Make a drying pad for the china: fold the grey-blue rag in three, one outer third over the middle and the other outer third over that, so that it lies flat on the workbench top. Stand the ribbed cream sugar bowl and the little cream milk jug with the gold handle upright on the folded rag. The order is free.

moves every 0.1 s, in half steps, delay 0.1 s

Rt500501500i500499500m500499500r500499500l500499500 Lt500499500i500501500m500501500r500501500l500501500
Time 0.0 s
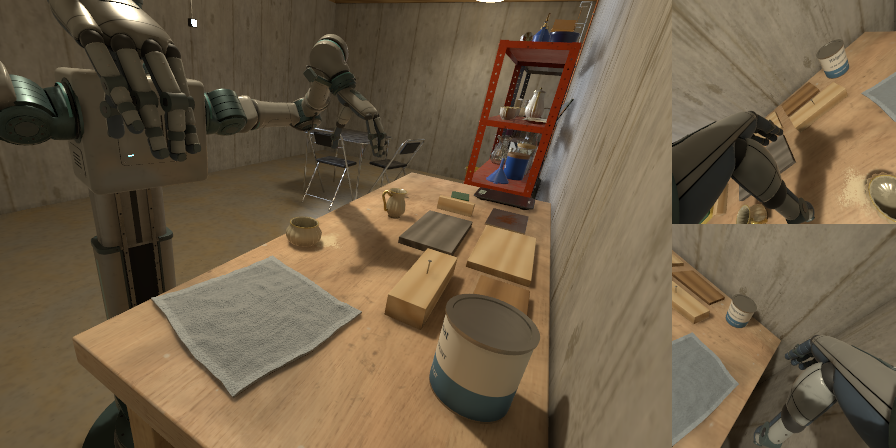C523 R456518336500600499586499449093t515490622i521603619m504605623r487605619l472601598e349482362 L515536456500600500414500551093t515510622i521397619m504395623r487394619l472398598e477529545

R502506501t500512500i500489503m500488500r500488500l500492504 L500502494t500488500i500511503m500512500r500512500l500508504
R506514500500502500500 L500508481
R511528500500506500500t500511500i500492502m500489500r500489499 L500518460t500489500i500508502m500511500r500511500
R516544497502510501500t500511500i500492502m500489500r500490499l501495502 L499528438t500488500i500509502m500511500r500510500l500505502
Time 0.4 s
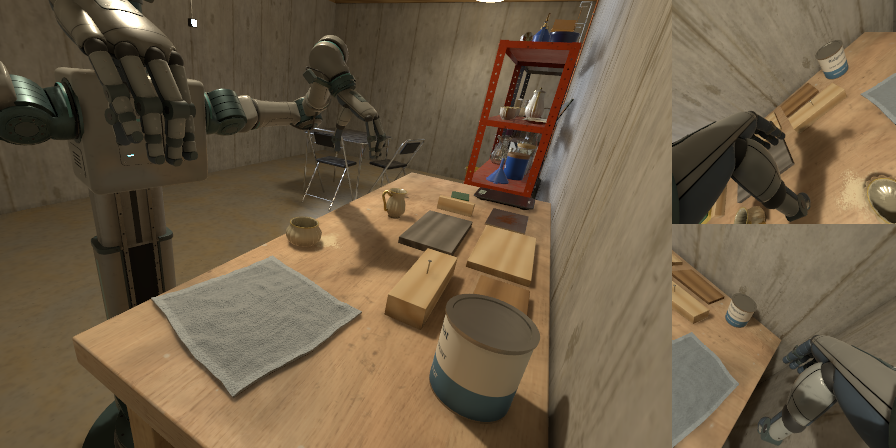C523 R457520336500600499585499448079t515500622i521594622m504595623r488594620l472595602e350482362 L515537453501600500414501551079t515500622i521406622m504406623r488405620l472405602e478528544

R522558497502512501500t500511500i500482501m500488500r500489500l501494502 L499536419t500489500i500519501m500512500r500511500l500506502
R527566497500512500500t500510500i500483501m500488500r500487500 L499540408501500503500t500491500i500517501m500512500r500511500
R527570497500514500500t500507500m500488500r500487500l500495502e533504497 L497540406t500494500i500511500m500512500r500511500l500504502
R528576499502514501500t500505500i500493500m500489500r500489500l500496502e538506494 L496540405t500495500i500507500m500511500r500511500l500503501
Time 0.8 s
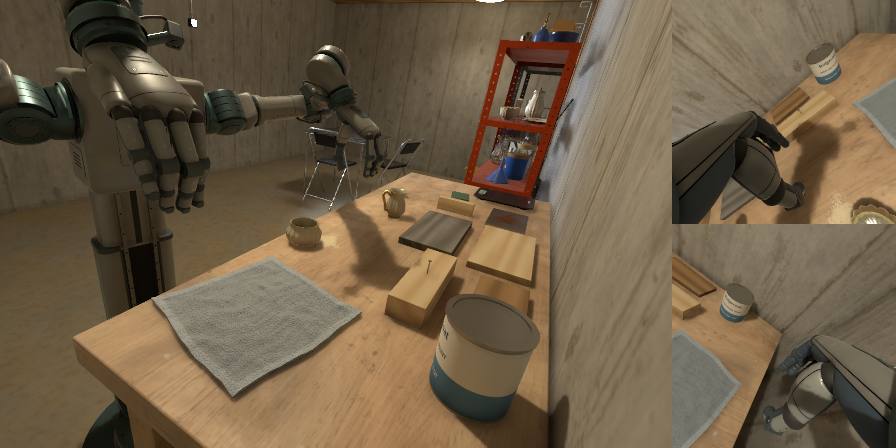C523 R462532336500600500581500441052t515512622i521577623m504581623r488581619l472589604e354481362 L515545435499600501414499551052t515488622i521424623m504419623r488418620l472411604e486520535

R528578499502516501500t500505500m500494500r500495500l500495502e545504499 L496542403t500495500i500504500m500506500r500505500l501505502
R529578497500516500500t500506500m500496500r500497500l500491502e549502500 L498542404t500494500m500504500r500505500l501508502
R529576497500514500500t500507500l500489502e551506501 L499542406t500492500
R528578499502514501500t500504499i500495499m500496499e554508502 L498542404500502500500t500496499i500505499m500503499l500510502
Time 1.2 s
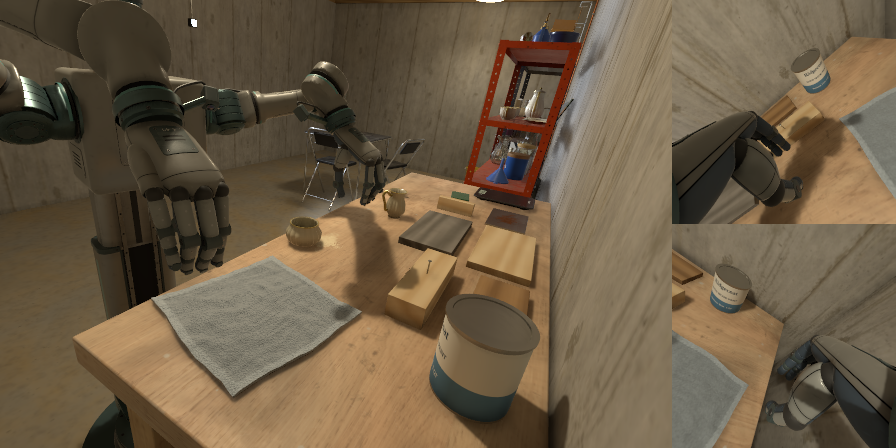C523 R469552336499600501572502431037t515520622i521572623m504572623r488573619l472579607e367482362 L515556412499600501414498551037t515480622i521428623m504428623r488427620l473419607e495512512

R524572498502514501500t502522493i499486497m500492498e552512504 L498542404t502478493i499514497m500508498
R520564499500512500500t500502500i500501500m500501500e544512503 L499542402499500502500t500498500i500499500m500499500
R515556499500508500500i500505501m500503501e536514500 L498542410m500498501
R513552498e530516498 L498542423t499509503
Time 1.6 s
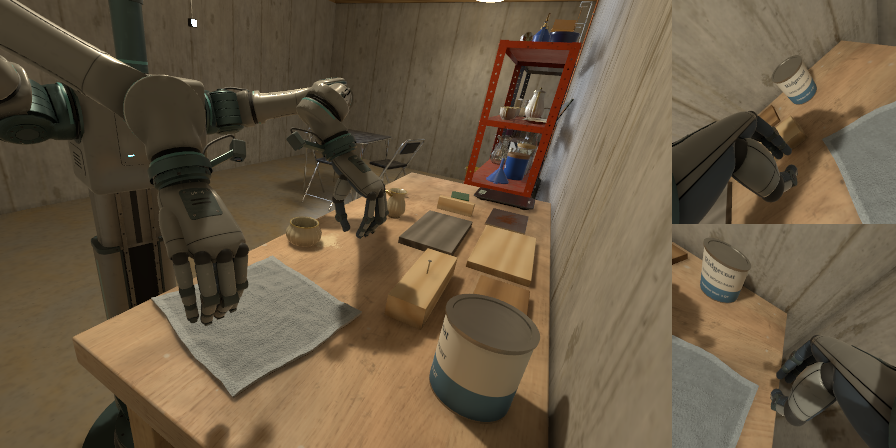C523 R473564336498600502566503425022t516530620i521566622m504569622r488572619l472574607e375484362 L515564394497600502414497551022t516470620i521434622m504431622r488428620l473426608e498511496

R511550500e526516499 L498542435
R508548501e524516498 L499544449
R506544500e520516497 L501546462
R506544500e520516497 L499552472
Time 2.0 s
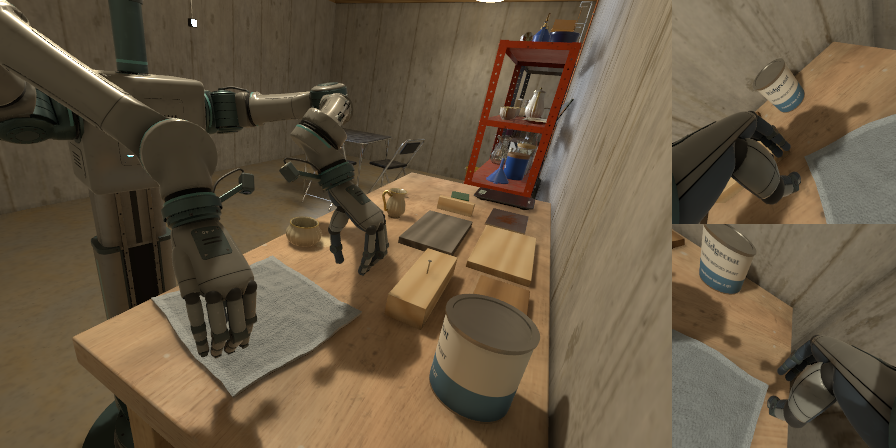C523 R475575335498600502566503425033t515524622i521572623m504572623r488572619l472574608e381488362 L514573380497600502414497551033t515476622i521428623m504429623r488428620l473426608e497515481

R504536501e515512499 L500546483
R502528501e511510500 L501538492
R500516500e507508498 L501522498
Re503502499
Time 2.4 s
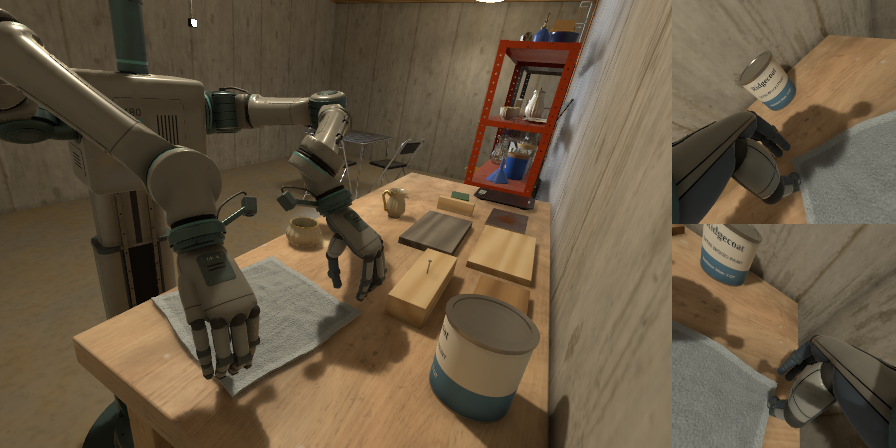C523 R476583335498600502566503425033t515524622i521572623m504572623r488572619l472574607e384491361 L514583377497600502414497551033t515476622i521428623m504429623r488428620l473426608e497519477

L500500500
R499500502
R499500502500502500500
R500508500 L498506499500498500500
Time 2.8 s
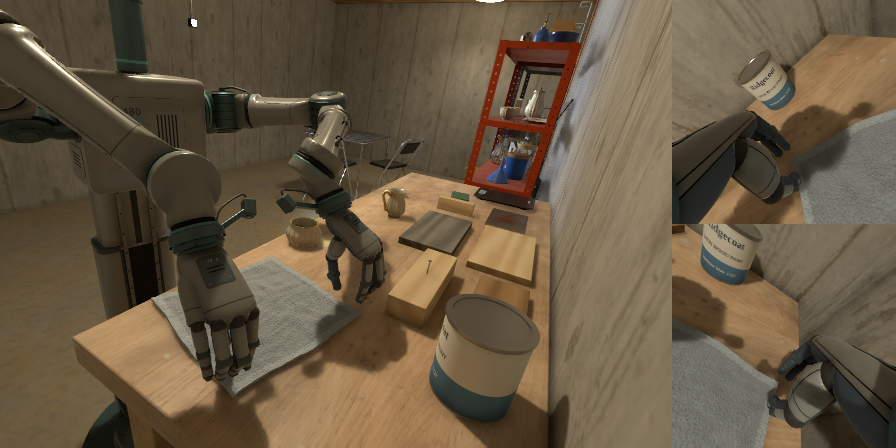C523 R476583335498600502566503425033t515524622i521572623m504572623r488572619l472574607e385491361 L514583377498600501414497551033t515476622i521428623m504429623r488428620l473426608e497520476

R502520501 L498518499500496500500
R502528501 L498528499500496500500
R503532499 L498534499
R500532500 L497532501500498500500
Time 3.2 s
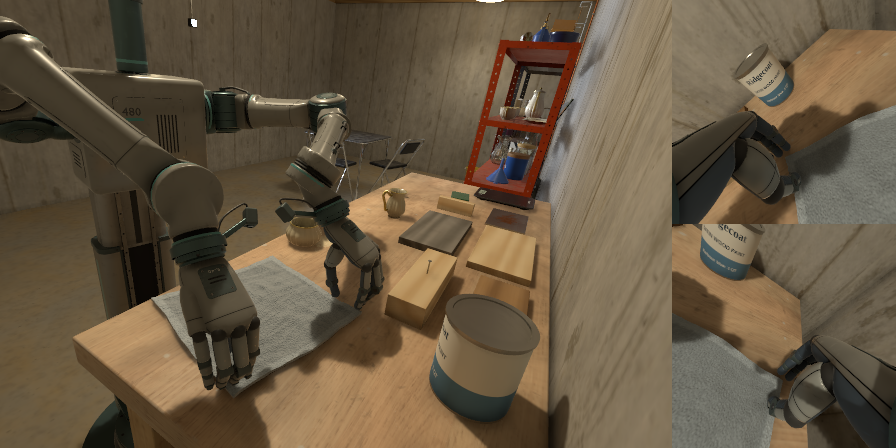C523 R476587335498600502565503424033t515524622i521572623m504572623r488572619l472574607e387492362 L514587377497600501413497549033t515476622i521428623m504429623r488428620l473426608e497521475

R500528500 L497528501
R500520500 L498520499
R500512500 L500512500
R499510502m500501500 L500508500m500499500
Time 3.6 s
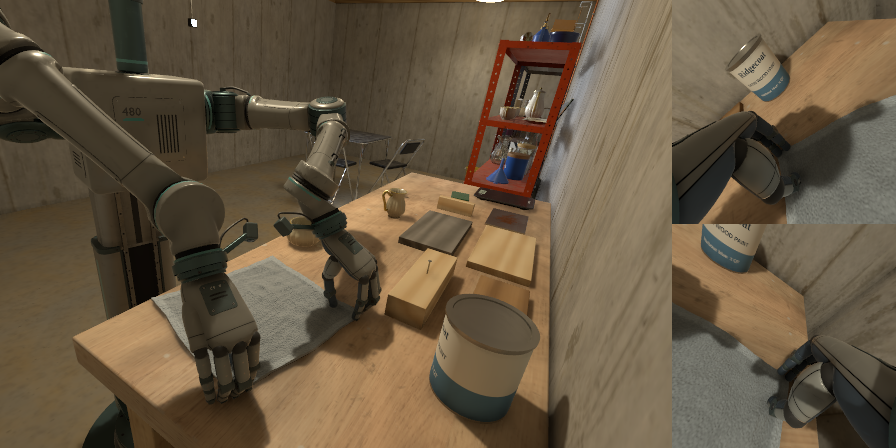C523 R476592335498600502565502424032t515524622i521571623m504571623r488572619l472574607e389494362 L514592377498600501413497549033t515476622i521428623m504429623r488428620l473426608e497523474

L500508500
hold
Ri500500499 Lm500499500
L500508500
Li500501500
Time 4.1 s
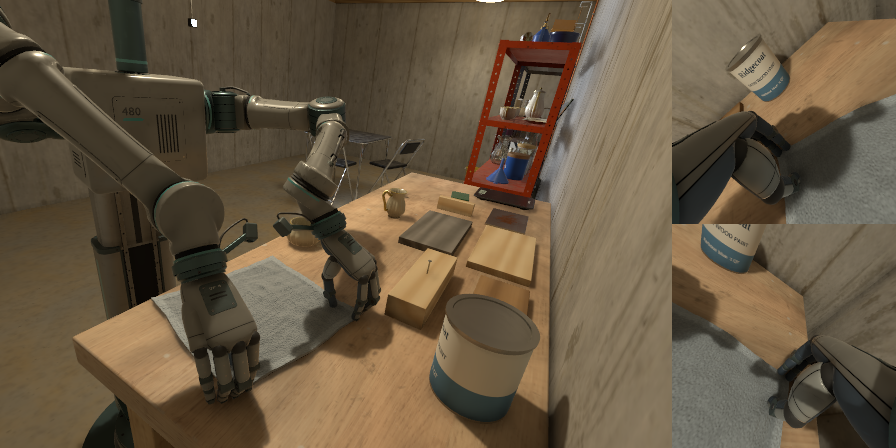C523 R476592335499600501565502424033t515524622i521571623m504571623r488572619l472574607e390494362 L514592377498600501413498549033t515476622i521428623m504429623r488428620l473426608e497524474

Rt500499500
hold
Lt500501500
Ri500500501m500501501
Rt501501500i500503501r500496500l500496500 Lt500499500i500503500r500503500l500499500
Rt502517495i500495499m500496499 Lt500496500i500506500m500504500r500506500l500503500
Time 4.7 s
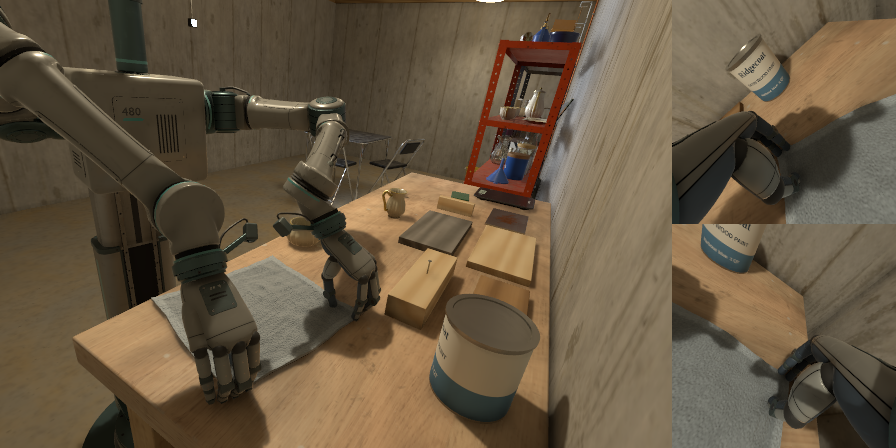C523 R476592335499600501565502424033t515524622i521571623m504571623r488572619l472574608e390494362 L514593377498600501413498549033t515476622i521428623m504429622r488428620l473426608e497524474

Rt504536485i500482496m500489497r500496500l500495500 Li500506500r500506500
Rt507548469i499471490m501483494r500497500 Lt500495500i500507499r500506500l500504500
Rt507538473i499473490m501485495r500497500l500497500 Lt500496500i500507499m500504500r500506500l500504500
R498504499t506529479i499475490m501488496r500495500l500496500 Lt500496500i500506499r500506500l500505500
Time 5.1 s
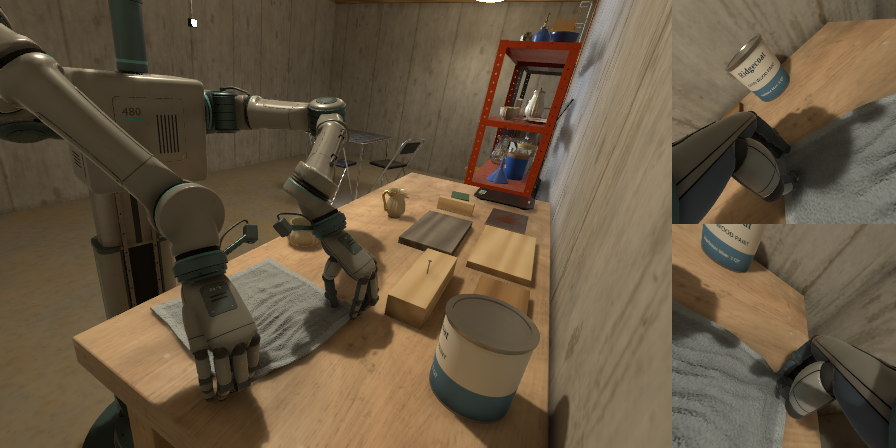C523 R476593336499600502565502424000t517548614i520562621m504562620r488567619l472569608e390495362 L514593377498600501413498549024t515473622i521435623m504433622r488435620l473430608e497524474

Rl500496500 L502508501t500496500i500503500m500503501r500506500l500505500
Rt505530477i497473489m500487496r500495500l500495500 L502508501t500495500i500502500m500503501r500506500l500505500
Rt504530476i496471489m500487495r500496500l501495500 Lt500495500i500502500m500503501r500506499l500505500
Rt504530475i496470488m500487495r500496500 Lt500495500i500503499m500504500r500506499l500505500
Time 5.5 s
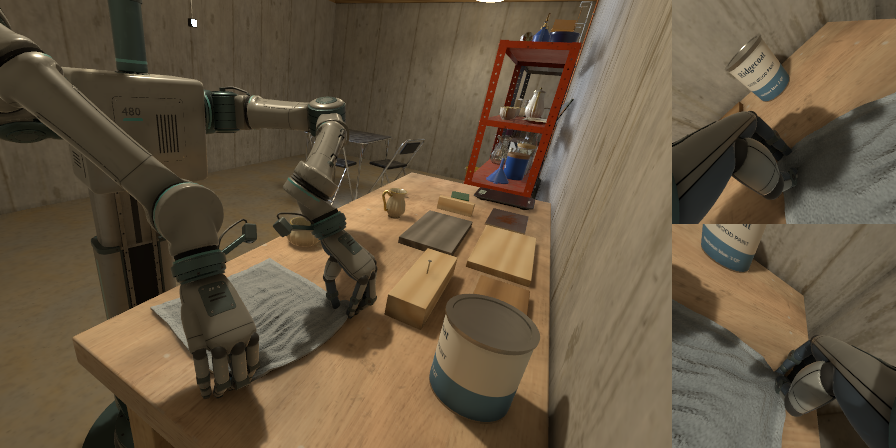C523 R476593336499600502565502424000t519550615i523563622m505559621r488561619l472563608e390495362 L514593377498600501413498549015t515468622i521440622m504437623r488444620l473437608e497524474

Rt505531474i496469487m500486494r500497500l500497500 Lt500495500i500504499m500505500r500506500l500506500
Rt505533473i498468487m500486494r500497500l500497500 Lt500495500m500505500l500506499
Rm501486494r500497500 Lt500494499i500499500m500504500r500505500l500506499
R501506498t506533472i498467486m502486494l500497500 Lt500493499m500504500
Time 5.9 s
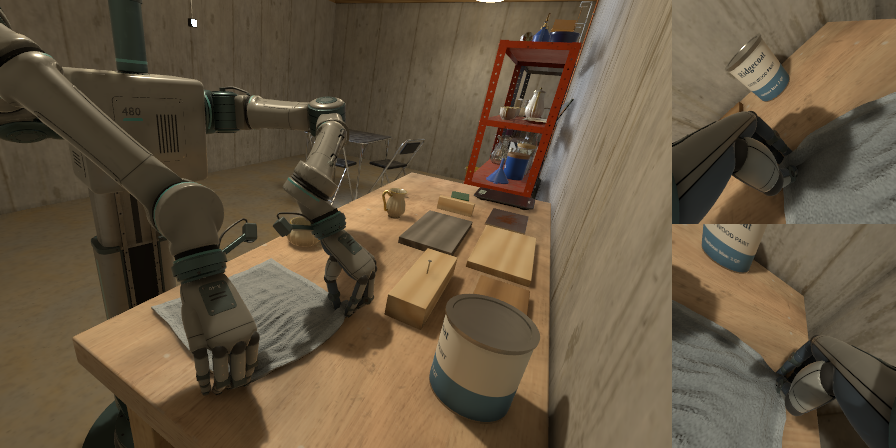C523 R476593336499600502565502424000t518550615i521563623m503557621r488558619l472559608e390495362 L513592377498600501413498549008t515466623i521443622m504443623r488449620l473443607e497524474

Rt506534471i498465485r500497500 Lt500498499m500504500l500501500
Rm501485493l500498500 Li500499500m500504500
Li500495501m500505500
Rl500499500 Li500494501m500505500l500502500
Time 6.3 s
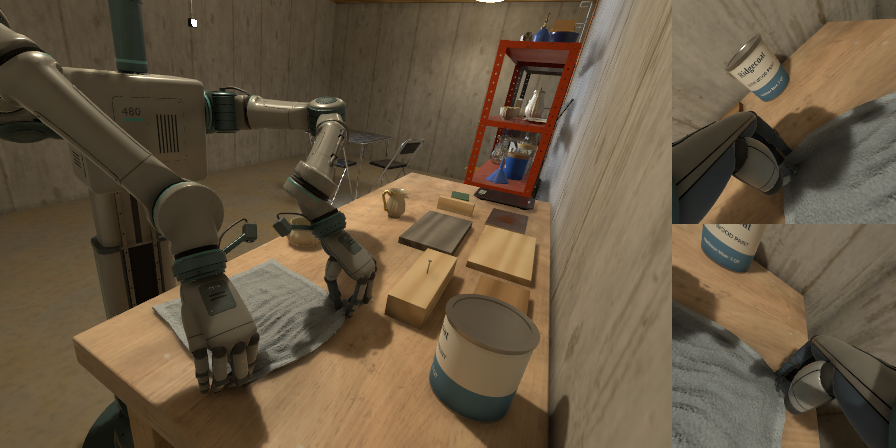C523 R476592336499600502565502424000t521550616i523563623m509557622r488554619l472557607e390495362 L513593377498600501413498549007t514465622i521439622m504447623r488452619l473445607e497524474

Rt504535470m496484492l500499500 Lm500505500l500504499
Lt502486495i500504499m500503498r500495500l500499500
Lt505465482i499518495m501509494l500498500
Lt509451464i499529488m501515490
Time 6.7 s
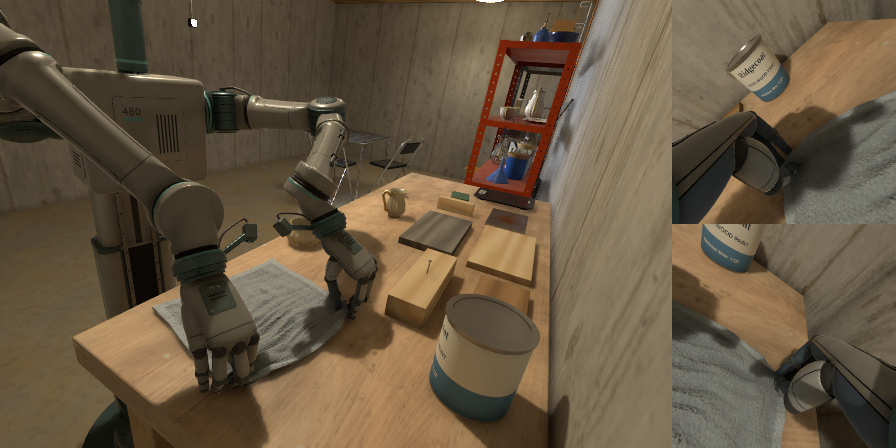C523 R476592336499600502565502424000t521550616i523563623m509557622r488554619l472556607e390494362 L514593377498600501413498549005t515463622i521438622m504449623r487450619l473447607e497524474

Lt510453461i499527488m502517490
R500502500502498501500 L502502501500502500500
R500494500502496501500 L502494501500506500500t509456462i499525488m501519489r500501500l500501500
R497484503500496500500 L499484504502508501500t509456463i499527488m503519490l500502500
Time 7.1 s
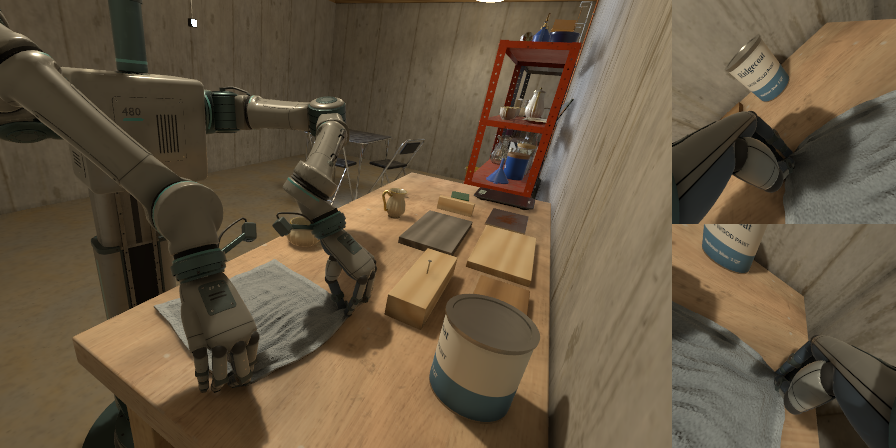C523 R476592336499600502566503425000t521550616i523563623m509557622r488554619l472556607e389494362 L513592377498600501413498550000t517456620i521442621m503448623r488447619l473445607e497523475

R494474506500496500500 L494474506500510500500m503520490r500502500
R494476506500496500500 L494478506500508500500t508456462i498528487r500502500l500502500
L497490503t508455461i498529486m503521488r500503500l500502500
R500500500 Ll500502500
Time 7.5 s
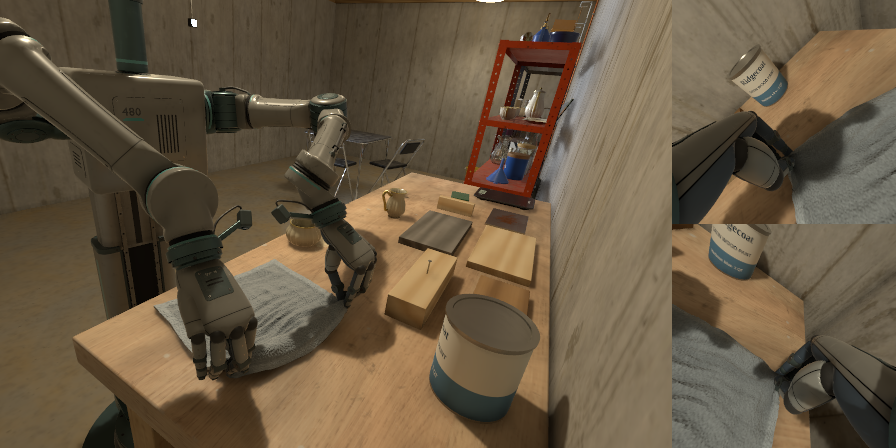C523 R475588337499600502568502427000t521550616i523563623m509557622r488554619l472556607e386492362 L512588378498600502417498555000t517456620i521442622m503449624r487450619l473447607e498521477

Li498530486m503521488
Ll500501500
hold
R497496503 L497496501500502500500t508453460i498531485r500501500l500501500
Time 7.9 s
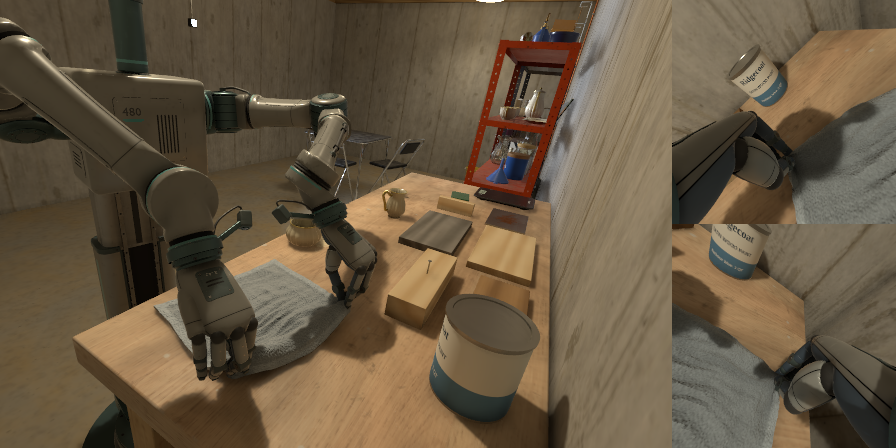C523 R475588337499600502568502427000t521550616i523563623m509557622r488554619l472556607e386492362 L513588378498600502417497555000t518455620i521442622m503449624r487451619l473449606e498521477

R491486507500496500500 L493486508500508500500
R485476514500494500500 L486476516500512500500t508453459
R477472522500494500500e468480499 L477472522499514502500i498532484
R474476527499492502500e468482499 L474476527499516502500
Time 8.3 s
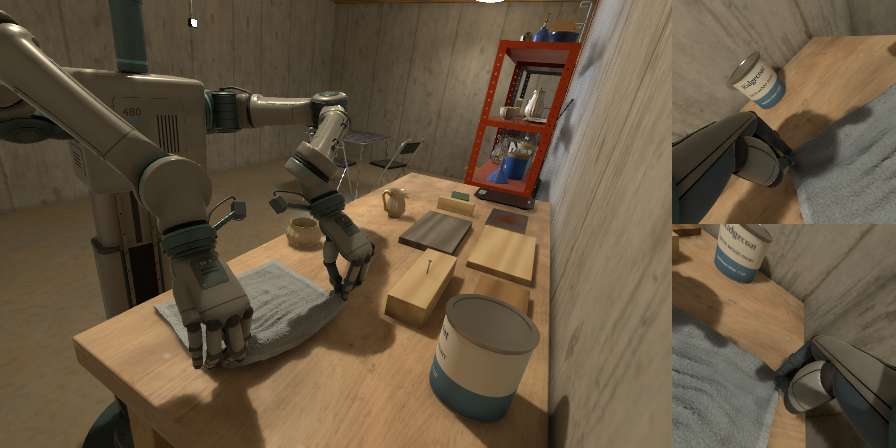C523 R473584339499600502570502429000t521550616i523563623m509557622r488554619l472556607e383489362 L510585380498600502420497561000t518454620i522440622m503449625r487452619l473450606e498520480

R471484528500492500500e468482501 L471484528500516500500
R471492528500492500500 L471492528500516500500
R471500528502492501500 L474500527500516500500
R474506527502492501500 L475508527500516500500
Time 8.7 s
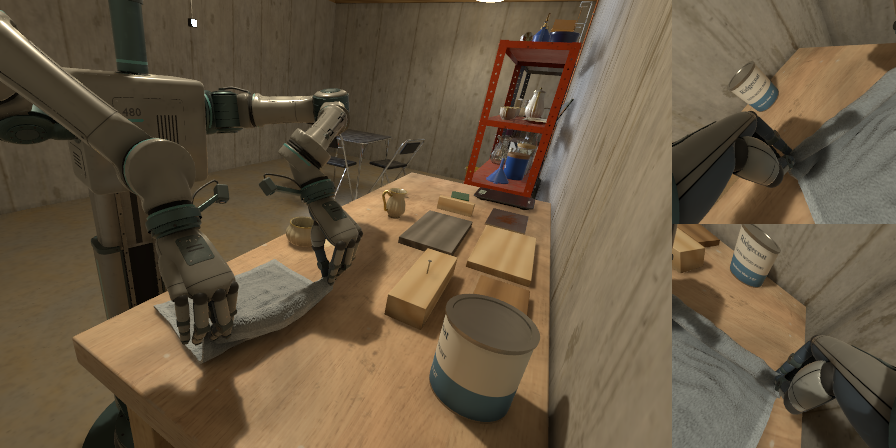C523 R466582346498600502575502434000t521550616i523563623m509557622r488554619l472556607e375484362 L503582387498600502430498571000t518454620i521440622m503449624r487452619l473450606e499518490

R477514522500494500500 L477514522502516501500
R481520517500494500500 L481520517501514503500
R487522512500494500500 L487524512499512502500i498533484
R490524509501494503500 L491524507500512500500
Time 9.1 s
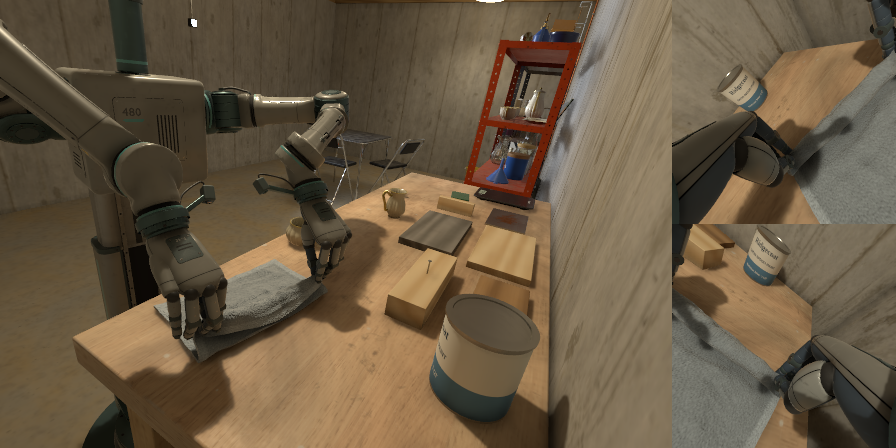C523 R462585349499600502578502437000t521550616i523564623m509557622r488554619l472556607e373484362 L499585391498600502437497577000t518454620i521440622m503449624r487452619l473450606e499519494

R494522504502496501500 L496520505500512500500
R497520501500496500500 L499518504500508500500
L499512502500504500500
hold
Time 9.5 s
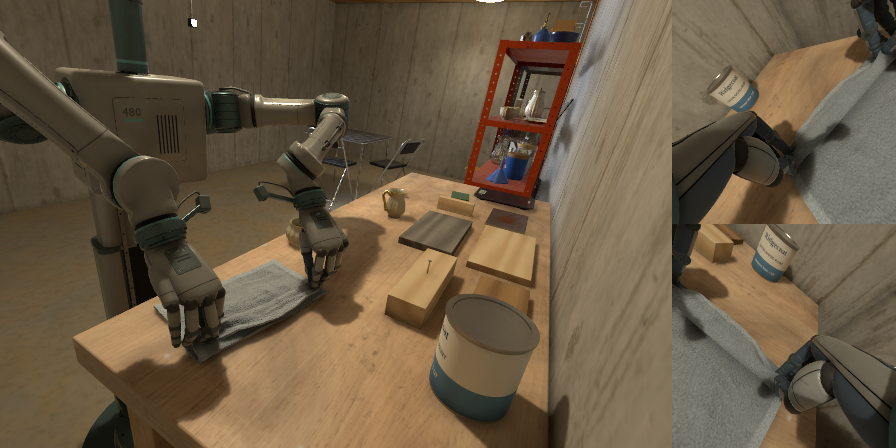C523 R460589350498600502580503440000t521550616i523564623m508557622r488554619l472556607e374486361 L498589392498600502443497582000t518454620i521440622m503449624r487452619l473450606e499522496

R500500500
hold
Rt503534472i496466485 Lt507455461i498532485m503520488
R499500502t500521485i497476491m497491495r500505501l500505501 L500500500t503469478i498522492m502510493r499493501l498494501e501506504
Rt496494501i497495498m497503499r500513501l500513501 L497500501t499499497i499502499m501490500r499485501l498487502e501506504
R497500503t494475506i497507500m497513501r500517500l501512501 L497500503t496521501i498490500m500485498r499480500l499481502e501502504
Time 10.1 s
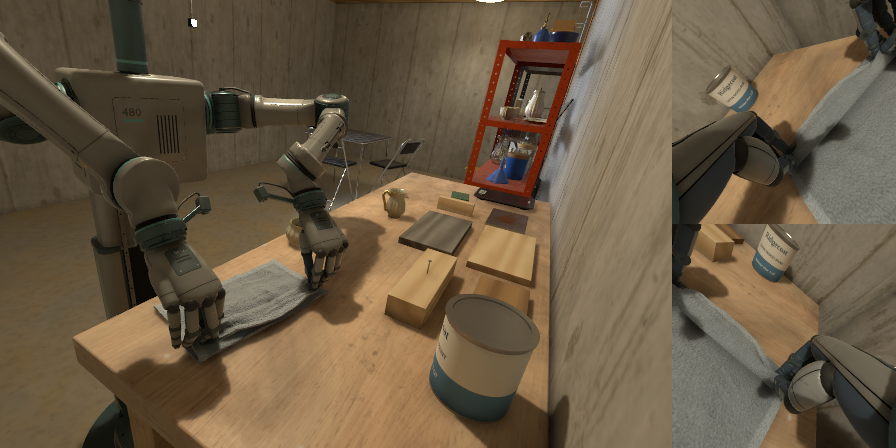C523 R460589350498600502580503440000t521550616i524564623m508557622r488555620l472557607e374486361 L498589392498600502443497582000t519453620i524440622m504449624r487451620l472449606e499522496

R494500504t493471507i497508500m497515501r500512499l501508500 L496498505t493526502i494487501m498480499r501485500
R491500507t495472505i498509500m498514501r500507499l500508500 L493500508t495527502i496488500m499482498r501491499l501491500
R488500509t498490501i500504500m499505500 L490502511t498511501i499495500m500492499r501494499l501494499
R485500512t500499500r500501500 L486500514t500501500m500499500
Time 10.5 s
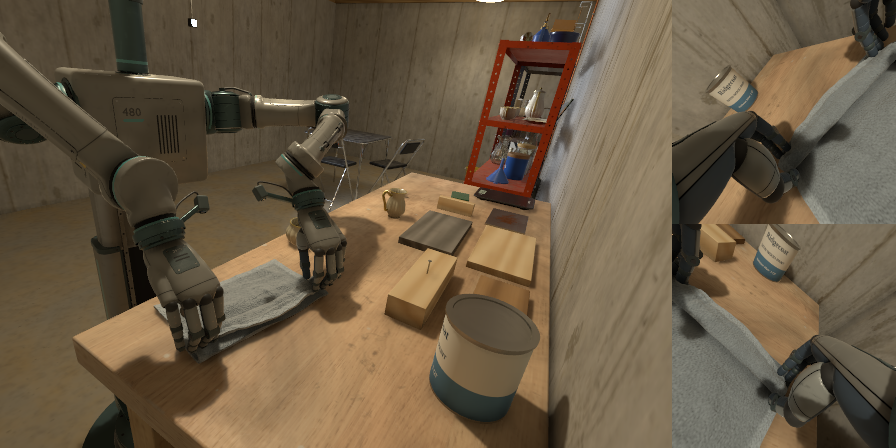C523 R459589351498600502580503440032t515524622i521571623m504572623r488571619l473569608e373485361 L497589393498600502443497582032t515476622i521429623m504429623r487431620l471430608e499522497

R481500517m500498500e482500496 L484500520i501501500r500498500
R478500520i500499500 L481500523i500501500
R476498521 L479498524
R472496524t500501500 L475496527
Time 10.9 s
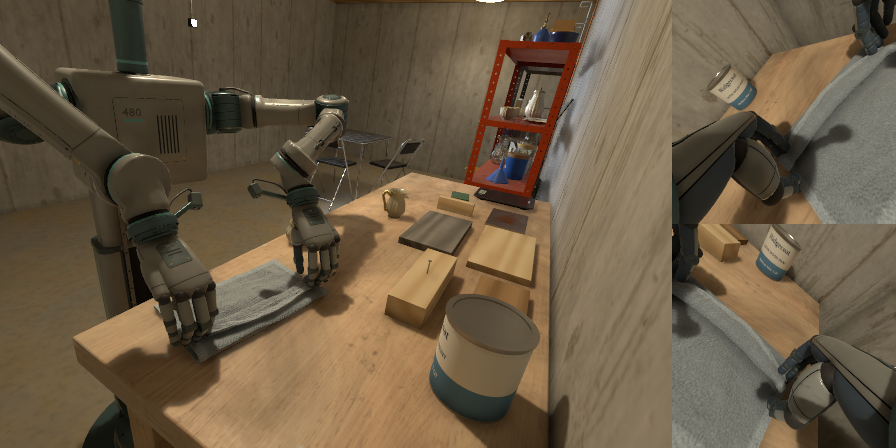C523 R455589355498600502580503440034t515523622i521572623m504572623r488572619l472574608e370485360 L494589397498600502443497582034t515477622i521428623m504428623r487428619l472426608e499522501

R472492526 L475492529
R475476523 L479476524500496500500
R478462520 L483462519500492500500
R470462532 L469462527502490501500
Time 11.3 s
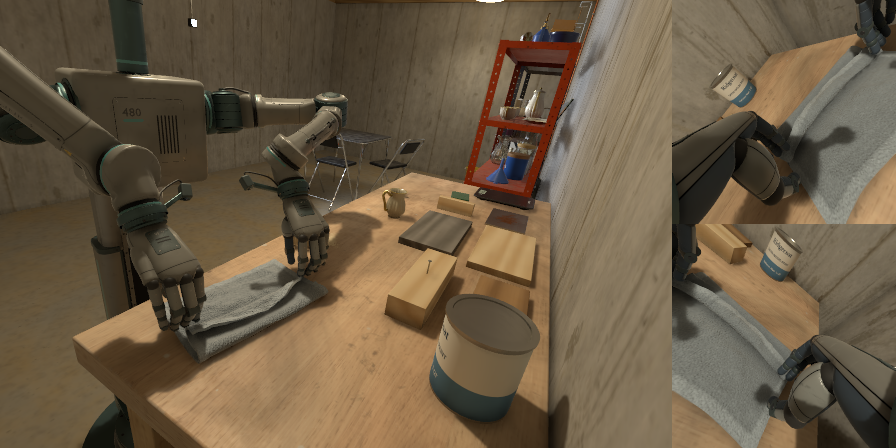C523 R449585360498600502580503440033t515524622i521571623m504571623r488572619l472574608e362481362 L488586403499600502441498581034t515477622i521428623m504428623r487428619l472426608e498520506

R459472543 L457470538502488501500e496494522
R459492543 L457490538500490500500
R466512535 L466512530500494500500
R483522519 L481522517
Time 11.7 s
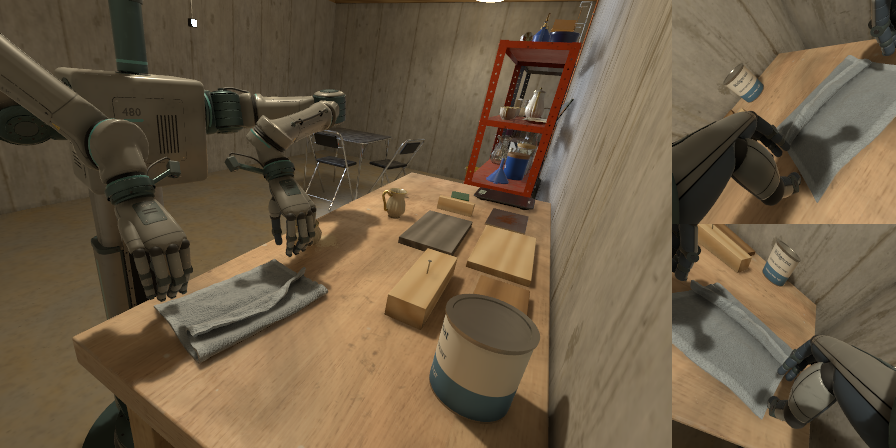C523 R441581369498600502580502440033t515524622i521571623m504571623r488572619l472574608e356478365 L480581410498600501435498576034t515477622i521428623m504428623r487428619l472426608e497520510

R495520507 L494522504
R499512502 L500512500
hold
hold
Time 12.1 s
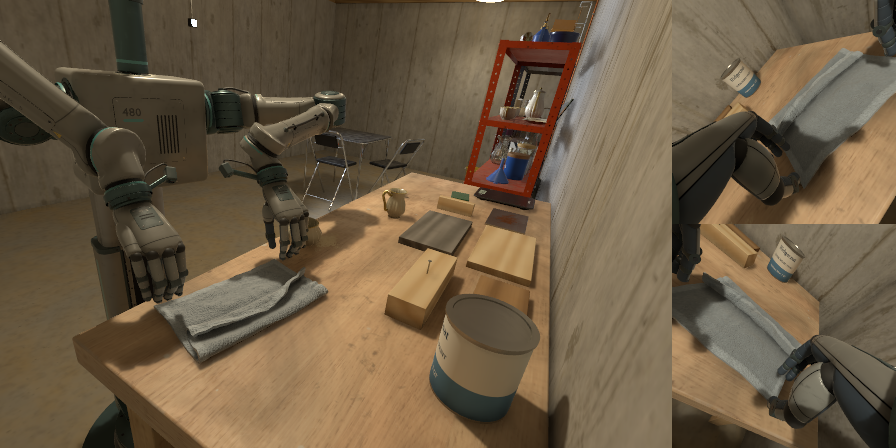C523 R439584370498600502580503440033t515524622i521571623m504571623r488572619l472574608e357479364 L478585412498600502435497576034t515477622i521428623m504428623r487428619l472426608e497521510

hold
R509494493500502500500t500495500i500505500m500505500r500504500l500504499 L506494494500496500500
R519488483500506500500 L514488484500492500500
R537486468500510500500t500496500 L527486465500486500500
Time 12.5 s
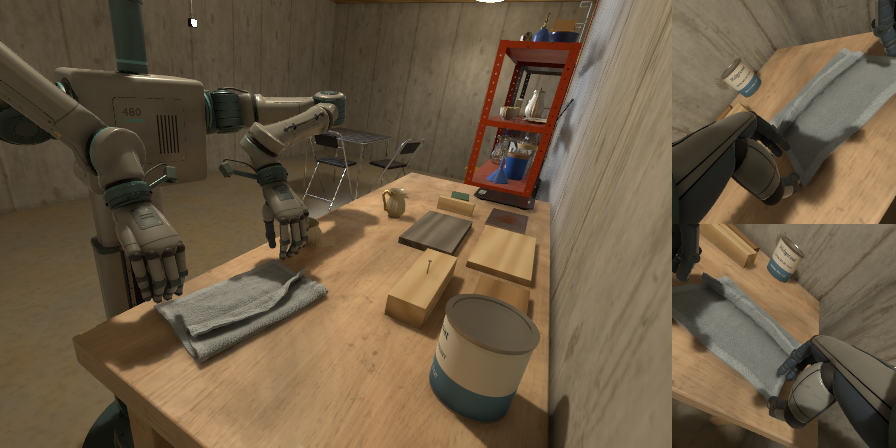C523 R440583369498600502579503439037t515522622i521574623m504574623r487574619l472576608e358478365 L479584411498600502433498574034t515477622i521428623m504428623r487428619l472426608e497520508

R554488456500512500500 L539486450500482500500
R565494449500516500500e553506500 L545492440500480500500
R566500451500516500500e554514496 L544500443500480500500
R549506462500510500500 L532506458500486500500
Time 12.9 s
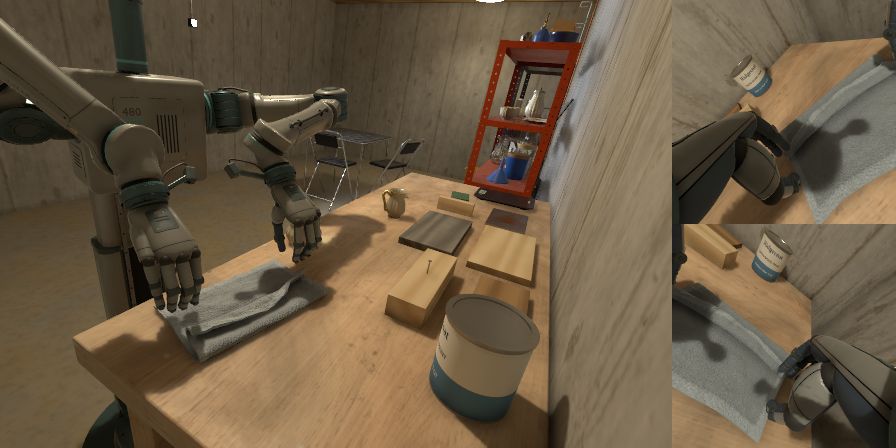C523 R450581361498600502573503432042t515519622i521576623m504576623r487576619l472578607e366478365 L486581402498600502425497566034t515477622i521428623m504428623r487428619l472426608e499517499

R530510477498506499500 L517512476500492500500
R514514490 L506518489
R505520498 L501522496
R501526498 L500524500
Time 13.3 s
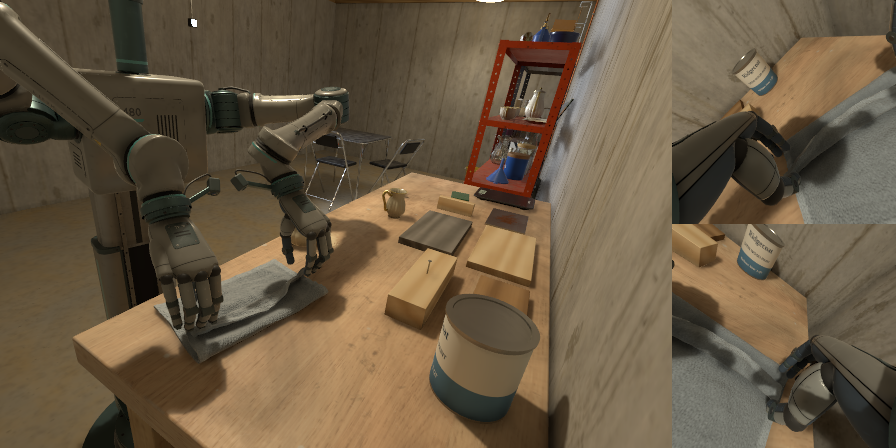C523 R458583356498600502569503428042t515519622i521576623m504576623r487576619l472578607e374481365 L491584395497600502420497560034t515477622i521428623m504428623r487428619l472426608e499518492

R500526500 L500524500
R499524502 L499522502
R499518502 L499518502e502514501
R500510500 L500510500
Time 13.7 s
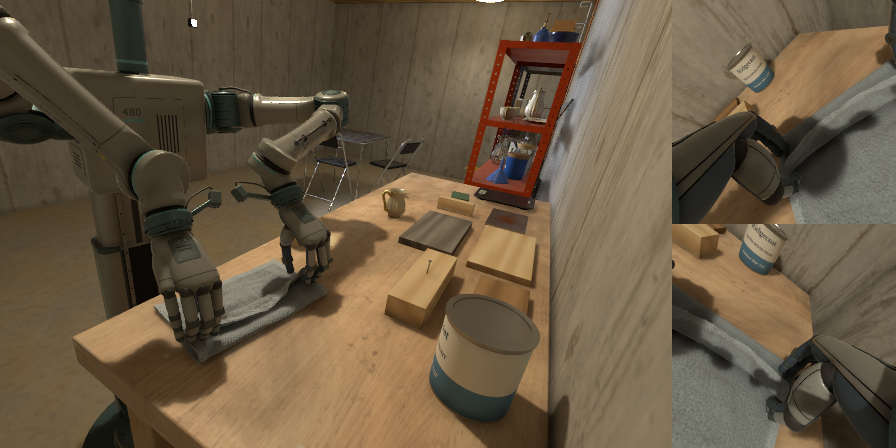C523 R458589356498600502569503428042t515519622i521576623m504576623r487576619l472578607e377483364 L491589395497600502420497560034t515477622i521428623m504428623r487428619l472426608e499520491

hold
L500500500
hold
R497500501t500506500i500496500m500495500r500495500l500494501 Lt500496500i500503500m500505500r500505500l500503500
hold
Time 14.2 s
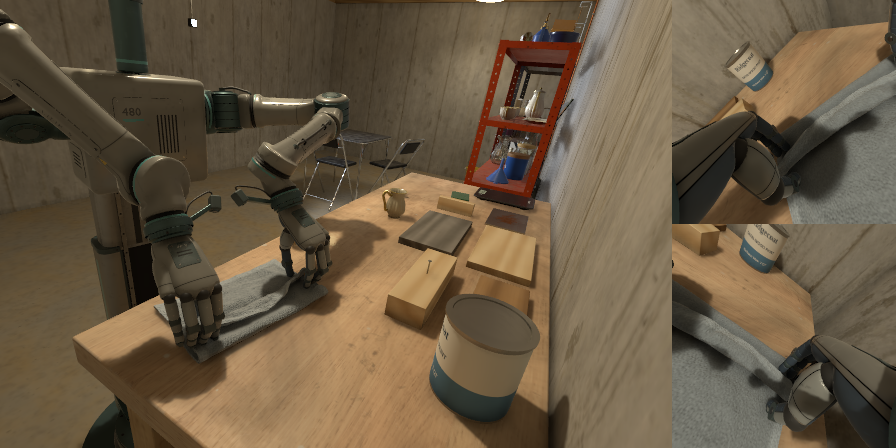C523 R458590356498600502569503428042t515519622i521576623m504576623r487576619l472578607e377484364 L491590395498600502420497560033t515477622i521428623m504428623r487428619l472426608e499521491

R497500503t500506500i500496500r500495500 Lt500496500i500503500m500505500r500505500l500503500
R496500505t500505500i500496500m500495500r500495500l501497500 L497500501t500496500i500503500m500505500r500505500l500504500
R496500505t500504500m500495500r500495500 Li500503500m500505500r500505500l500505500
R494500504t500504500i500496500m500495500r500495500l500498500 Lt500497500i500503500m500505500r500505500
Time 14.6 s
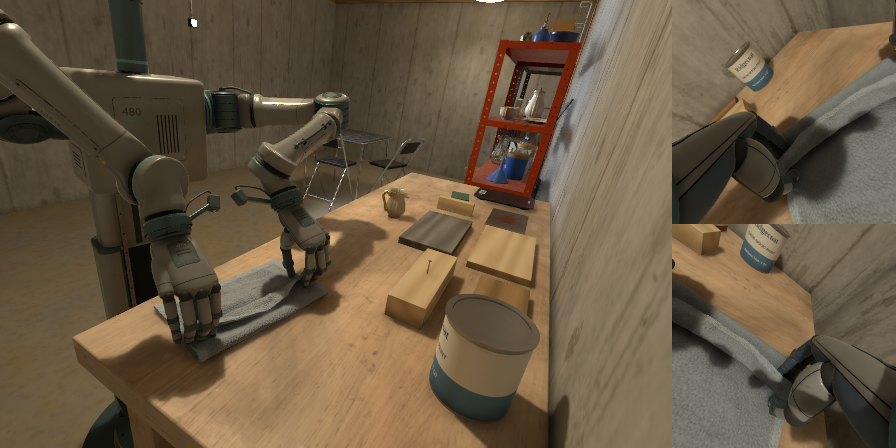C523 R458590356498600502569503428030t515526622i521571623m504571623r488570619l472571608e377483364 L491590395498600502420497560024t515472622i521432623m504434623r487434619l472430608e499521491

R494500504t500504500i500496500m500495500r500495500l500497500 L499500502t500496500i500503500m500505500r500505500l500505500
R495500502t500504500i500496500m500495500r500495500l500497500 Li500503500m500505500r500505500l500505500
R496500505t500504500i500496500m500495500r500495500 Lt500496500i500504500m500505500r500505500l500506500
R496500505t500504500i500496500m500495500r500495500l500497500 L497500501t500496500i500504500m500505500r500505500l500506500
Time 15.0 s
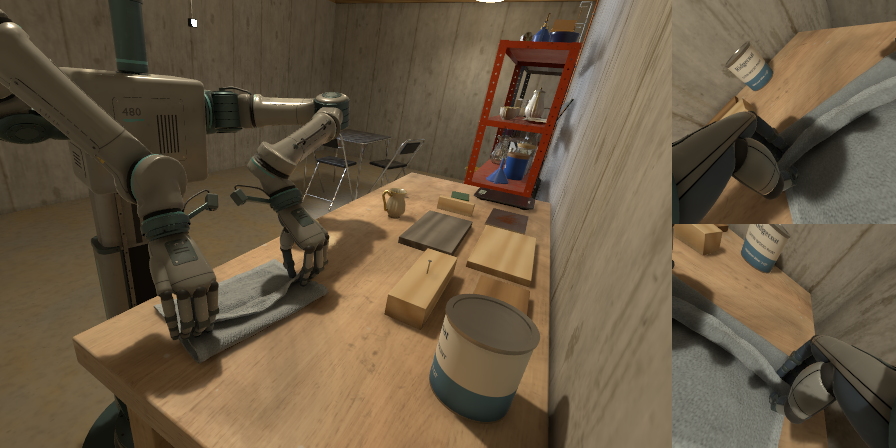C523 R457590357498600502569502428020t515530622i521567623m504564623r488564619l472568608e377483364 L491590396498600502420497560015t515468622i521435623m504440623r487440620l472437608e499521492

R496500505t500504500i500496500m500495500r500495500l500496500 Lt500496500i500504499m500505500r500505500l500506499
R495500502t500504500i500496499m500495500r500495500l500494500 Lt500496500i500504499m500505500r500505500l500506499
R495500502t500504500i500495499m500495500r500495500l500493500 Lt500496500m500505500r500505500
R496500505t500504500m500495500r500495500l500493500 L499500502t500496500i501500500m500505500r500505500l500501500
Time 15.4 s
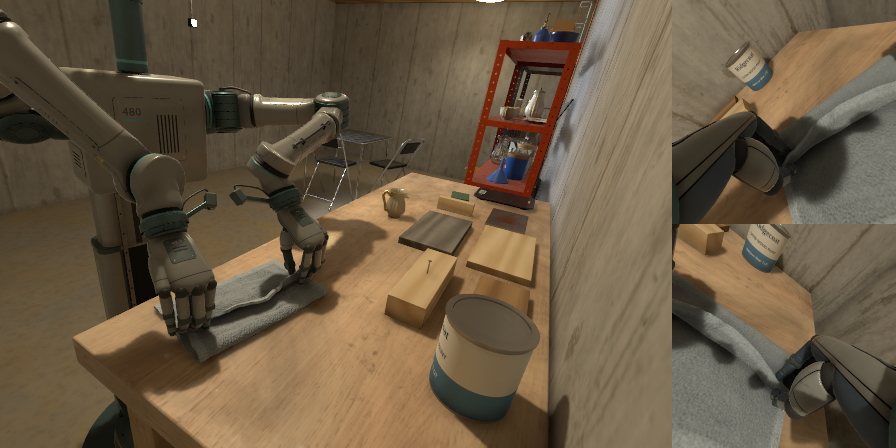C523 R456590358498600502569503428010t515535622i521562623m504558623r488558619l472564608e376483364 L490590396498600502420497560005t515464622i521441622m504446623r487447620l472444607e499521492

R496500505t500504500i500499500m500495500r500495500l500493499 Lt500496500m500505500r500504500
Rt500505500m500495500r500495500l500494499 Lt500495500l500501500
R500498500t500505500m500495500r500495500 L500498500t500494499i500499500l500504499
R504492495t500505500i500496499m500494500 L501492498t500493500i499498501l500505499
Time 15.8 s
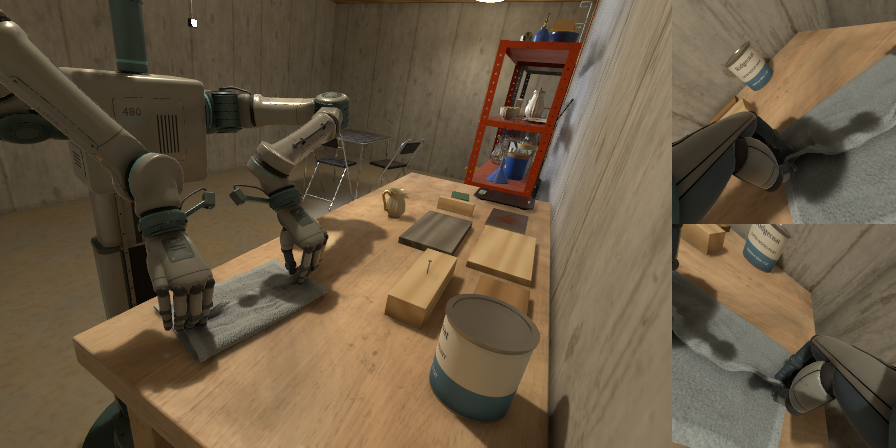C523 R455590359498600501569503428001t515539623i521559622m504553623r487551620l472554607e376482364 L490590396498600502420497560001t515461623i522441622m503449624r487452620l472446607e499521492

R507484492t500507499l500496499 L504484495t500493499i499495501
R512476489t500508499 L507476492t500492499
R515474488t500504498i500497499 L510470491t501487494i500504499m501507496r500498500l500499500
R516474485 L515470488t504466480i500518495m502514493r500499500
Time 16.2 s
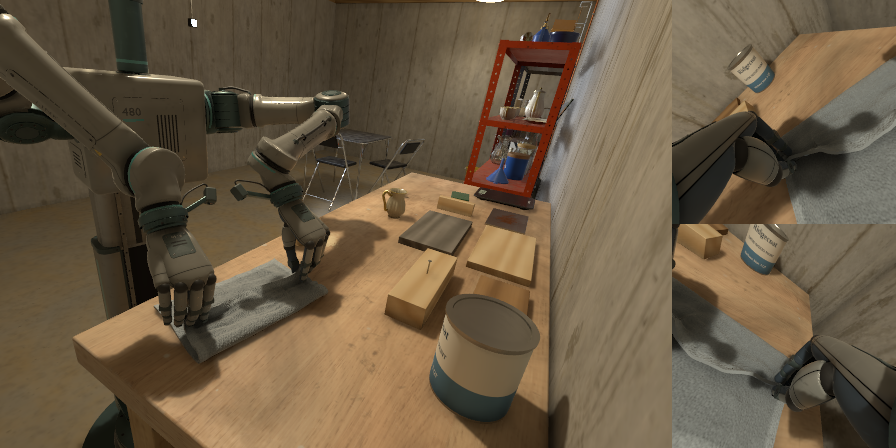C523 R456587357498600502569503428000t515540624i521557621m503551625r487548620l472551606e375481365 L491587395498600502420497560001t516459624i521436623m503448625r487452620l472450606e499519492

R519474481i500499500 L516476485t508453461i499529488m503520488
R522478480i500503501e498504495 L520480480t509452455i498530486m503521487
R522484480t500504499 L520486480t509453456
R517494481i500497499 L517492483i498530487
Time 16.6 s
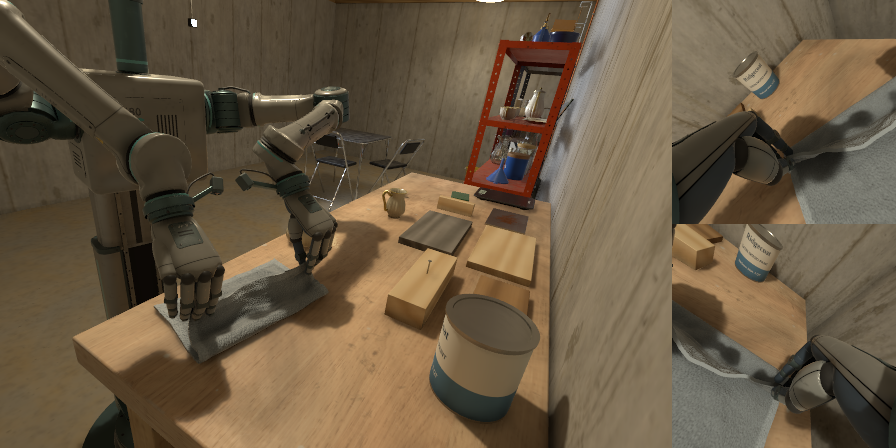C523 R461581354498600502569502428000t515539623i521556621m503550625r487548620l472550606e375481365 L495581392498600502420497560000t517454622i522440622m503450624r487451620l472449606e499517490

R516498485 L515498486t508454457
R509500493 L510500491
Ri500503501 Li498531486
Ri500504501 Lt509454457r500501500l500501500
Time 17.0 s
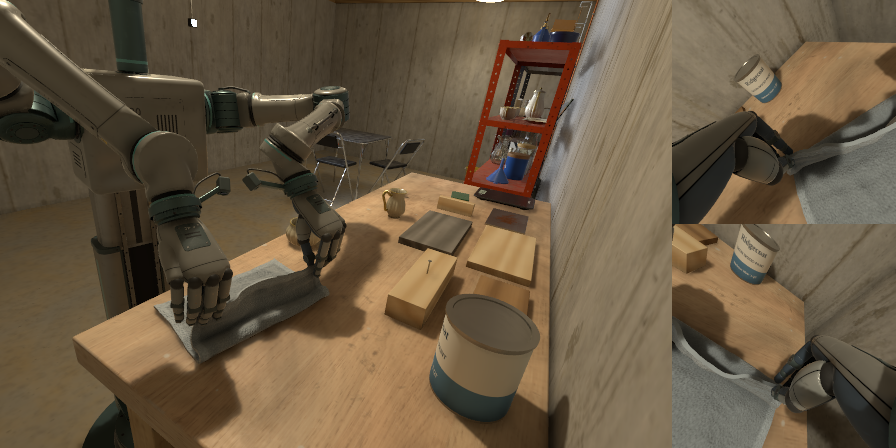C523 R464581351498600502569503428000t515539623i521555621m503550625r487548620l472550606e376482365 L498581389497600502420497561000t517453621i521439623m503451624r487451620l472449606e499517488

hold
Ri500496499
R501500498
hold
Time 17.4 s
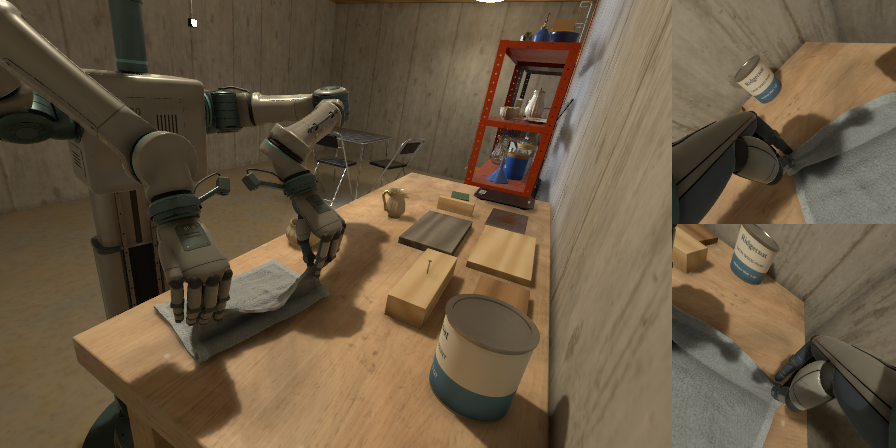C523 R464581350498600502569502428000t516539623i521557622m503550625r487548620l472550606e376482365 L498581389498600502420497561000t517453621i522439623m503451624r487452620l472450606e499517488

R500500500i500495499
hold
Ri500495498
Ri500495498
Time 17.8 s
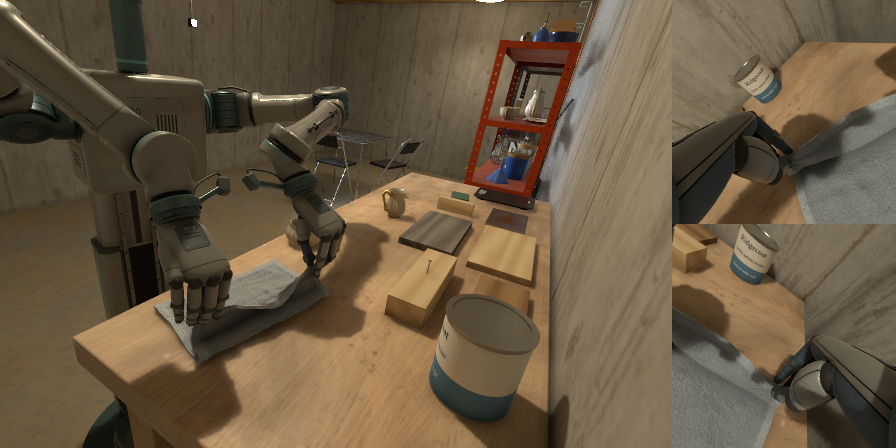C523 R464581350498600502569503428000t515539624i522554621m503550625r487548620l472550606e376482365 L498581389498600502420497561000t517453621i522439622m503451624r487452620l472450606e499517488

hold
Ri499499500
R499494497i499506501 L502494501
R498486493i499504501 L504488501
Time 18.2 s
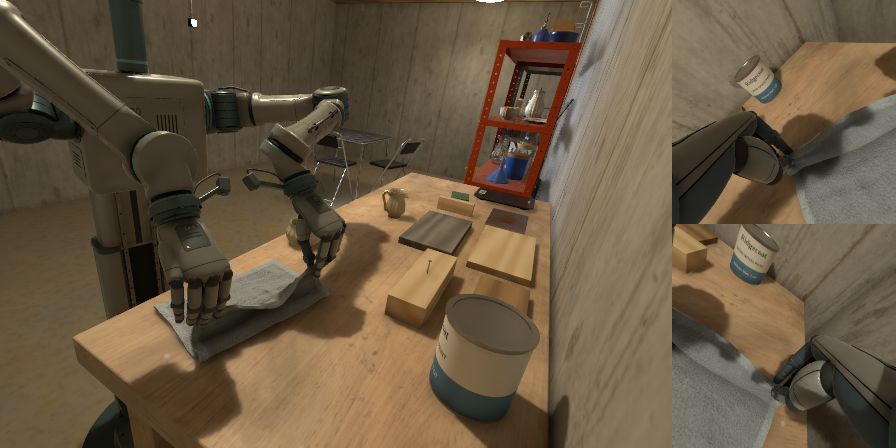C523 R464581350498600502569503428000t515539624i522554621m503550625r487548620l472550606e376482365 L498580389498600502420497561000t517453621i522439623m503451624r487452620l472450606e499517488

R496486494i500496499 L501494504
R492494499i500496499 L495506509
R487508506i500498499 L490516511
R485520512i500495498 L487520512e503514510
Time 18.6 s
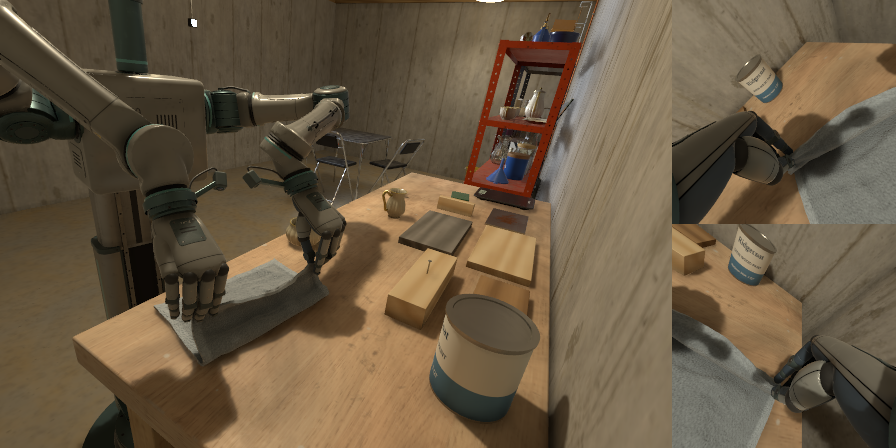C523 R462579350498600502569502428000t516539624i521555621m503550625r487548620l472550606e374481365 L497580390498600502420497560000t517453621i522439622m503451624r487452620l472450606e499516489

R484526515 L487522512
R483528517i500496499 L487524512
R484526515i499505501 L487522512
R484526515 L487522512
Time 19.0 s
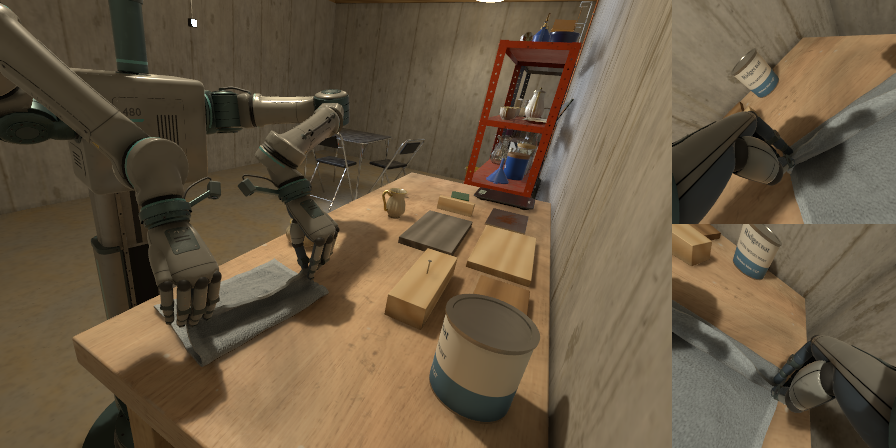C523 R459584353498600502569502428000t516539624i522554621m503550625r487548620l472550606e374481365 L495585393498600502420497560000t517453621i522439622m503451624r487452620l472450606e499519491

R485524514i499496498 L490518509
R487520512i500496499 L491516507
R494512506i500497499 L494510506
Ri500504501
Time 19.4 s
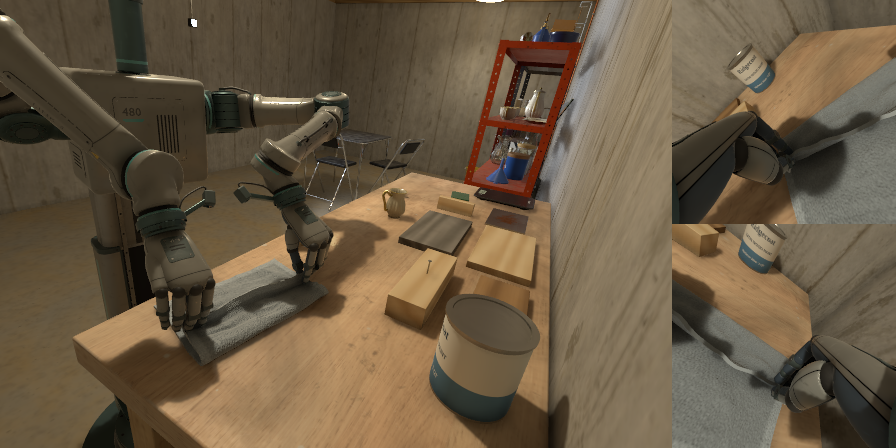C523 R456589356498600502569502428000t516539624i521555621m503550625r487548620l472550606e375482364 L492589395498600502420497561000t517453621i522439622m503451624r487452620l472450606e499520492

Ri500498499 L500502500
R500500500i500503501
Ri500503501 L500500500
hold
Ri500497499
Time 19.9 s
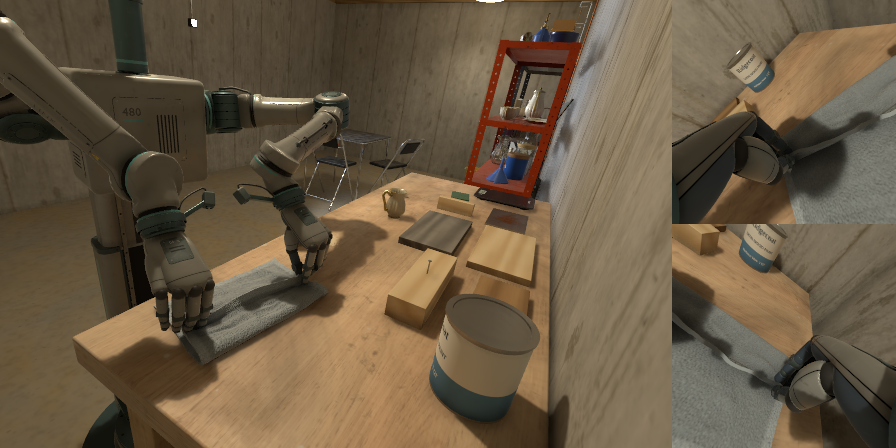C523 R456589356498600502569503428000t516539624i521559622m503550625r487548620l472550606e375482364 L492589395498600502420497561000t517453621i522439622m503451624r487452620l472450606e499520492

Rt499500498i500497499m501502498r500504500l500503501 Lt508454458
Rt499486498i500510501m501520497r500519500l500517502 Lt506462469i498525490m502512492r500496501l499496501
R499500502t499480497i500516502m502525497r499521500l500521502 L499500502t501489491i499508497m500494499r499486501l498487502
Rm501519497r500517501l500516501 Lt498517500i499493500m501484500r499481500l499480502
Rt500493500i500506500m500507500r500509500l501509500 Lt497525501i498490500m500479500r500483499l501482501
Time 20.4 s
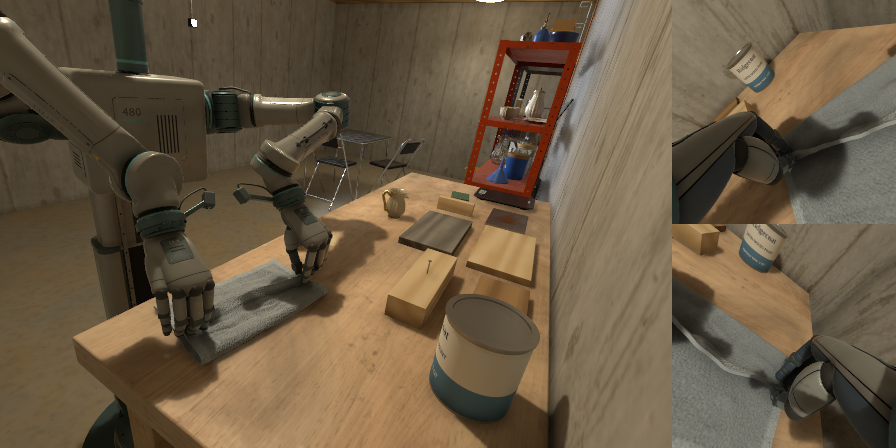C523 R456589356498600502569503428028t515526621i521569623m505570622r487566620l472567608e375482364 L492589395498600502420497561000t518452619i522437623m503449622r487444621l471442608e499520492

Rt500500501m499499501l501505500 Lt496529503i499489501m501479500r501490499
Lt498515502i500494501m501490500r501494499l501494499
Lt500504501m501497500
R498500499 Li500501500m500501500r500498500
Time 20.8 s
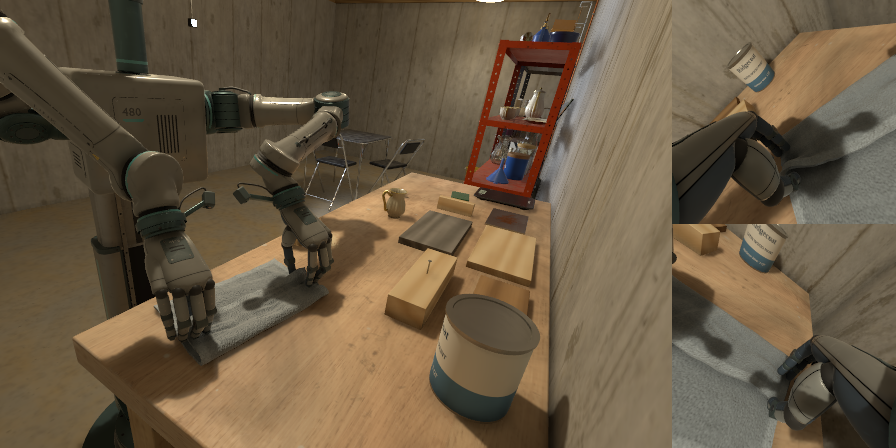C523 R456589356498600502569503428034t515523622i521572623m504572623r487572620l472573608e375482364 L492589395498600502420497560037t514479622i521427623m504427623r488430619l472427608e499520492

R497500501 L497500501t501498500
R497500503 L495500502
R494500506 L494500506m500501500
R490500509 L492500510
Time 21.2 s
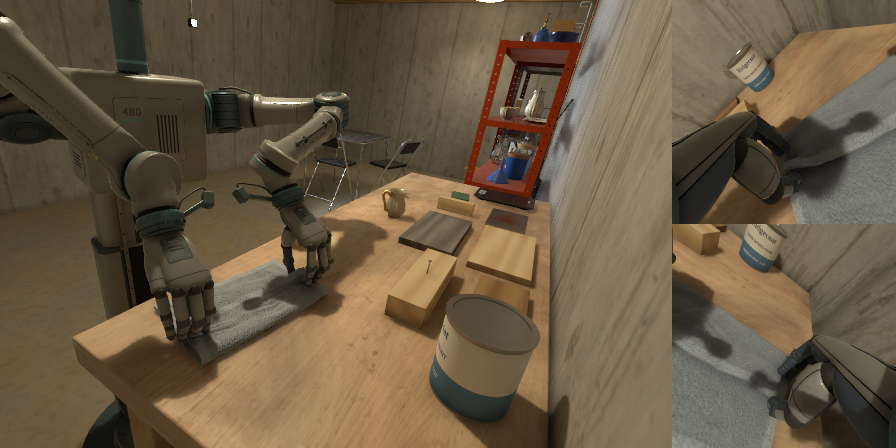C523 R455589356498600502569503428033t515523622i521572623m504572623r487572620l472574608e375482364 L492589396498600502420497560034t515477622i521428623m504428623r487428620l472426608e499520492

R486500514 L487500512
R483500517e485500495 L482500515
R479500518e482498496 L478500520
R476500519 L477498522
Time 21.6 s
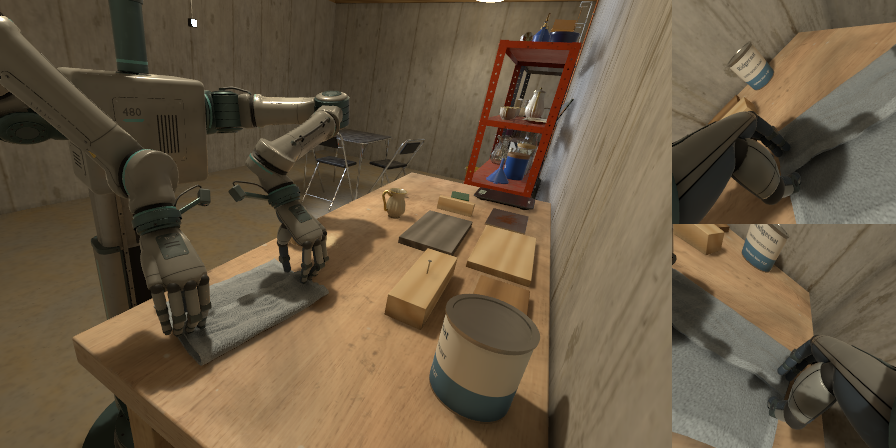C523 R452589360498600502569502428033t515523622i521572623m504572623r487572620l472574608e372481364 L488589399498600502420497560033t515477622i521428623m504429623r487428620l472426608e499520494

R474498525 L474498525
R473494529 L473494529
R477478524500492500500 L477476524500506500500
R484462515500482500500 L481456517500516500500
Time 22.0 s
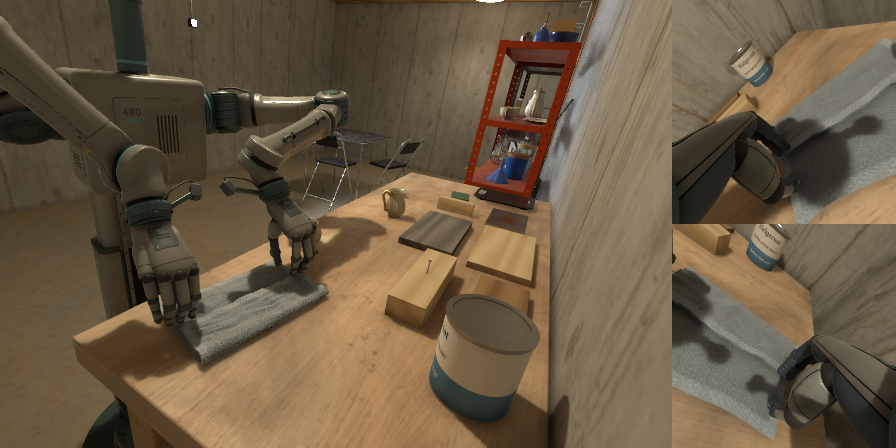C523 R447589364498600502569502428033t515523622i521572623m504572623r487572620l472574608e370480365 L483589404498600502420497560033t515477622i521428623m504429623r487428620l472426608e499519497

R481460517502476501500 L477460524500522500500e494496540
R473468522502474501500 L471476534500522500500e495506551
R478492520500482500500 L477498528500516500500
R490516511 L489516513
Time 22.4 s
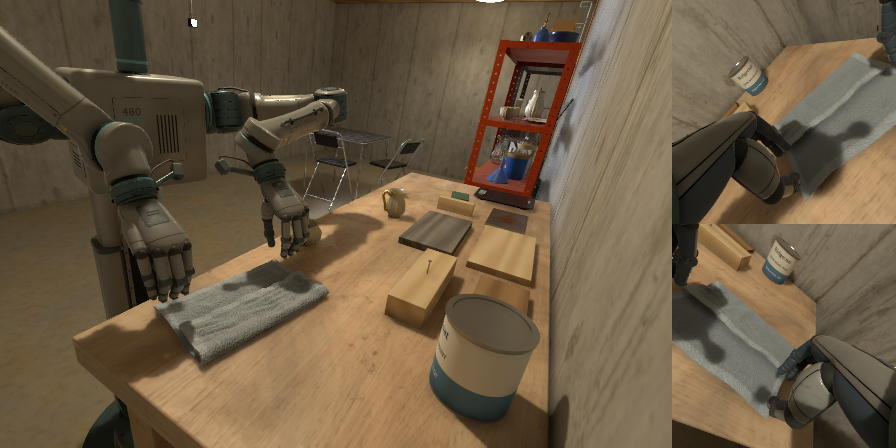C523 R442581368498600502580503440033t515523622i521572623m504572623r487572620l472574608e358476366 L478581409498600501430498571033t515477622i521428623m504429623r487428620l472426608e498518506

R497520501 L497518503
R501510498
hold
hold
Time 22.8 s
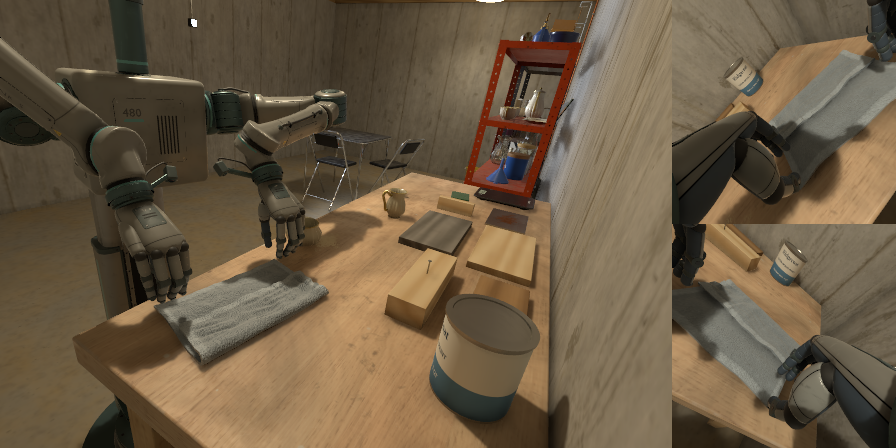C523 R441584370498600502582503442033t515523622i521572623m504572623r487572620l472574608e358478365 L477584411498600502432498573033t515477622i521428623m504429623r487428620l472426608e498519507

hold
hold
L503502497
R501500498
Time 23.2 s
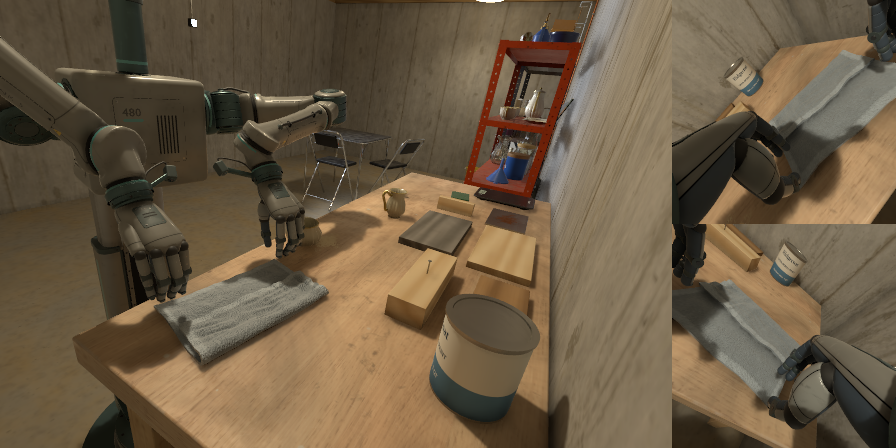C523 R441583370498600501582502442033t515523622i521572623m504572623r487572620l472574608e358478365 L476583411498600502432498573033t515477622i521428623m504429623r487428620l472426608e498519507

R501500498
L500500500
hold
hold
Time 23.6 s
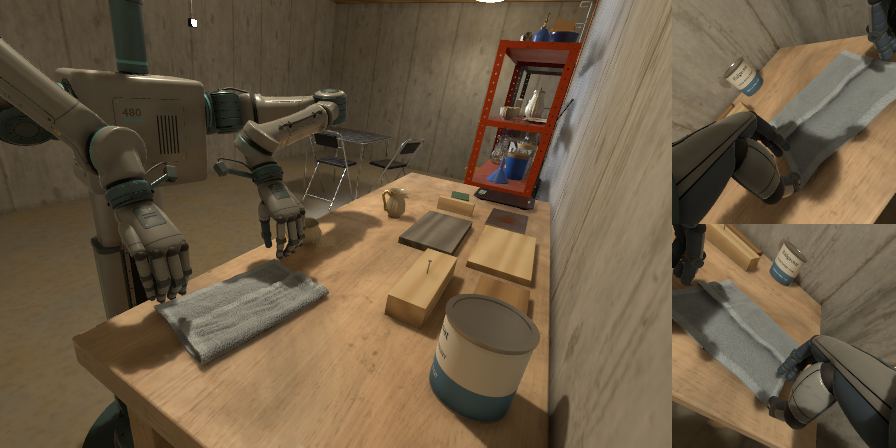C523 R441583369498600501582502442033t515523622i521572623m504572623r487572620l472574608e358478365 L477584411498600502432498573033t515477622i521428623m504429623r487428620l472426608e498519507

R500502500 L500502500
R500508500500504500500 L500508500500496500500
R503514499500508500500 L501514498500492500500
R503518499500510500500 L501518498500490500500
R503520499500510500500 L503520499500490500500
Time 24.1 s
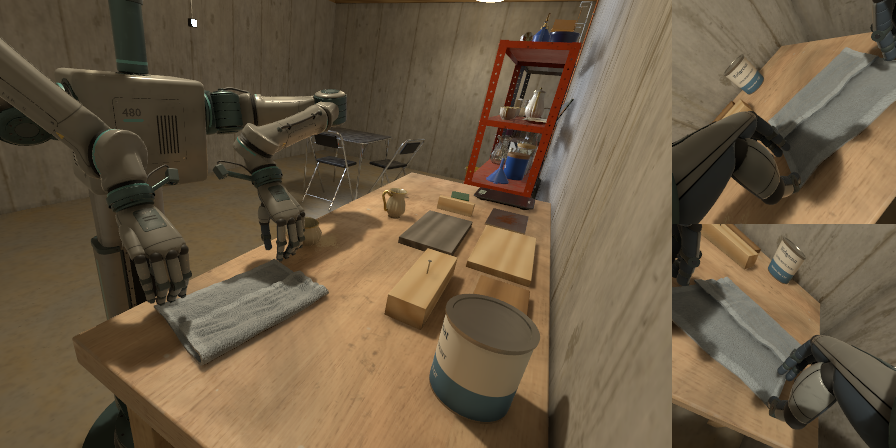C523 R441585369498600501580503440033t515523622i521572623m504572623r487572620l472574608e360479364 L477585411498600502430498571033t515477622i521428623m504429623r487428620l472426608e498519506

R502522501500508500500 L501524498500492500500
R500524500500504500500 L500526500500494500500
R500526500 L500528500
R500522500 L500524500
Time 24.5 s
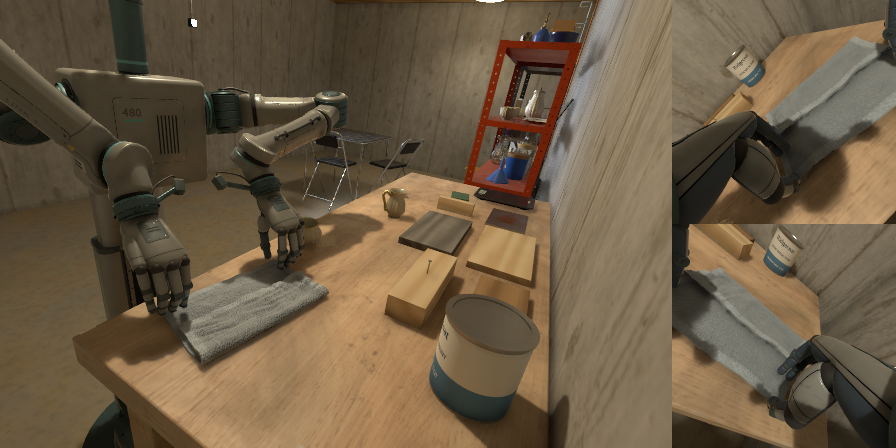C523 R441590369498600502576503436033t515523622i521572623m504572623r487572620l472574608e364481363 L477590410498600502425497566033t515477622i521428623m504429623r487428620l472426608e499521502

R500516500 L498516499
R500510500 L497512501
L499510502m500498501
L499508502i501499500
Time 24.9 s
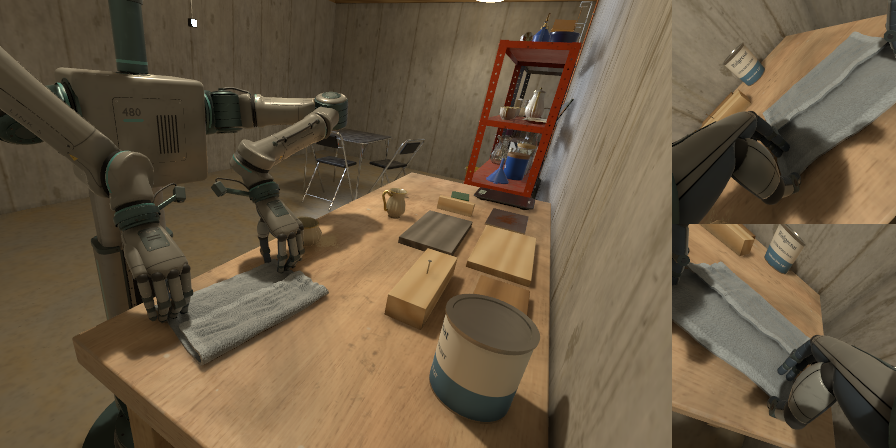C523 R441593369498600501576502435033t515523622i521571623m504571622r487572620l472574608e366483361 L477593410499600501425499566032t515477622i520429623m504429622r487428620l472426608e499521502

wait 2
R498506499m501502501
L500506500
Lt499500500m499498501
Rm500502502
Ri499501501
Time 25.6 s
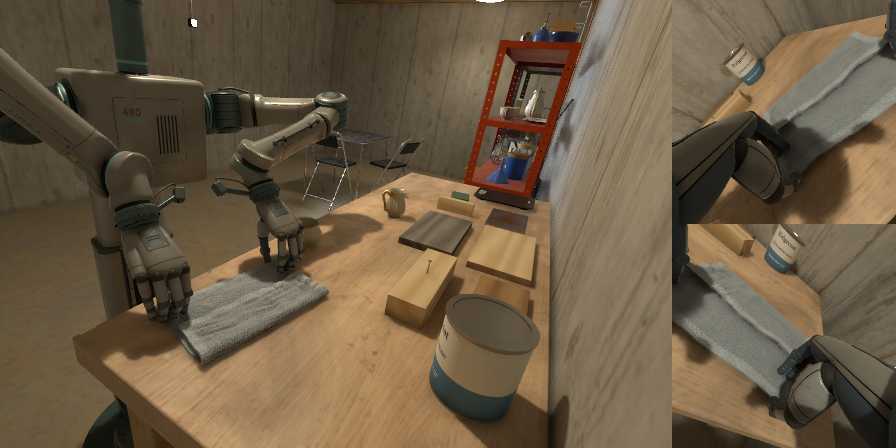C523 R441593369499600501576502436033t515523622i521571623m504571622r487572620l472574608e366483361 L477593410499600501425499566033t515476622i521429623m504429623r487428620l472426608e499521502

hold
Rt500505500i500495500m500496500r500493500l500497500 Lt500495500i500505500m500504501r500505500l500504500
Ri500490499m500495500 Li500506500m500504500
Ri500490499m500494500r500493499l500497500 Li500506500m500505500r500505500l500504500
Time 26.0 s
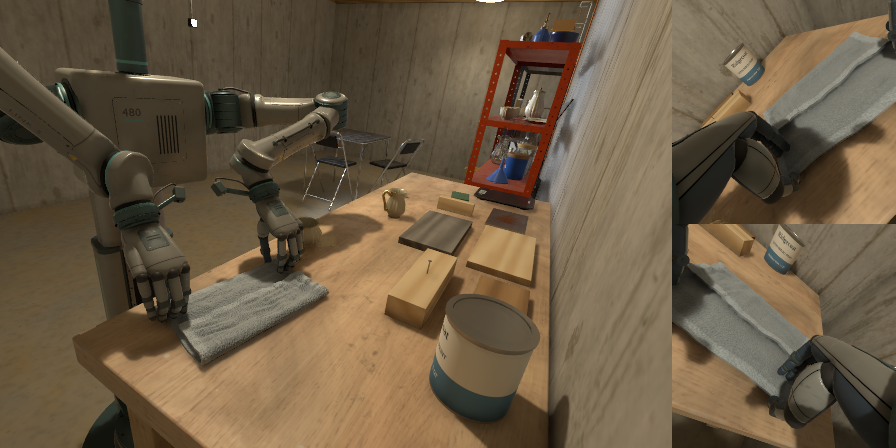C523 R441593369499600501576501436029t515526622i521569623m504570623r487568620l472572608e366483361 L477592410499600501425499566029t515474622i521430623m504430623r487431620l472428608e499521501

Rt500504500m500495500r500493499l500496500 Lt500496500i500507499m500506500r500505500l500504500
R497506503t500504500i500495499m500495500r500494500l500495500 Lt500496500i500507499r500505500l500505500
Ri500495499m500496500 Lt500496500i500506499m500505500r500506500l500505500
Rt500504500m500496500r500495500l500495500 Lt500496500m500505500r500506500l500505500
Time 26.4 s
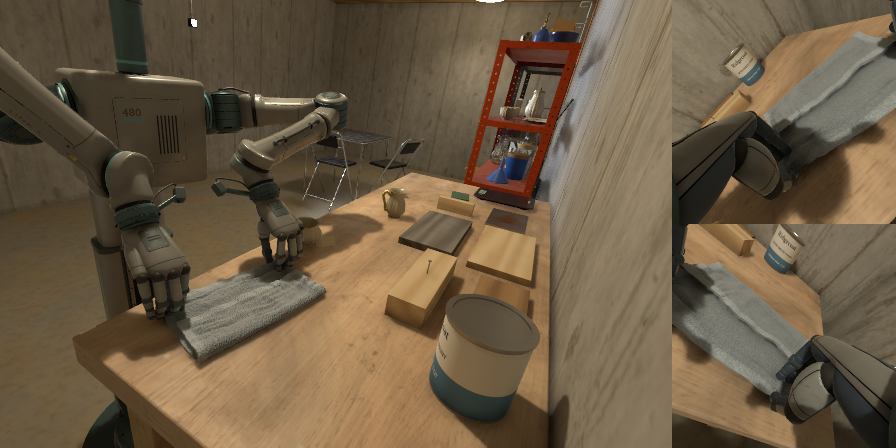C523 R441593369498600501576502436015t515531622i521560622m504562622r487560620l472566608e366483361 L477593410499600501425499566016t515469622i521439622m504437623r487438620l472434608e499521501

Rt500504500i500499500m500496500r500494500l500495500 Lt500496500m500504500r500506500l500505500
Rt500504500i500496499m500497501r500494500l500495500 Lt500495500i500502500m500504501r500506500l500505500
Rt500504500m500497501r500495500l500494500 Lt500495500m500504501r500506500l500506500
Rt500504500i500496499m500497501r500494500l500494500 Lt500495500i500497501m500504501r500506500l500506499
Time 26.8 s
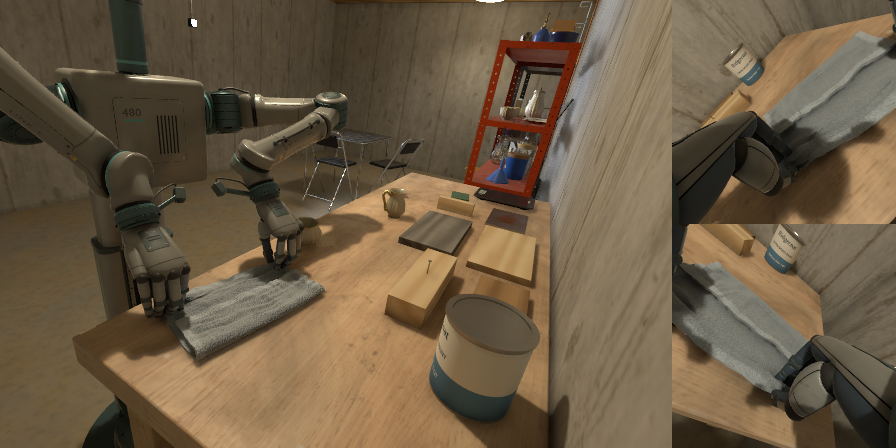C523 R441593369498600501576502436008t515535622i521557622m504558622r487554620l472561608e366483361 L477593410499600501425498566010t515466622i521440622m504441623r487444620l472439608e499521501

Rt500505500i500496499m500496500r500494500l500494499 Lt500494500m500501500r500506500l500506499
Rt500505500m500496500l500495499 Lt500493499r500505500
Rt500506500i500496499m500496501l500495499 Lt500493499l500501500
Rt500507499i500496499m500496500l500499500 Lt500493499
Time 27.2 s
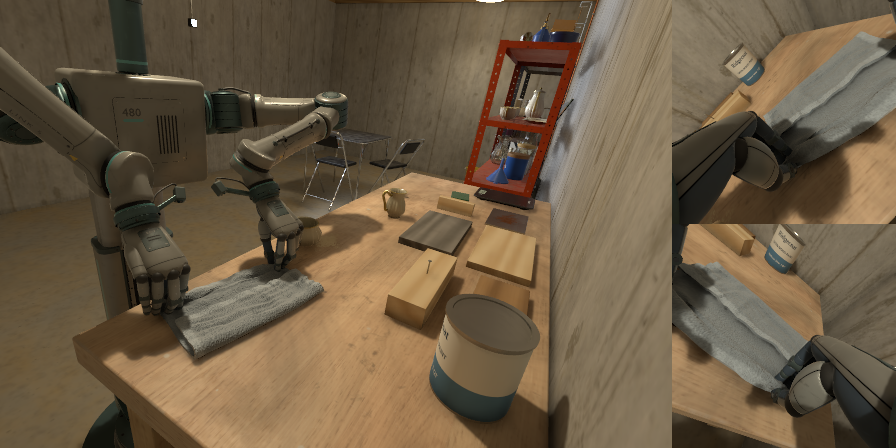C523 R441593369498600501576502436003t515537623i521555621m504554623r487548620l472554607e366483361 L477592410499600501425498566006t515462623i521438623m504442623r487451620l472446607e499521501

Rt500503499i500496499m500501500l501499500 Lt500493499l500503499
Rl501497499 Lt499493499l500505499
Rt502521491i499492497m500494497 Lt499493499l500504499
Rt506540476i498481491m501487494 Lt501482491i500510498m500506498r500494500l500496501
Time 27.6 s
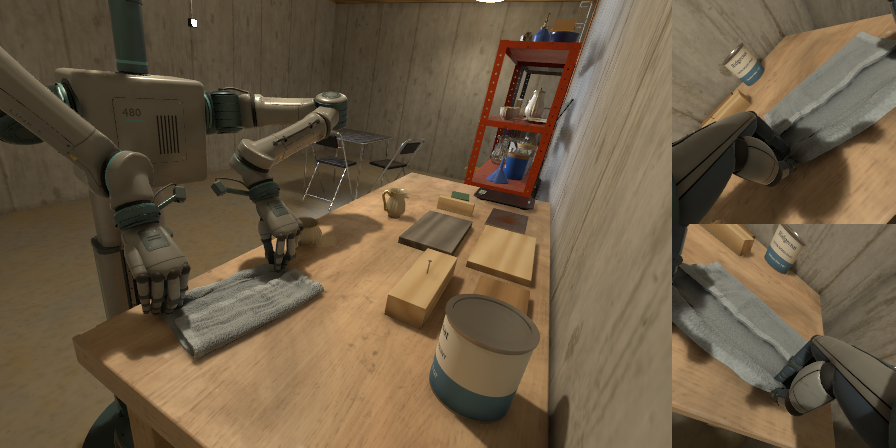C523 R441593369498600501576502436002t515537623i521553621m504554623r487547620l473551606e366483361 L477592410499600501425498566003t516458623i521437623m504442623r487452620l472449606e499521501

Rt510552458i498471484m501481491 Lt505463475i499522492m501513494r500495500
Rt511551456i498470483m501482490 Lt510452456i499533486m501519491l500496501
Lt510452456i499532485m501519490
R500504500t511550457m501482490 L501506503
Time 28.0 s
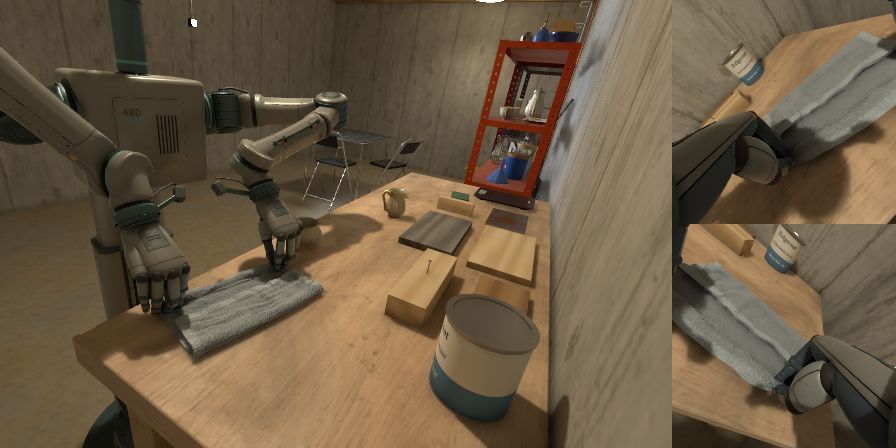C523 R441593369498600501576502436000t515541622i521554621m505552623r487547620l473549606e366483361 L477592410499600501425498566000t516454622i520440622m506443623r487447620l472445607e499521501

R499500497502502501500t511550457 L500502500m499519490r500501500l500501500
R501496496m502481490 L503496499502498501500i498532485
R504490495500504500500t511550457i498469482 L506492496502496501500
R506488494 L506490496
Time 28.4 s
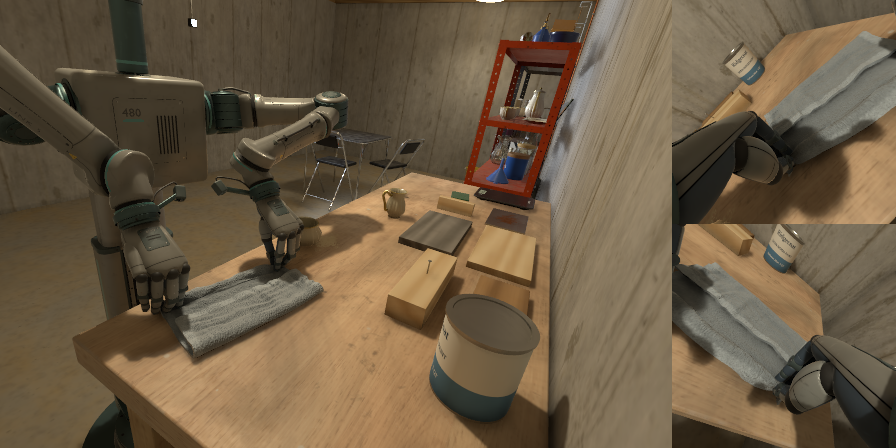C523 R442592369498600502575503434000t515542622i521554621m503551623r487547620l473549606e366482362 L477592410498600502424497565000t517454622i521440622m504444623r487448620l472446607e499521501

Ri497468482 L503492497
hold
Rt511550456
R500500500m503481489 L500500500
hold
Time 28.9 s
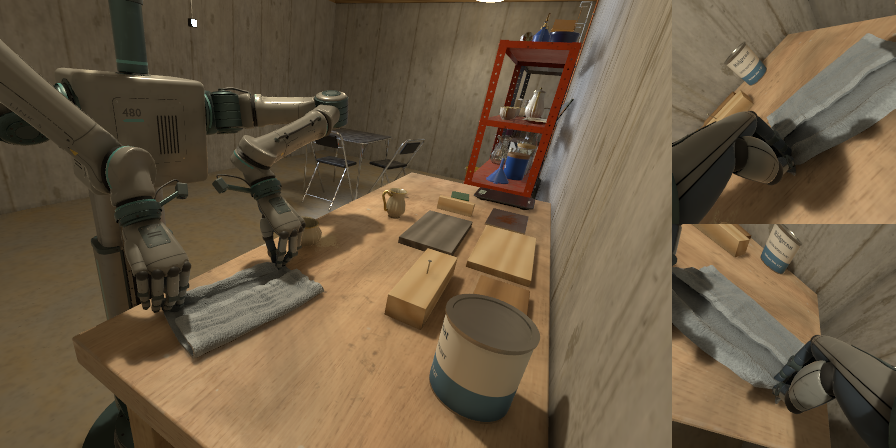C523 R442591368498600502575502434000t516542622i522554621m503551623r487547620l473549606e366481362 L478591409498600502424497565000t517454622i521440622m504444623r487448620l472446607e499520501

hold
R499500502 L499500502
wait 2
R506492494500502500500 L508492494500498500500
R515484486500504500500 L515484486500496500500
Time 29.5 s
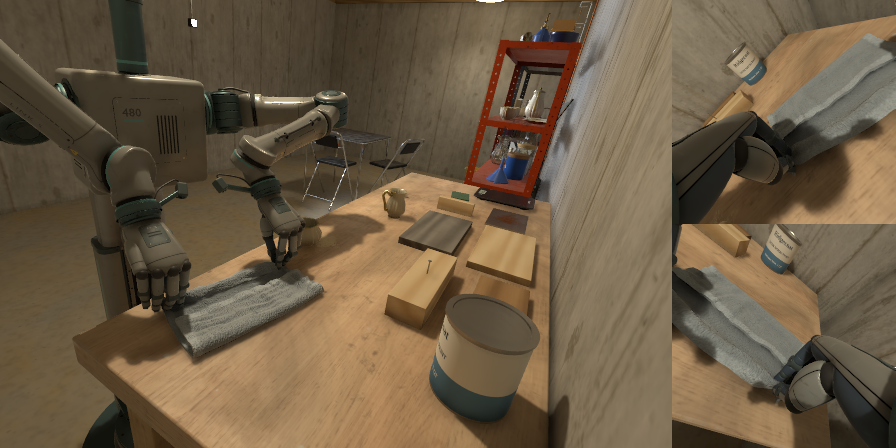C523 R442591369498600502575502434000t516542622i522554621m503551623r487547620l473549606e366481362 L478590410498600502424497565000t517454622i521440622m504444623r487448620l472446607e499520501

R522482480500504500500 L521482482500496500500
R524484479500504500500 L524484479500496500500
R528486476500504500500 L528486476500496500500
R528488474500504500500 L530488475500496500500
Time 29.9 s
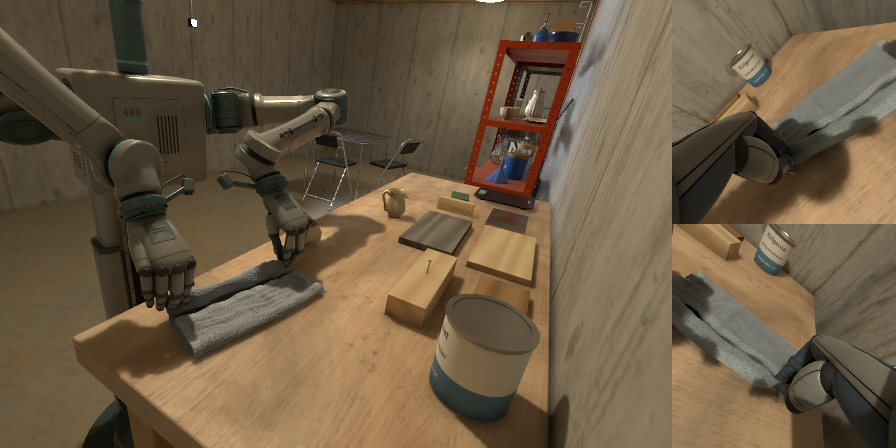C523 R447586364498600502573502432000t516542622i522554621m503551623r487547620l473549606e368479365 L483587405498600502422497562000t517454622i521440622m504444623r487448620l472446607e499518499

R526492475500504500500 L528492476500496500500
R525496477500504500500 L525496477500496500500
R522500480500504500500 L523500483500496500500
R518504485500504500500 L520504486498496499500
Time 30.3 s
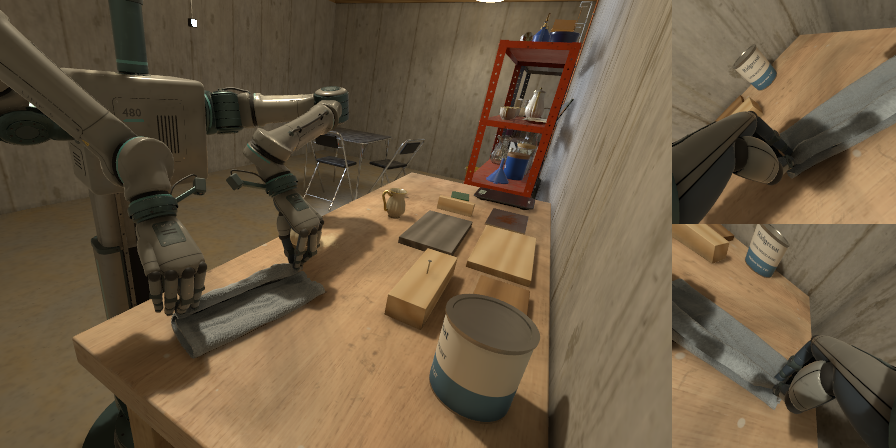C523 R452585359498600502571503430000t516542622i522554621m503551623r487547620l473549606e370480365 L488585401498600502420497560000t517454622i521440622m504444623r487448620l472446607e499517496

R513506488500504500500 L515506488498496499500
R510508491t510551456 L509508493500496500500
R504508495500502500500 L506510496
R501508498500502500500 L503510499500498500500
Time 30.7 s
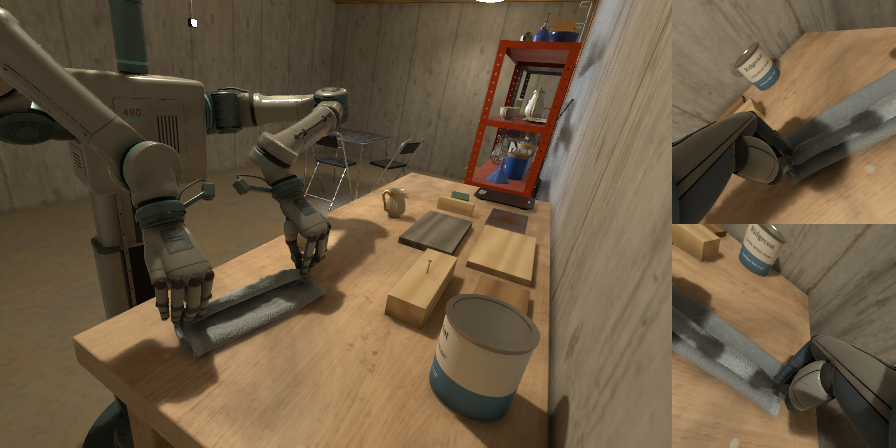C523 R456586357498600502569503428000t516542622i522554621m503551623r487547620l473549606e374481365 L492586398498600501419497558000t517454621i521440622m504444623r487448620l472446607e499518494

R501506498
hold
hold
hold
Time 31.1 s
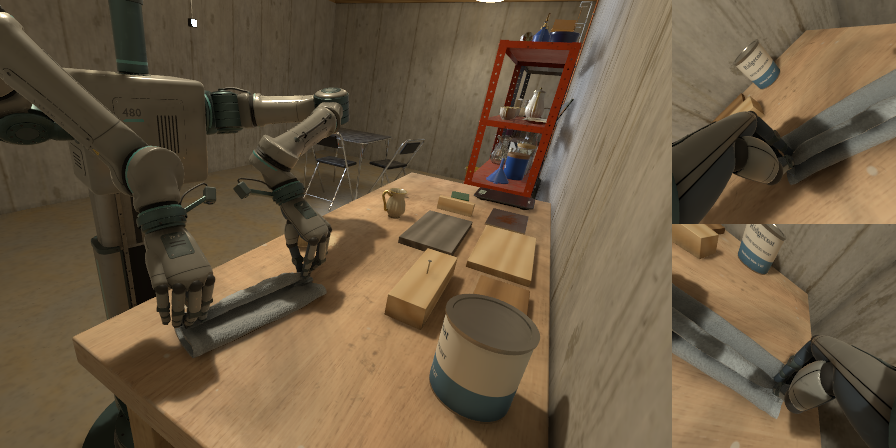C523 R456587356498600502569503427000t516542622i522554621m503551623r487547620l473549606e375481365 L492587398498600501418497557000t517454621i521440622m504444623r487448620l472446607e499518494

Rt509547463i497471485m502484491r500503500l499502501 Lt508457463i498529487m501515492r500498500l500498500
Rt504527483i498488495m501498496r500510501l498510502 L501500498t502478484i499514495m500503496r500491500l499492501
Rt500495498i500509501m501512499r499518501l498518502 Lt499510499i499496500m501489500r500484500l499484501
R501500498t499481500i500517502m500518500r500523501l500520501 Lt498523501i499489501m502483502r499484500l500487501
Rt500478501i500517502m501519500r501515499l501513500 Lt497527502i499488501m502483502r500488500
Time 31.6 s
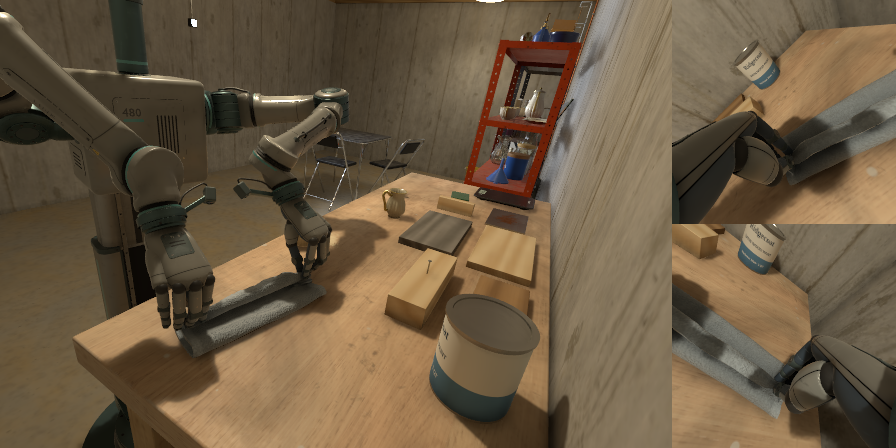C523 R456587356498600502569503427000t515542621i521557621m504555623r487556621l471559608e374481365 L492587398498600501418497557000t517454620i522438622m503443621r487440620l472438608e499518493

Ri500512501r501508499l501508500 Lt498520501i500491500m500491500l501493499
Rt500494501i500503500m500504500l501504500 Lt499507500i500498500m500497500
Lt500499500
Rt500502500i500498500 Lm500501500l500499500
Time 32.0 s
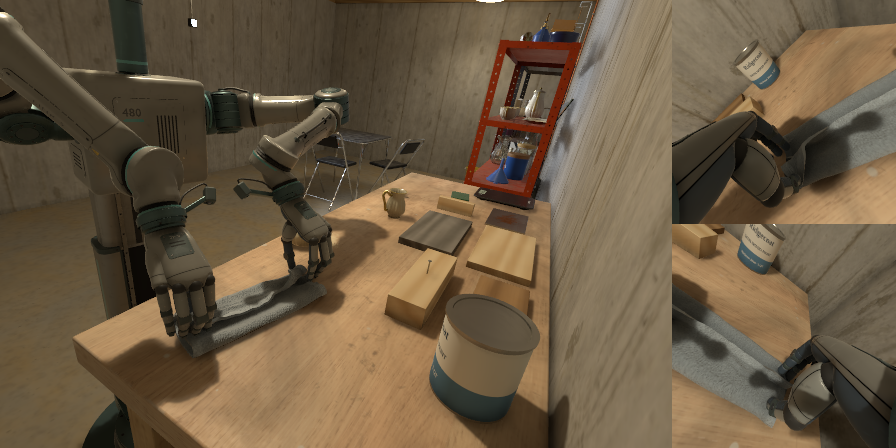C523 R456587356498600502569503427037t515522622i521573623m504573623r487572620l472573608e374481365 L492587398498600501418497557036t515479621i521428623m504428623r487428620l472427608e499518493

Rm500499500
hold
R502502501 L500502500
R503502499 L503504499
R503504499 L503504497
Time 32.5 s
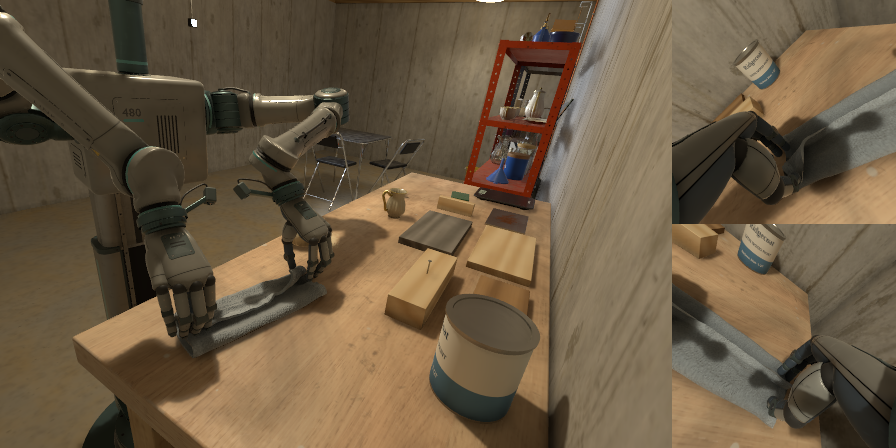C523 R456588356498600502569503427033t515523622i521571623m504572623r487572620l472574608e375482365 L492588398498600501418497557033t515476622i521428623m504428623r487428620l473426608e499518493

R503504497 L503502497
R504502495 L506502496e502508501
R507502492 L509502493
R512502489 L510502491
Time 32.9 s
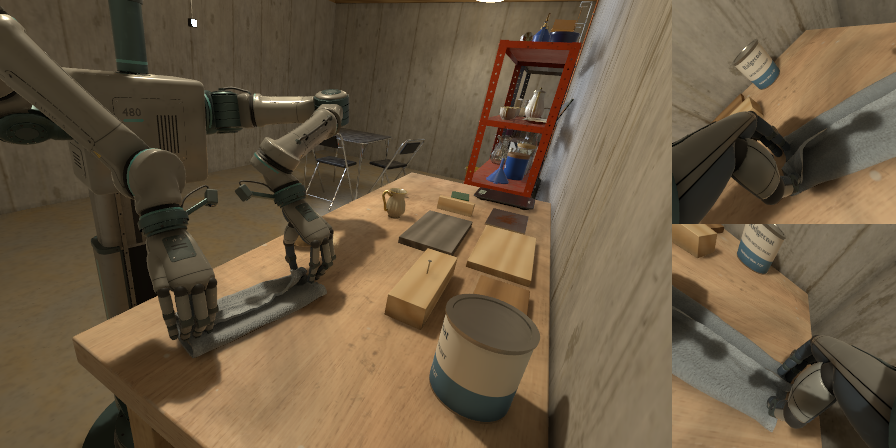C523 R457588355498600502569503427033t515523622i521571623m504572623r487572620l472574608e375482364 L493588397498600501418497557033t515476622i521428623m504428623r487428620l473426608e499519493

R515500486 L514500486
R516498485 L519498483
R519496481e506510494 L519496481
R522496480e506512494 L520496480
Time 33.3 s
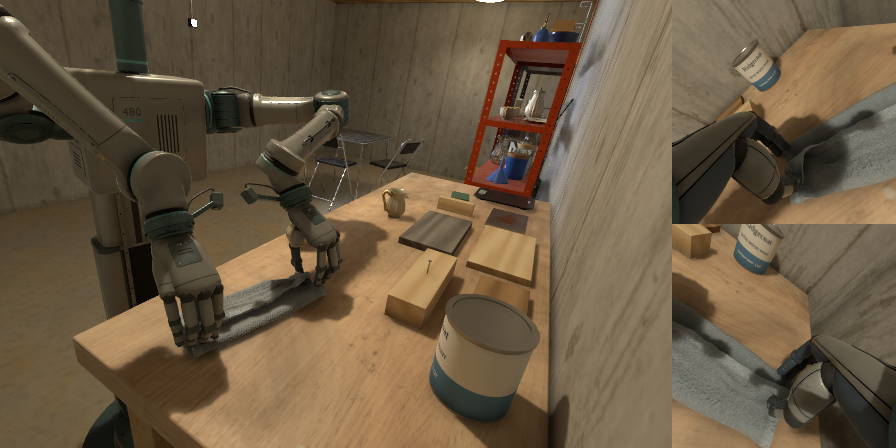C523 R460588352498600502569503427033t515523622i521571623m504572623r487572620l472574608e377483364 L497588394498600502418497557033t515476622i521428623m504428623r487428620l473426608e499519491

R523494476 L523494476
R523490476 L523490476
R522482480 L520482480
R516472485 L516470485
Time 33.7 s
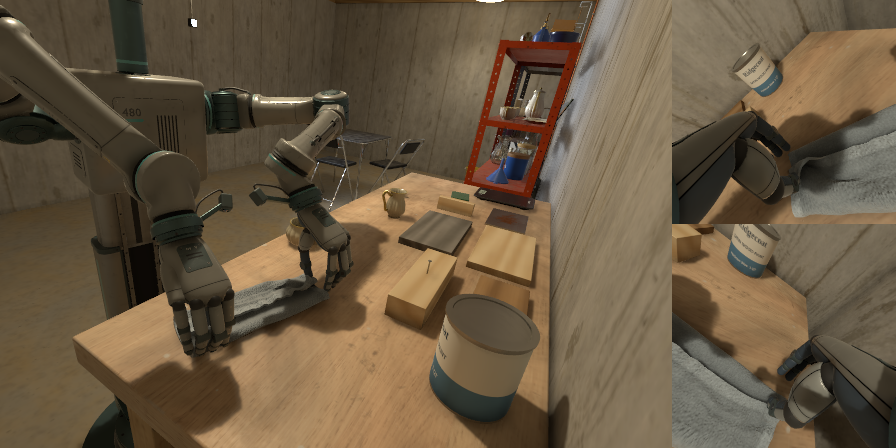C523 R466586347498600502569503427033t515523622i521571623m504572623r487572620l472574608e379485363 L501586389497600502418497557033t515476622i521428623m504428623r487428620l473426608e499519488

R510462489 L512460489
R506456494 L506456494
R503464497 L501466498
L500484500
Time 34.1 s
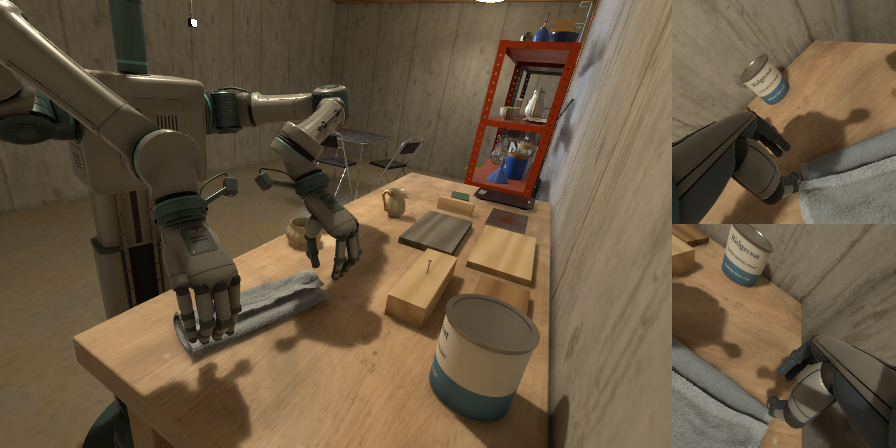C523 R468578345498600502569503427033t515523622i521571623m504572623r487572620l472574608e378483364 L504578387498600501418497557033t515476622i521428623m504428623r487428620l473426608e498516487

R500498500
hold
R500500500
hold
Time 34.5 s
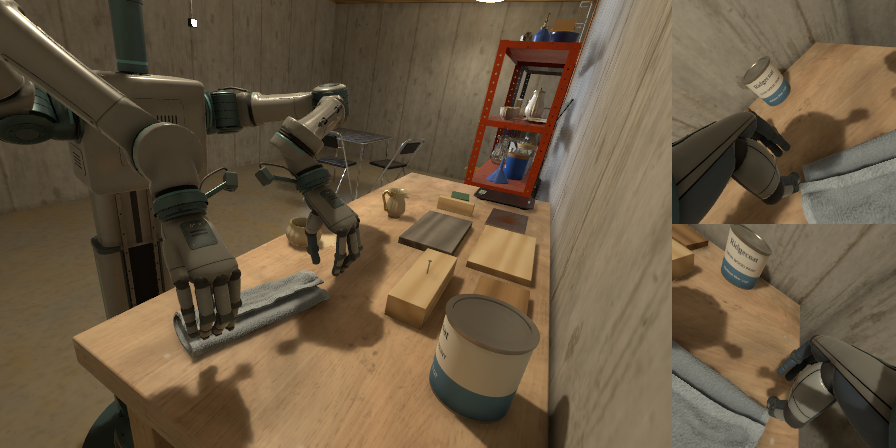C523 R468577345498600502569503427033t515523622i521571623m504572623r487572620l472574608e377483365 L504577387498600501418497557033t515476622i521428623m504428623r487428620l473426608e498515487

hold
R498488499e491500497 L499490504t500512500i500489500m500489500r500488500l500491498
R492474497e480494497 L498480512500498500500t500524500i500477498m500477500r500476500l500480494
R470460494e456484499 L494476528500488500500t500532500i501470496m500468500r500471500l499476492
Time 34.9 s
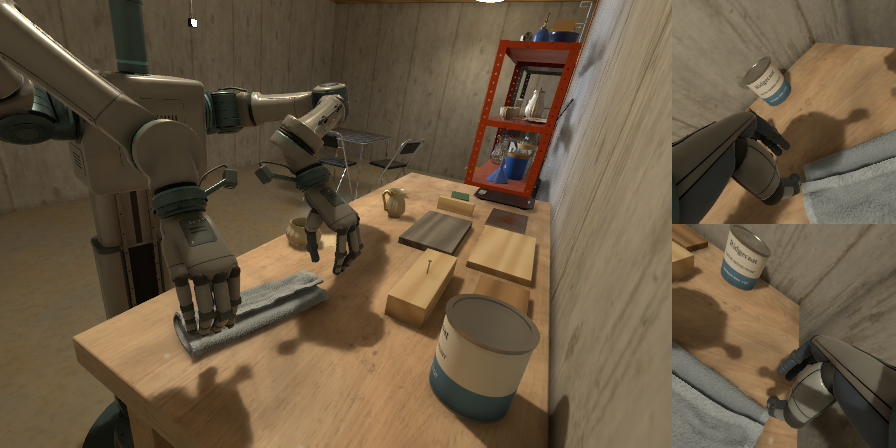C523 R467574345498600502569503427033t515523622i521571623m504572623r487572620l472574608e375482364 L504575388498600501418497557053t515486622i521418623m504418623r487417620l473418606e498514488

R446452491e430482499 L491480543500478500500m500477500l500484494
R421458484e410486496 L489486554501470498500i500489497l499490495
R403468480e395494497 L487490559501466498500r500495499e499490525
R399476479e388506498 L487492559501464498500e498492525
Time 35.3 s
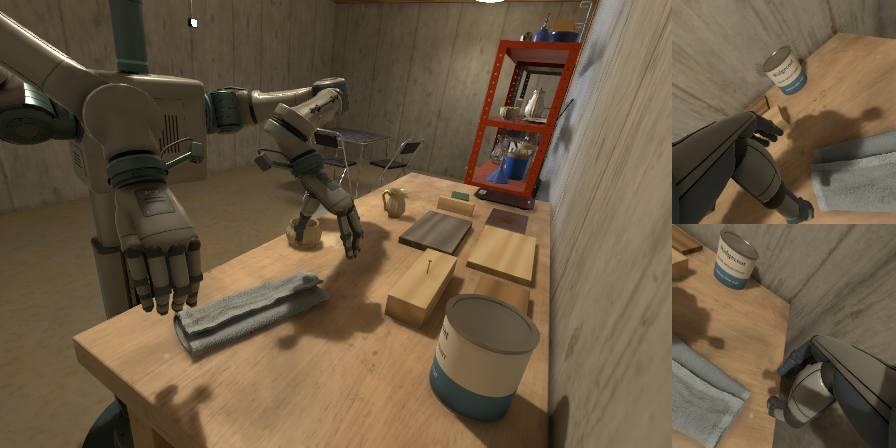C523 R454566342499600502568502427033t515523622i521571623m504572623r487572620l472574608e362479364 L502572397498600501409498542093t515509622i521397619m504396623r487397620l472400599e498512492

R401480480e387518502 L489494560502464501500l500500501
R409480482e390530503 L490494558502464501500
R416482485499502502500e392556493 L489492560501464498500
R496500499500500500500 L498500495500502500500l500499499
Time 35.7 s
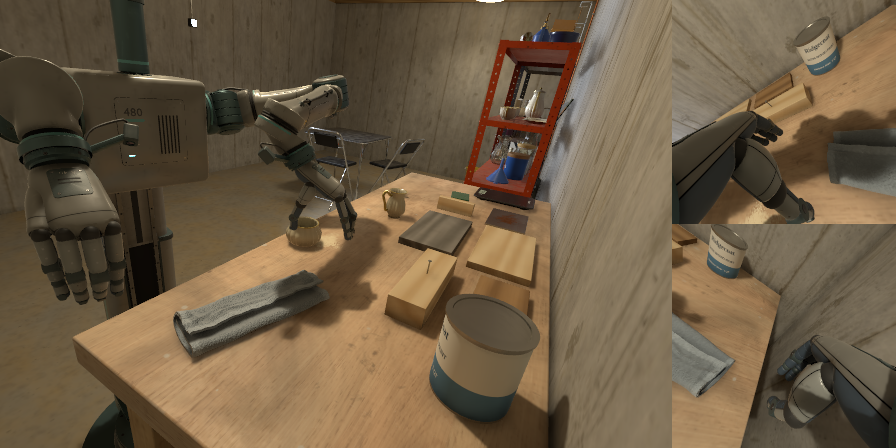C523 R438562339499600502569502427033t515523622i521571623m504572623r487572620l472574608e338482363 L500570411498600500401498515093t515510622i521397619m504395623r487394619l472399599e497510498

L498500465
R498502495
hold
L499500497
hold
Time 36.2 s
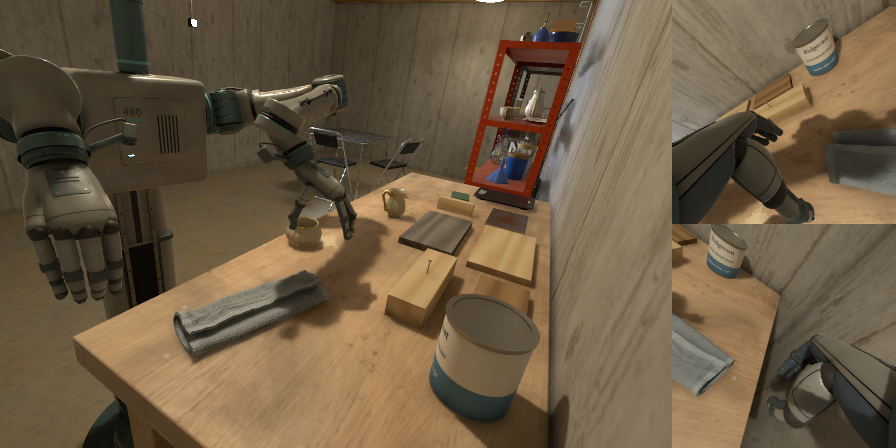C523 R436562339499600502569502427033t515523622i521571623m504572623r487572620l472574608e338482364 L499570409498600500402498520093t515510622i521397619m504395623r487394619l472398598e497510498

R508502496 L497500501500498500500
R520502497 L497500508500492500500
R533500497 L495500521501484498500
R545500499 L491498537501478498500
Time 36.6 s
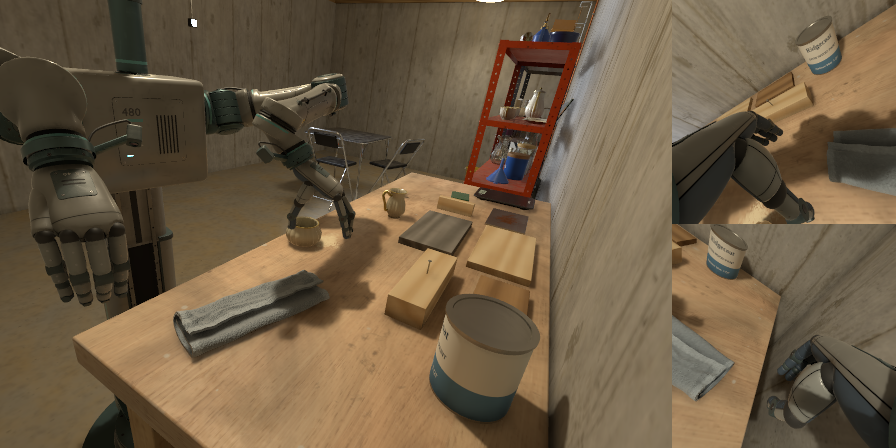C523 R439562339498600502569503428033t515523622i521571623m504572623r487572620l472574608e341482363 L499570410498600500401498516093t515510622i521397619m504395623r487394619l472398598e497509498

R549500494 L489496549500472500500
R550500486 L488494553500466500500
R555500471e553510487 L485494554502464501500
R564500457e559518483 L486494552503466499500
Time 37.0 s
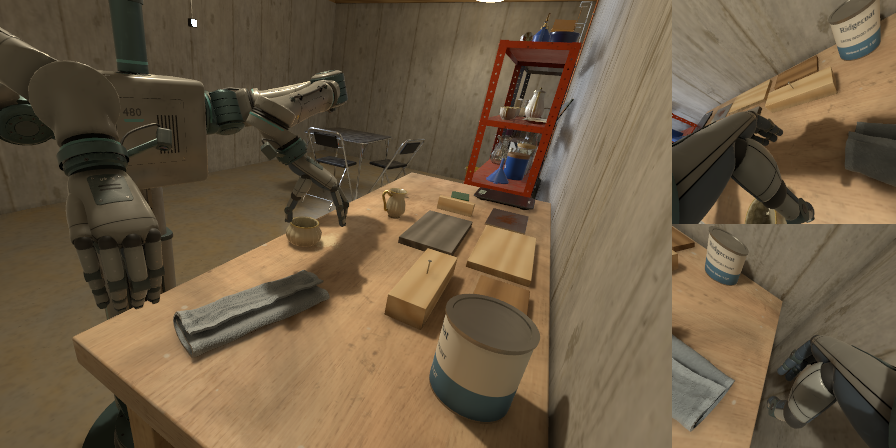C523 R452562335498600502569503427033t515523622i521571623m504572623r487572620l472574608e355481362 L496569422499600499401499490093t515510622i521397619m504395623r487394619l472398598e496507502

R573500445e567524484 L486496552503466499500
R578498441e571528485 L485496554502464501500
R575498444e570534487 L486496557502464501500
R565498449e563534491 L487494555503466499500
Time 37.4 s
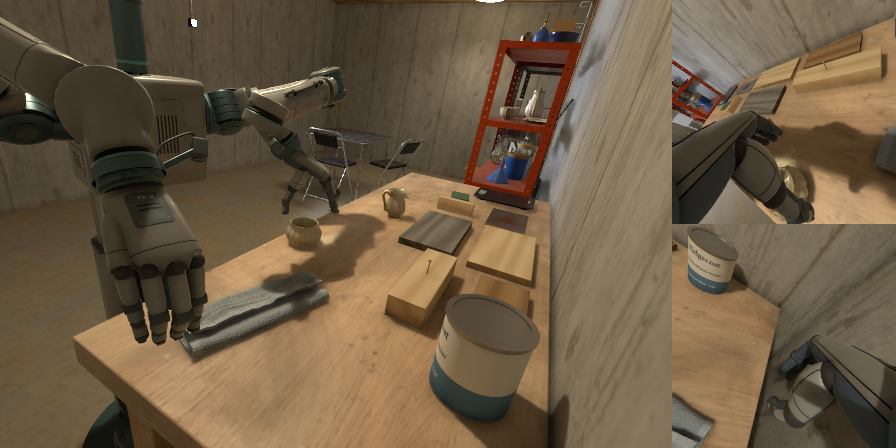C523 R468562323498600502569503428033t515523622i521571623m504572623r487572620l472574608e370487359 L492568434500600500407499464093t515510622i521397619m504395623r487394619l472398598e494505507

R548498460e549528494 L486498552503470499500
R533498473 L484502552502476501500
R515498486 L488510540500484500500
L494518523500494500500
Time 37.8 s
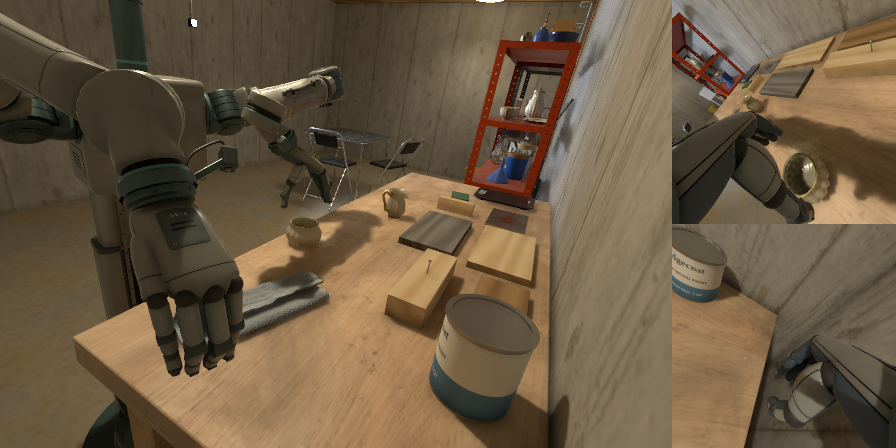C523 R476562317498600502569503428033t515523622i521571623m504572623r487572620l472574608e378491358 L490568444500600500415500448093t515510622i521397619m504395623r487394619l472398598e493505511

R501500498 L497514509
L499506504
hold
hold
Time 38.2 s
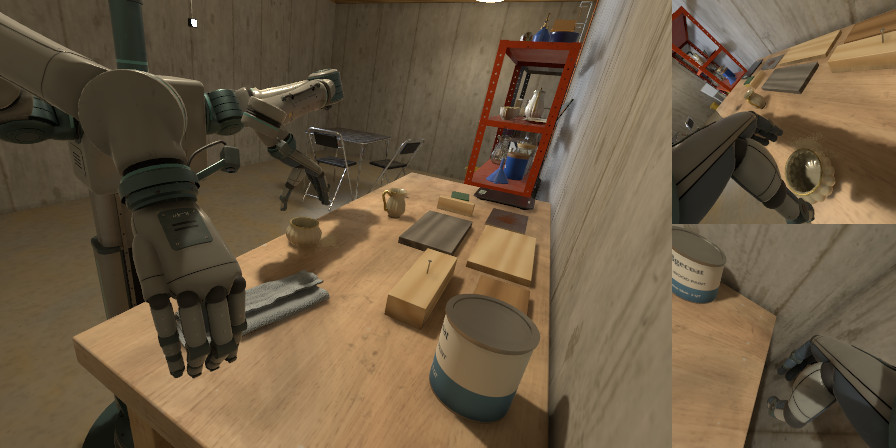C523 R476562317498600502569502427033t515523622i521571623m504572623r487572620l472574608e378492358 L489570446500600500415500447093t515510622i521397619m504395623r487394619l472398598e493507513

L501508498
L499520497
L498532495
R500500500 L498542495
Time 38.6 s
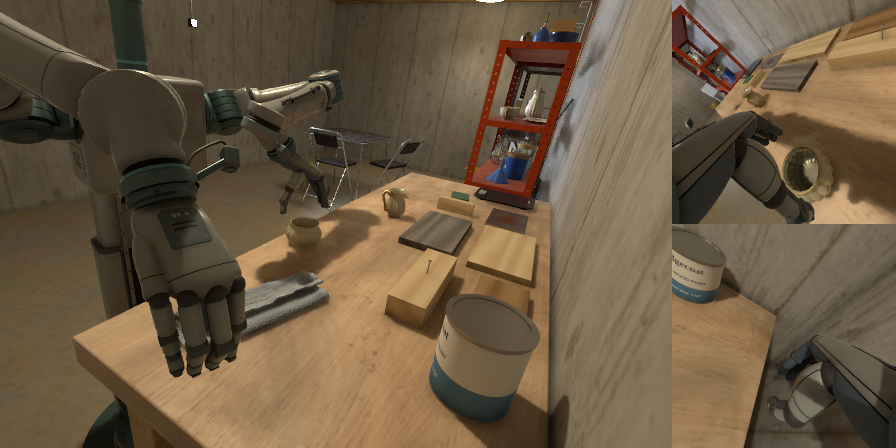C523 R476562317499600502569502427033t515523622i521571623m504572623r487572620l472574608e378492358 L489573446500600500415500447093t515510622i521397619m504395623r487394619l472398598e494507512

L499546497
L500546500e510528491
L500540500
L500532500
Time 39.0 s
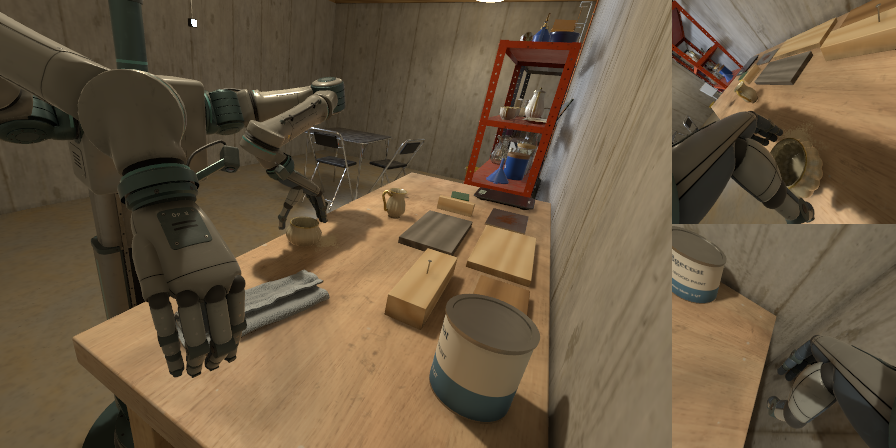C523 R476562317499600502569502427033t515523622i521571623m504572623r487572620l472574608e378492358 L489583445500600500415500447093t515510622i521397619m504395623r487394619l472398598e496512509

L500526500
L500520500
hold
hold
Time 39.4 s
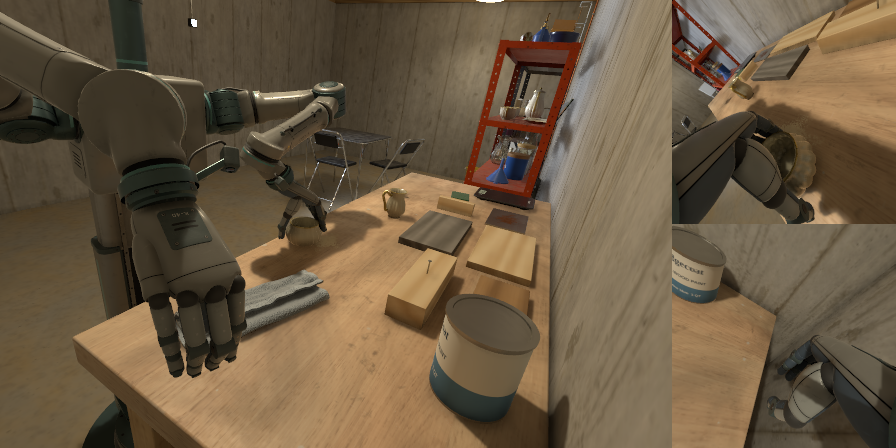C523 R476562317499600502569502427033t515523622i521571623m504572623r487572620l472574608e378492358 L489588445500600500415500447093t515510622i521397619m504395623r487394619l472398598e497515508

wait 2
Lt500494500i500505502m500505500r500506500l500504502
Lt500488500i500510503m500511500r500512500l500509504
Lt500488500m500511500r500512500
Lt500489500i500509502m500505500r500511500
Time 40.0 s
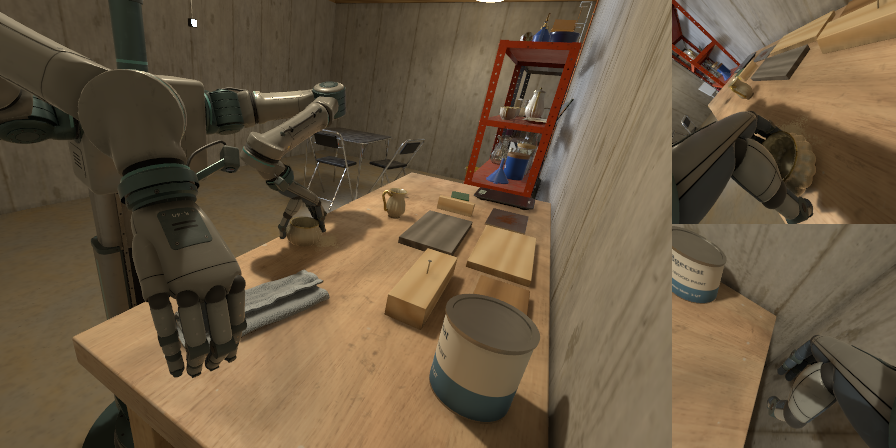C523 R476562317499600502569502427033t515523622i521571623m504572623r487572620l472574608e378492358 L489588445500600500415500447089t515504622i521401621m504400623r487400620l472402600e497515508

Lt500499500i500498500m500499500r500502500l500502501
Lt500491501i500502501m500501500
Lt501482500i500507501m500505500
Lt501476499i500511502m500507500
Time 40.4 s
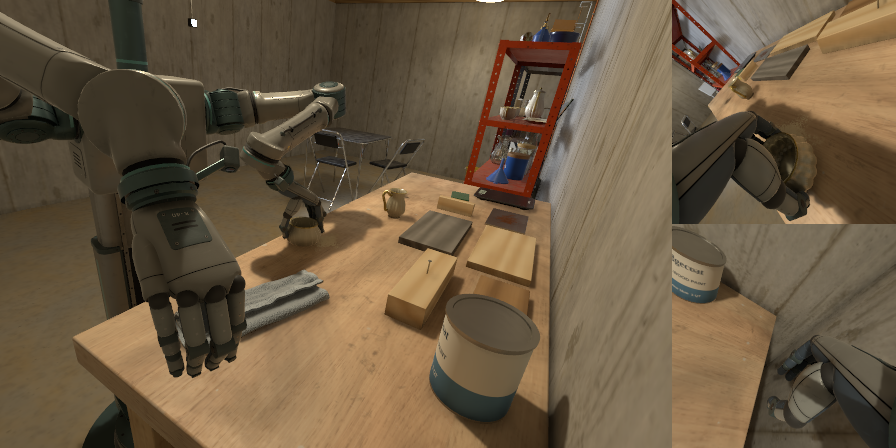C523 R476562317499600502569502427033t515523622i521571623m504572623r487572620l472574608e378492358 L489588445500600500415500447080t515499622i521404621m504403623r487407620l472407603e497515508

Lt501478499i500511502m500508500
L500488500i499513502m500510500r500502500l500501501
L501474498t501478499
L498456489500502500500m501510500
L492442476500506500500
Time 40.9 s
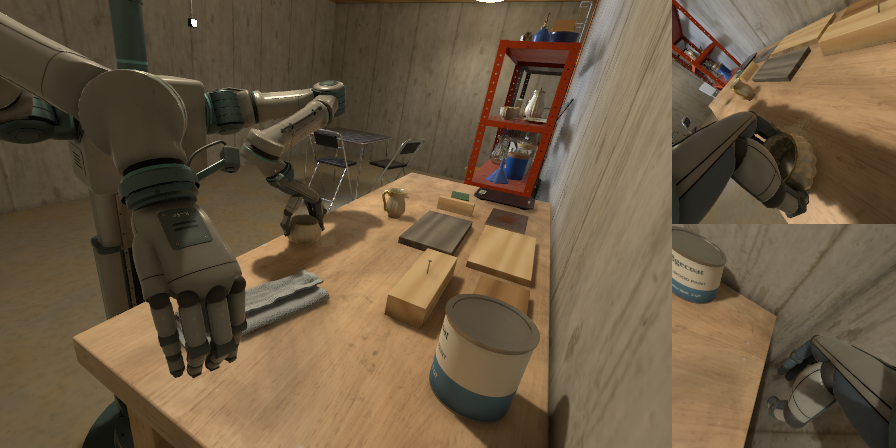C523 R476562317498600502569502427033t515523622i521571623m504572623r487572620l472574608e378492358 L489586445500600500415500447078t515497622i521405622m503403623r487408620l472408603e496514509

L487440448500514500500t500481497i500512501m501513499r500504500l500503501
L481448423500522500500
L475466408500526500500t500480497e499478419
L472478401500526500500m501511500e497488412
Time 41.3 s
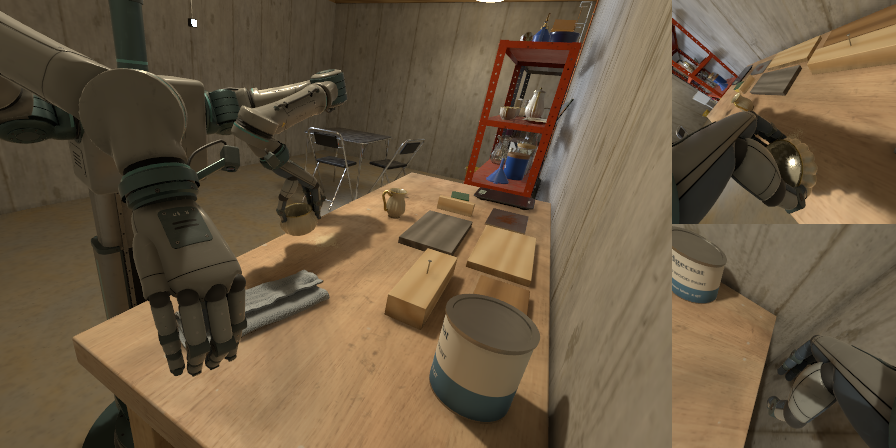C523 R476562317498600502569502427033t515523622i521571623m504572623r487572620l472574608e378491358 L485573432500600500409500458069t516493622i521410623m504407623r487410619l472411604e496505496

L472490399500526500500e494494411
L472496399500528500500
L472500401500528500500
L470500400497528501500
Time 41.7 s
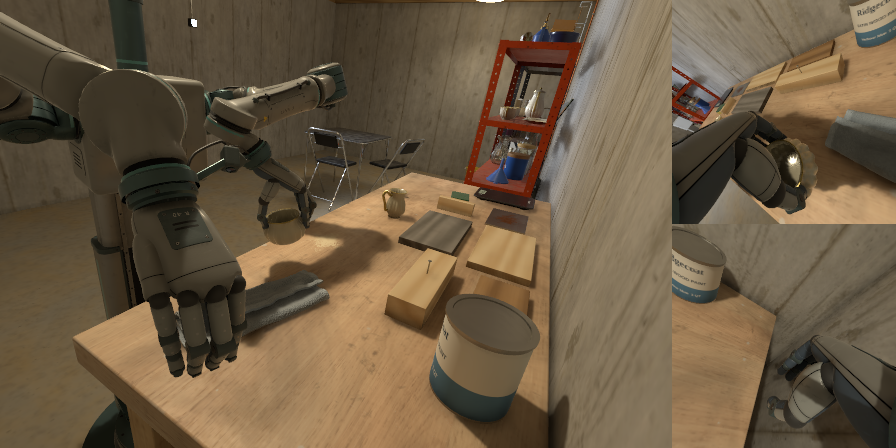C523 R476562317498600502569502427033t515523622i521571623m504572623r487572620l472574608e378492358 L480571412500600501403501475069t516493622i522410623m504407623r487410619l472411604e494504481

L466500399497528501500
L465500401498526499500
L463502400498526499500e470518428
L464504404498526499500
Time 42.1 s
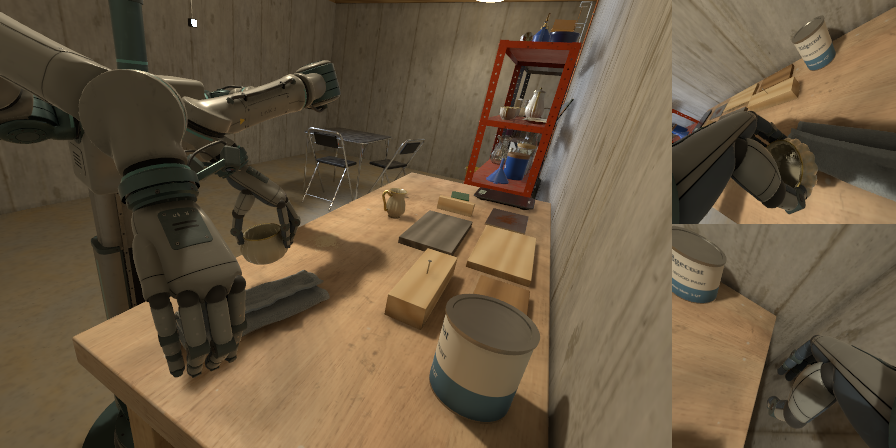C523 R476562317498600502569502427033t515523622i521571623m504572623r487572620l472574608e378492358 L473571390500600501400500495069t516493622i522410623m504407623r487410619l472411604e489504463

L469512419498524499500
L477518434497520501500
L487528459
L495536479
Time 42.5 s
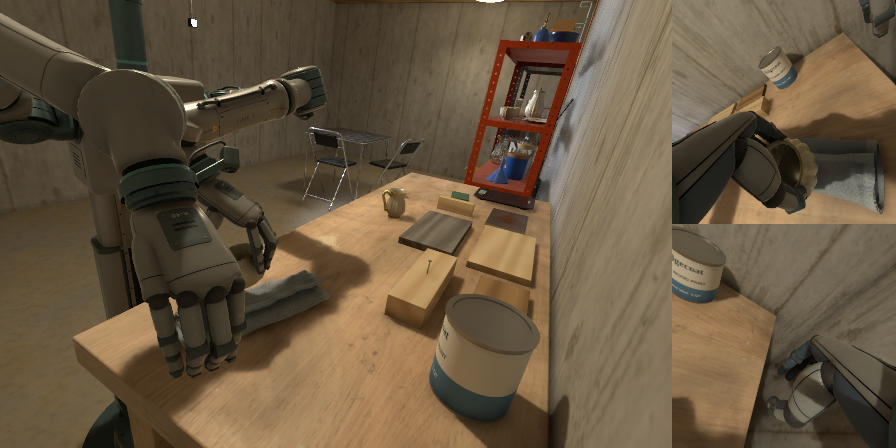C523 R476562317499600502569502427033t515523622i521571623m504572623r487572620l472574608e378492358 L466574371500600501401500513069t516493622i522410623m504407623r487411619l472411604e482510449

L501536492
L501528498
L499516502500502500500
Lt499479497i498509501r501503500
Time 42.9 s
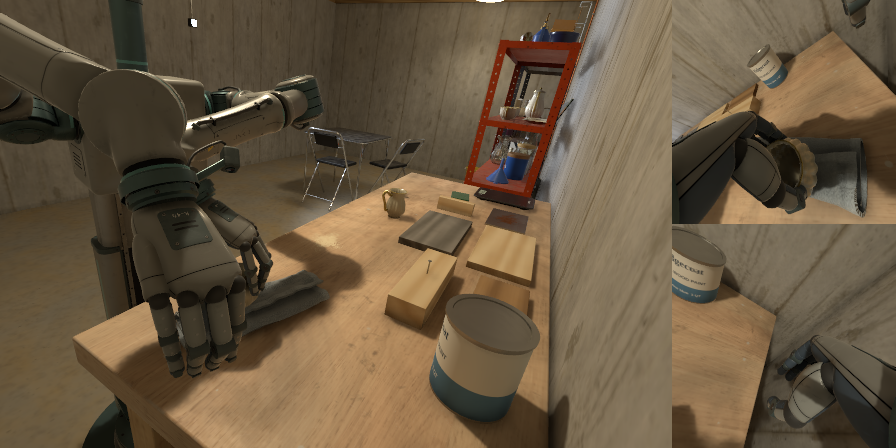C523 R476562317498600502569502427033t515523622i521571623m504572623r487572620l472574608e378492358 L465580369500600500401500513069t516493622i522410623m504407623r487411619l472411604e482513447

L502500501
hold
hold
hold
L502496501501500503500
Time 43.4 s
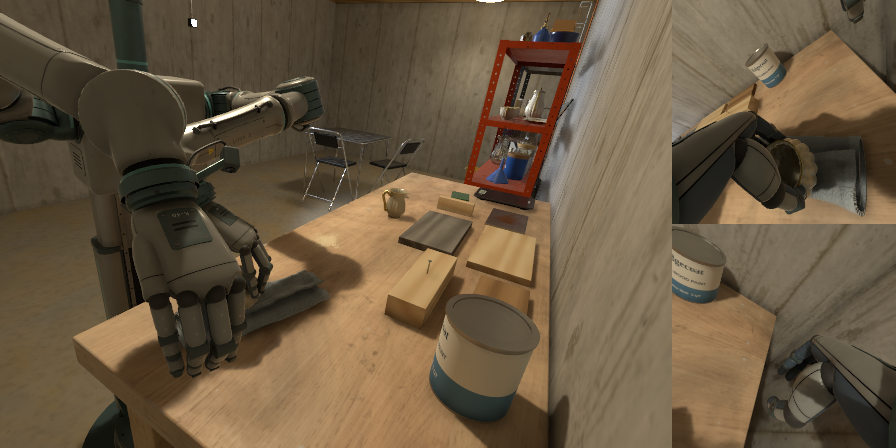C523 R476562317499600502569502427033t515523622i521571623m504572623r487572620l472574608e378492358 L465581369500600500401500514069t515492622i521410623m504406623r488411619l472411604e482514447

L503492499502500507500
L506492496504500514500
L506494494506500519500
L508498494507500522500
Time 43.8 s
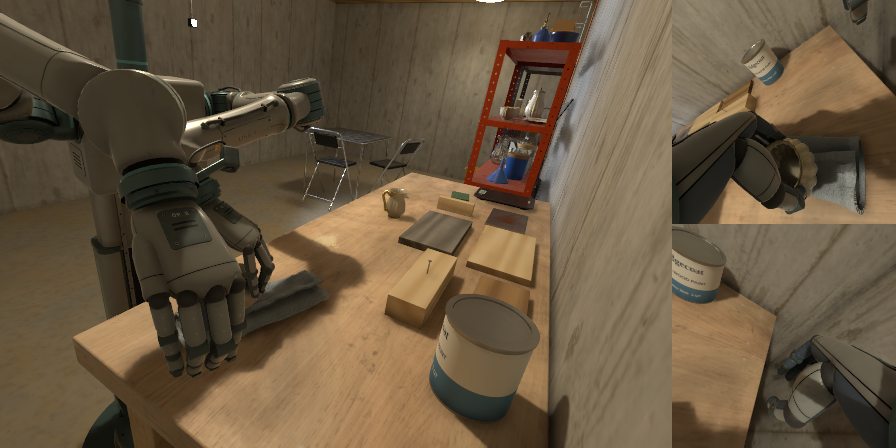C523 R476562317499600502569502427033t515523622i521571623m504572623r487572620l472574608e378492358 L466580369490599503401490514069t515492622i521410623m504406623r488411619l472411604e483515449

L508500496508500520500
L505500498505500515500
L503500497502500511500
hold
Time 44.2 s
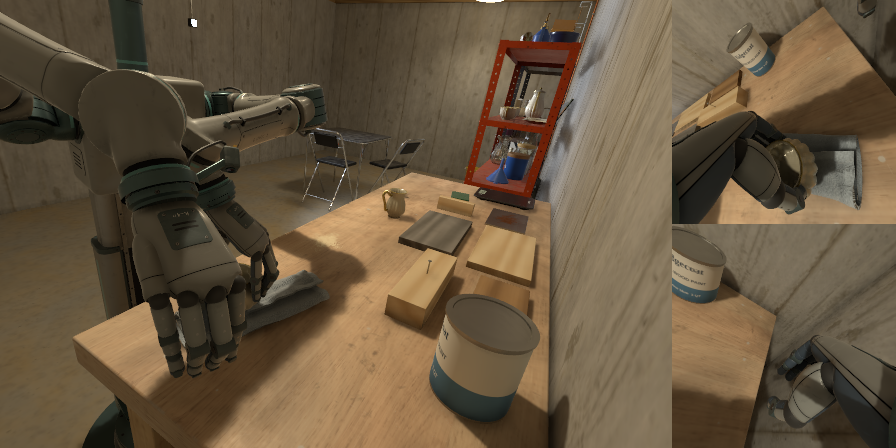C523 R476562317499600502569502427033t515523622i521571623m504572623r487572620l472574608e378492358 L467580368479598507403478513069t515492622i521410623m504406623r488411619l472411604e484516449

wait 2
L500500500
L500504500502500501500
L500508500
L500510500
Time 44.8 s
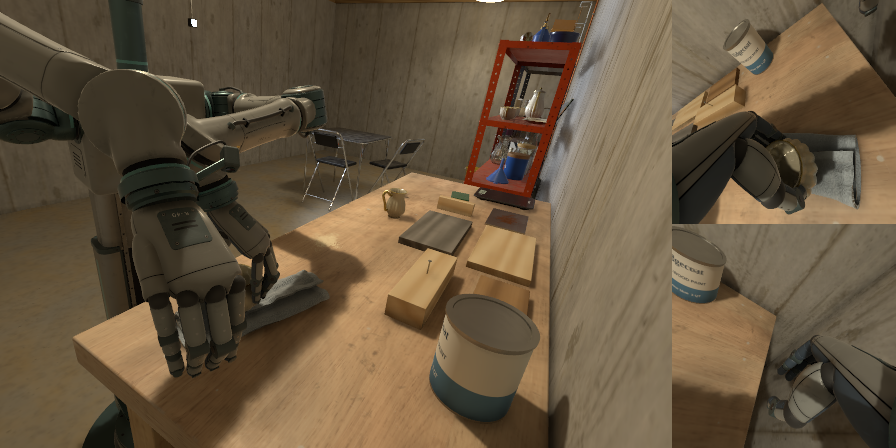C523 R476562317499600502569502427033t515523622i521571623m504572623r487572620l472574608e378492358 L467580368477597507404476513069t515492622i521410623m504406623r488411619l472411604e484517449

L500508500
L500508500
L500508500
L500510500
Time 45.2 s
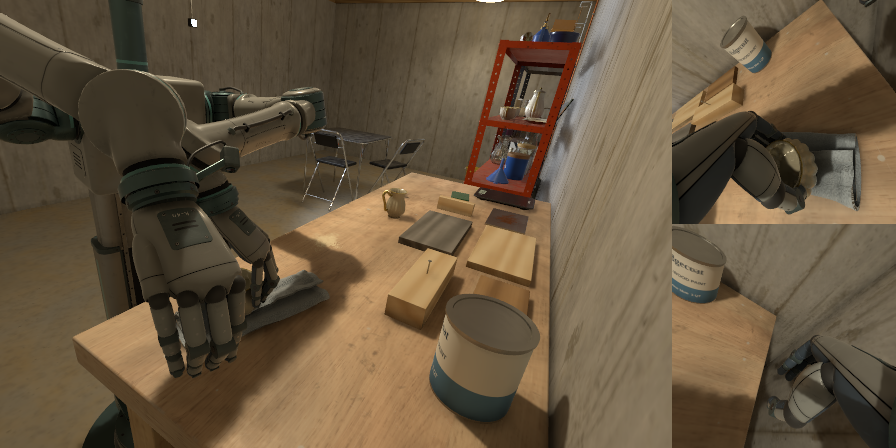C523 R476562317499600502569502427033t515523622i521571623m504572623r487572620l472574608e378492358 L467582368477597508404476513069t515492622i521410623m504406623r488411619l472411604e484518449

L500510500
L500498500
Li500508501r499503500
hold
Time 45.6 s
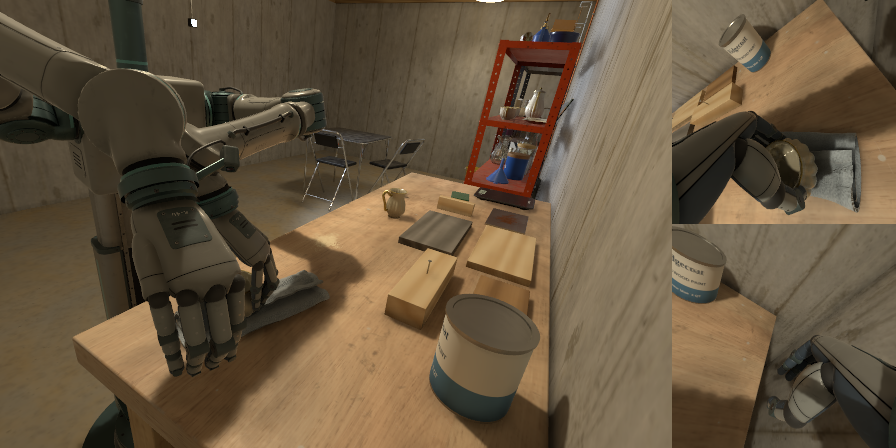C523 R476562317499600502569502427033t515523622i521571623m504572623r487572620l472574608e378492358 L467583368477597508404476513069t515493622i521410623m504407623r488411619l472411604e484518449

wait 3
Lt500484499i499506501m501508500r500502500
Lt500494500i500502500m500503500r500501500
Lt500501500i500499500m500499500r500499500l500499500
Lt500503500i500497499m500497500r500497500l500497499
Lt500505500i500495499m500495500r500494500l500496498
Lt500517500i500486496m500489500r500486501l500492497
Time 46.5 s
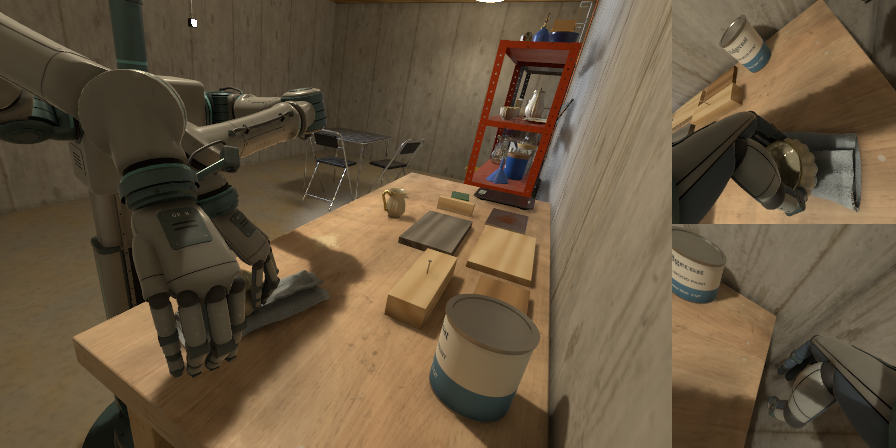C523 R476562317499600502569502427033t515523622i521571623m504572623r487572620l472574608e378492358 L467583368477597508404476513073t515495622i521409622m504405623r487410619l472410604e484518449

Li500488497m500491500r501488501l500492496
Lt500510500i500492498r501493500l500492496
Lr500496499
L496496501t500499500r500498499
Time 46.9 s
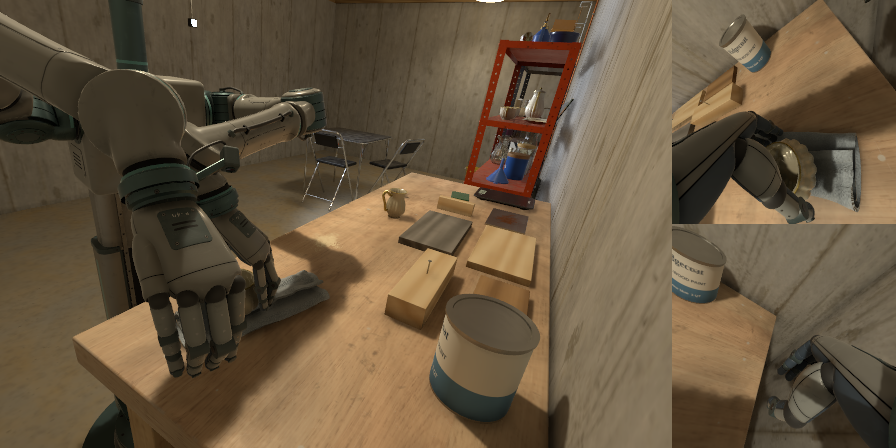C523 R476562317499600502569502427033t515523622i521571623m504572623r487572620l472574608e378492358 L467583368477597508404476513093t515511622i521396619m504395623r487397620l472401600e484519449

L493488502
L493472502
L499456502
L511444506
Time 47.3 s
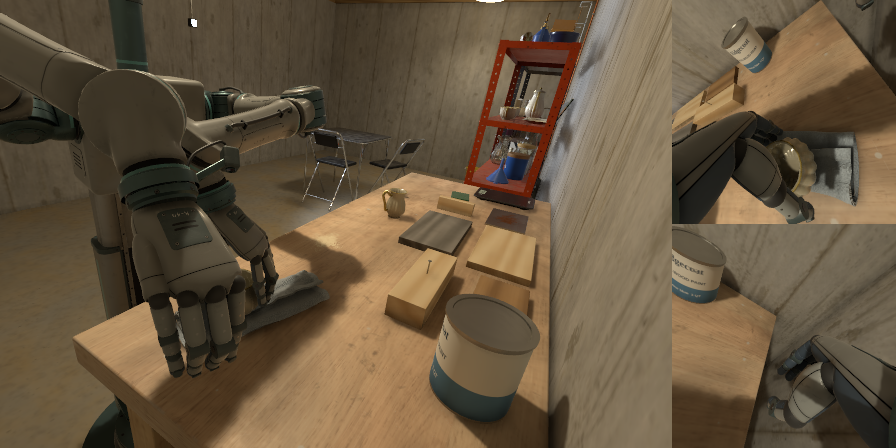C523 R476562317499600502569502427033t515523622i521571623m504572623r487572620l472574608e378492358 L466580368477597508404476513093t515510622i521396619m504395623r487395619l472399599e484517449

L526444516
L551460535499500497500
L574480554499500496500
L584492568499500496500
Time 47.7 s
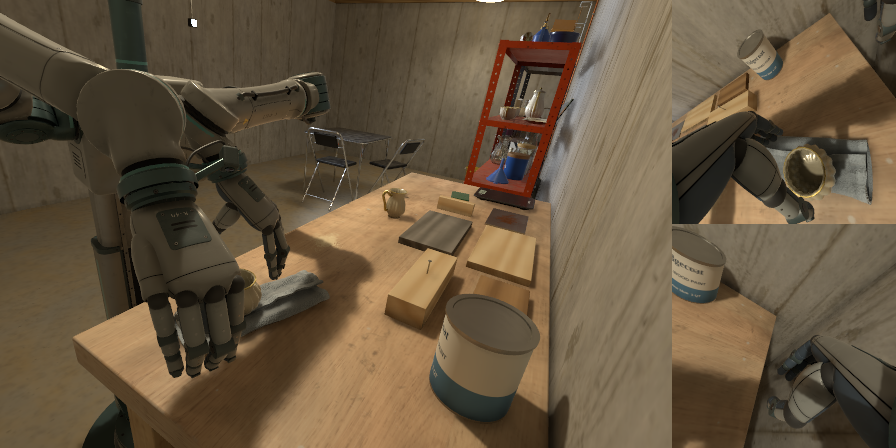C523 R476562317499600502569502427033t515523622i521571623m504572623r487572620l472574608e378492358 L472569372478597507404477513093t515510622i521396619m504395623r487395619l472399599e486510455

L582496574499500496500e541506587
L577494576499502496500e535508591
L577494576499502496500
L577494576499500496500
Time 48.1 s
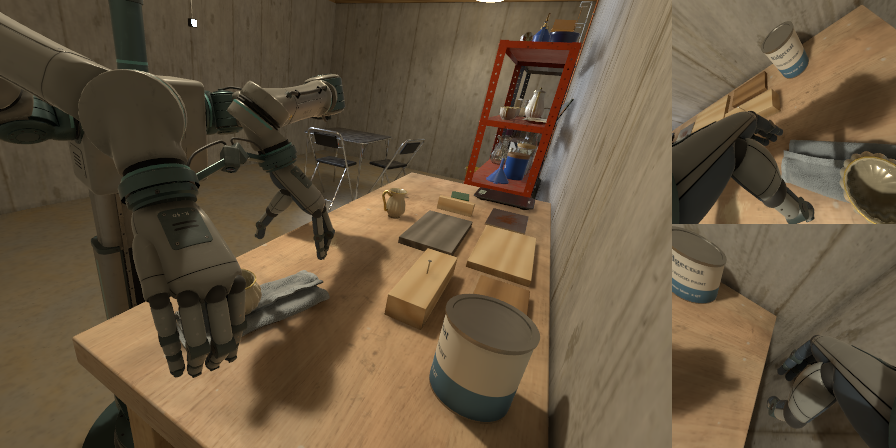C523 R476562317499600502569502427033t515523622i521571623m504572623r487572620l472574608e378492358 L489568388481598506403481514093t515510622i521396619m504395623r487395619l472399599e495510474

L574496577499500496500
L574494579498500495500
L573494581
L569494582499500496500
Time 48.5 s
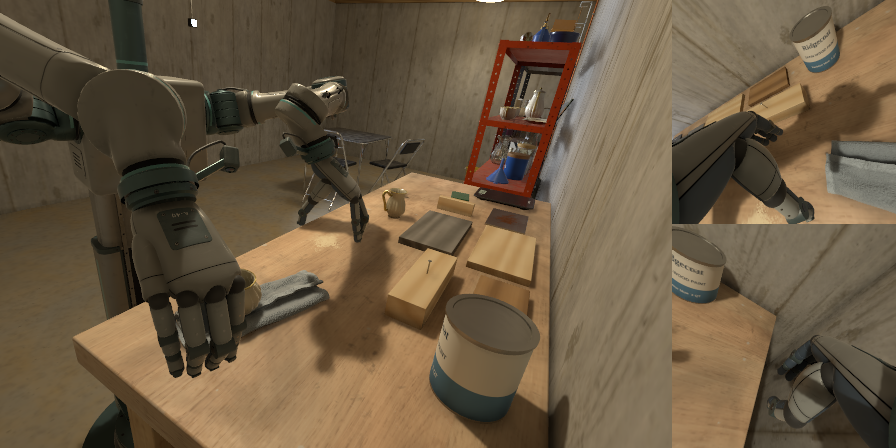C523 R476562317499600502569502427033t515523622i521571623m504572623r487572620l472574608e378492358 L506566405485599505402484515093t515510622i521396619m504395623r487395619l472399599e497511494

L566496583499502496500e491524590
L565496587499502496500e486528588
L563494590499500496500e479526584
L559494591499500496500
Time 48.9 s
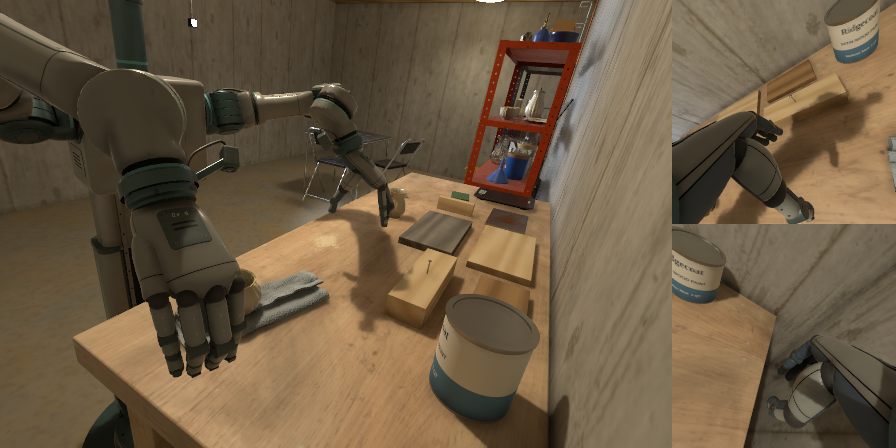C523 R476562317499600502569502427033t515523622i521571623m504572623r487572620l472574608e378492358 L523565426488599504402488516093t515510622i521396619m504395623r487395619l472399599e494517519

L556494592499500496500
L554494593499500496500
L551496597499500496500
L546494597499500496500
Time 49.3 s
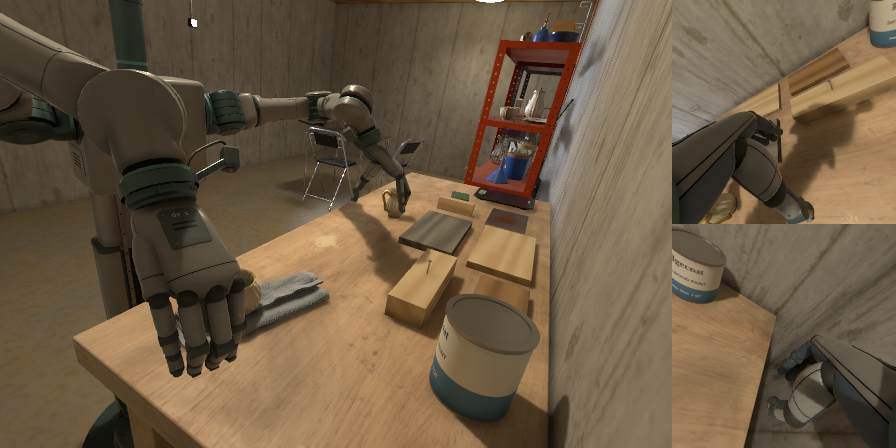C523 R476562317499600502569502427033t515523622i521571623m504572623r487572620l472574608e378492358 L535564447491600503402491516093t515510622i521396619m504395623r487395619l472399599e486524535

L544494598499500496500
L543494600499500496500
L543494600499502496500
L543494600499502496500e457528538
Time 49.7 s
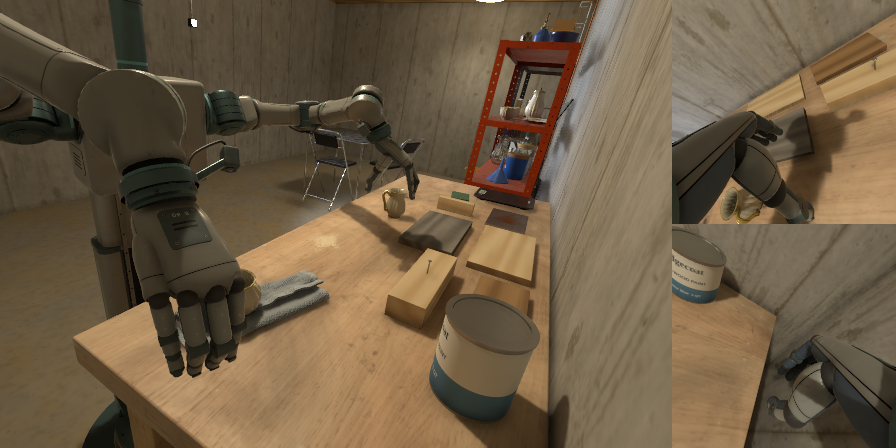C523 R476562317499600502569502427033t515523622i521571623m504572623r487572620l472574608e378492358 L543563466494600502402494516093t515510622i521396619m504395623r487395619l472399599e478531544

L541496600499500496500
L533498586499500496500
L526498571499500497500e472508520
L522496563499500497500e470478523
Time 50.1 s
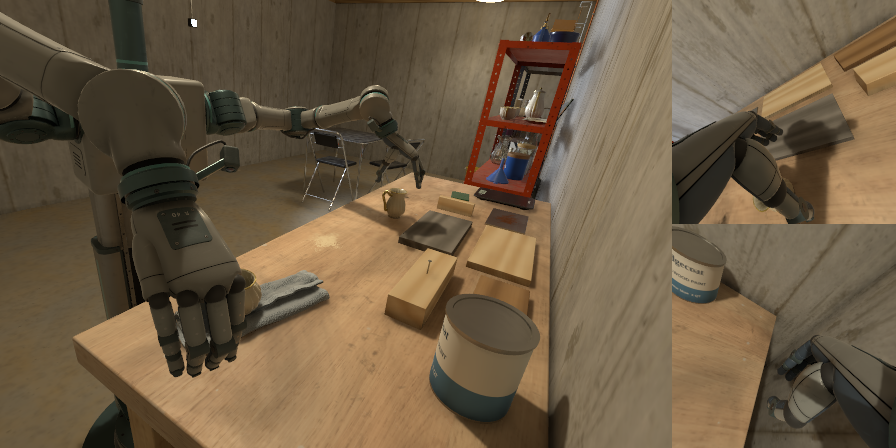C523 R476562317499600502569502427033t515523622i521571623m504572623r487572620l472574608e378492358 L551562487497600501402497517093t515510622i521396619m504395623r487395619l472399599e469537551

L519500566499500497500e467454527
Re502500501 L516502574499500496500e461442526
L513504564e464448519
L507514539e480470510
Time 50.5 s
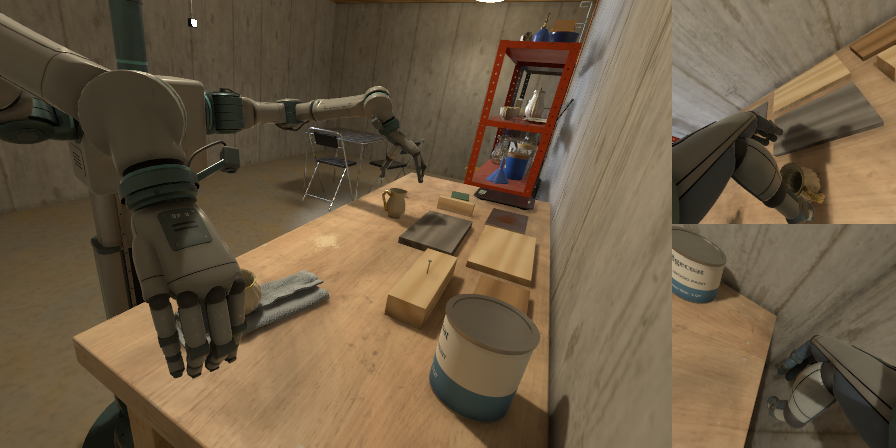C523 R476562317498600502569502427033t515523622i521571623m504572623r487572620l472574608e378492358 L556562502499600500402499518093t515510622i521396619m504395623r487395619l472399599e461529556

L504518518
hold
L500504500
hold
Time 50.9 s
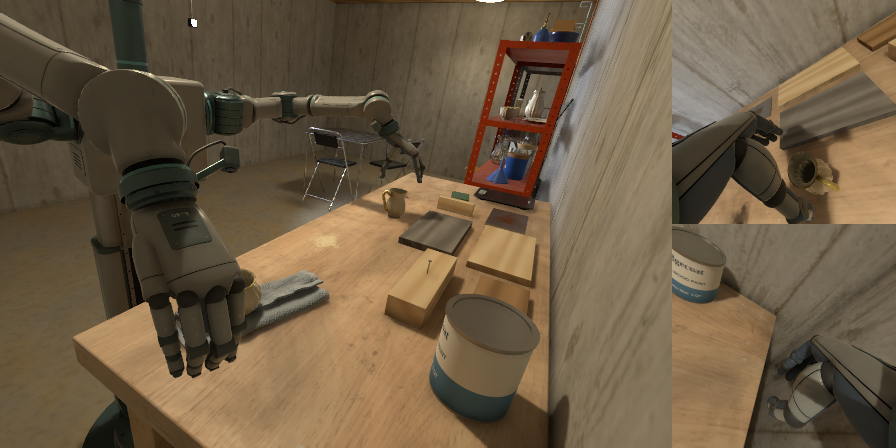C523 R476562317498600502569502427033t515523622i521571623m504572623r487572620l472574608e378492358 L557564508500600500402500518093t515510622i521396619m504395623r487395619l472399599e458525558

hold
L500500500
L500502500t500496500i500504502m500505500r500504500l500503502
L498510499500502500500t500488500i500511503m500512500r500512500l500509504
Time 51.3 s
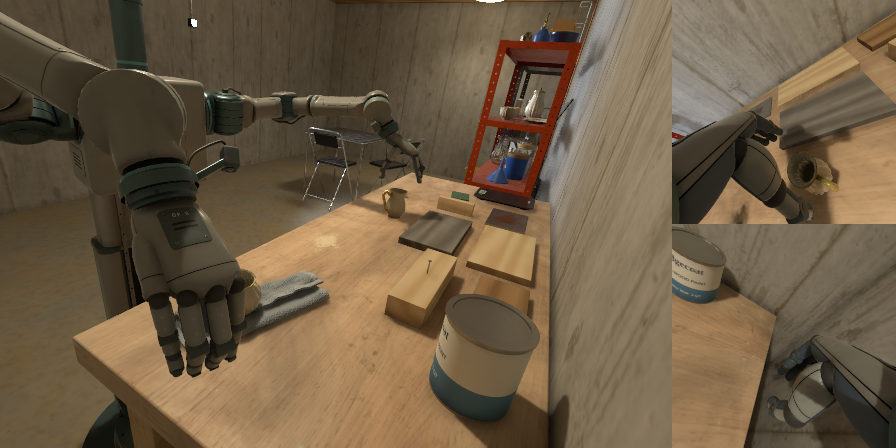C523 R476562317499600502569502427033t515523622i521571623m504572623r487572620l472574608e378492358 L557564508500600500402500518093t515509622i521397619m504396623r487396619l472399599e458525558

L496520499500506500500i500511503r500512500l500509504e492494504
L496532501500510500500t500490499i500510502m500510499r500511500l500508503e493480502
L496540501500510500500t500499500i500499500m500500499r500504500l500502501e493478502
L498540499500508500500t500490500i500504501m500504500r500504500l500503501e496484501
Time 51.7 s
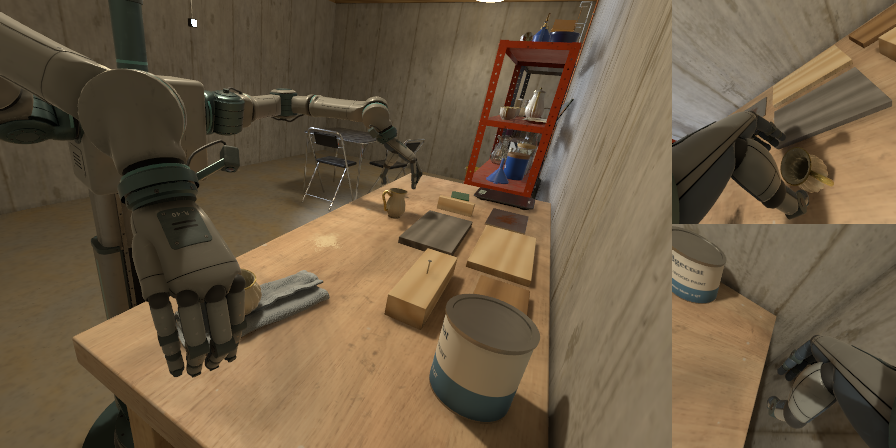C523 R476562317499600502569502427033t515523622i521571623m504572623r487572620l472574608e378492358 L556571508500600500403500524074t515497622i521408622m504408623r488409620l472409603e457522558

L500534500t500497500i500504501m500504500l500500501
L500528500500502500500i500503501l500499500
L500522500t500499500i500501500m500502500l500501501
L500514500t501489499i500506501m500503500
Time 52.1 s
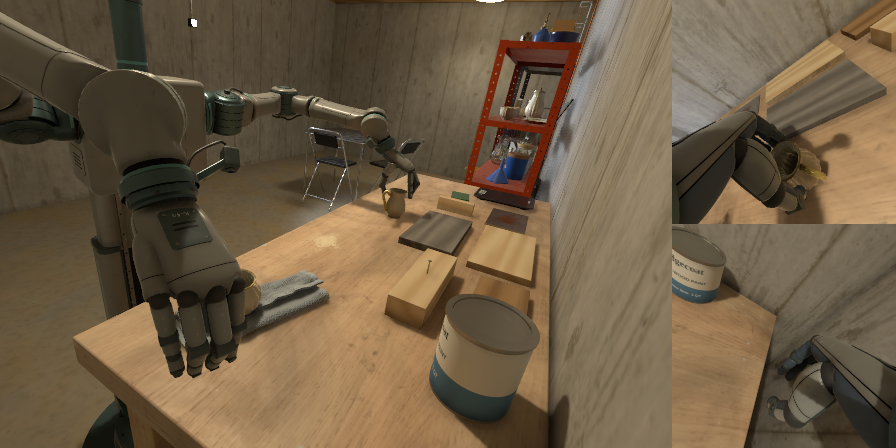C523 R476562317498600502569502427033t515523622i521571623m504572623r487572620l472574608e378492358 L556577507500600500403500526067t515493622i521411623m504411623r488411620l472409603e457522558

Lt500499500i500502500m500501500
Lt500503500
Li500498500m500499500
Lt500499500i500502500m500505500r500504500l500504501
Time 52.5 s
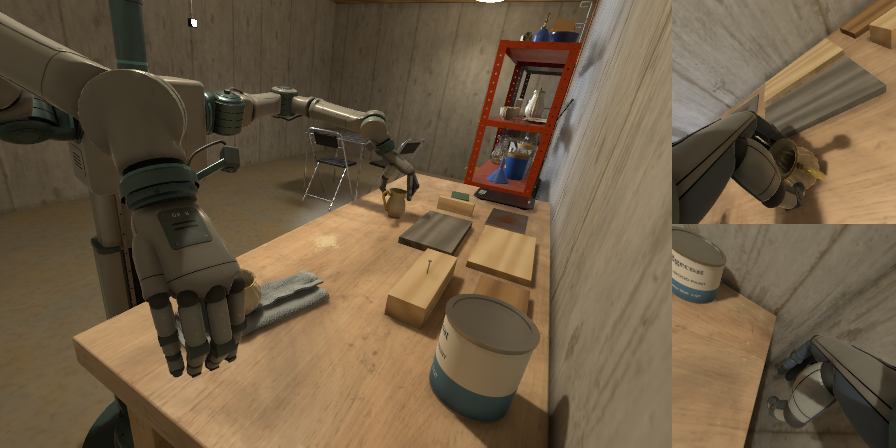C523 R476562317499600502569502427033t515523622i521571623m504572623r487572620l472574608e378492358 L556578507500600500403500526063t515491622i521413623m504413623r488411620l472411604e457522558

Lt500489500i500510500m500512500r500512500l501511503
Lm500512500
Lt500491500i500509500m500512500r500512500l500508502
Lt500495500i500509500m500512500r500512500l500511501
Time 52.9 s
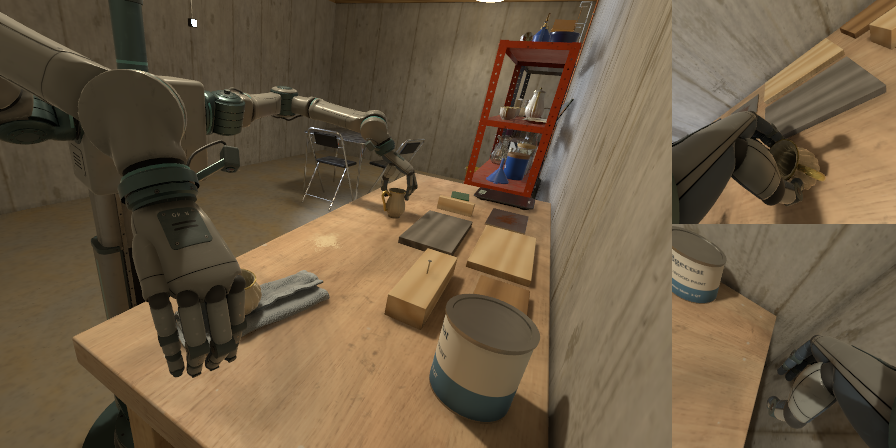C523 R476562317499600502569502427033t515523622i521571623m504572623r487572620l472574608e378492358 L556578507500600500403500526045t515483622i521422623m504424623r488422620l473421607e457522558

Lt500497500i500513500m500507500r500511500l500511501
Lt500506500i500504500m501500500r500506500l500506500
Lt501496498i500503499m500499499l500503500
Lt502484496i499505498m500502498
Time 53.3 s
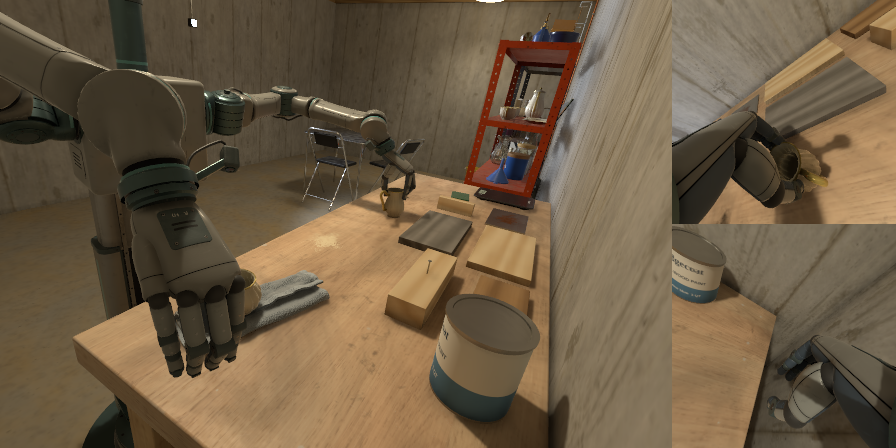C523 R476562317499600502569502427033t515523622i521571623m504572623r487572620l472574608e378492358 L556578507500600500403500526041t515486622i521429623m504430623r488433620l472431608e457522558

Lt501484497i499504499m500503499
Lt500491499m500502500
Lt500491498i500506499m500503499
Li500507499
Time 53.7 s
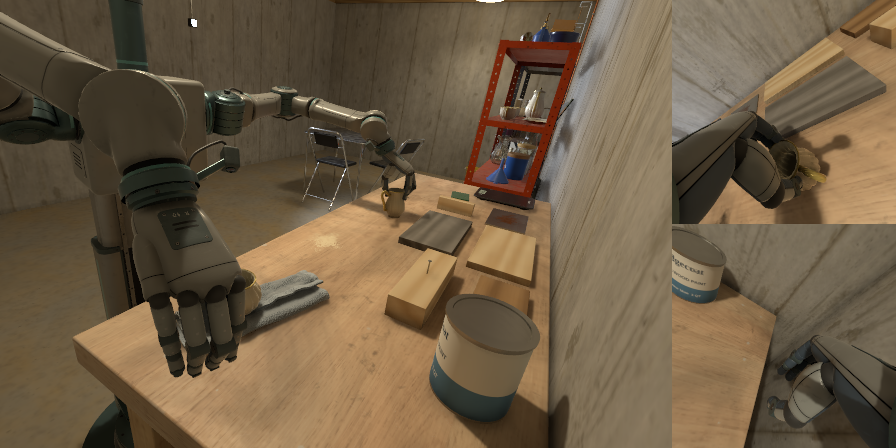C523 R476562317499600502569502427033t515523622i521571623m504572623r487572620l472574608e378492358 L556578507500600500403500526038t515481622i521427623m504429623r488433620l472432608e457522558

Lt501486497i500511499m500508499r500505500l500504500
L500496500
L500486500t501485497
L499476497t501484497
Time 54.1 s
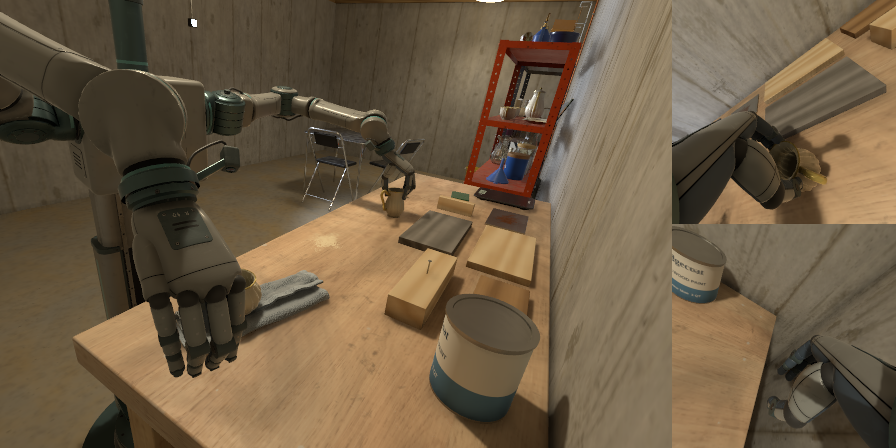C523 R476562317498600502569502427033t515523622i521571623m504572623r487572620l472574608e378492358 L556577507500600500403500526037t515482622i521429623m504431623r488437620l472435608e457522558

L498458487500496500500t501483496
L497440473500490500500t501482496i500510498
L488438449500486500500t501479495i500511498m501506498
L477446426500484500500i499512498
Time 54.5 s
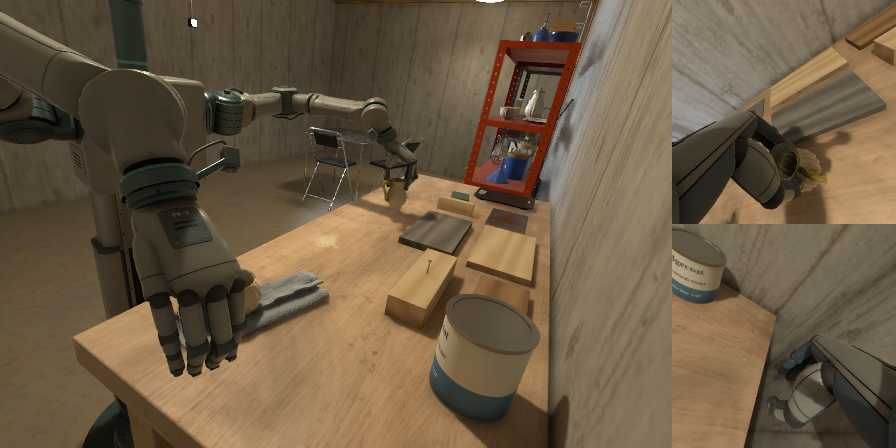C523 R476562317498600502569502427033t515523622i521571623m504572623r487572620l472574608e378492358 L555566502500600500402500520037t515482622i521429623m504431623r488438620l472436608e459521557

L469464408500488500500t502479495i499511498m501507498
L465482402500492500500
L462494404500494500500
L459496400500496500500
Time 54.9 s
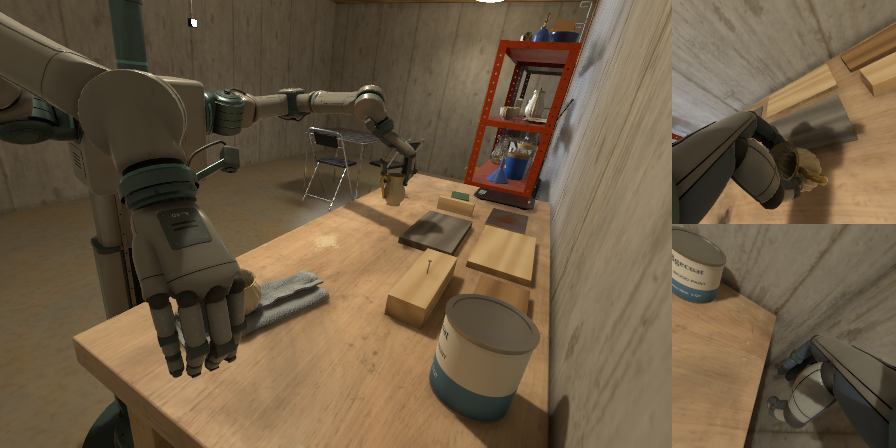C523 R476562317498600502569502427033t515523622i521571623m504572623r487572620l472574608e378492358 L549561484500600500401500513037t515482622i521430623m504431623r488438620l472436608e465522554

L459496400500496500500
L458496402500496500500
L454496403499496502500
L453496407499496502500
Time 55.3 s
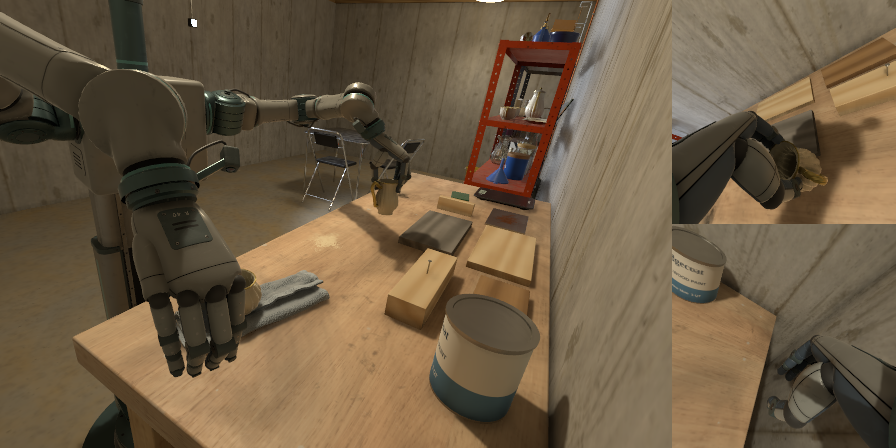C523 R476562317498600502569502427033t515523622i521571623m504572623r487572620l472574608e378492358 L538560460500600500400500509037t515482622i521430623m504431623r488438620l472436608e480527542

L448496407500494500500
L446496408e552524421
L442496412502496501500e548522419
L440498413502494501500e543518409
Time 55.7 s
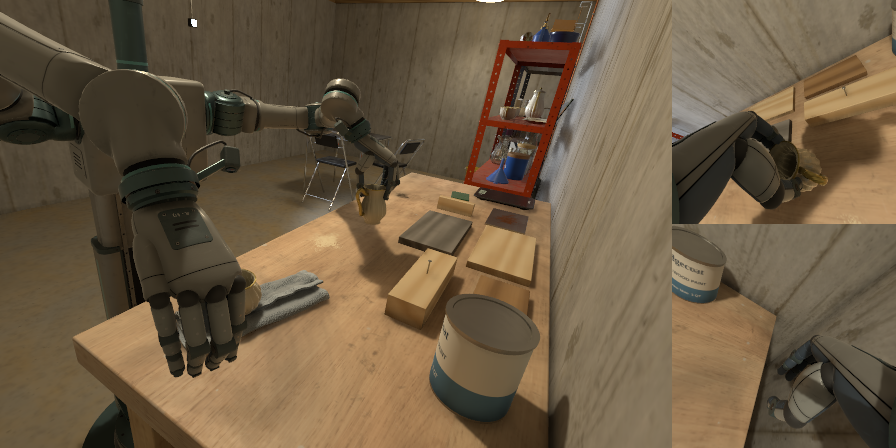C523 R476562317498600502569502427033t515523622i521571623m504572623r487572620l472574608e378492358 L528559442500600500400500506037t515482622i521430623m504431623r488438620l472436608e489530531

L437496414500494500500
L436500418
L433498419500496500500
L431496418500494500500
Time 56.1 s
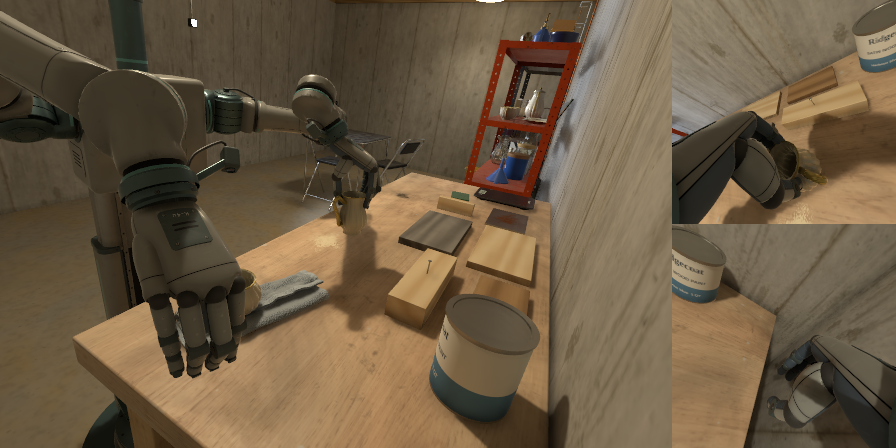C523 R476562317498600502569502427033t515523622i521571623m504572623r487572620l472574608e379491358 L515559423500600500400500502037t515482622i521430623m504431623r488438620l472436608e497532511

Re499500502 L431498418e508464405
L431498420499496502500e500460404
L432496423499494502500e492462404
L434498423e484462407
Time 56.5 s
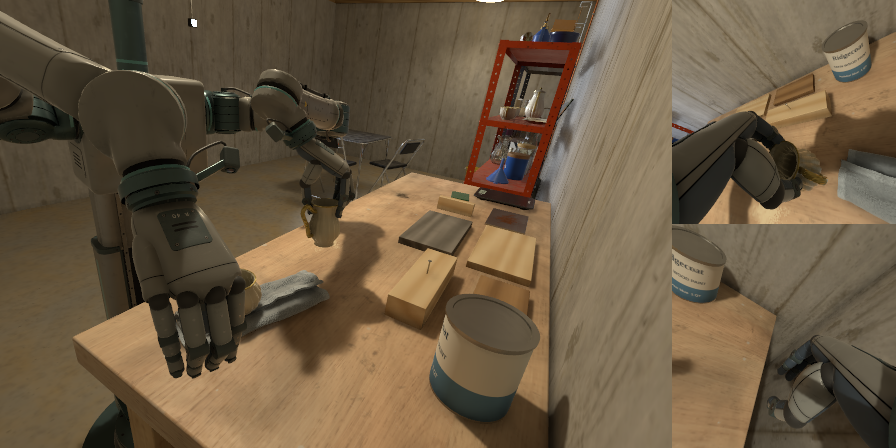C523 R476562317498600502569502427033t515523622i521571623m504572623r487572620l472574608e379491358 L500558405500600500400500498037t515482622i521430623m504431623r488438620l472436608e500525490

L441502432500498500500e481470421
L451508446e480480436
L460520456
L466530465
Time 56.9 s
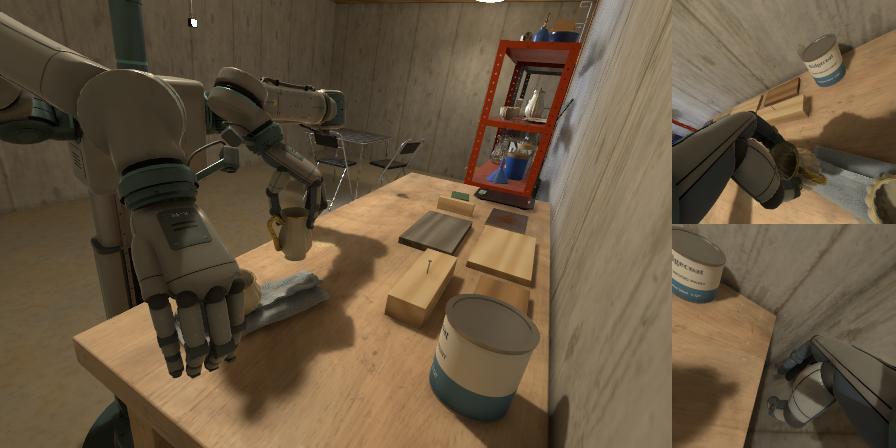C523 R476562317498600502569502427033t515523622i521571623m504572623r487572620l472574608e379491359 L488560391500600501400500496037t515482622i521430623m504431623r488438620l472436608e496518472

L475536474t503480495m500508497
L485536484
L492534493
L498528499
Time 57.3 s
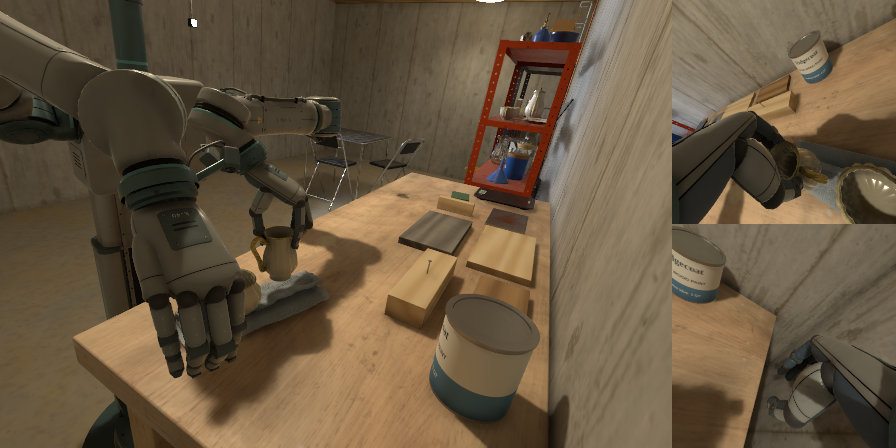C523 R476562317498600502569502427033t515523622i521571623m504572623r487572620l472574608e378491359 L483568386500600501400500496037t516482622i521430623m504432623r488438620l472436608e494522465

L500516500
hold
Lt501480496
hold
L500500500500498500500
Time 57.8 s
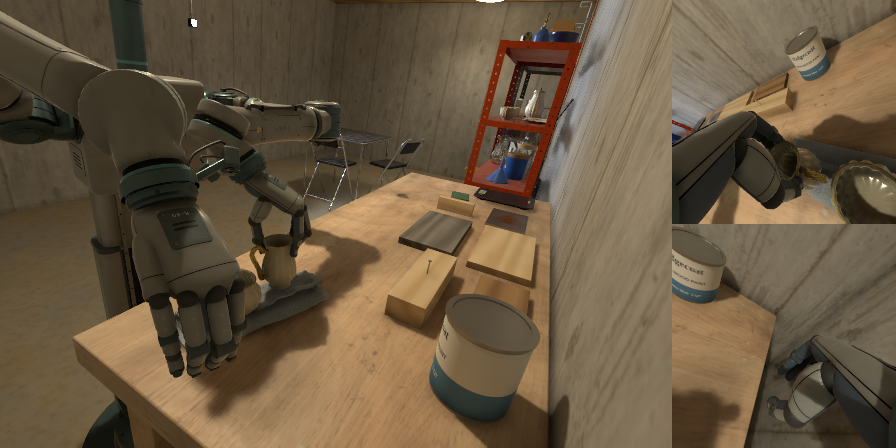C523 R476562317499600502569502427033t515523622i521571623m504572623r487572620l472574608e378491359 L483571386500600501400500496037t516482622i521430623m504432623r488438620l472436608e494524464

L498504499
L497506497
L498508495
L498508495
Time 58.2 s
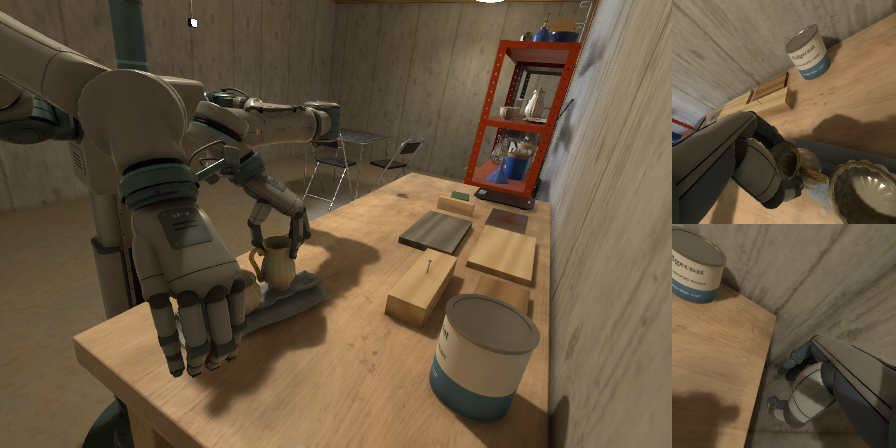C523 R476562317499600502569502427033t515523622i521571623m504572623r487572620l472574608e378491359 L483572385500600501400500495037t516482622i521430623m504432623r488438620l472436608e494525464

L499508497
L500508500
L500510500t500480495
L500510500
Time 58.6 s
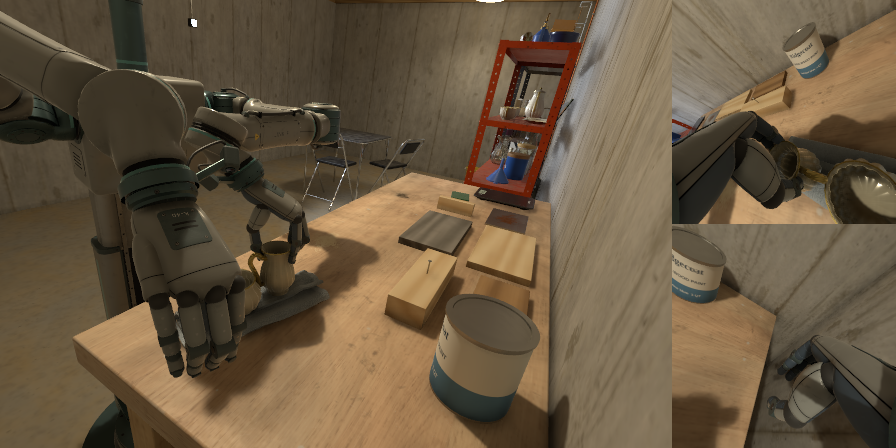C523 R476562317499600502569502427033t515523622i521571623m504572623r487572620l472574608e378491359 L482574385500600501400500495037t516482622i521430623m504432623r488438620l472436608e493526463

L500510500
L500508500
L500508500
L500500500
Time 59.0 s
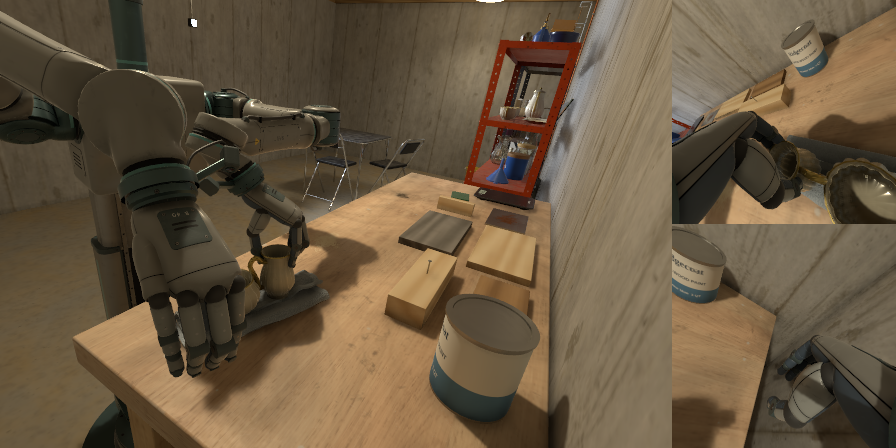C523 R476562317499600502569502427033t515523622i521571623m504572623r487572620l472574608e378491359 L482575385500600500400500495036t515482622i521430623m504432623r488438620l472436608e493527463

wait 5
Lt501482496i500510498
Lt500492499i500504500m500503499
Lt500501500i500499500m500499500
Lt500503500i500498500m500497500r500497500l500497500
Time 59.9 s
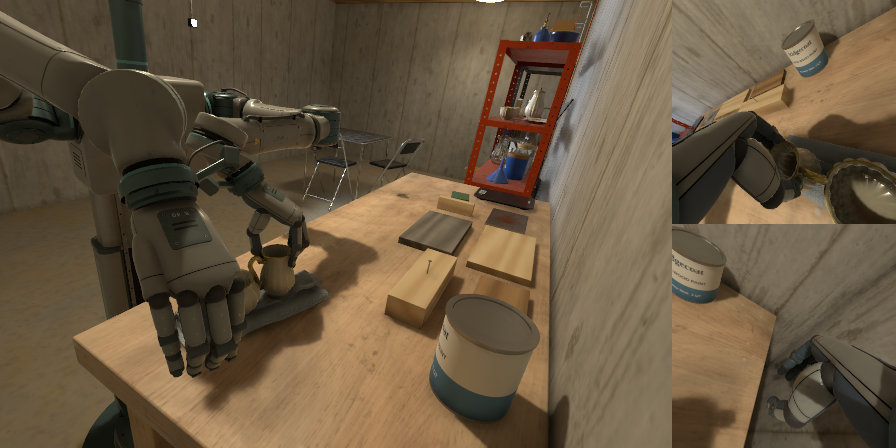C523 R476562317499600502569502427033t515523622i521571623m504572623r487572620l472574608e378491359 L482575385500600500400500495038t515483622i521429623m504431623r488438620l472436608e493527463

Lt500504500i500496500m500496500r500495500l500495500
Lt500511500i500485500m500483500r500482500l498480498
Lt500513500i500482499m500480500r500474500l499481497
Lt500508500i500487499m500485500l500485497
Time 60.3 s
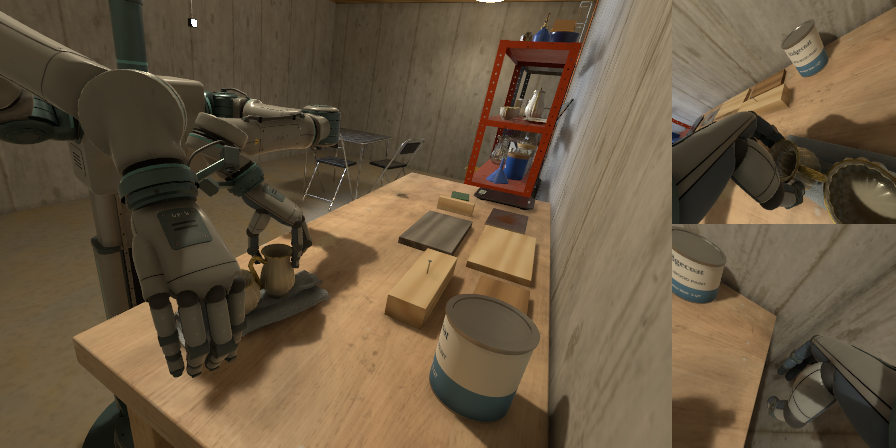C523 R476562317499600502569502427033t515523622i521571623m504572623r487572620l472574608e378491359 L482575385500600501400500495056t515491622i521419624m504421623r487427620l471423607e493527463

Lt500502500l501490497
hold
Lt500499500
hold
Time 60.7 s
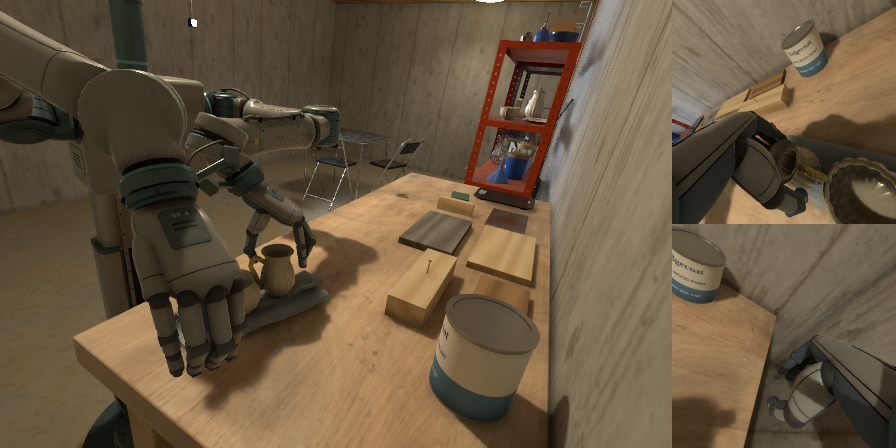C523 R476562317499600502569502427033t515523622i521571623m504572623r487572620l472574608e378491359 L482575385500600501400500495070t515495622i521410623m504410623r488410620l472410604e493527463

hold
L500488500
L500472500
L500458500
L499450502
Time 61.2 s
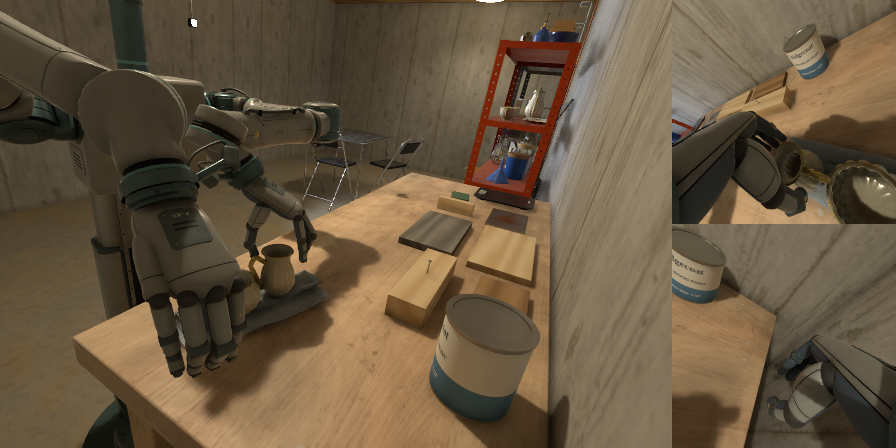C523 R476562317499600502569502427033t515523622i521571623m504572623r487572620l472574608e378491359 L482571385500600501400500495070t515495622i521410623m504410623r488410620l472410604e493525463

L502448505
L507450511
L518458526
L531464545
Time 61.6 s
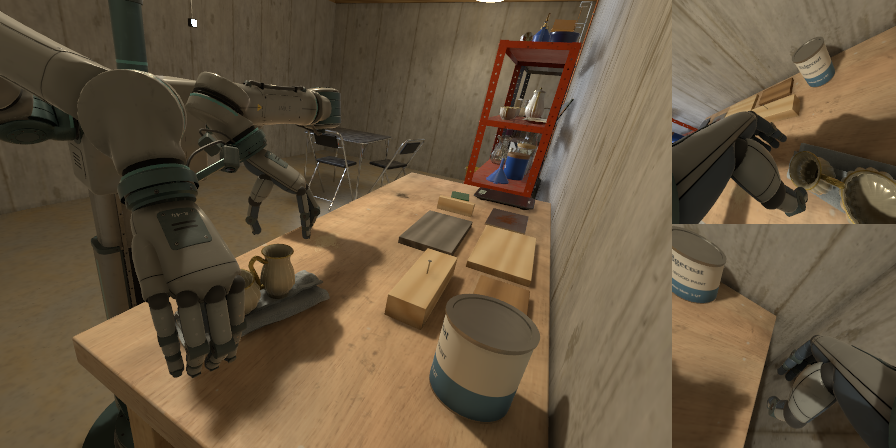C523 R476562317499600502569502427033t515523622i521571623m504572623r487572620l472574608e378491359 L484559388500600500400500495070t515495622i521410623m504410623r488410620l472410604e494516467

L543470564e523494572
L553474578
L558474587
L556472586
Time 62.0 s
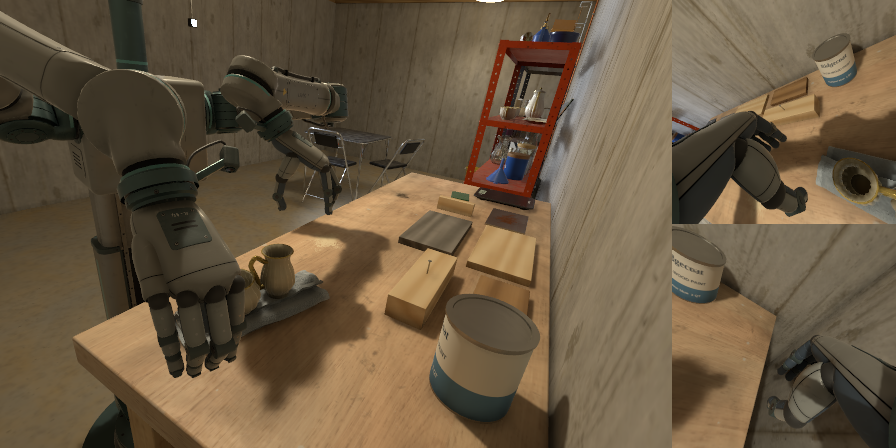C523 R476562317499600502569502427033t515523622i521571623m504572623r487572620l472574608e378491358 L495553404500600500400500495070t515495622i521410623m504410623r488410620l472410604e498515485

L553476578
L547478570e499506580
L533484550e498510554
L521492531
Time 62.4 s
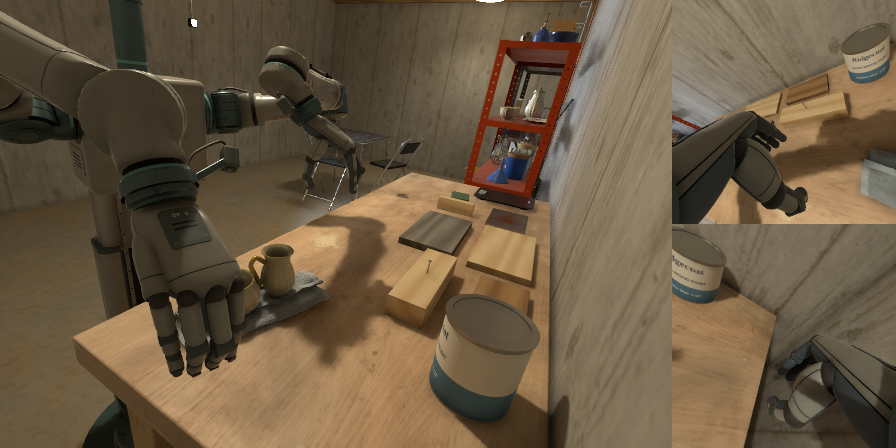C523 R476562317499600502569502427033t515523622i521571623m504572623r487572620l472574608e378491358 L504549418500600500400500495070t515495622i521410623m504410623r488410620l472410604e498515500

L511496512
L503498503
hold
hold
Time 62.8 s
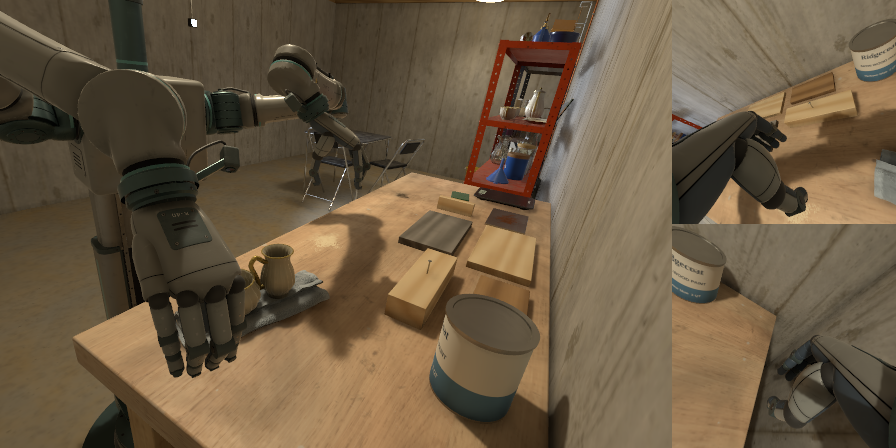C523 R476562317499600502569502427033t515523622i521571623m504572623r487572620l472574608e378491358 L506548421500600501400500495070t515495622i521410623m504410623r488410620l472410604e498516504

hold
hold
hold
hold
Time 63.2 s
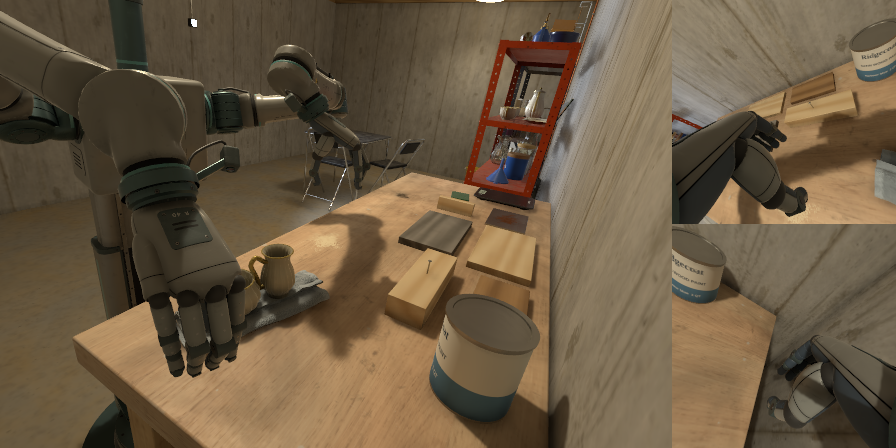C523 R476562317499600502569502427033t515523622i521571623m504572623r487572620l472574608e378491359 L506548421500600501400500495070t515495622i521410623m504410623r488410620l472410604e498516504

hold
hold
hold
hold
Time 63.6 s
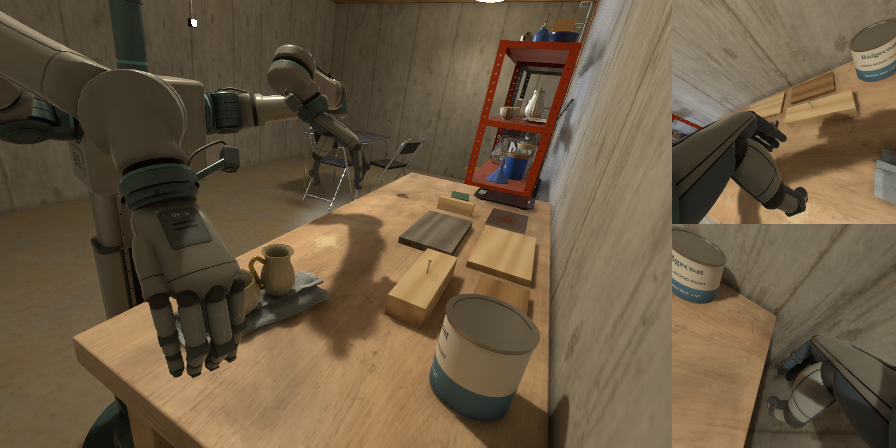C523 R476562317499600502569502427033t515523622i521571623m504572623r487572620l472574608e378491359 L506548421500600501400500495070t515495622i521410623m504410623r488410620l472410604e498516504

done
